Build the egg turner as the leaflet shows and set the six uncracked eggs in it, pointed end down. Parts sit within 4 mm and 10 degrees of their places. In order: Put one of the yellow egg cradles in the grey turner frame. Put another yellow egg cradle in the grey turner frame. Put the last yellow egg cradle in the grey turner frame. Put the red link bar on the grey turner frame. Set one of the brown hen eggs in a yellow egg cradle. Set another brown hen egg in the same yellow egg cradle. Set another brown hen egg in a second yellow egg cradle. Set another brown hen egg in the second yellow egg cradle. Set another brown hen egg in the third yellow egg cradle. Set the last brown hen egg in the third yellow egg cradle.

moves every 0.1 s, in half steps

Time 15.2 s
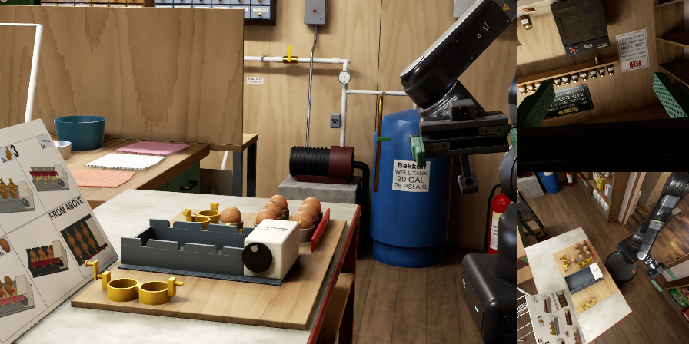C512 R567542478486508401598487485110e619460565

hold
B501495500
B502482498
B503467497
B504455496
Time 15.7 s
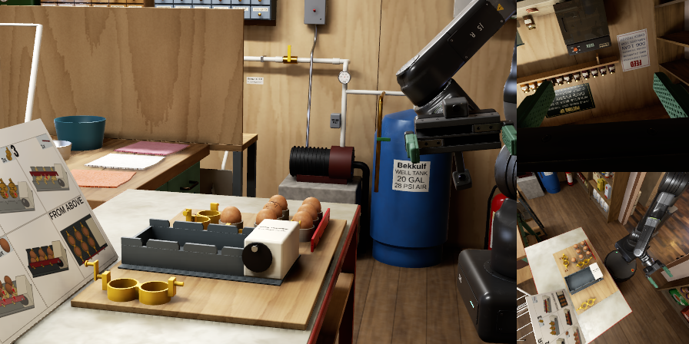C512 R566542487485508401598487484110e619460573

R500498506 B505450495
B504454496
B503465497
B502481498
hold
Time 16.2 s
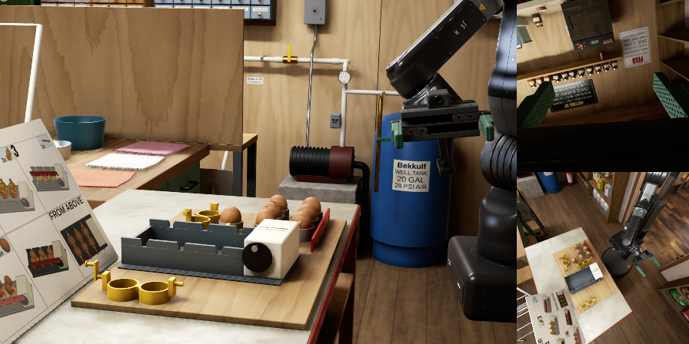C512 R565542508484508402598487483110e618460594

hold
hold
hold
hold
hold
hold
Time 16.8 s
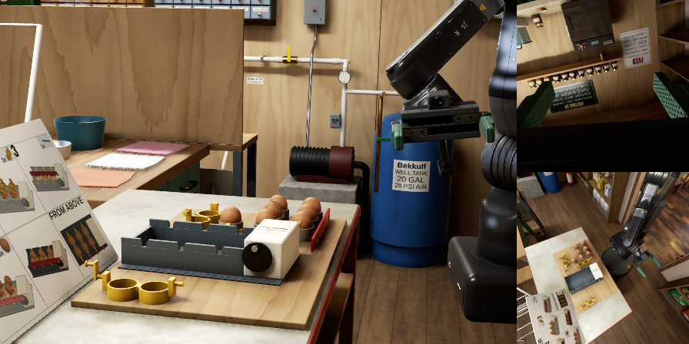C512 R565542507484508402598487483110e618460593

R501508498506494505460
R501518498512484513460
R500532500525472524460
R493546505535462533500
R481554513541458538500
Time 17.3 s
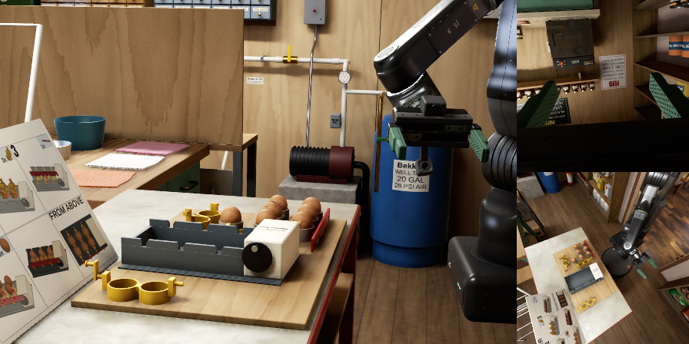C512 R565549507501523403600505502091e614460591

R469556521543460539471
R457552529546462539500
R443546536544464541500
R427538542546466542500
R416532546547468543500
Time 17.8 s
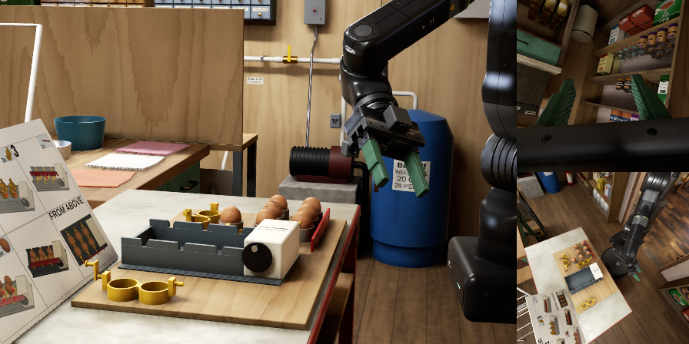C512 R551562515516563424585531544062e606461586

R403520549546468545500
R393508551546470545500
R385494549546474545500
R382480546545476546500
R381466543545478546500
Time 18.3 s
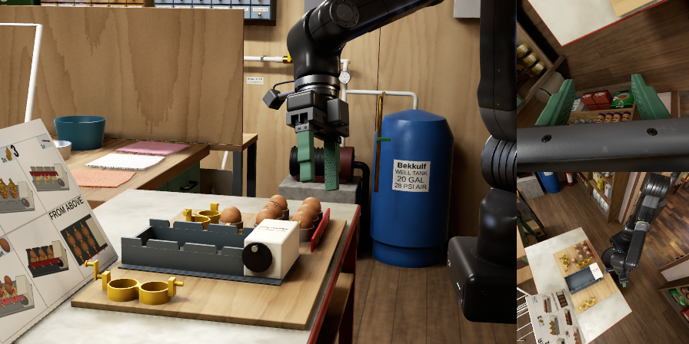C512 R522563528499592461554533577062e598464580

R382456539543482545500
R385444533542484544500
R389434528539486544500
R395424524537486543500
R402418522536488541500
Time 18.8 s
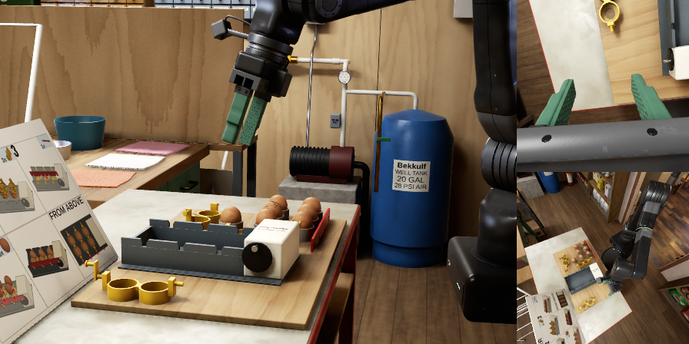C512 R491548536466594494530517594062e592467575

R413416515533490539500
R428420510529492533500
R449436507522496527500
R468456504516498519500
R485476503
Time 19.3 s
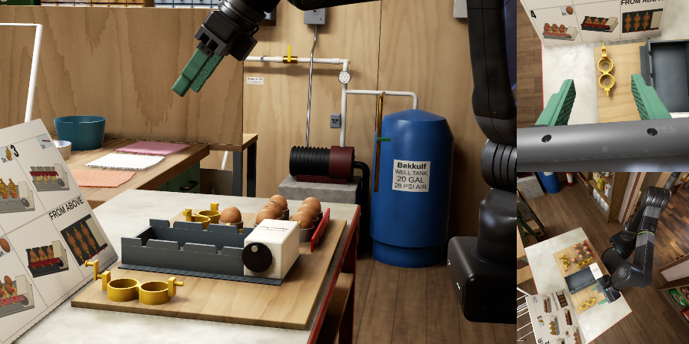C512 R473530538442581512522501598062e588469571

R497490503502500504500
hold
hold
hold
hold
R505498504
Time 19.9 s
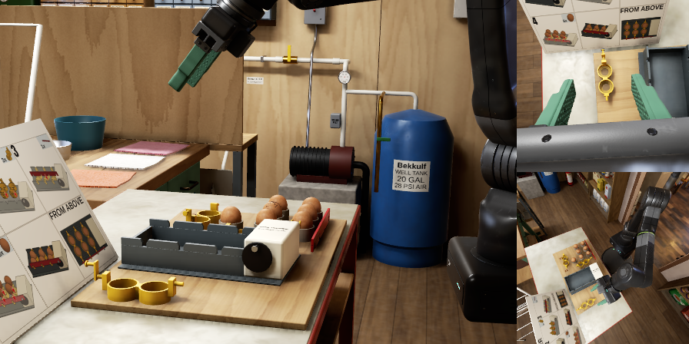C512 R472529538441579513521500598062e588469571

hold
R505498504
hold
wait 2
R502504501
R502514501e500516500
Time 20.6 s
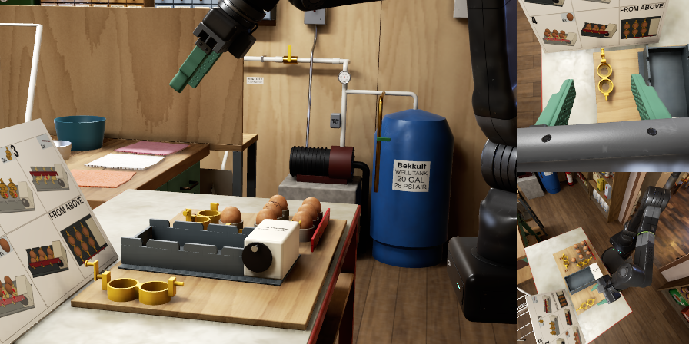C512 R473530538441579513522500598062e589469571

R503526503e502532501
R503536503e502542501
R503544503e500542500
R502552501e498542499
R502546501e498542499
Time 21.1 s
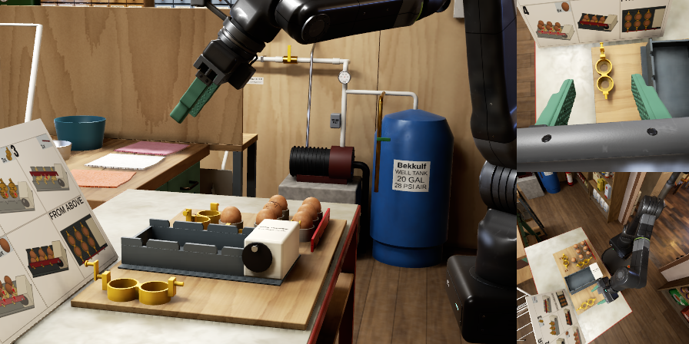C512 R473542538441580513522500598062e589479571

R500540503e500542500
R503538503e502542501
R503538503e502542501
R503540503e500542500
R502540501e500542500
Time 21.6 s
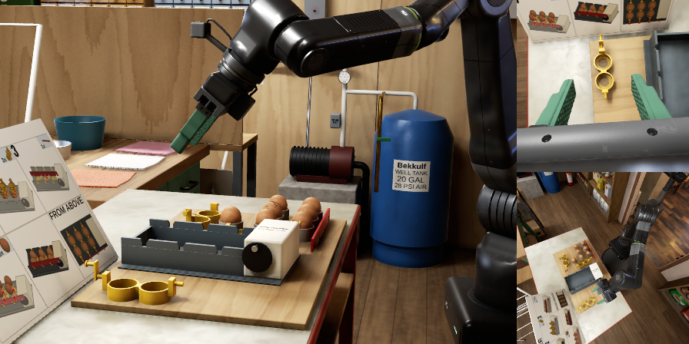C512 R473553539441579513522500598062e589490571

R502542501e500542500
R503540503e500542500
R503540503e500542500
R503538503e500542500
R502538501e500542500
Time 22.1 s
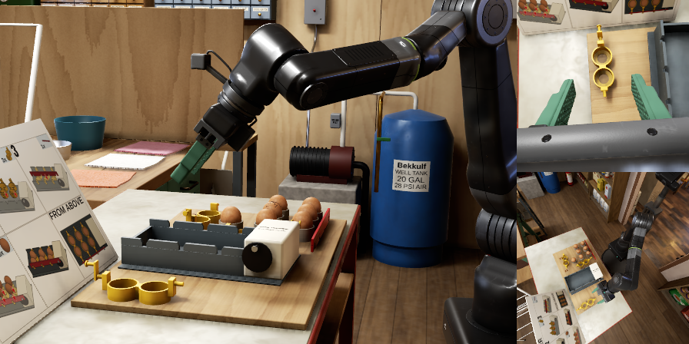C512 R473564539441579513522500598062e589502571

R502540501e500542500
R502540501e500542500
R503538503e500542500
R503532503e502542501
R500522503e502536501
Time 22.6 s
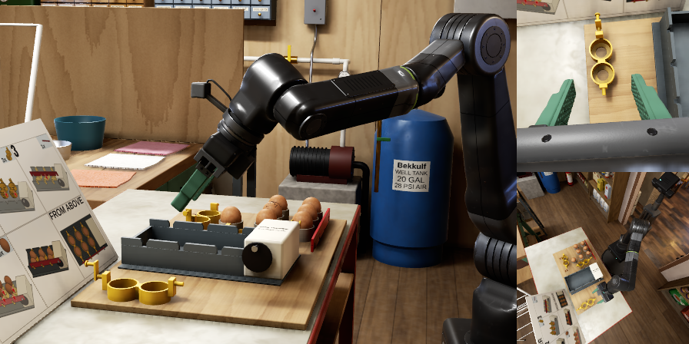C512 R473575539441579513521500598062e589513571

R500510503e502520501
hold
hold
hold
hold
R502502501
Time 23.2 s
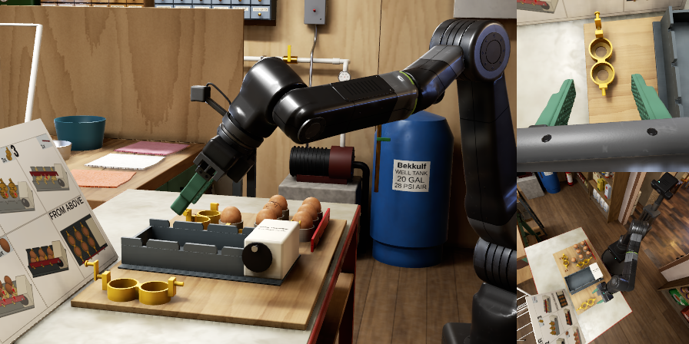C512 R473575539441579513521500598062e589515571

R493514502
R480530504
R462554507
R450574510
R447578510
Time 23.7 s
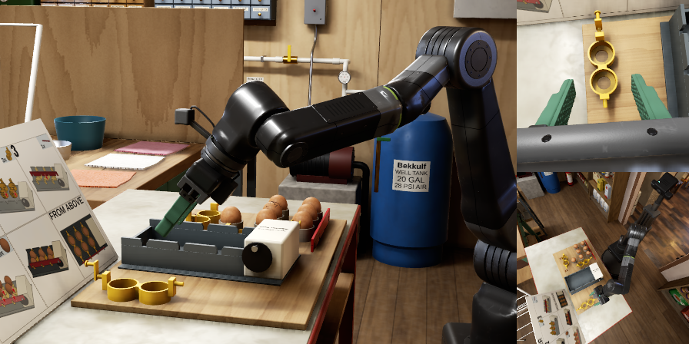C512 R465587540441580513522500598062e581519568

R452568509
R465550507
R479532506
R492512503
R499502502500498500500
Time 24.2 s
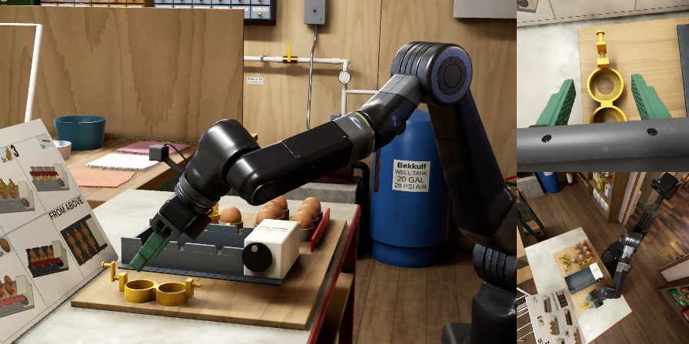C512 R456599541441580513522500598062e572525566

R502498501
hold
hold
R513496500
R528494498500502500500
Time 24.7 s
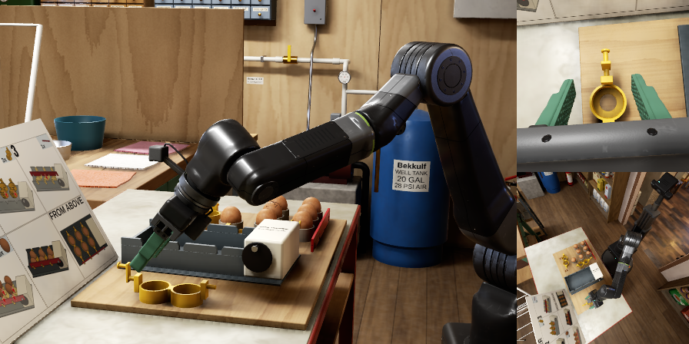C512 R457599541441580513521500598062e573524566

R546490495500504500500
R560490491500504500500
R555496492500504500500
R534504497
R514508499
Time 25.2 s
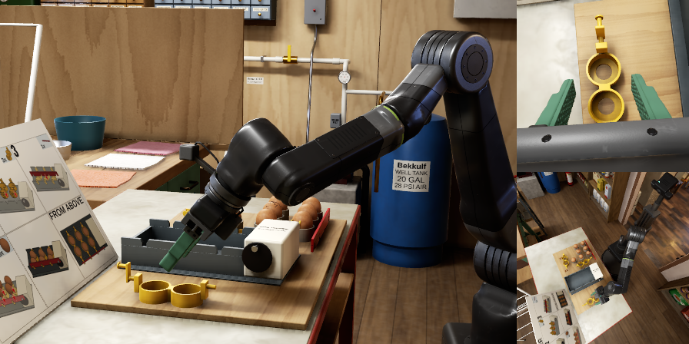C512 R469598539441580515524500597062e581520567

hold
R503500503
hold
hold
R495506503
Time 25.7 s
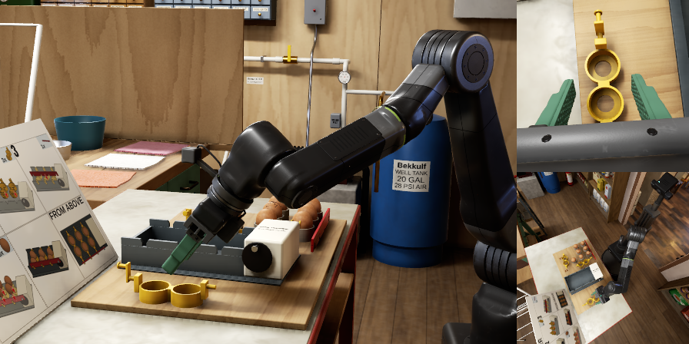C512 R469599539441580515524500597062e581520567

R485520505
R474536509
R467546511
R470544511
R477534509
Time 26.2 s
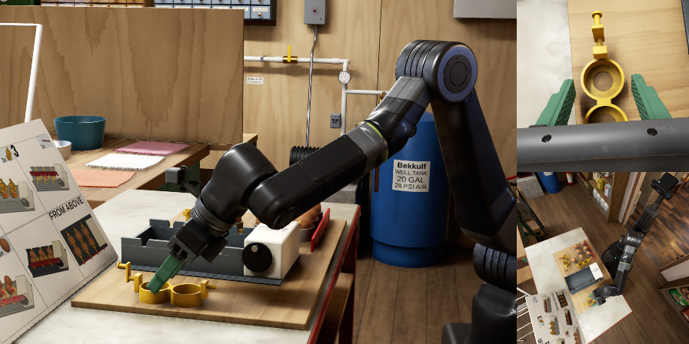C512 R462609541442580515524500597062e573525565

R485522505
R490514505
R496506505
hold
hold
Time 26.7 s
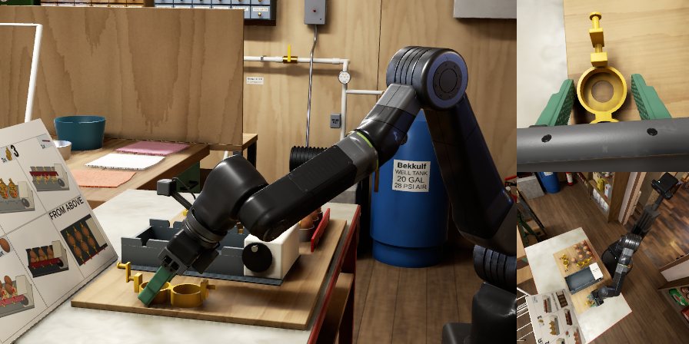C512 R459613542441580515524500597062e570527564

R502498501498502499460
R502498501498502499460
R502498501499500502460
R503498503500500503460
R503498503500500500490
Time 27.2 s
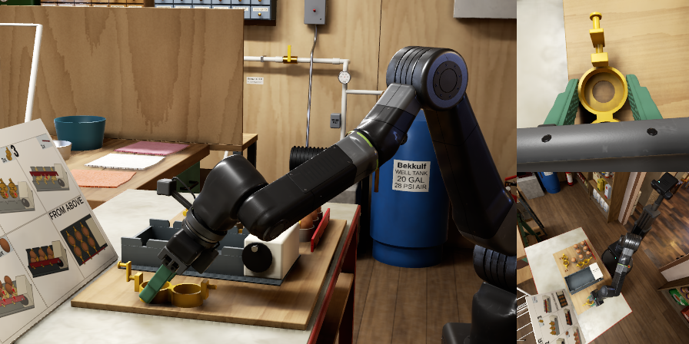C512 R459613542441580515525500597050e570527564

R502488501500500500490
R502472501500500500490
R503450505502494501500
R504434514500486500500
R506436529500470500500
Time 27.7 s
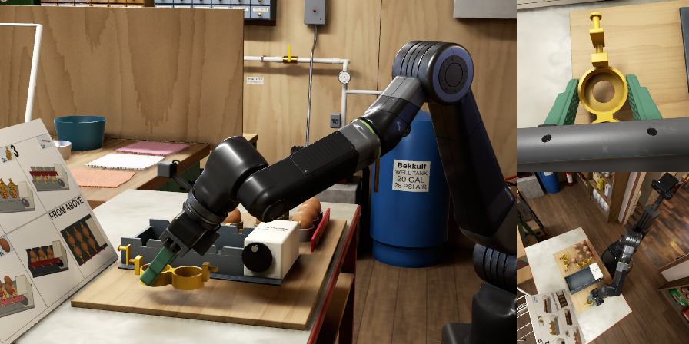C512 R460604543441580512520500598050e574524567

R511452546500450500500
R514470554500438500500
R514480557498436499500
R516486556500438500500
R517486554500438500500
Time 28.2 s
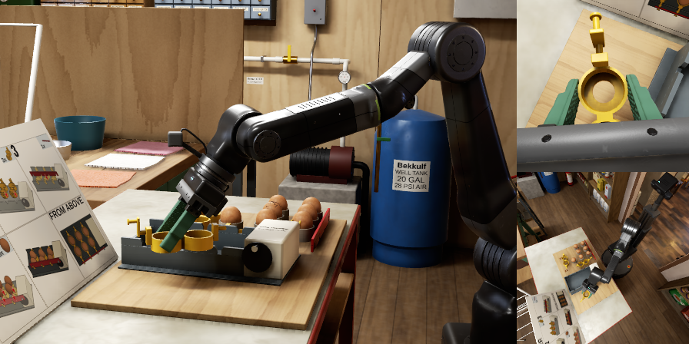C512 R463596556443580480468500595050e582516581

R520486554500436500500
R518484555500432500500
R520484559500430500500
R522488561500430500500
R523496559500432500500
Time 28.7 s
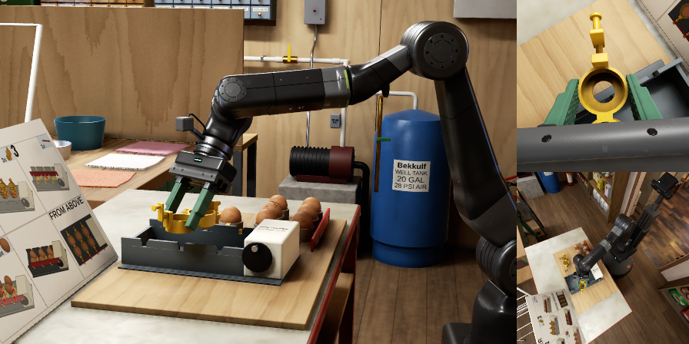C512 R467593572464579451419499558050e577517593

R521510555500440500500
R518520544500452500500
R512526526501472498500
R507522511501488498500
R504512501
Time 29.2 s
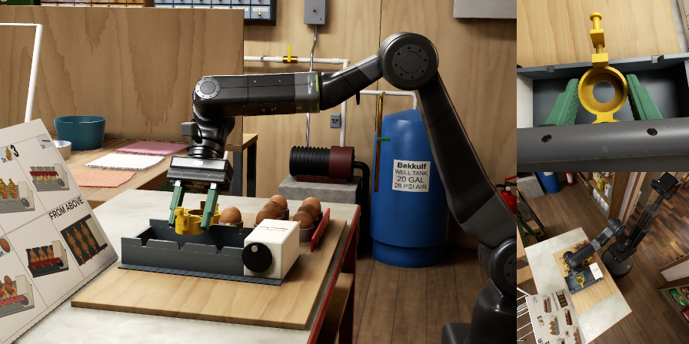C512 R471597581484579441403500526050e568522599

R503502500
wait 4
R501500498
hold
R501498498
hold
hold
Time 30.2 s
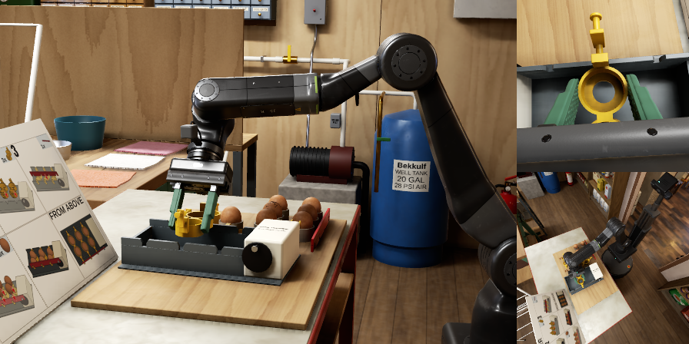C512 R471598581484580442403500526050e568522599

R500510500
R500524500501500498500
R501532498
R501534498
R502528501
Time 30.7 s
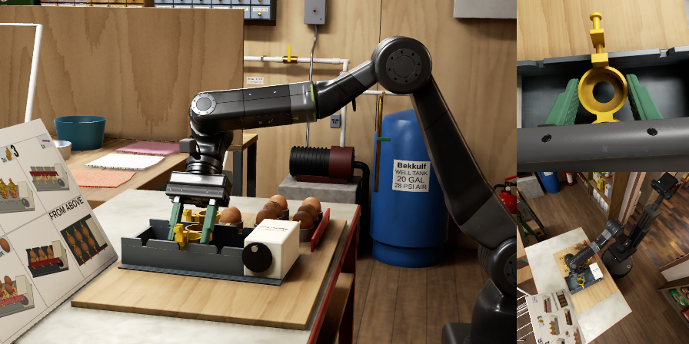C512 R470605581485580442403500526050e566524599

R502524501
R503518500
R503514500
R503506500
R502502501
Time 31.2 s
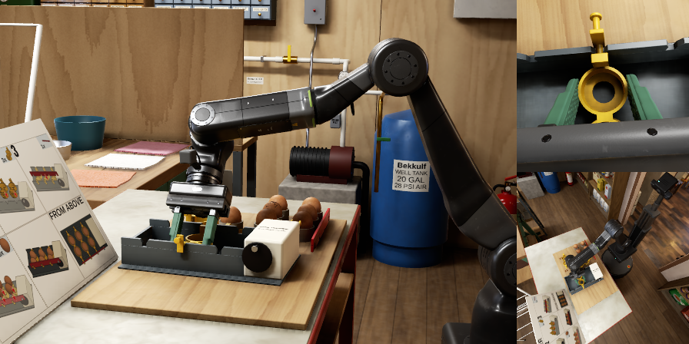C512 R470609581485580442403500526050e564525599

hold
hold
R501498498500500500510
R501498498500500500507
hold
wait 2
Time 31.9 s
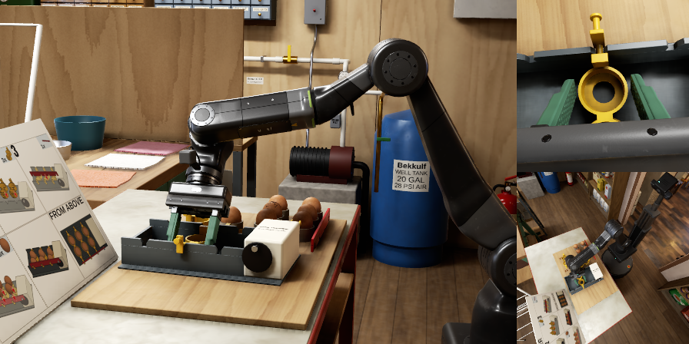C512 R470609581485580442403500526057e564525599

hold
R503496503
R505486510
R509472521
R516454540
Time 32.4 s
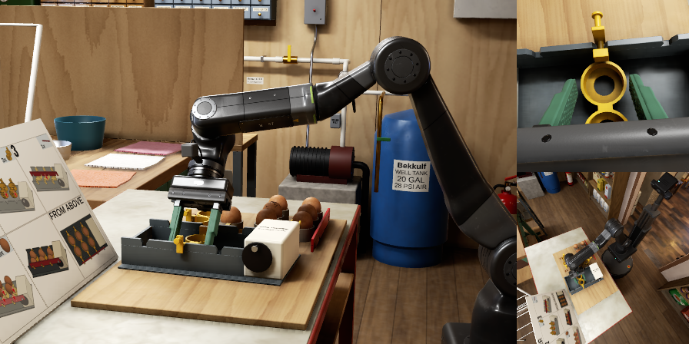C512 R471605584485580442403500526057e565524600

R526444556500500500472
R544452569503498500500
R558470576504498498500
R566484580504498498500
R570492581506496500500
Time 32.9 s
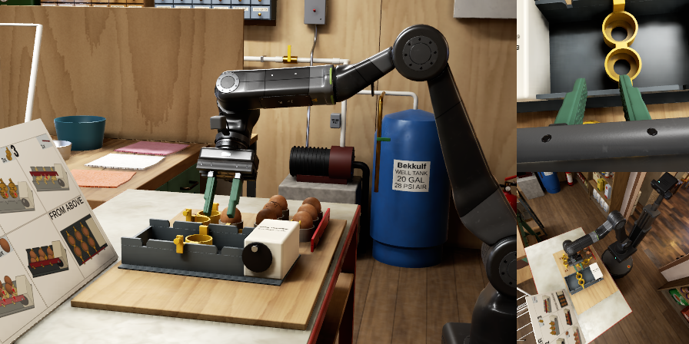C512 R485596604486582444403500525029e576518606

R571494580507496498500
R571494577507496498500
R562498569506496500500
R554504557504496498500
R537512534
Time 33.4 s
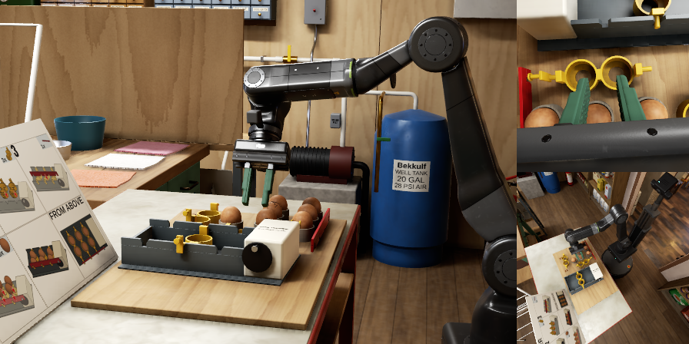C512 R501597622488584447402500522029e585515610

R521514513
R510510503503500500500
hold
R501498498
hold
hold
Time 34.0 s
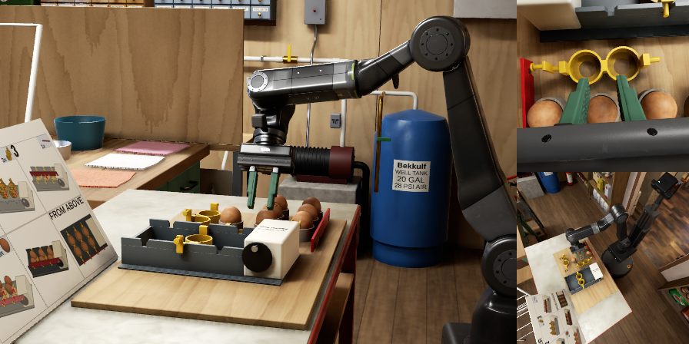C512 R503598623488585448402500522029e586514611

hold
R498512490
R496528480
R494542474
R494548471
R495542472
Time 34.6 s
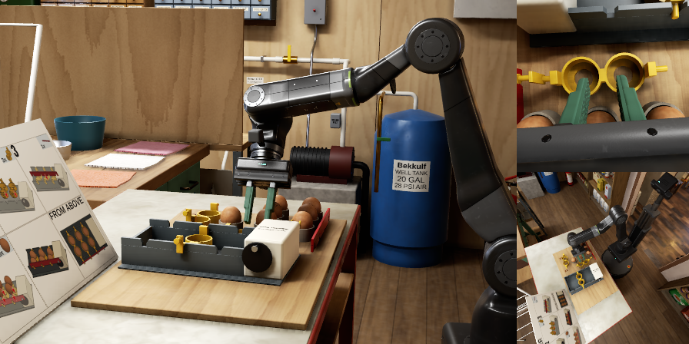C512 R501607618488585448402500521029e583516610

R497530479
R499518486
R501512490
hold
hold
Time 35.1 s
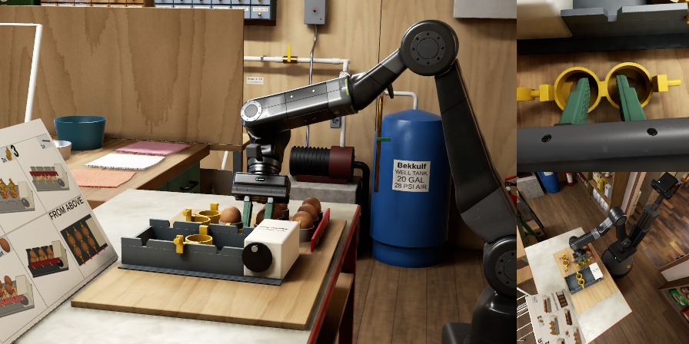C512 R500612614488585448402500521029e581516609

hold
R503498500500500500480
hold
hold
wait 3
R501490498
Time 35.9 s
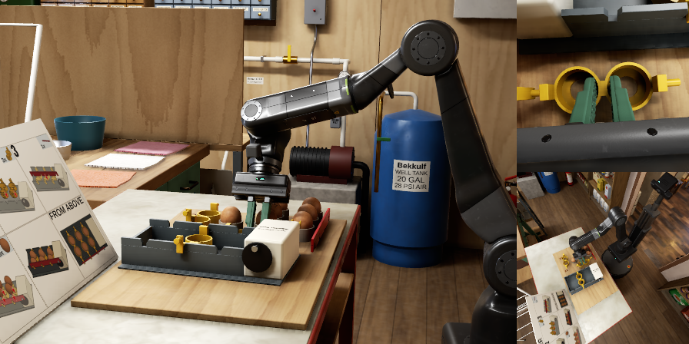C512 R500612615489585448402500521015e581516609

R501474498
R500450497500502500500
R500424494500506500500
R496414483500522500500
R488426468500544500500
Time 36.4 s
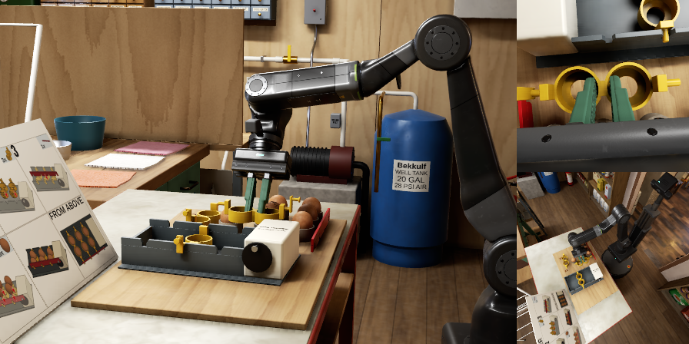C512 R500597613485585449404500529015e588513607

R483448459500558500500
R481470455500566500500
R481486455500570500500
R481496455499570502500
R482502456502570501500
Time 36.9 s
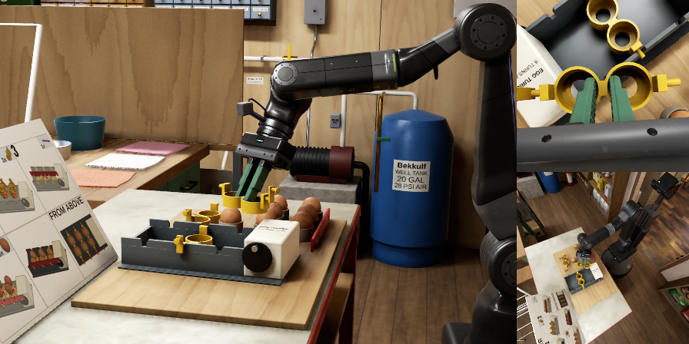C512 R494590601459585467438500578015e603508598

R484508457502572501500
R484510457500572500500
R485510459500570500500
R487512460499566502500
R489516461499562502500
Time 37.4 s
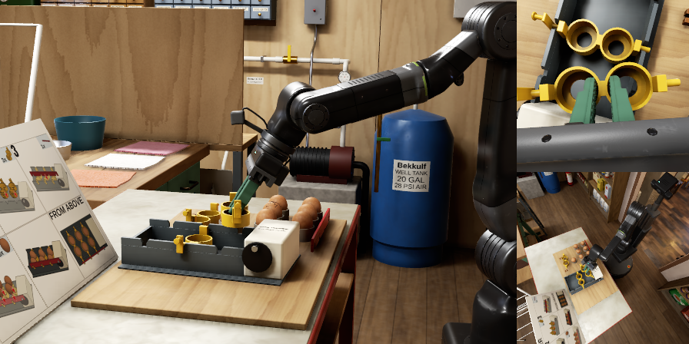C512 R490593590448585499498500600015e606508593

R490518468499552502500
R496520480499534502500
R499514492499518502500
hold
R502500501500502500500
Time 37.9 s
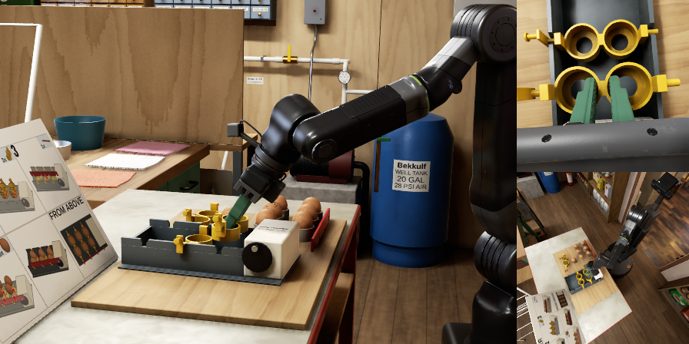C512 R488597585449585513525500597015e601509589

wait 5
R500500503
hold
hold
hold
R503510500500500497500
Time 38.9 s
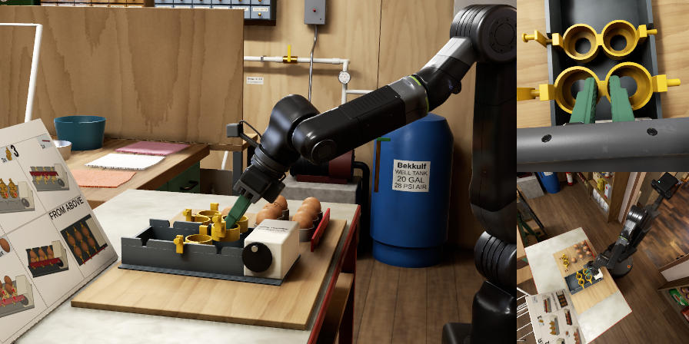C512 R488597585449585513526500597015e601509589

R503522500
R501530498500500497500
R503534500
R502530501
R502522501
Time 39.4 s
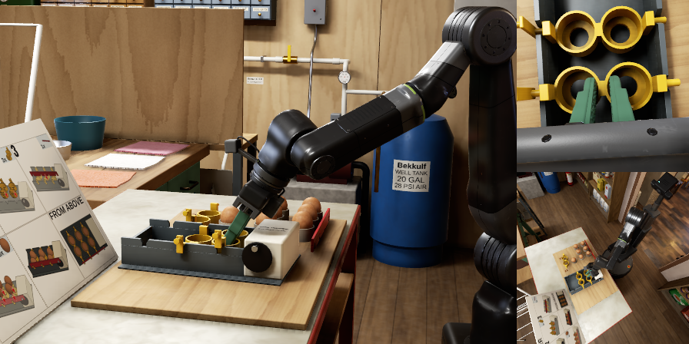C512 R488605585451586513526500597015e597510588

R503518500
R503516500
hold
hold
hold
R502498501500500500511
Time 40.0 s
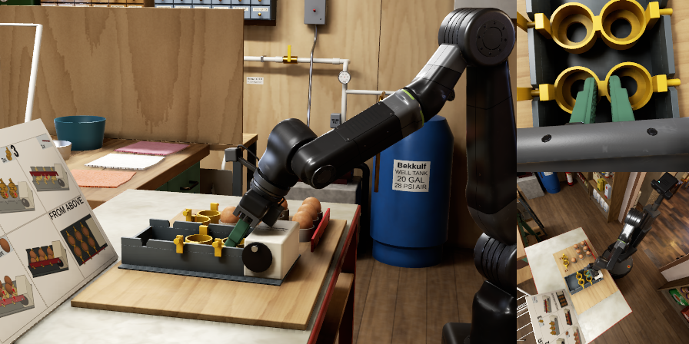C512 R489608585451586513526500597015e595511587

hold
hold
hold
R506490500
R514476496
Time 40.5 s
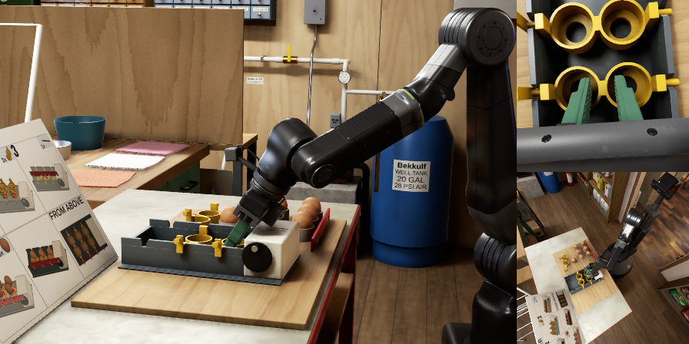C512 R489608585451586513526500597026e596510587

R521462503
R523452517500502500500
R513458543500504500504
R497474574500504500500
R485490598500504500500
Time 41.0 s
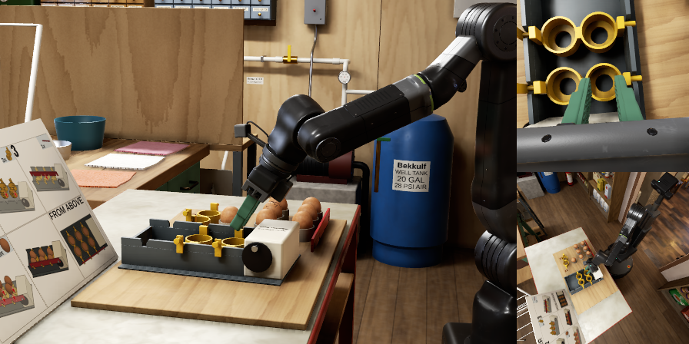C512 R492598594451586514528500596026e603508591

R480492607500506503500
R478492608502506501500
R480494609502506501500
R479494611502506501500
R480492609502506501500
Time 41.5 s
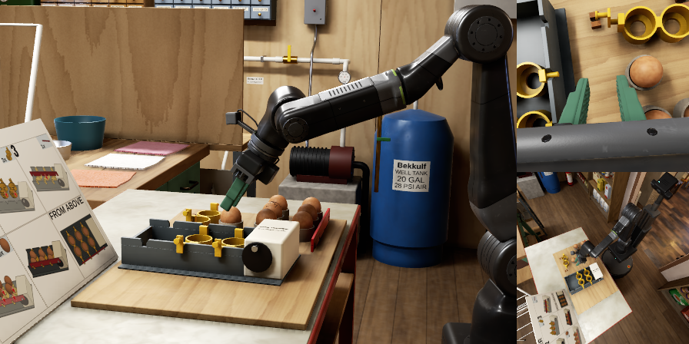C512 R486596623451585517532500595030e598510597

R478496602502506501500
R478500590502506501500
R481508568
R485512542
R490510521
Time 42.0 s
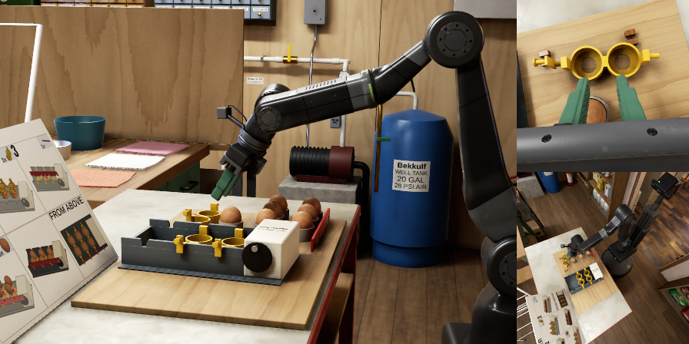C512 R480598644451585519535500594030e589512603

hold
hold
R503498500
hold
R497506500
R489520504
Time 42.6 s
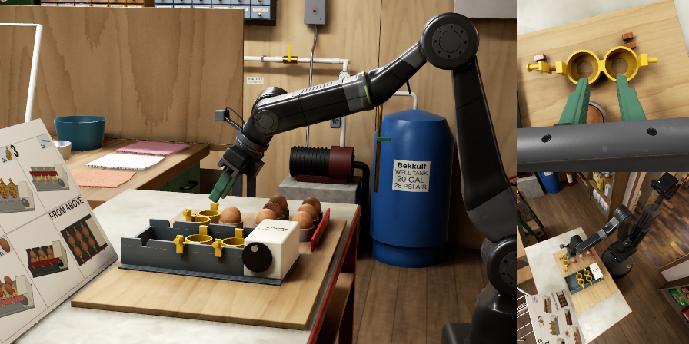C512 R479599645451585519535500593030e588513603

R481534507
R472546511499500502500
R474546509
R481536507
R488522505
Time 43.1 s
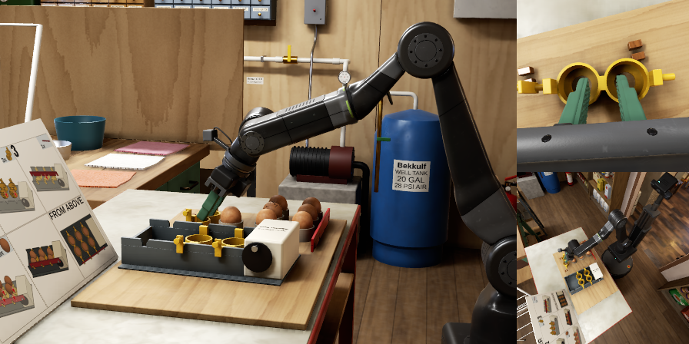C512 R473610648450585518536500593030e578517606

R492514503
R496508502
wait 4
R501498498
hold
R501498496
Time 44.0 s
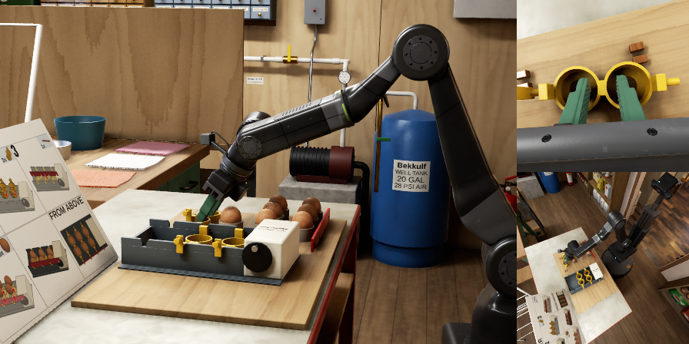C512 R472612648450585518535500593030e576518606

hold
R501498498
hold
R502498501500500500480
hold
hold
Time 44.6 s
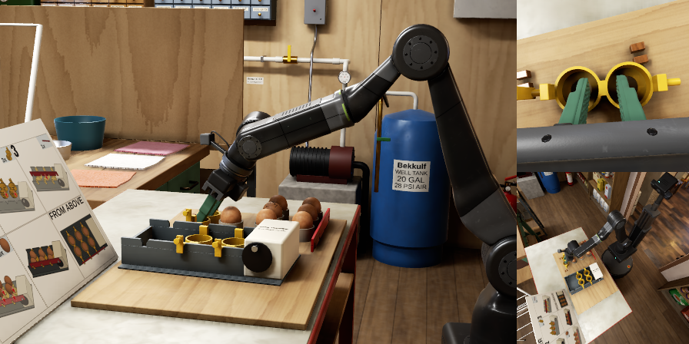C512 R472612648450585518535500594025e576518606

hold
hold
hold
R501496498
R501484498
R503466497500500500490
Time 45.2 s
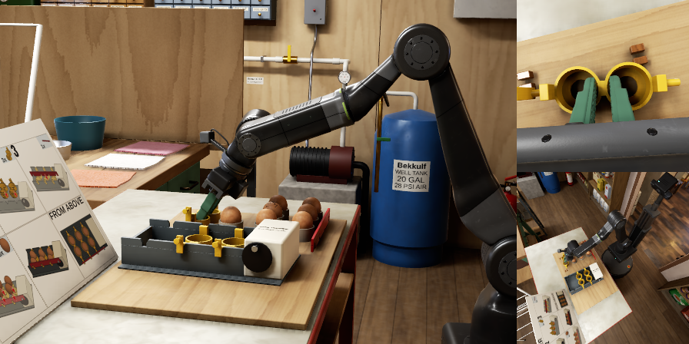C512 R471610648450585518535500593015e576518606

R501444490
R495432478
R485444450502498501500
R479466424502496501500
R472480407500494500500
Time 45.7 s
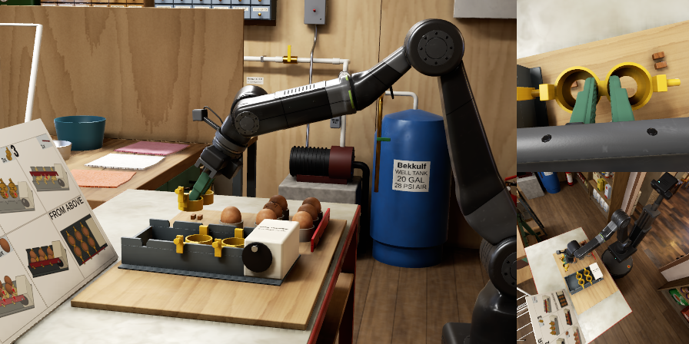C512 R468597635450585518534500594014e581516601

R471484402499494502500
R470488400499494502500
R471490402500494500500
R471492402500494500500
R470492403499494502500
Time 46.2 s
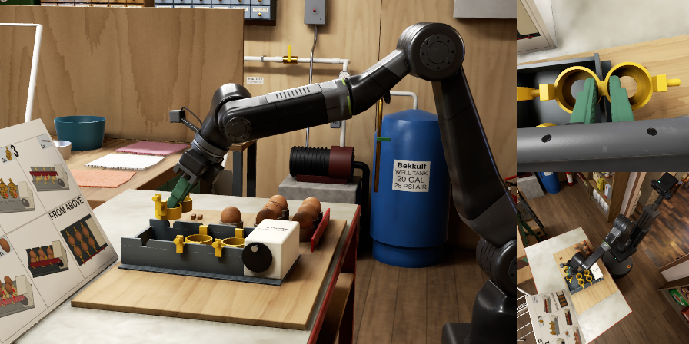C512 R459595608449585515529500596014e577517593

R475496413499494502500
R480502428
R488510453500498500500
R494512476500498500500
R498510490
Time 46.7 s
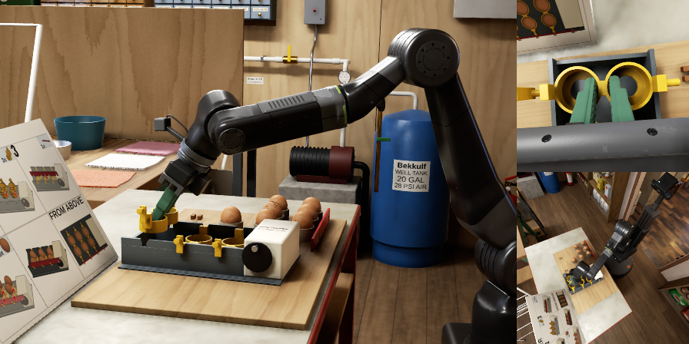C512 R455597594449585514526500597014e573520587

hold
hold
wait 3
R502498504
hold
hold
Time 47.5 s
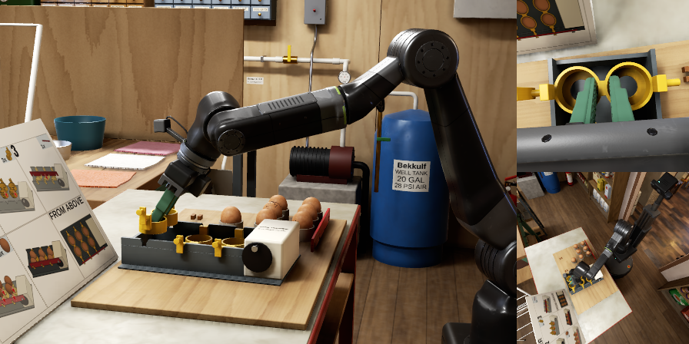C512 R455597594449585514526500597014e573520587

hold
R503510500500500497500
R503522500498500496500
R500530500
R500532500
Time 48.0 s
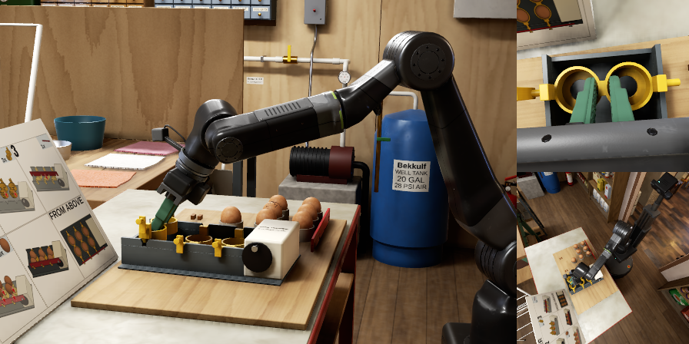C512 R454602594450586513526500597014e571521587

R503530500
R503524500
R503518500
R502514501
hold
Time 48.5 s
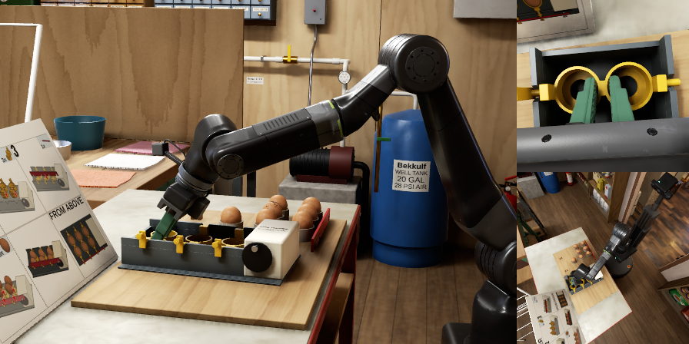C512 R454608594450586513526500597014e569522586

hold
hold
R503498500500500500511
hold
hold
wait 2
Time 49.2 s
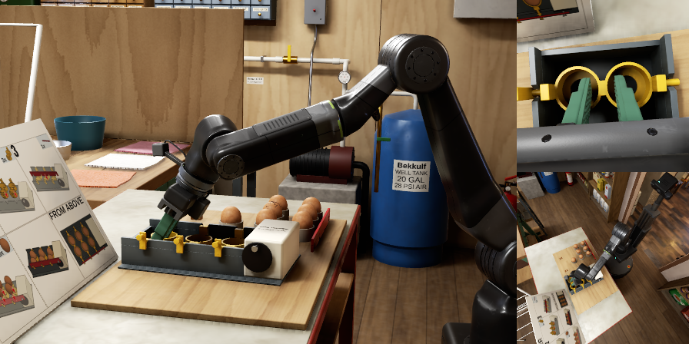C512 R455608594450586513526500597025e569522586

hold
R506492500
R513480498
R527460497500498500500
R544444498500492500500
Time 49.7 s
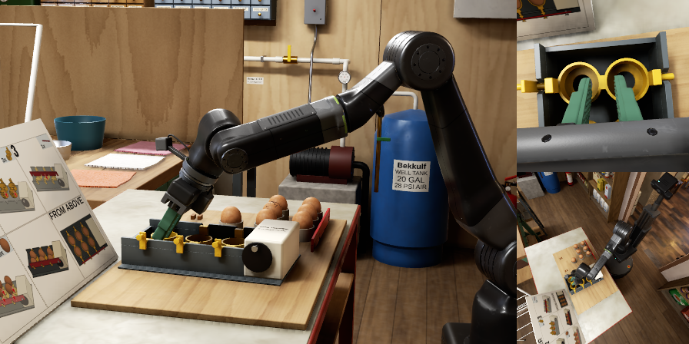C512 R457604593450586513525500597025e572520587

R561446505500480500491
R577462518500464500500
R587480530500448503500
R592492537499440502500
R594500538500438500500
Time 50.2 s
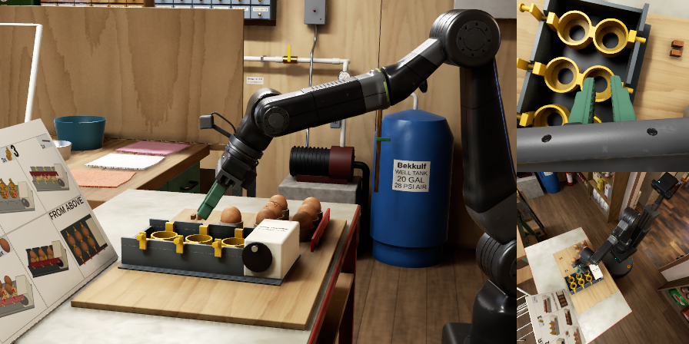C512 R478596599447585494489500599016e594511594

R594502538500436500500
R597500538500436500500
R597500538500436500500
R599502538499436502500
R599502538497434500500
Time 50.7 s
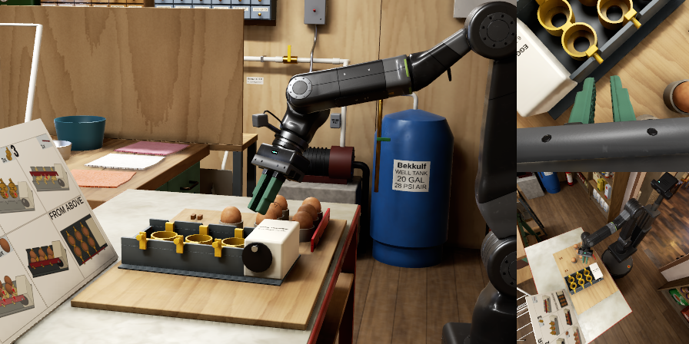C512 R503596609458584465436499576016e608508600

R598500539498436499500
R597502541498438499500
R591506536498442499500
R576510528498450499500
R554514517500464497500
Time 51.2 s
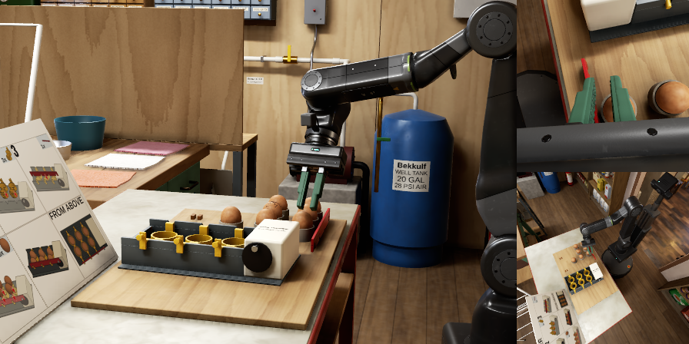C512 R527597619481583447405499533016e609508603

R533516505500478497500
R517514499501488498500
hold
hold
hold
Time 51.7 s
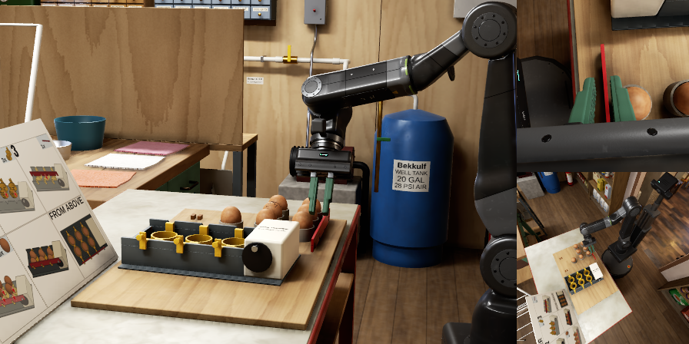C512 R532600619488583446402500522016e608508604

hold
hold
R500500497
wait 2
R500500500
hold
R501502498
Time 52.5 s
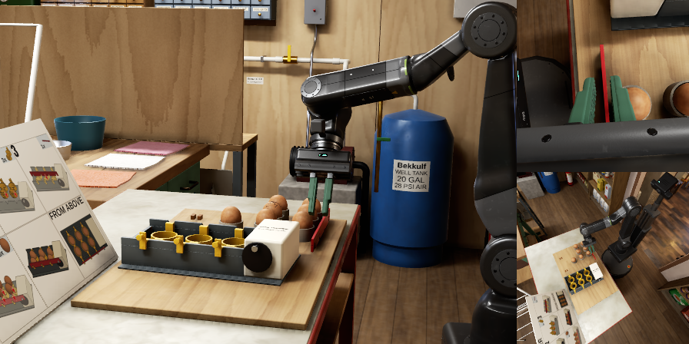C512 R532600619488583446402500522016e608508604

R499510492
R496520486
R494532479
R494536476
R494532479
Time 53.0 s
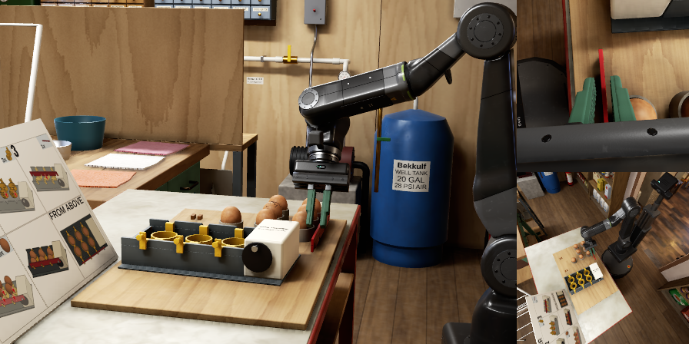C512 R530606615488583446402500522016e605508604

R497522485
R499514489
R501508493
R501504496
hold
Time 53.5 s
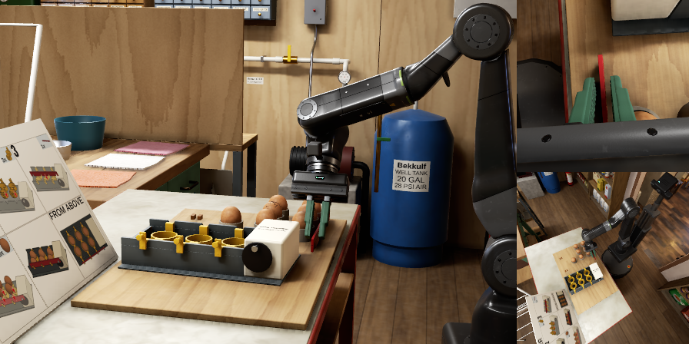C512 R530610612488583446402500522016e604509605

hold
R500498500500500500484
hold
hold
hold
R501498498
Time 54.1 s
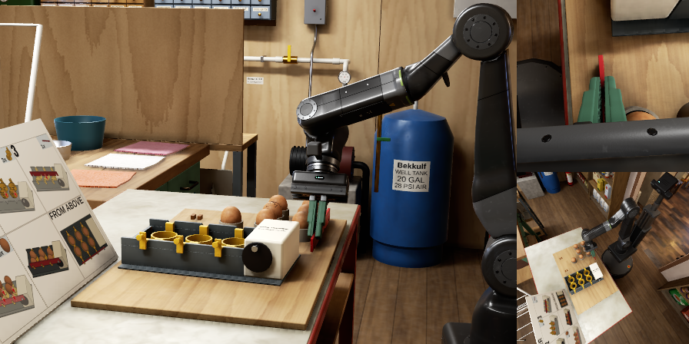C512 R530610612488583446402500522004e604509605

R501484498
R501464498
R497438497500504500500
R488420492500508500500
R466418481500518500500
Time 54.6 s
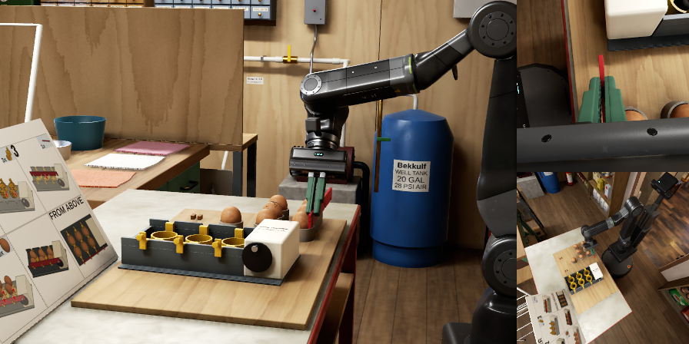C512 R528596611485583447404500527004e610507602

R445430469500532500500
R425454459500544500500
R410476452499552502500
R404492449499556502500
R405498451502558501500
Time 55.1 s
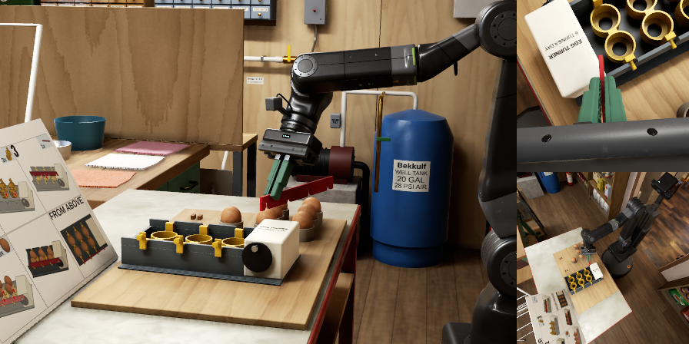C512 R505587600464583458425501566004e611507599

R404498452502558501500
R404498452502558501500
R406500453502558501500
R407500455500558503500
R408498453500558503500
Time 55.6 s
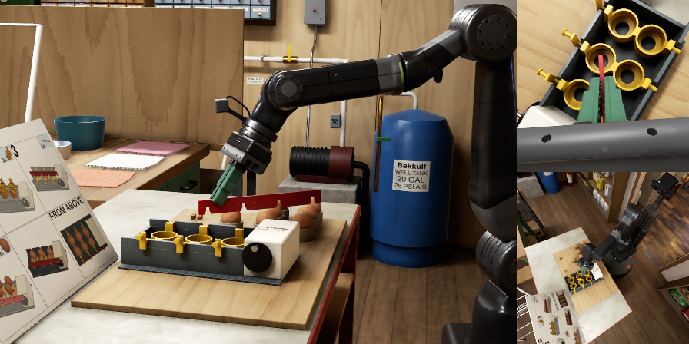C512 R480587587448584483469500595004e600509594

R408498453500556503500
R410498454502556501500
R414500456502554501500
R428506462500548503500
R444510470500538503500
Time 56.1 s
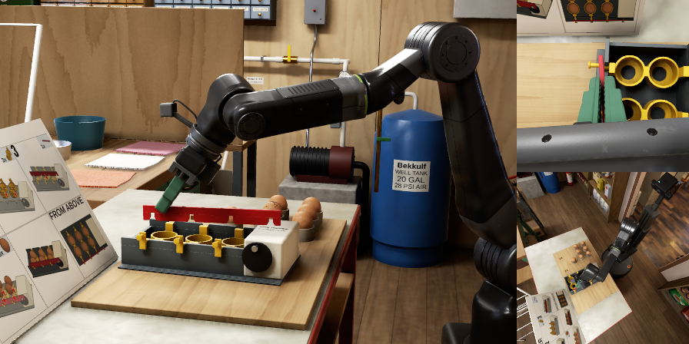C512 R458588575446583510517500599004e580517583

R465512483499524502500
R482514490500512500500
R494510498500506500500
hold
hold
hold
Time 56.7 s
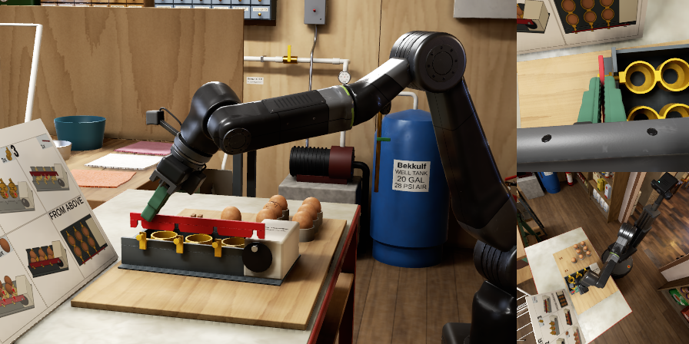C512 R453590573447583514526500597004e573521579

hold
R503498503
R505498504
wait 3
R503508500
R503520500
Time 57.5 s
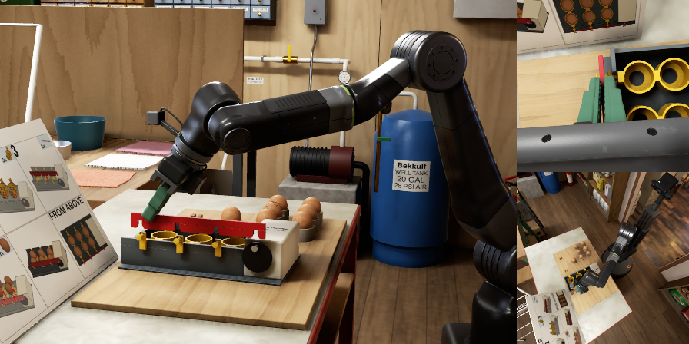C512 R454591573447583514526500597004e573521579

R503524500
R502520501
R502516501
R503514503
R504508501
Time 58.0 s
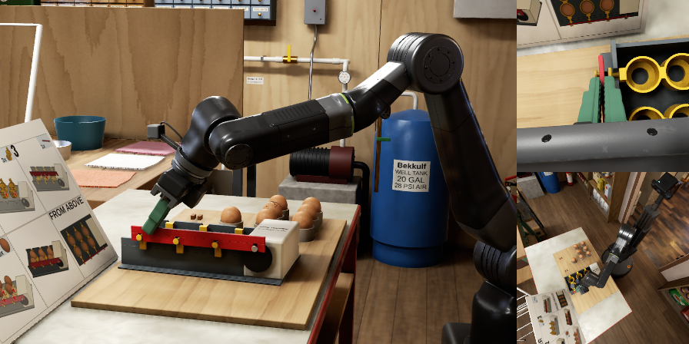C512 R454597573447583514525500597004e572521579

hold
hold
hold
hold
R502498501499500502510
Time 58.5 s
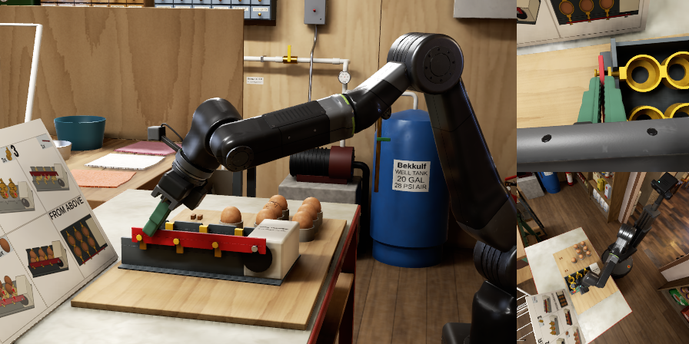C512 R454597573446583514525500597004e572521579

R502498501499500502508
hold
hold
R504496501
R511484499
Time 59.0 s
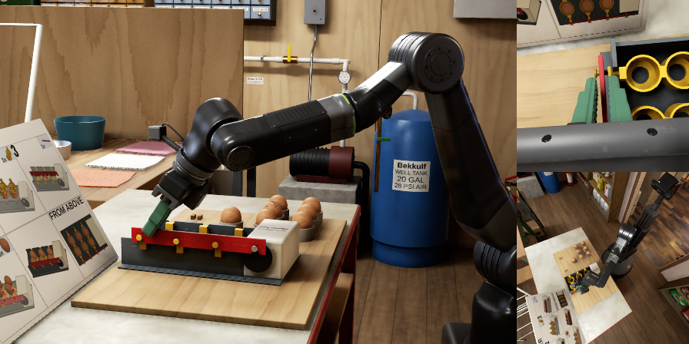C512 R454596573446583514526500597012e573521579

R523470498
R540458503501496498500
R554456514501492498540
R567472536500486500500
R577492555500482500500
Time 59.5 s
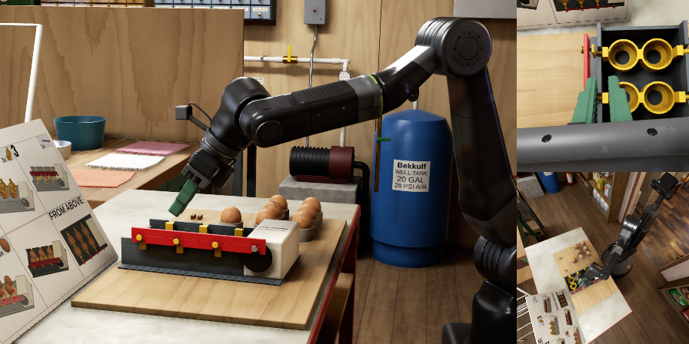C512 R467588578445583510518500598023e585515583

R580502563499480502500
R580506566499478502500
R582506567500478500500
R582506567500478500500
R582506567500478500500
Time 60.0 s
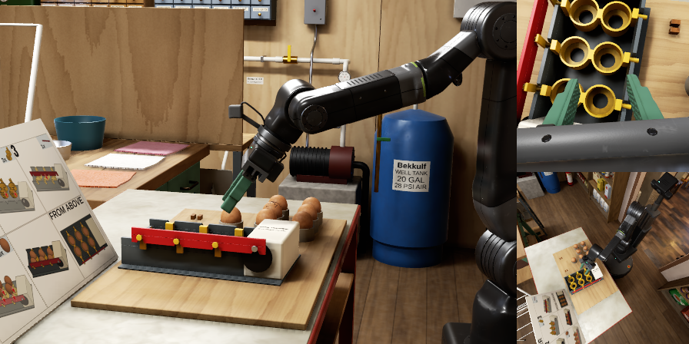C512 R489590596443582498497500600052e606508593

R582506567500478500500
R582504565501478498500
R582506565501478498500
R582506565500478500500
R580506566500478500500
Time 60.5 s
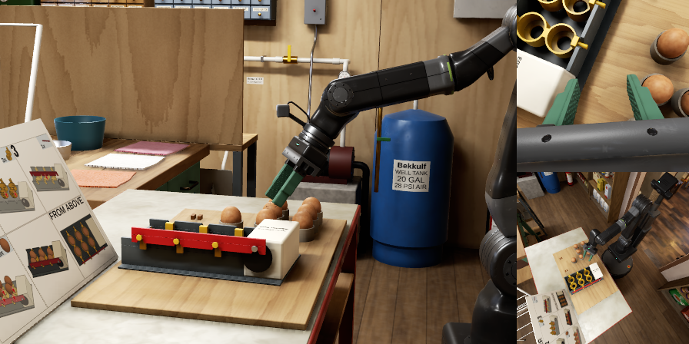C512 R511592614444582486477500597052e624506597

R580506566501476498500
R577508564501478498500
R570510557500480500500
R556514545500482500500
R533518529501488498500
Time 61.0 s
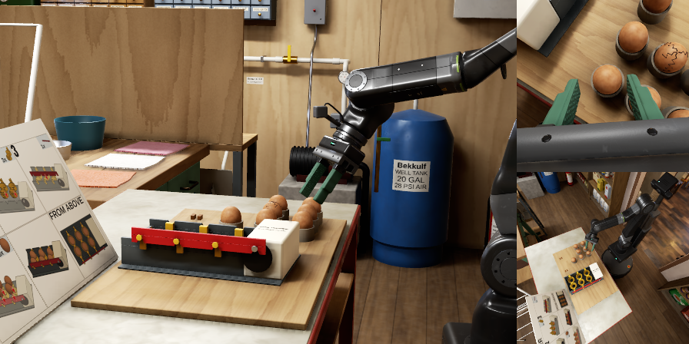C512 R529594628447581476459500591052e630506594

R514518515500494497500
R503512505
hold
hold
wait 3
R498500499
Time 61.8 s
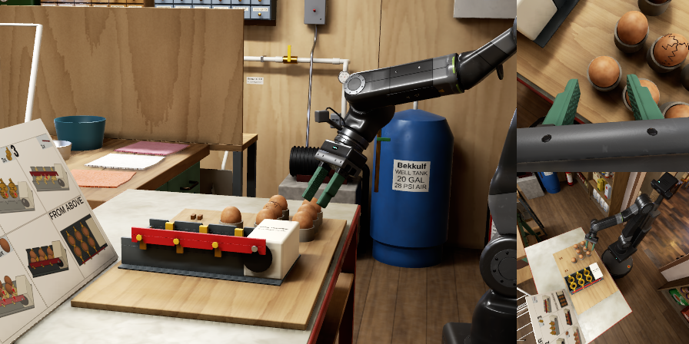C512 R530596629448582475458501591052e628506595

hold
hold
R498502499
R493510496
R485520493
R478530492
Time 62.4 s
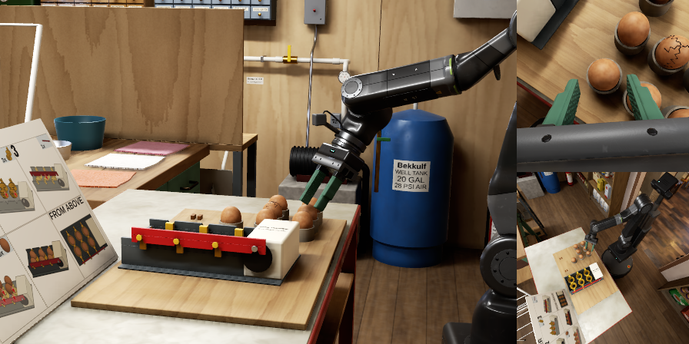C512 R528599629448582475458501591052e626506596

R477534490
R481530492502500501500
R485522493
R491514495
R495508496
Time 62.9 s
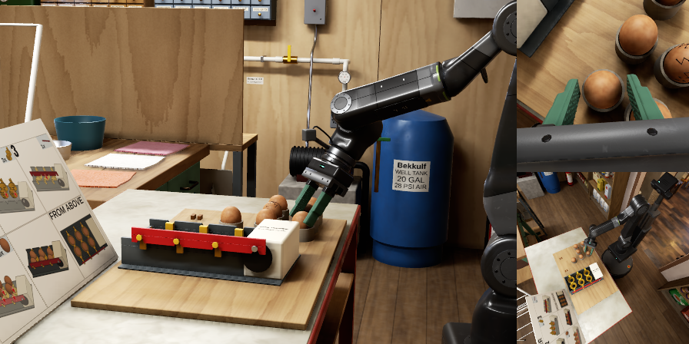C512 R523606627448582476458500591052e620506599

R498504499
hold
R500500500
hold
R501500498500500500488
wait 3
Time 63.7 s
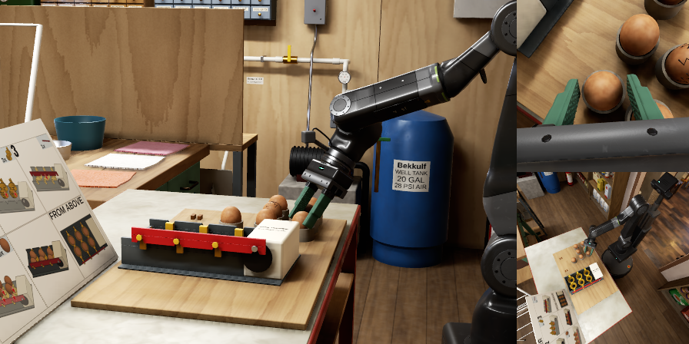C512 R523607626448582476458500591050e619506599

hold
R500498500500500500496
R500496500
R500482500
R498464499
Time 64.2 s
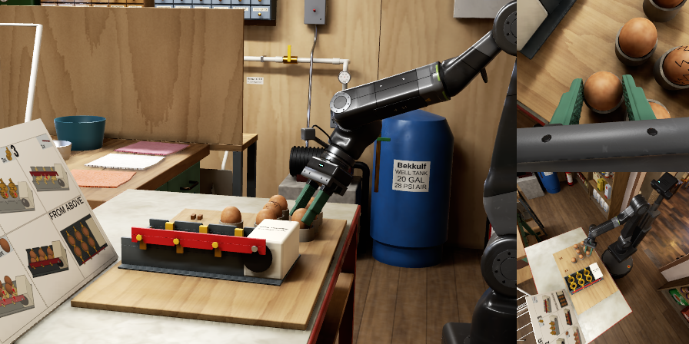C512 R523604627448582476458500591042e620506598

R494438495500498500500
R484424488
R460436476500494500500
R435460462500490500500
R415484451500488500500
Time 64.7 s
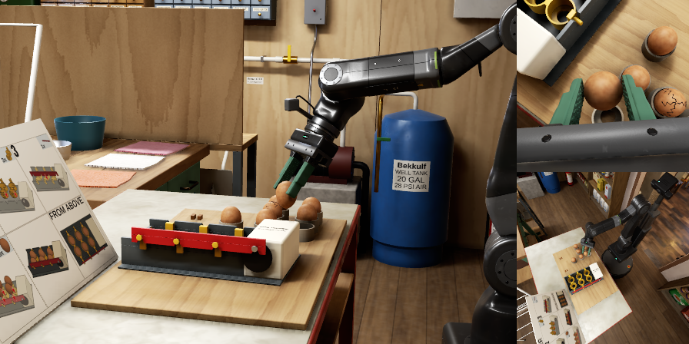C512 R512590620450582473453500588042e621506598

R408496445499486502500
R405500445499486502500
R407502446499486502500
R408502445499486502500
R408502445500488503500
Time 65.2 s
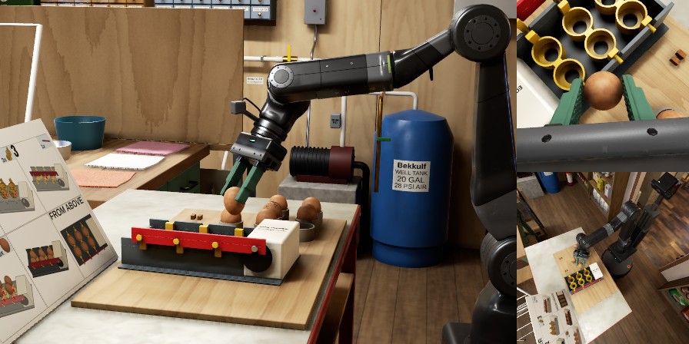C512 R486590605454582467442500581042e600509600

R407502446500488503500
R407500446499486502500
R407500446500486500500
R409502446499486502500
R420506452499488502500
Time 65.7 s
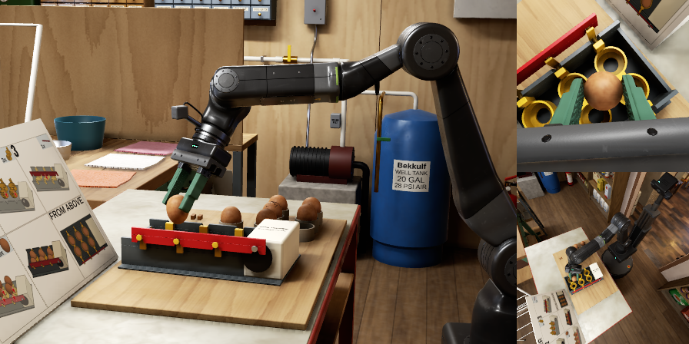C512 R461591591458582461432500573042e577517598

R433510461499490502500
R457514474
R478518486500498503500
R493510496
R500502500500498500500
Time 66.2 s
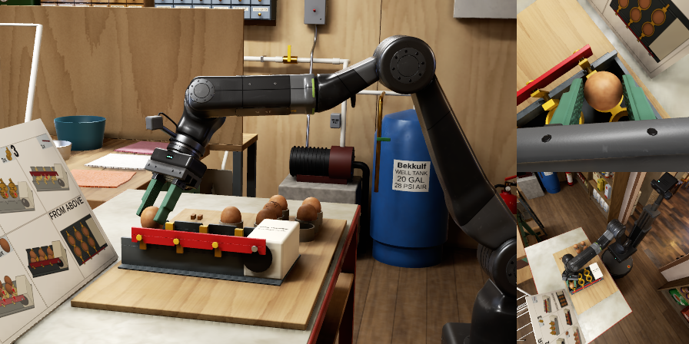C512 R452595586459582459429500571042e566523596

hold
R503498500500500500500
R503500500
R502508501
R502518501
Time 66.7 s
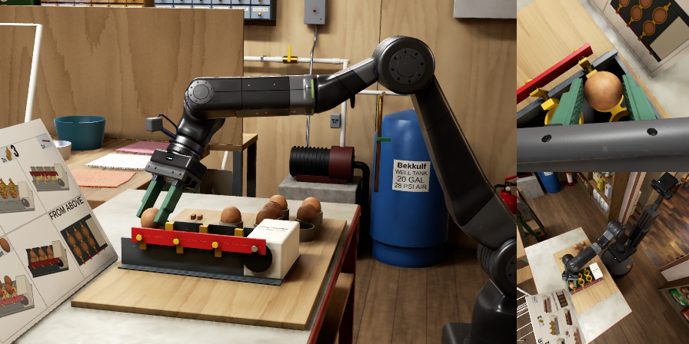C512 R453596586460582459429500570042e566523596

R502526501
R503528500
R503526500
R502520501
R502514501
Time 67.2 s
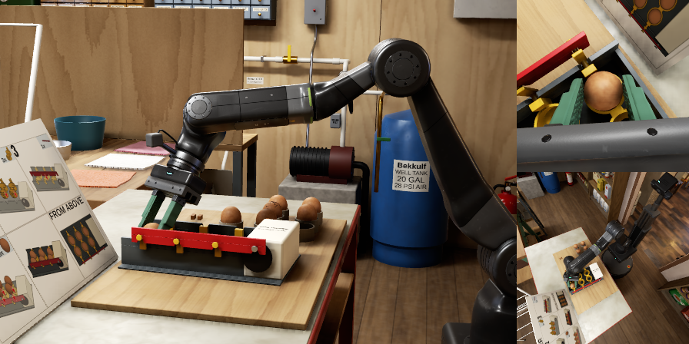C512 R452603586459582459429500570042e564525596

R503512500
R503506500
hold
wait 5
R503498500500500500510
R503498500500500500507
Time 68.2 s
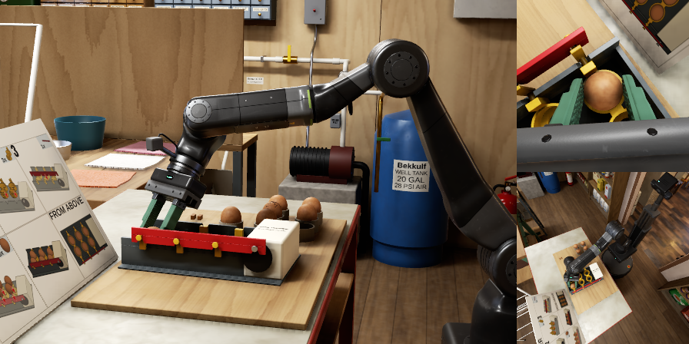C512 R453604586460582459429500570042e564525596

hold
hold
hold
hold
R506490505
R514476512
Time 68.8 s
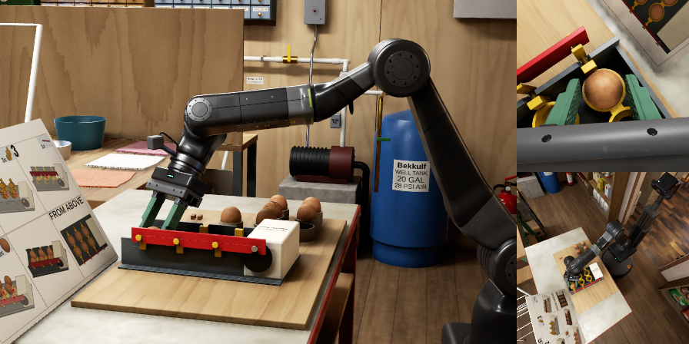C512 R453603586460582459429500570049e564525596

R527462523500506500500
R544454535500514500500
R564460545500528500503
R581476553500546500500
R592490558500558500500
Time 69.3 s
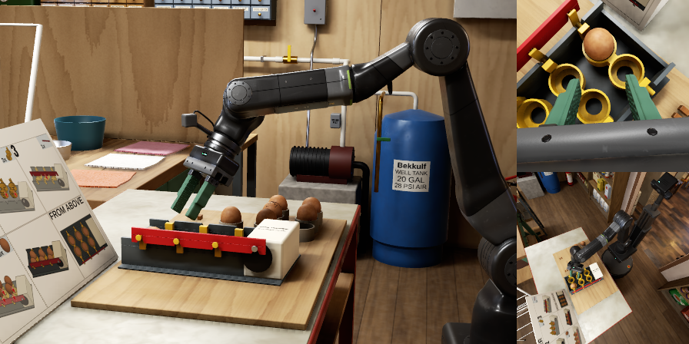C512 R469595598450582471450500587050e581515598

R595496558500562500500
R597498559501562498500
R595498561501562498500
R597496559501562498500
R600498559501562498500
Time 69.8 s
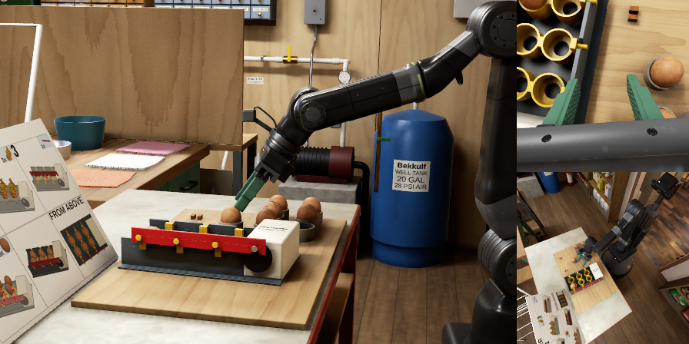C512 R495594614443582503506501600052e608508597

R600498559502562501500
R600498562502562501500
R601496560501562498500
R600498559501562498500
R591500557501556498500
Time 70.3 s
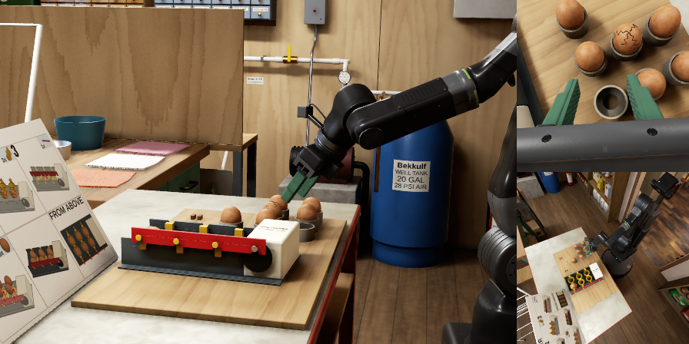C512 R522594630453582533558501581052e629506597

R578504551501548498500
R556510540501538498500
R529514528500524500500
R511512518500512500500
R503506508
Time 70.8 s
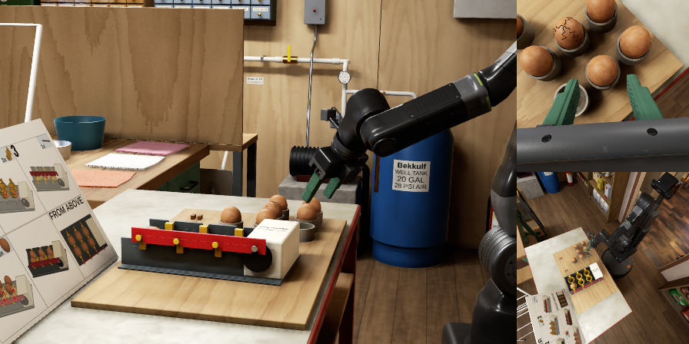C512 R532596638462582543576501565052e634507596

hold
hold
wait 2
R497500500
hold
hold
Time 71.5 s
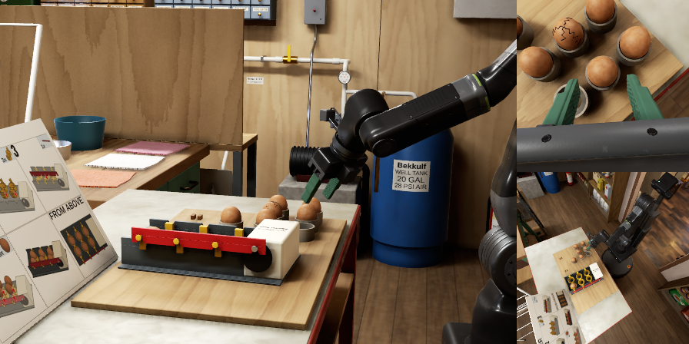C512 R532596638463582543576500565052e633507596

hold
R493510505
R488522511
R483532517
R483536520
R486532517
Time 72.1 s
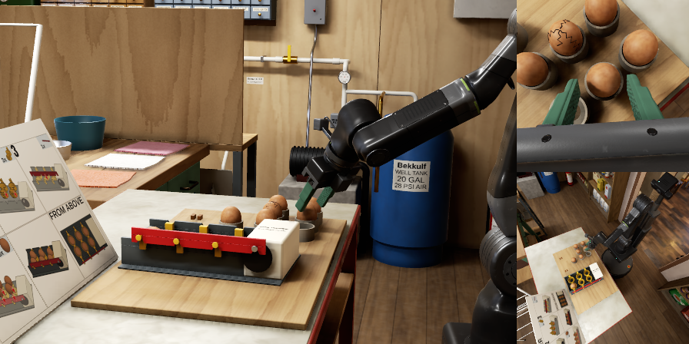C512 R528603641463582543576500565052e625506596

R490522512
R493514508
R496508505
R497504503
hold
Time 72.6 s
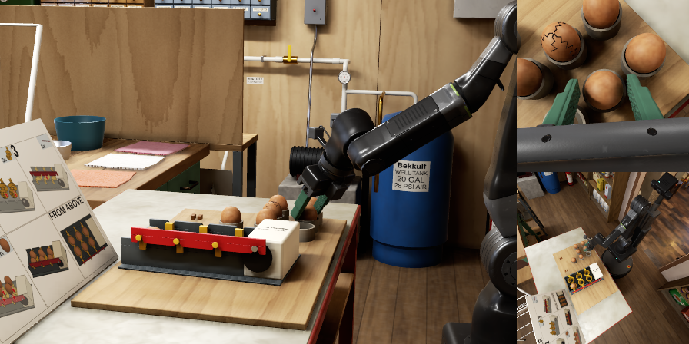C512 R526606643463582543576500565052e620506597

hold
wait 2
R501498498500500500488
hold
R500500500
hold
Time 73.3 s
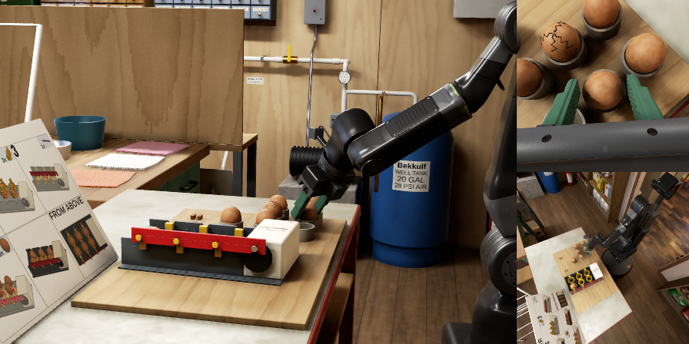C512 R527606643463582543576500565044e620506597

hold
R500500500500500500496
R500496500
R500482500
R498462499
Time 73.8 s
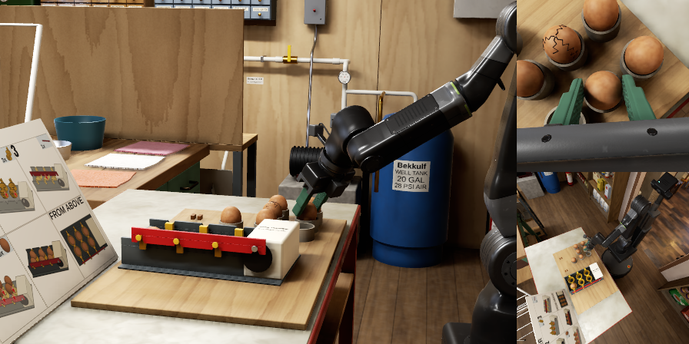C512 R526604644463582543576500565042e621506597

R494438495500496500500
R484426488500490500500
R457438474500474500500
R429460460500458500500
R411482450500446500500
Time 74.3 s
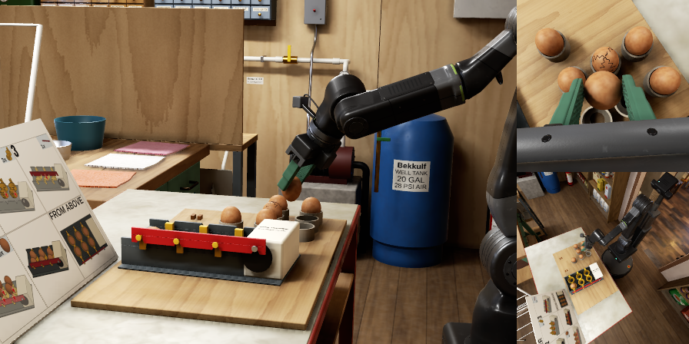C512 R515589637454582533559500581042e625506596

R403496441500440500500
R400502438500438500500
R400502438499438502500
R402502439499436502500
R405502439499436502500
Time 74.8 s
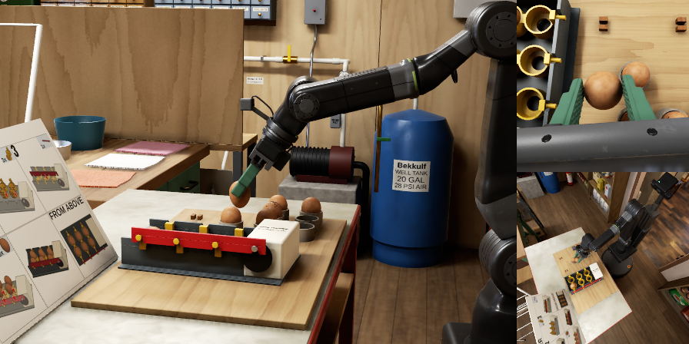C512 R488590620443582503504500600042e608508597

R405502439500438500500
R406502438500438500500
R407502439497438500500
R412502443497440500500
R425506449499446502500
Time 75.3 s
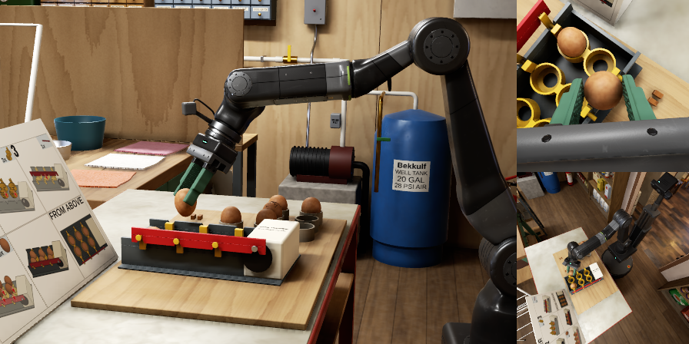C512 R463591604451582472450500587042e582515600

R441512458499456502500
R464516474499472502500
R482518487500486500500
R494510495500494500500
hold
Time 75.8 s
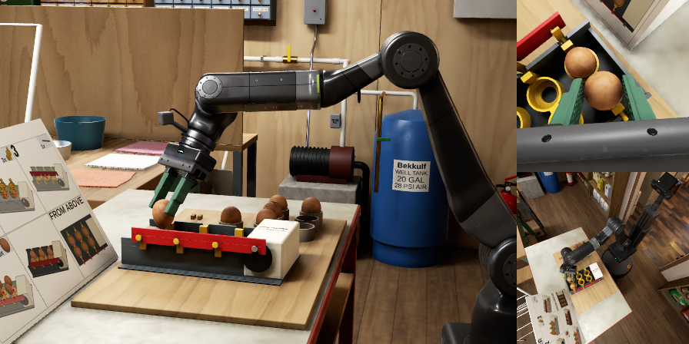C512 R456595599457582463435500576042e569521600

hold
hold
R502498501
hold
R504496501
R504496501
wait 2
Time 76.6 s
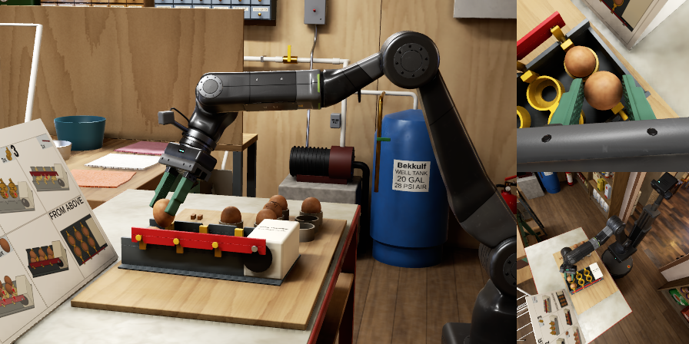C512 R456594600457582463435500576042e570521601

R501510498
R500520497
R501528498
R503528500
R503524500
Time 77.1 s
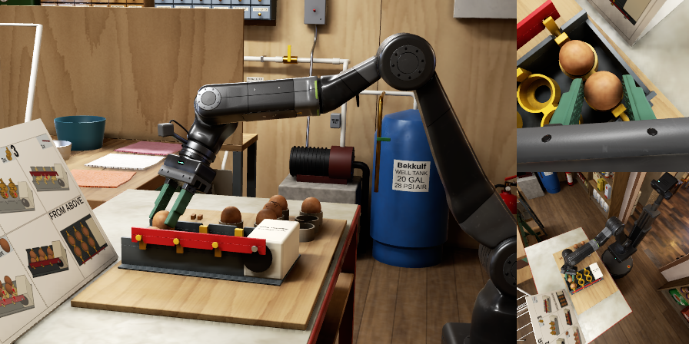C512 R456601599457582463435500576042e568522601

R503520500
R503516500
R500512500
hold
R503500500
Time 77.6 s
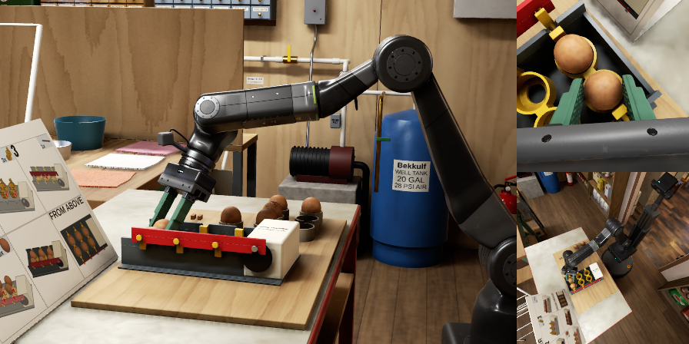C512 R456604599457582463435500576042e567523601

hold
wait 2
R502500501500500500510
R502500501500500500507
hold
hold
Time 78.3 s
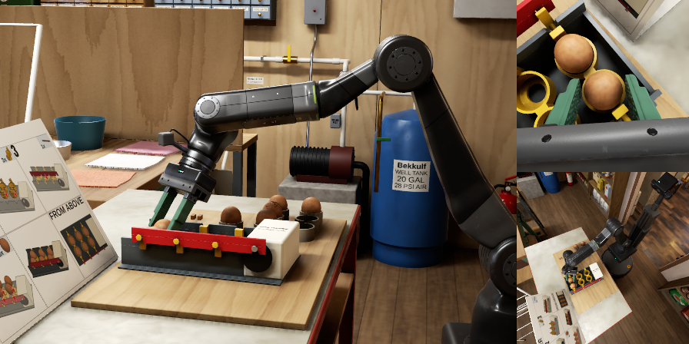C512 R456604599457582463435500576052e567523601

R501498498
hold
R506490502
R514476512
R530462523500504500500
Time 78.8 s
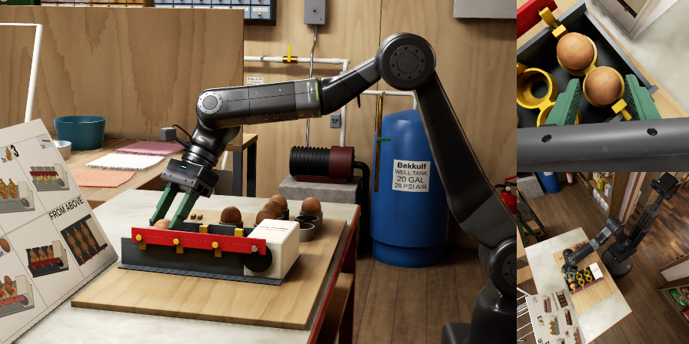C512 R458601601457582463435500576049e568522601

R548452536500512500500
R569460549500524500503
R585478557500536500500
R593492561500544500500
R594496562501546498500
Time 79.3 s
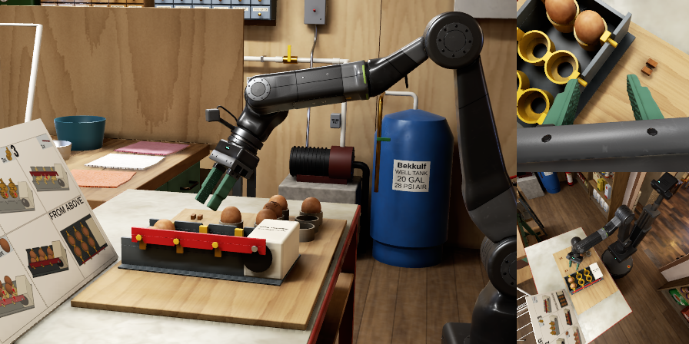C512 R478595615447582477460500592052e589512602

R595498561501546498500
R597498562501548498500
R598496563501548498500
R598496563501546498500
R597498565500546500500
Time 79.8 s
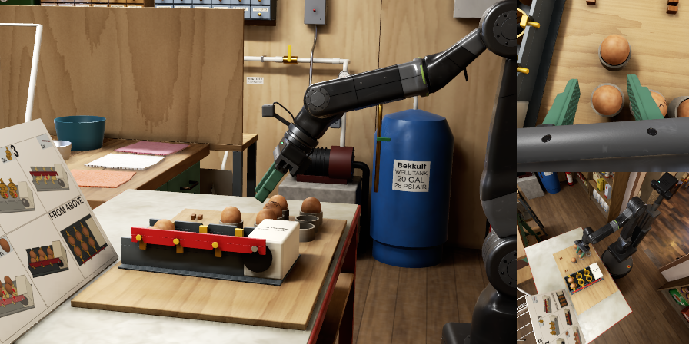C512 R504594632443582501503501600052e613507599

R596498564500548500500
R598498563501548498500
R598498563501548498500
R591500560501544498500
R579504555501540498500
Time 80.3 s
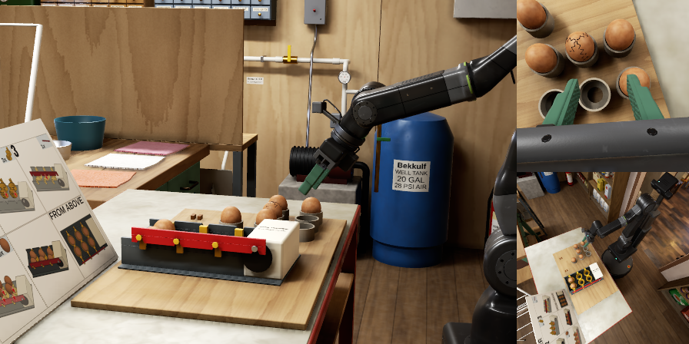C512 R530594648448582524543501590052e632507594

R556508545501530498500
R529514530501520498500
R511514518501510498500
hold
hold
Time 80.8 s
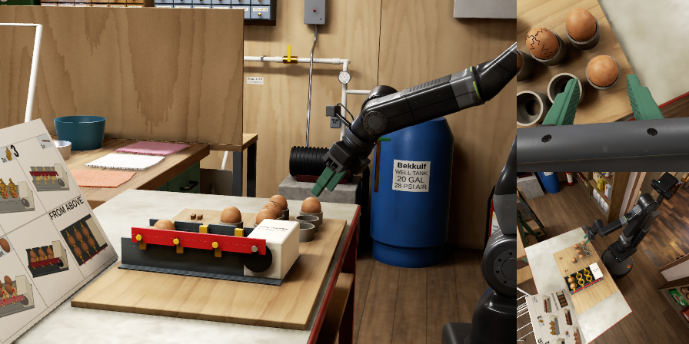C512 R536596654452582531554500584052e634507593

R500500500
hold
R495504503
R489514507
R482526511
R478534513500502500500
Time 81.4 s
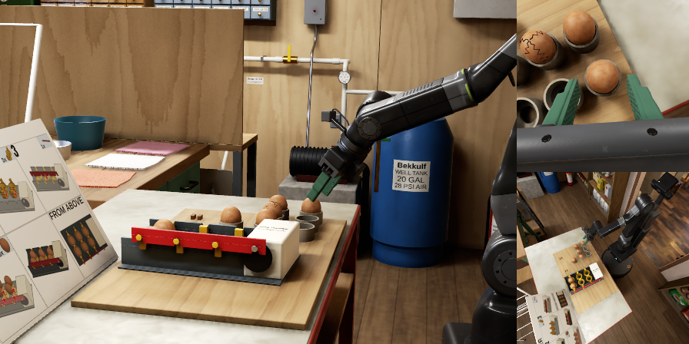C512 R533600656453582531554500584052e629506595

R478534513
R484528510
R491518508
R493510505
R496506502
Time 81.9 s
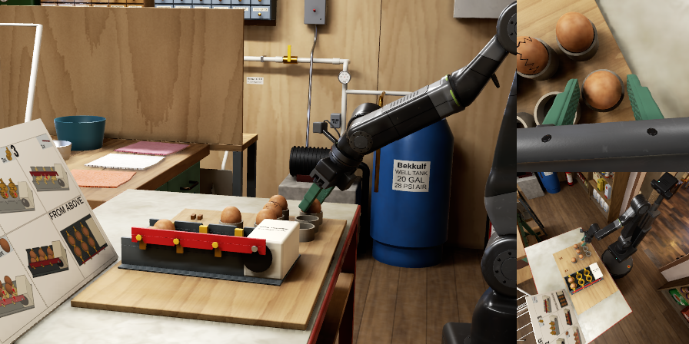C512 R530606659453583531555500583052e621506598

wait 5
R500500497
hold
hold
hold
R500500500500500500488
hold
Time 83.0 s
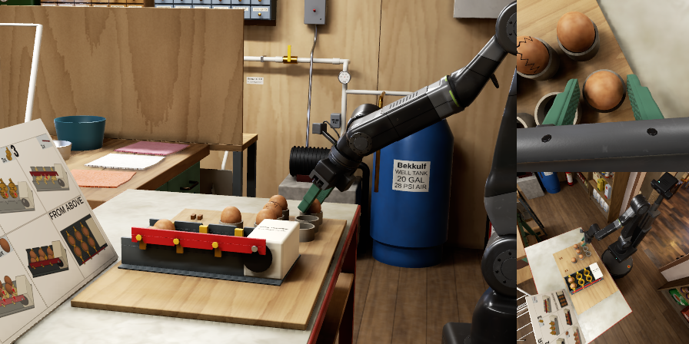C512 R529606658453582531555500584052e621506598

hold
hold
hold
R501500498500500500496
R501490498
R501472498
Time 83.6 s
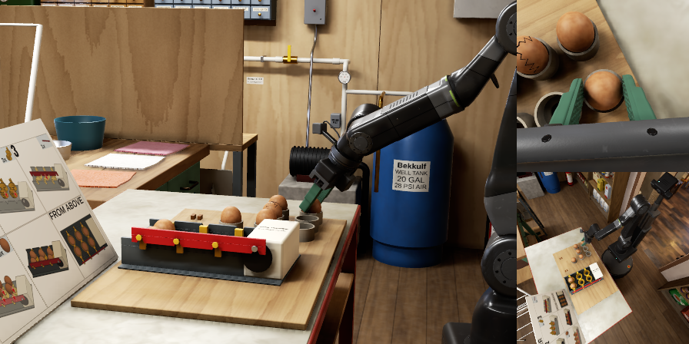C512 R530606658453583531555500583042e621506598

R497450495500498500500
R491428489500494500500
R477428472500486500500
R458448448500474500500
R441472428500462500500
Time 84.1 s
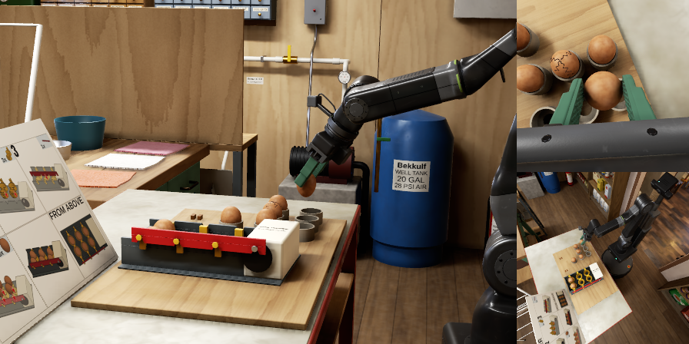C512 R524590652450582526546500589042e628506595

R431490415500454500500
R428500409500452500500
R426504408500452500500
R426504408499450502500
R428502406497450500500
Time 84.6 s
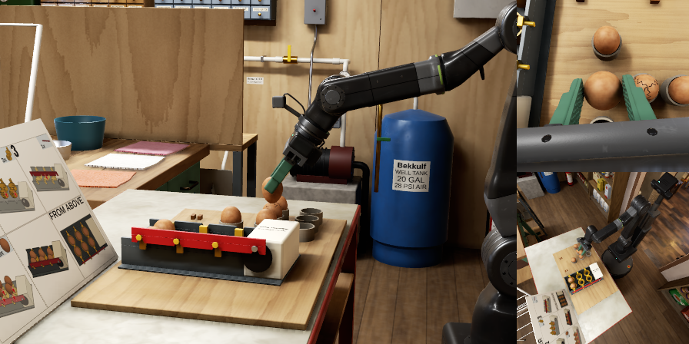C512 R505590628444583503504499600042e619506597

R429500408497452500500
R429502408499452502500
R431502409500450500500
R431502409500450500500
R432502407499452502500
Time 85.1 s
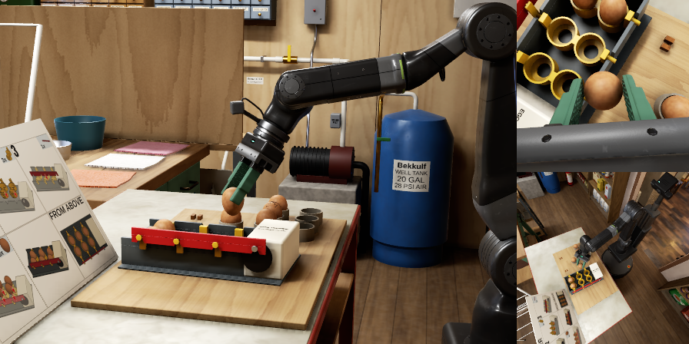C512 R486590604449583478460499592042e602509598

R433504409499452502500
R440506417499456502500
R446510428497462500500
R461514448498470499500
R476518469500482500500
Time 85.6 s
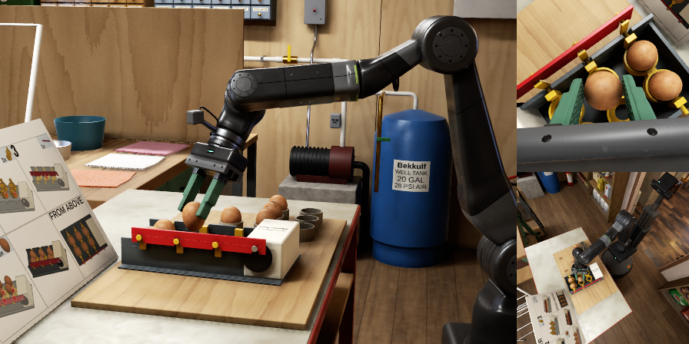C512 R471592583461583460429500571042e582515595

R490514487499492502500
hold
R503500500
hold
hold
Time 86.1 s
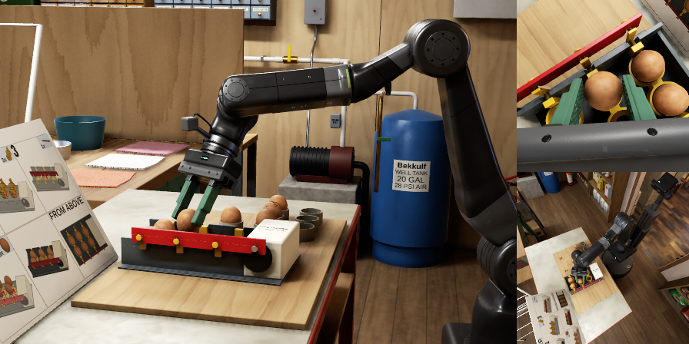C512 R469594581462582458427500568042e580516595

hold
hold
R503498503
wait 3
R501508498
R501520498502500501500
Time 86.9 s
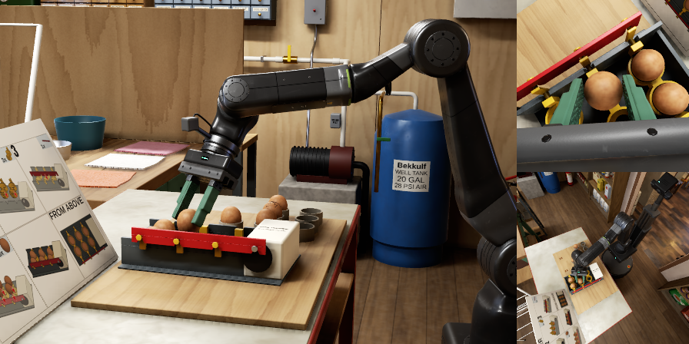C512 R470595582462582458427500568042e580516595

R501528498
R502528501
R502526501
R502520501
R503516500
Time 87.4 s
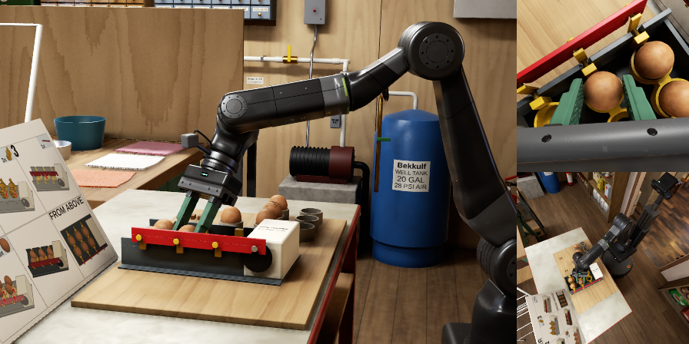C512 R469602581461583459427499568042e578517595

R503512500
R503506500
hold
hold
R502498501500500500510
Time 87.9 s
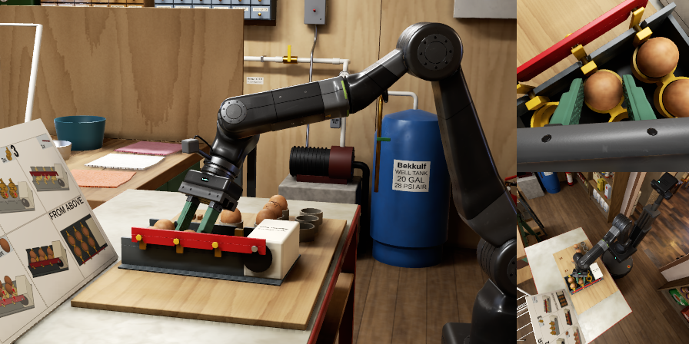C512 R470604581461583459427499568042e577517595

R502498501500500500507
hold
hold
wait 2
R503496500
R508486507
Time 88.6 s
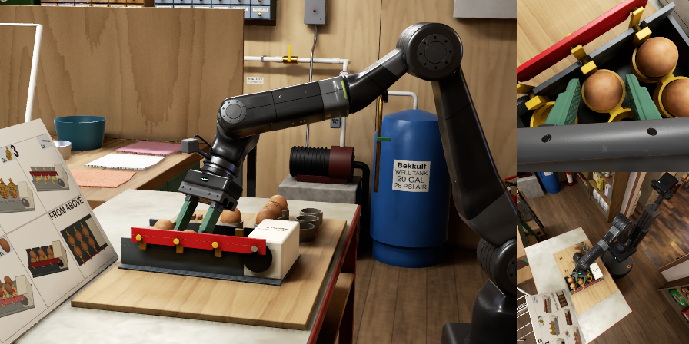C512 R470604582461583459427499568049e577517595

R515472516
R531456532500504500500
R545452549500508500503
R559466566500514500500
R565486577500520500500
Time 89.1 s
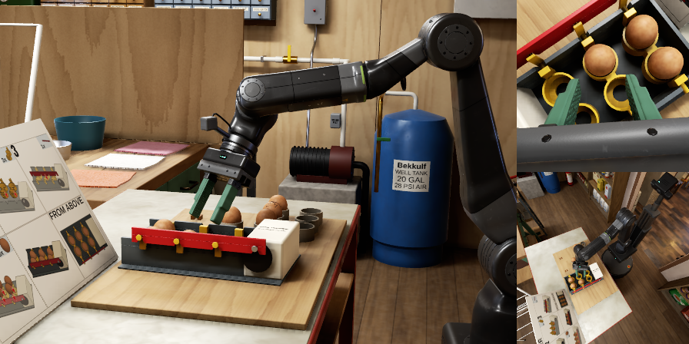C512 R479595592459582461431499572049e589512598

R569494580500524500500
R569496583500524500500
R570496584500524500500
R569496583500524500500
R570496581500524500500
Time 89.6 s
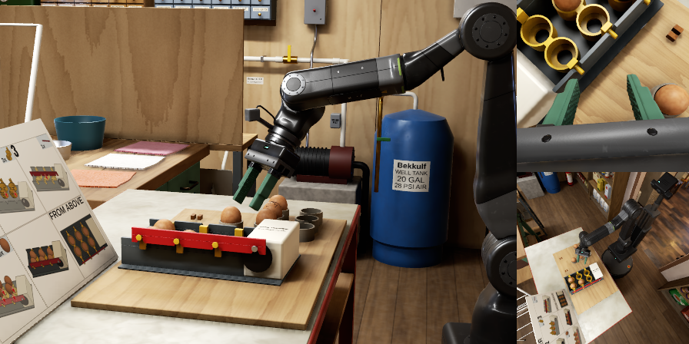C512 R497594614451582471449500586052e606508600

R569496580501524498500
R559500572501522498500
R547506562500518500500
R529512540500512500500
R513514522501508498500
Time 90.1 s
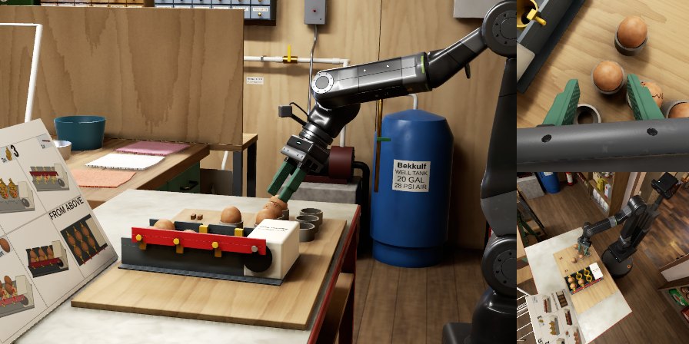C512 R511595632446582480465500594052e615507600

R501510508
hold
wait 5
R501500498
hold
hold
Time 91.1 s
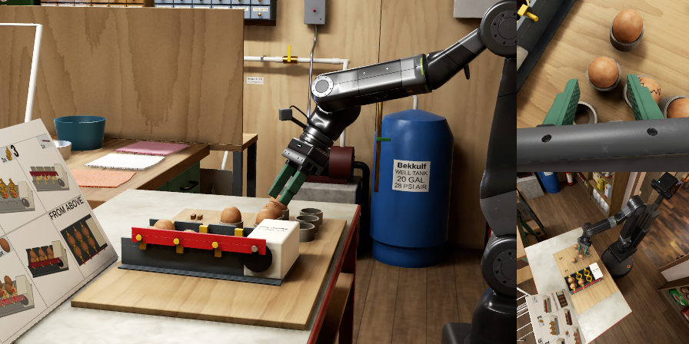C512 R511596633446582481466500594052e615507600

R493510496
R484522494
R478532492
R477534490
R481530492
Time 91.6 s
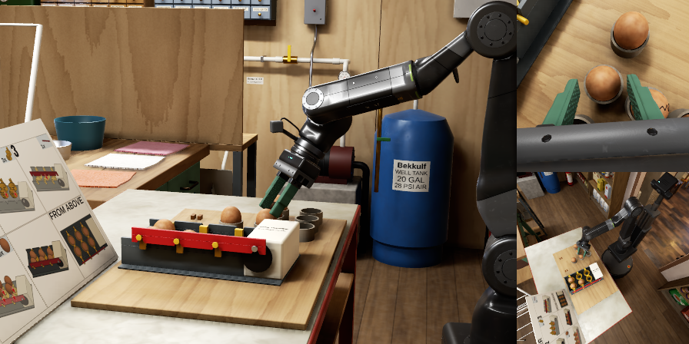C512 R506603631447582481466500594052e609508602

R487522494
R491514495
R494508498
R498504499
hold
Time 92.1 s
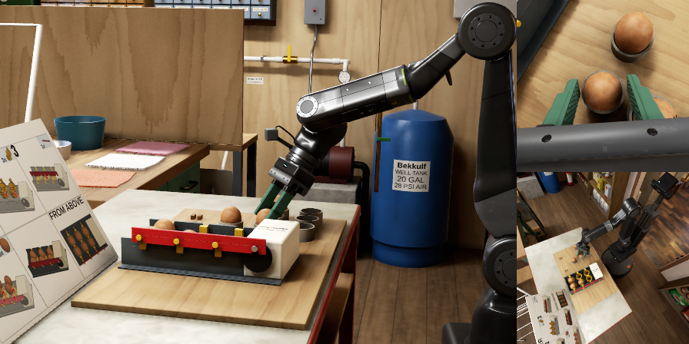C512 R504606631446582481466500594052e605508603

hold
hold
R500500500500500500488
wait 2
R501498498
hold
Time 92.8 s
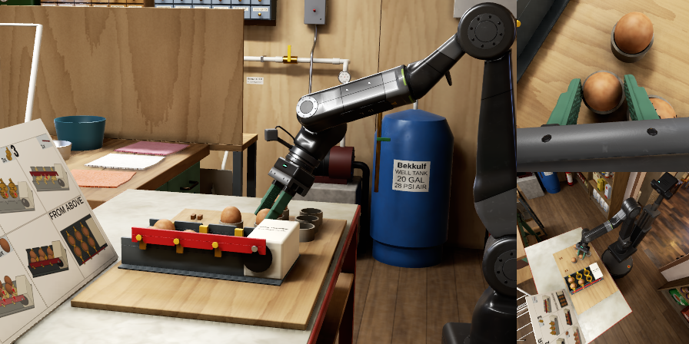C512 R504606630446582481466500594042e605508603

R501498498499500502496
hold
R502498501500500500500
R502490501
R501474498
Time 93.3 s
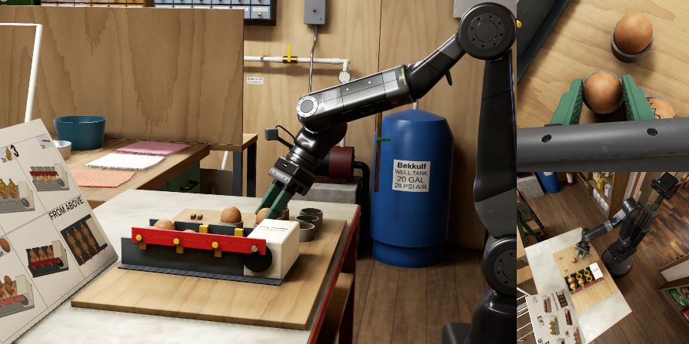C512 R504606631446582481466500594042e605508603

R498454493500498500500
R490436487500496500500
R475438471500490500500
R455460448500484500500
R438482428500478500500
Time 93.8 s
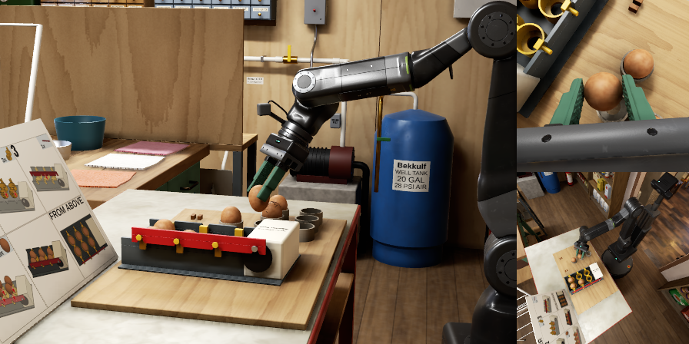C512 R499593624448582477460500592042e607508601

R430490419500474500500
R428492418499474502500
R428494418499474502500
R435498423499476502500
R442502432499478502500
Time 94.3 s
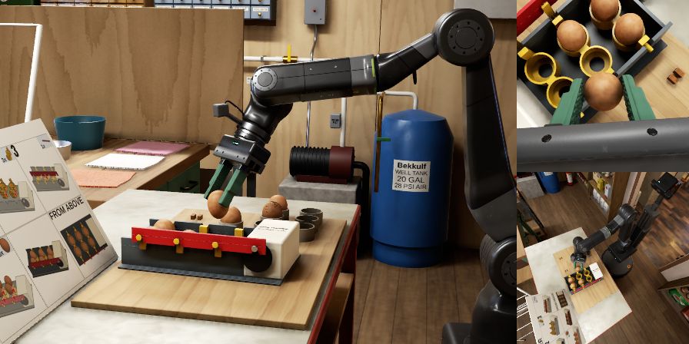C512 R480591602455582466440500580042e591512600

R458508448499482502500
R475514468499490502500
R489512485
hold
hold
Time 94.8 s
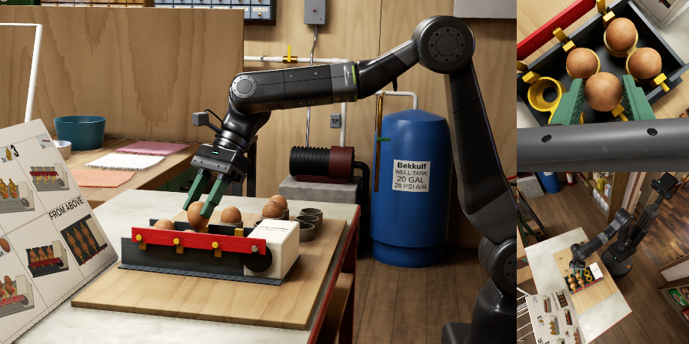C512 R473594595458582461433500574042e584514599

hold
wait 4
R503508500
R503520500
R503528500501498498500
R503530500
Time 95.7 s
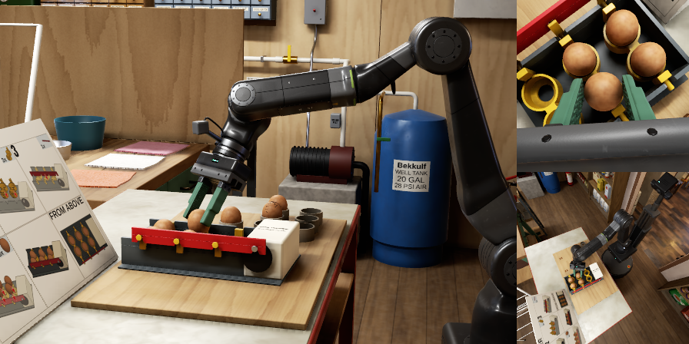C512 R473599595458582462432500574042e582515599

R501526498502500501500
R501520498
R503514500
R502512501
R502506501
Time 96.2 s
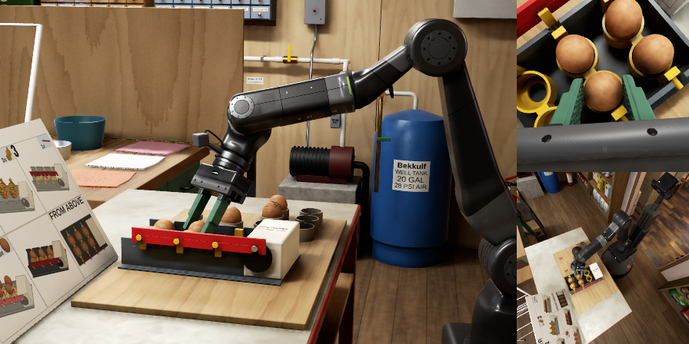C512 R473604595458582462433500574042e581516599

hold
R503498500
hold
R503498500500500500510
R501498498500500500507
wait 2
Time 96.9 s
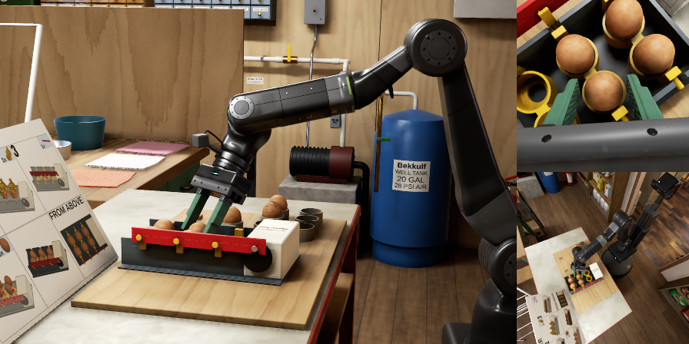C512 R473604594458582462433500574052e580516599

R503498503
R509486508
R517472514
R531458529500506500500
R539454547501518498503
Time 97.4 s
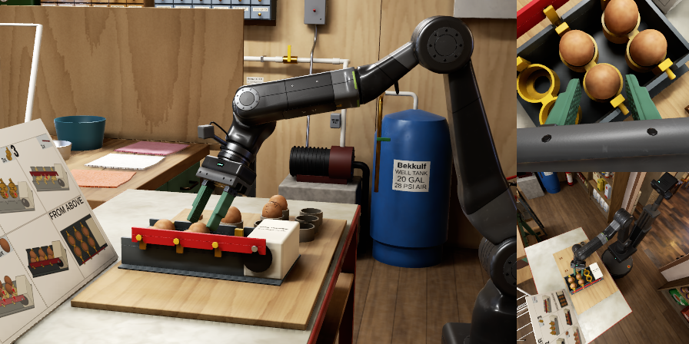C512 R476599598457582463434500575049e585514599

R549464566503536497500
R556482582504550495500
R559492590502558494500
R560496593502560494500
R560496593502562494500
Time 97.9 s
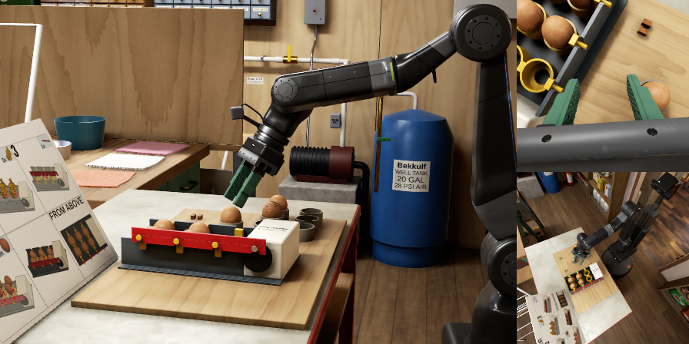C512 R491594620449585486473500596052e602509600

R562496593502562494500
R564496592501562493500
R564496592501562493500
R562496590501562493500
R559498588500560494500
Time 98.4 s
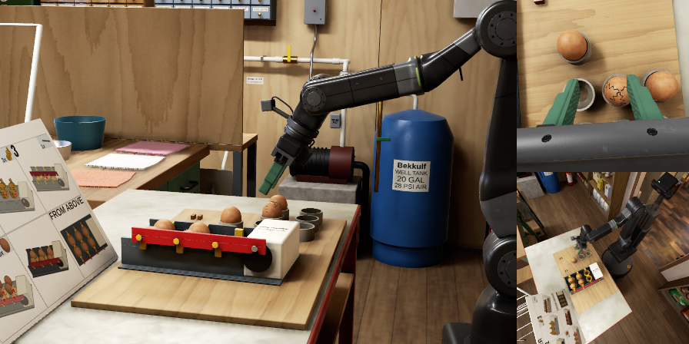C512 R507593644454588514529500596052e612507600

R550504577498550496500
R539508562498540496500
R524512542501526496500
R510514525500514497500
R502510510500506500500
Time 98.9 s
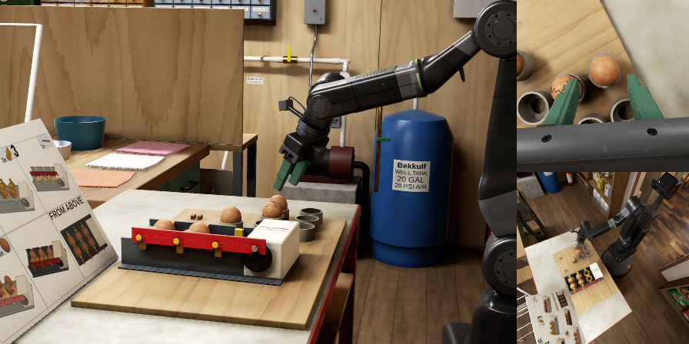C512 R516595659463589526558500582052e611507601

hold
hold
R500498500
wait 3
R498500499
hold
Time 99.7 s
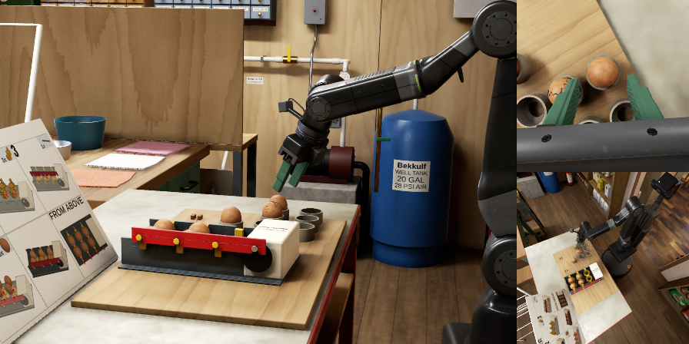C512 R516596659463589526559500581052e611507601

hold
hold
R497510503
R492522506
R487534510
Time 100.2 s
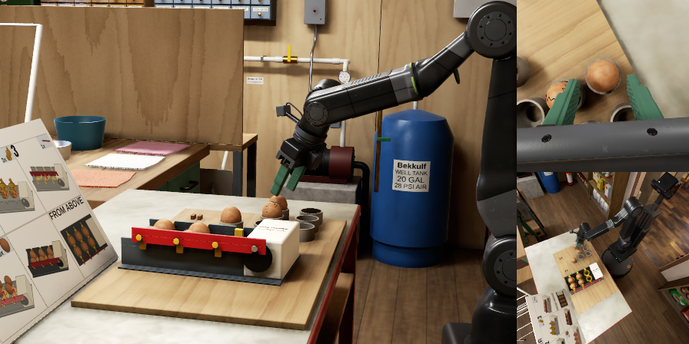C512 R514599660463589526558500581052e609508602

R485538511500502500500
R487532510
R490524505
R495516503
R497510503
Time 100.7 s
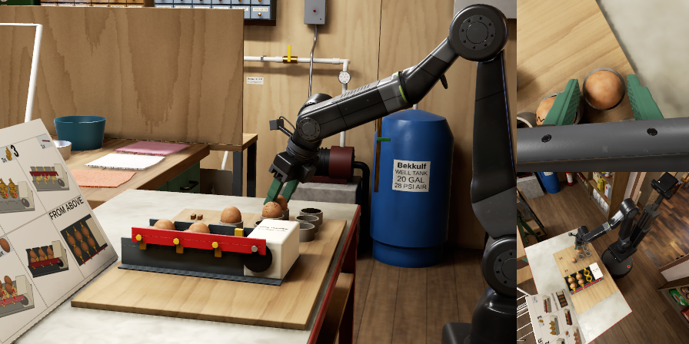C512 R511606662464589526559500581052e602509605

hold
R501500498
hold
hold
R501498498500500500488
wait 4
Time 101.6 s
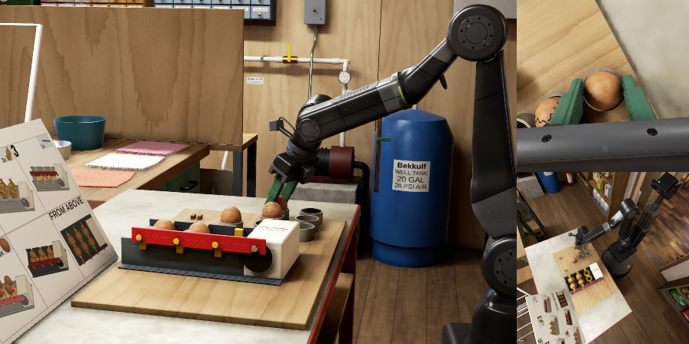C512 R511606662464589526559500581043e601509605

hold
R500498500
R500484500500500500496
R501466498
R500440494500496500500
R497426485500490500500
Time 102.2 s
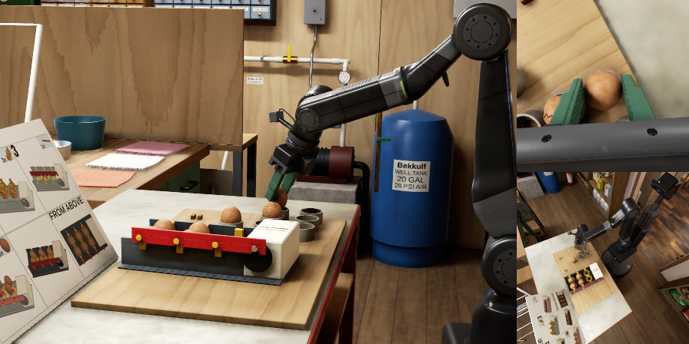C512 R511600662463589526558500581042e604508604

R489434461500476500500
R479454435500460500500
R472478413500444500500
R468492399500436500500
R466500392498432499500
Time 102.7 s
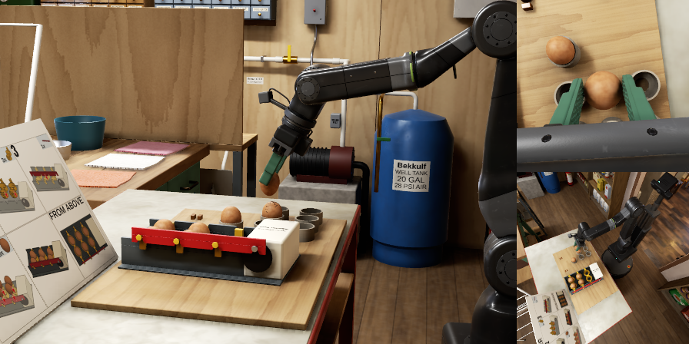C512 R505589644456589510522499598042e610507600

R467502390497430500500
R470502390497430500500
R472502392499430502500
R472502392499432502500
R472502392498432499500
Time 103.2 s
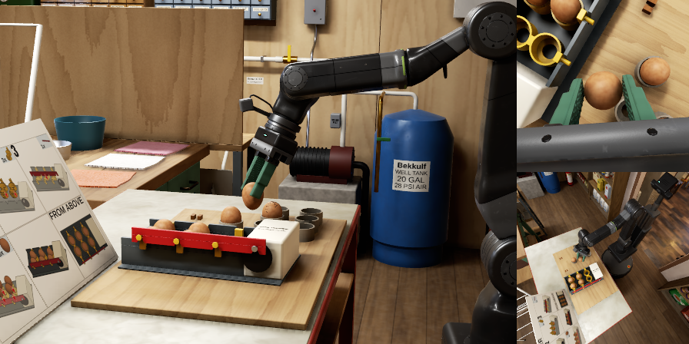C512 R497590615459589482459500591042e605508599

R473502393498430499500
R474504396499430502500
R477504398499432502500
R478504402498436499500
R481508418498446499500
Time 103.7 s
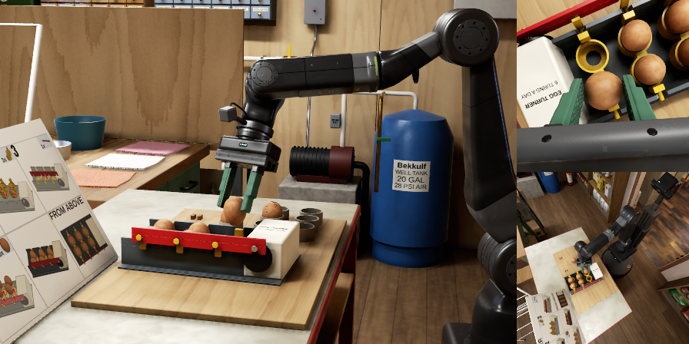C512 R490590587478590461413500550042e591512596

R485512434499458502500
R493516459499472502500
R498516477500486500500
R499510492500494500500
hold
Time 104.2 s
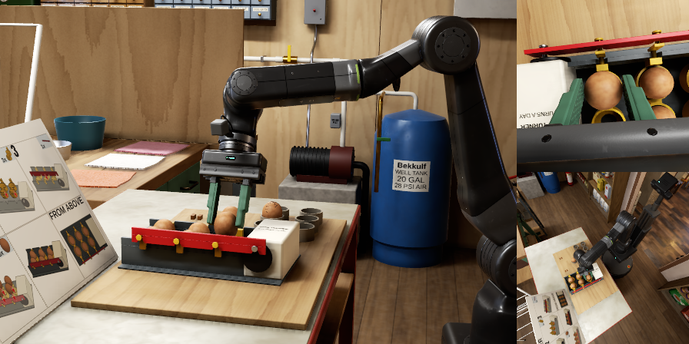C512 R487594576488590457404500528042e584514594

hold
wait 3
R504498501
hold
hold
hold
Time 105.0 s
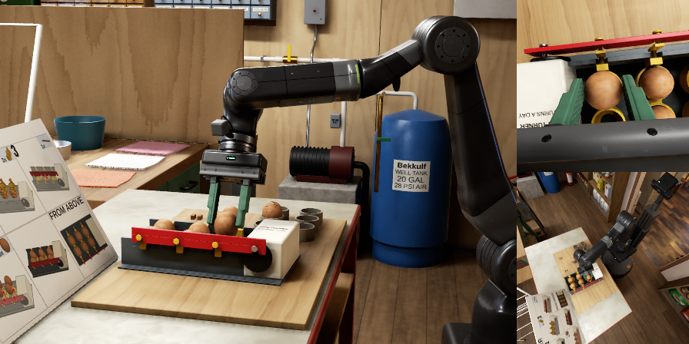C512 R487594577488589457404500528042e584514594

R502508501
R502520501
R503528500
R503530500
R503526500
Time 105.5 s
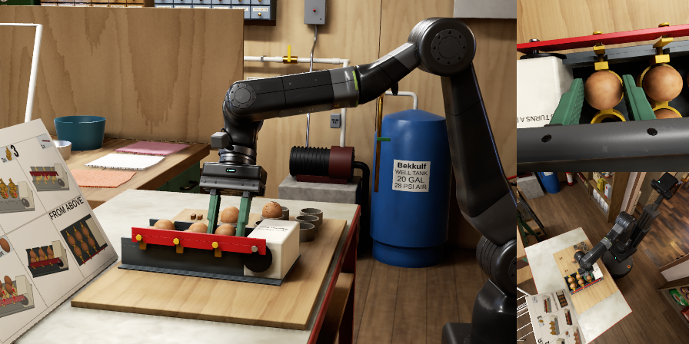C512 R487601577488589457404500528042e582515594

R502520501
R502514501
R502512501
R503506500
hold
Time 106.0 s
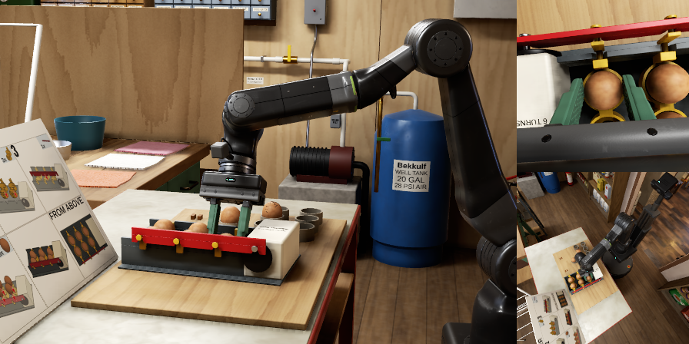C512 R487604577488589457404500528042e581516594

hold
R503498500500500500510
R503498500500500500507
hold
hold
hold
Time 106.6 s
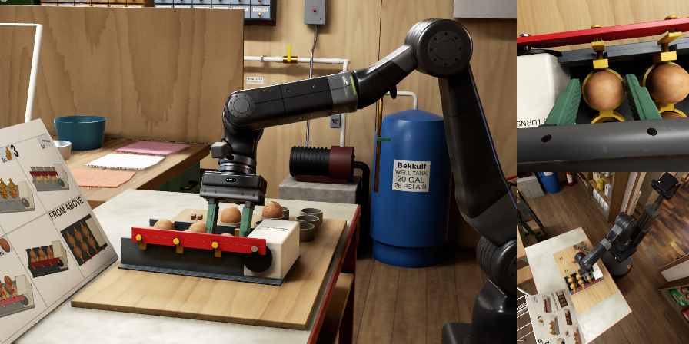C512 R487604577488589457404500528049e581516593

hold
R502492504
R504478511
R508462525500504500500
R510450540500512500500
R510456559500526500503
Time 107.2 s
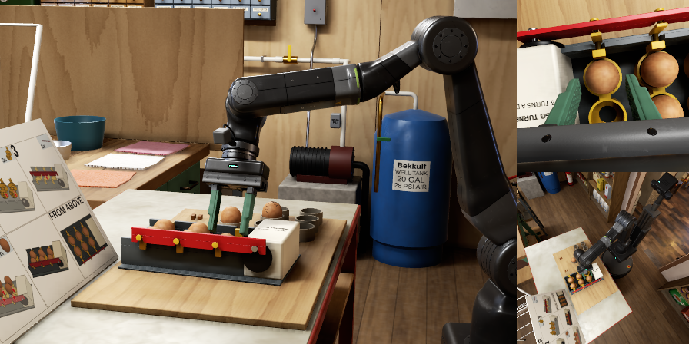C512 R488597582486590458405500532049e584514595

R509472579500546500500
R508488592500560500500
R509494597500566500500
R510496598500566500500
R512496600502566501500
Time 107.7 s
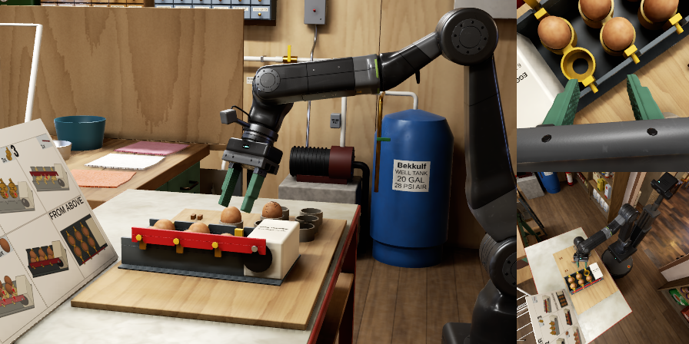C512 R491593606467589470434501576052e595510600

R509496600502568501500
R510496598502566501500
R508500589500560500500
R504504575502550501500
R501510554503536500500
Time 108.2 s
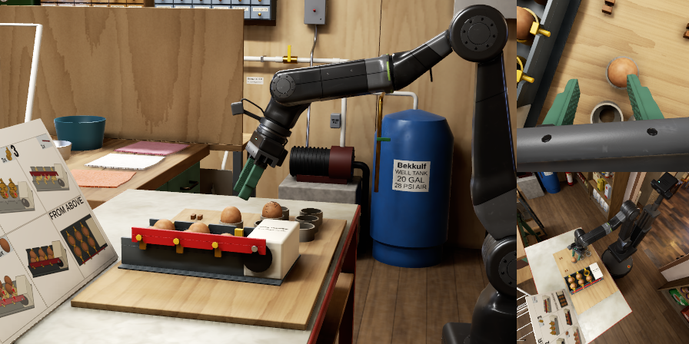C512 R493593631455589493486501599052e600509602

R498514533501522498500
R497512516500510500500
R499506504502504501500
hold
hold
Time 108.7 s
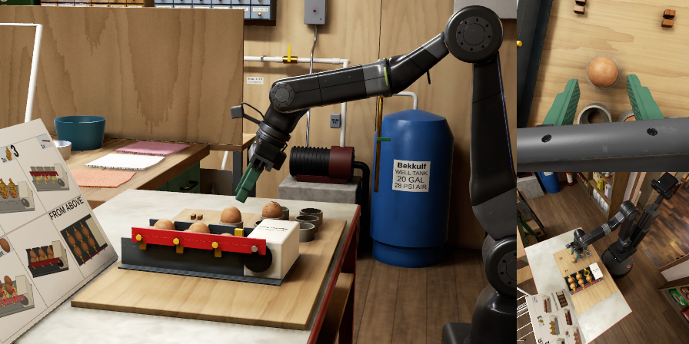C512 R492596635455589498496500600052e598510602

hold
R494510500
R487522500
R481534497
R481538497
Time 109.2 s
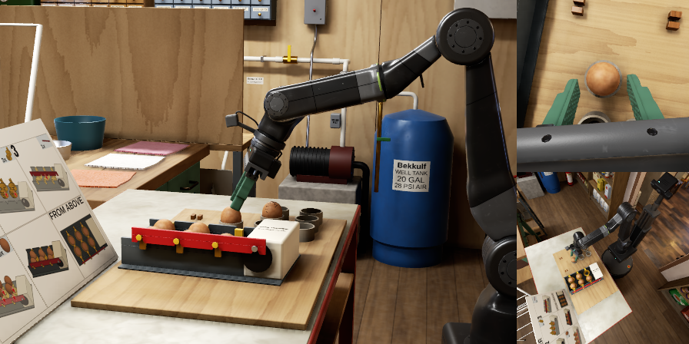C512 R489601635455589498496500600052e595511603

R483534498
R489524498
R493514499
R497508500
hold
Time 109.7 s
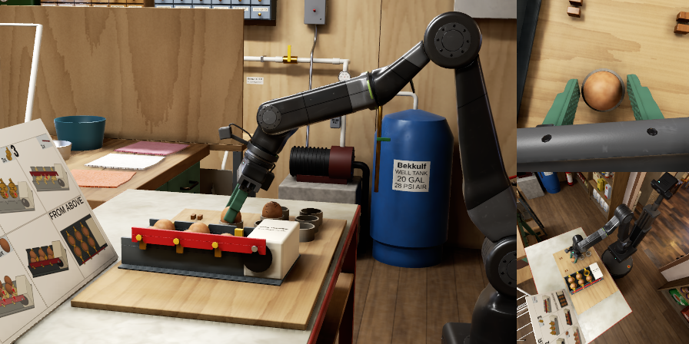C512 R486607635455589498496500600052e589512604

R501500498
hold
hold
R501498498500500500488
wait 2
R503500500
hold
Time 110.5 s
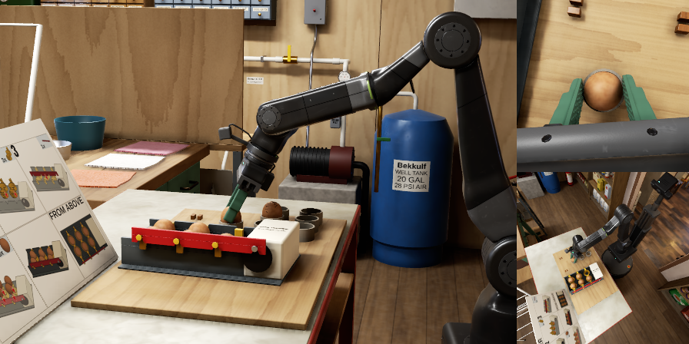C512 R486607635455589498496500600042e589512604

hold
R503500500500500500496
hold
R503496500
R503484500
R501464498
R501440493500496500500
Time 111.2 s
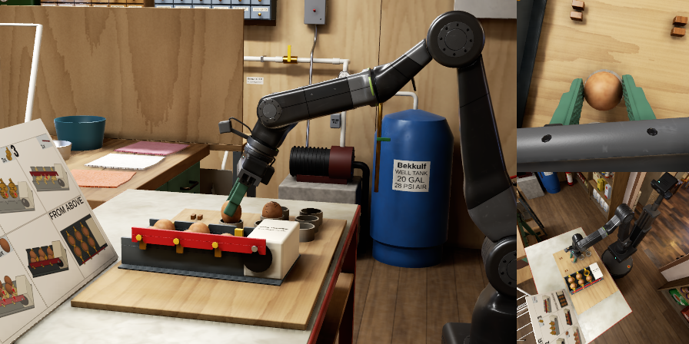C512 R486602635455589498496500600042e591512604

R503426484500488500500
R504434461500470500500
R505454439500450500500
R507476421500438500500
R509494416497434500500
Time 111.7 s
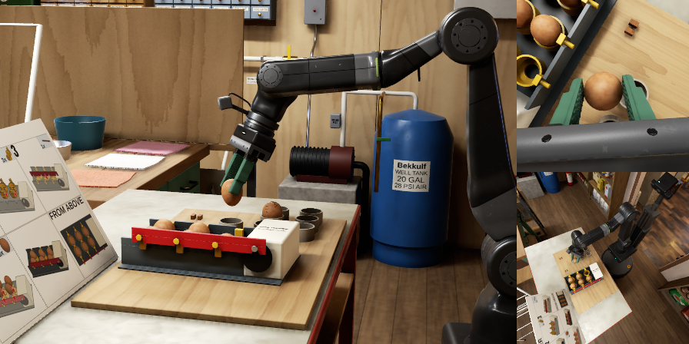C512 R487589620459589481458500591042e595510602

R509502413497432500500
R509502413500430500500
R512502413500430500500
R513504417498432499500
R513510427497440500500
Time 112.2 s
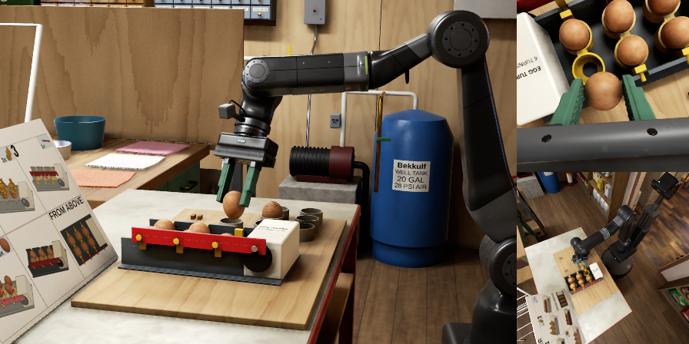C512 R490591598479589460412500548042e590512600

R510514440499450502500
R508516460500466500500
R505516478500482500500
hold
R501502498500498500500
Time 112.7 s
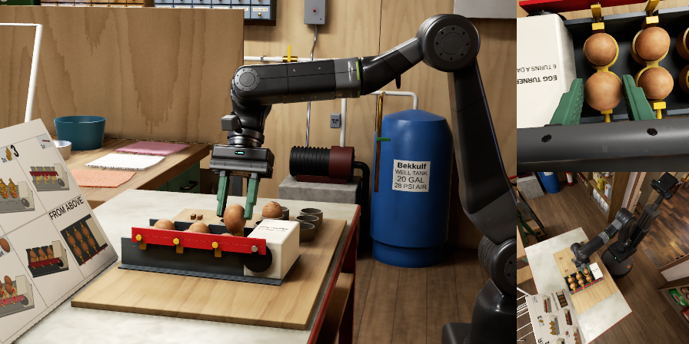C512 R491594590488589456404500527042e586514598

hold
hold
R503508500
R503520497
R503528497
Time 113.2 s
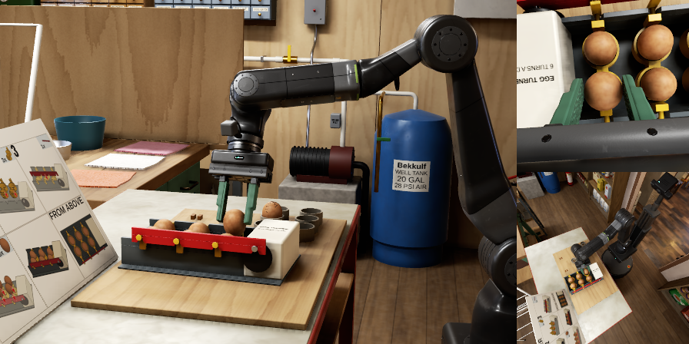C512 R491597589488589456404500527042e585514598

R503530500
R502526501
R502520501
R503516500
R503512500
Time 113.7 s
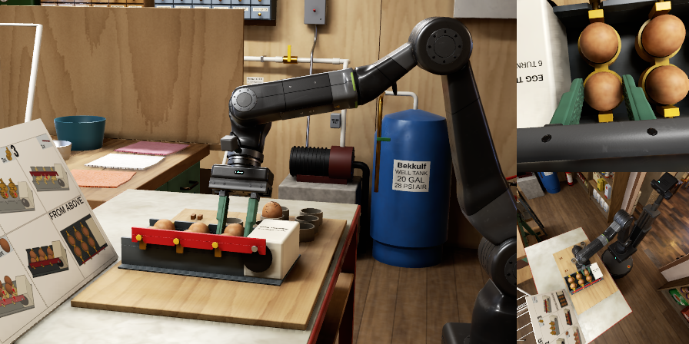C512 R491604590488589456404500527042e582515598

R501506498
hold
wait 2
R503500500500500500510
R503500500500500500507
hold
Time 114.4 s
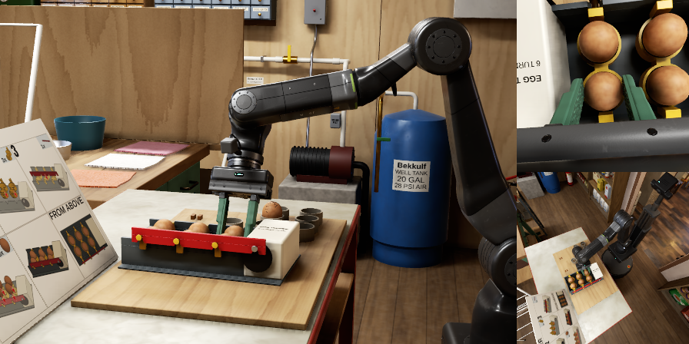C512 R491605589488589456404500527043e582515598

hold
R502498501
hold
R503492503
R505482507
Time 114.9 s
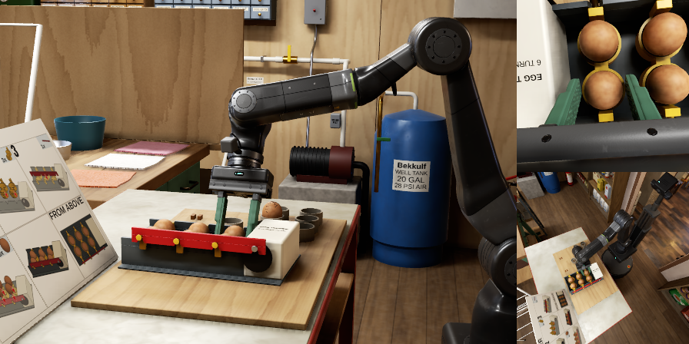C512 R491604590488589456404500527049e582515598

R507464516
R509444526
R511430533500500500521
R511424536
R510428535
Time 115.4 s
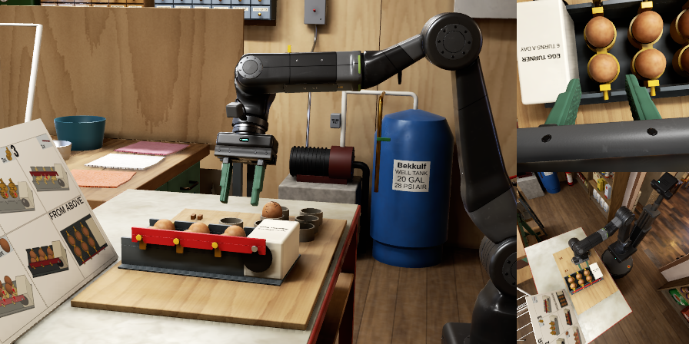C512 R493587598488589457404500527055e588513600

R511436530
R509452523
R505468515
R503482508
R503492503
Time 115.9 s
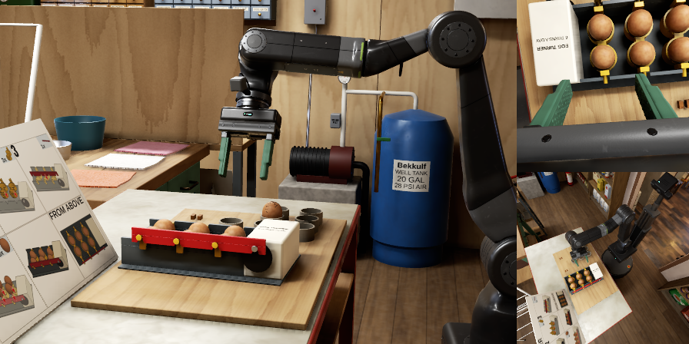C512 R494578603488589456404500527070e590512601

hold
hold
hold
hold
hold
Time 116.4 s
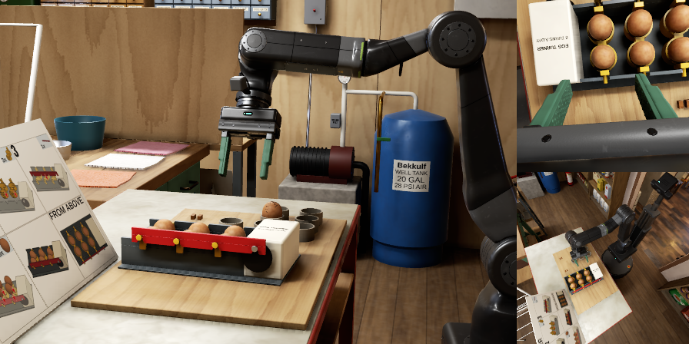C512 R494578603488589456404500527070e590512601

hold
hold
hold
hold
hold
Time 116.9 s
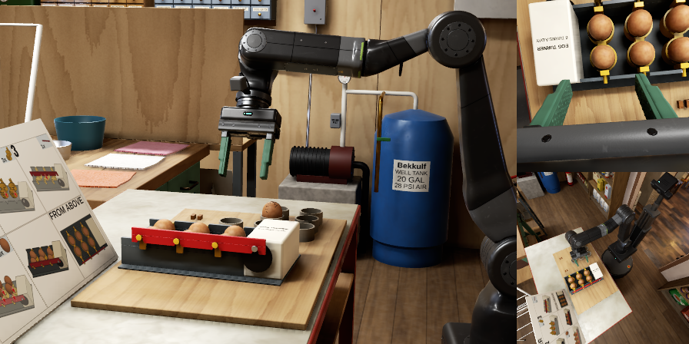C512 R494578603488589456404500527070e590512601

done
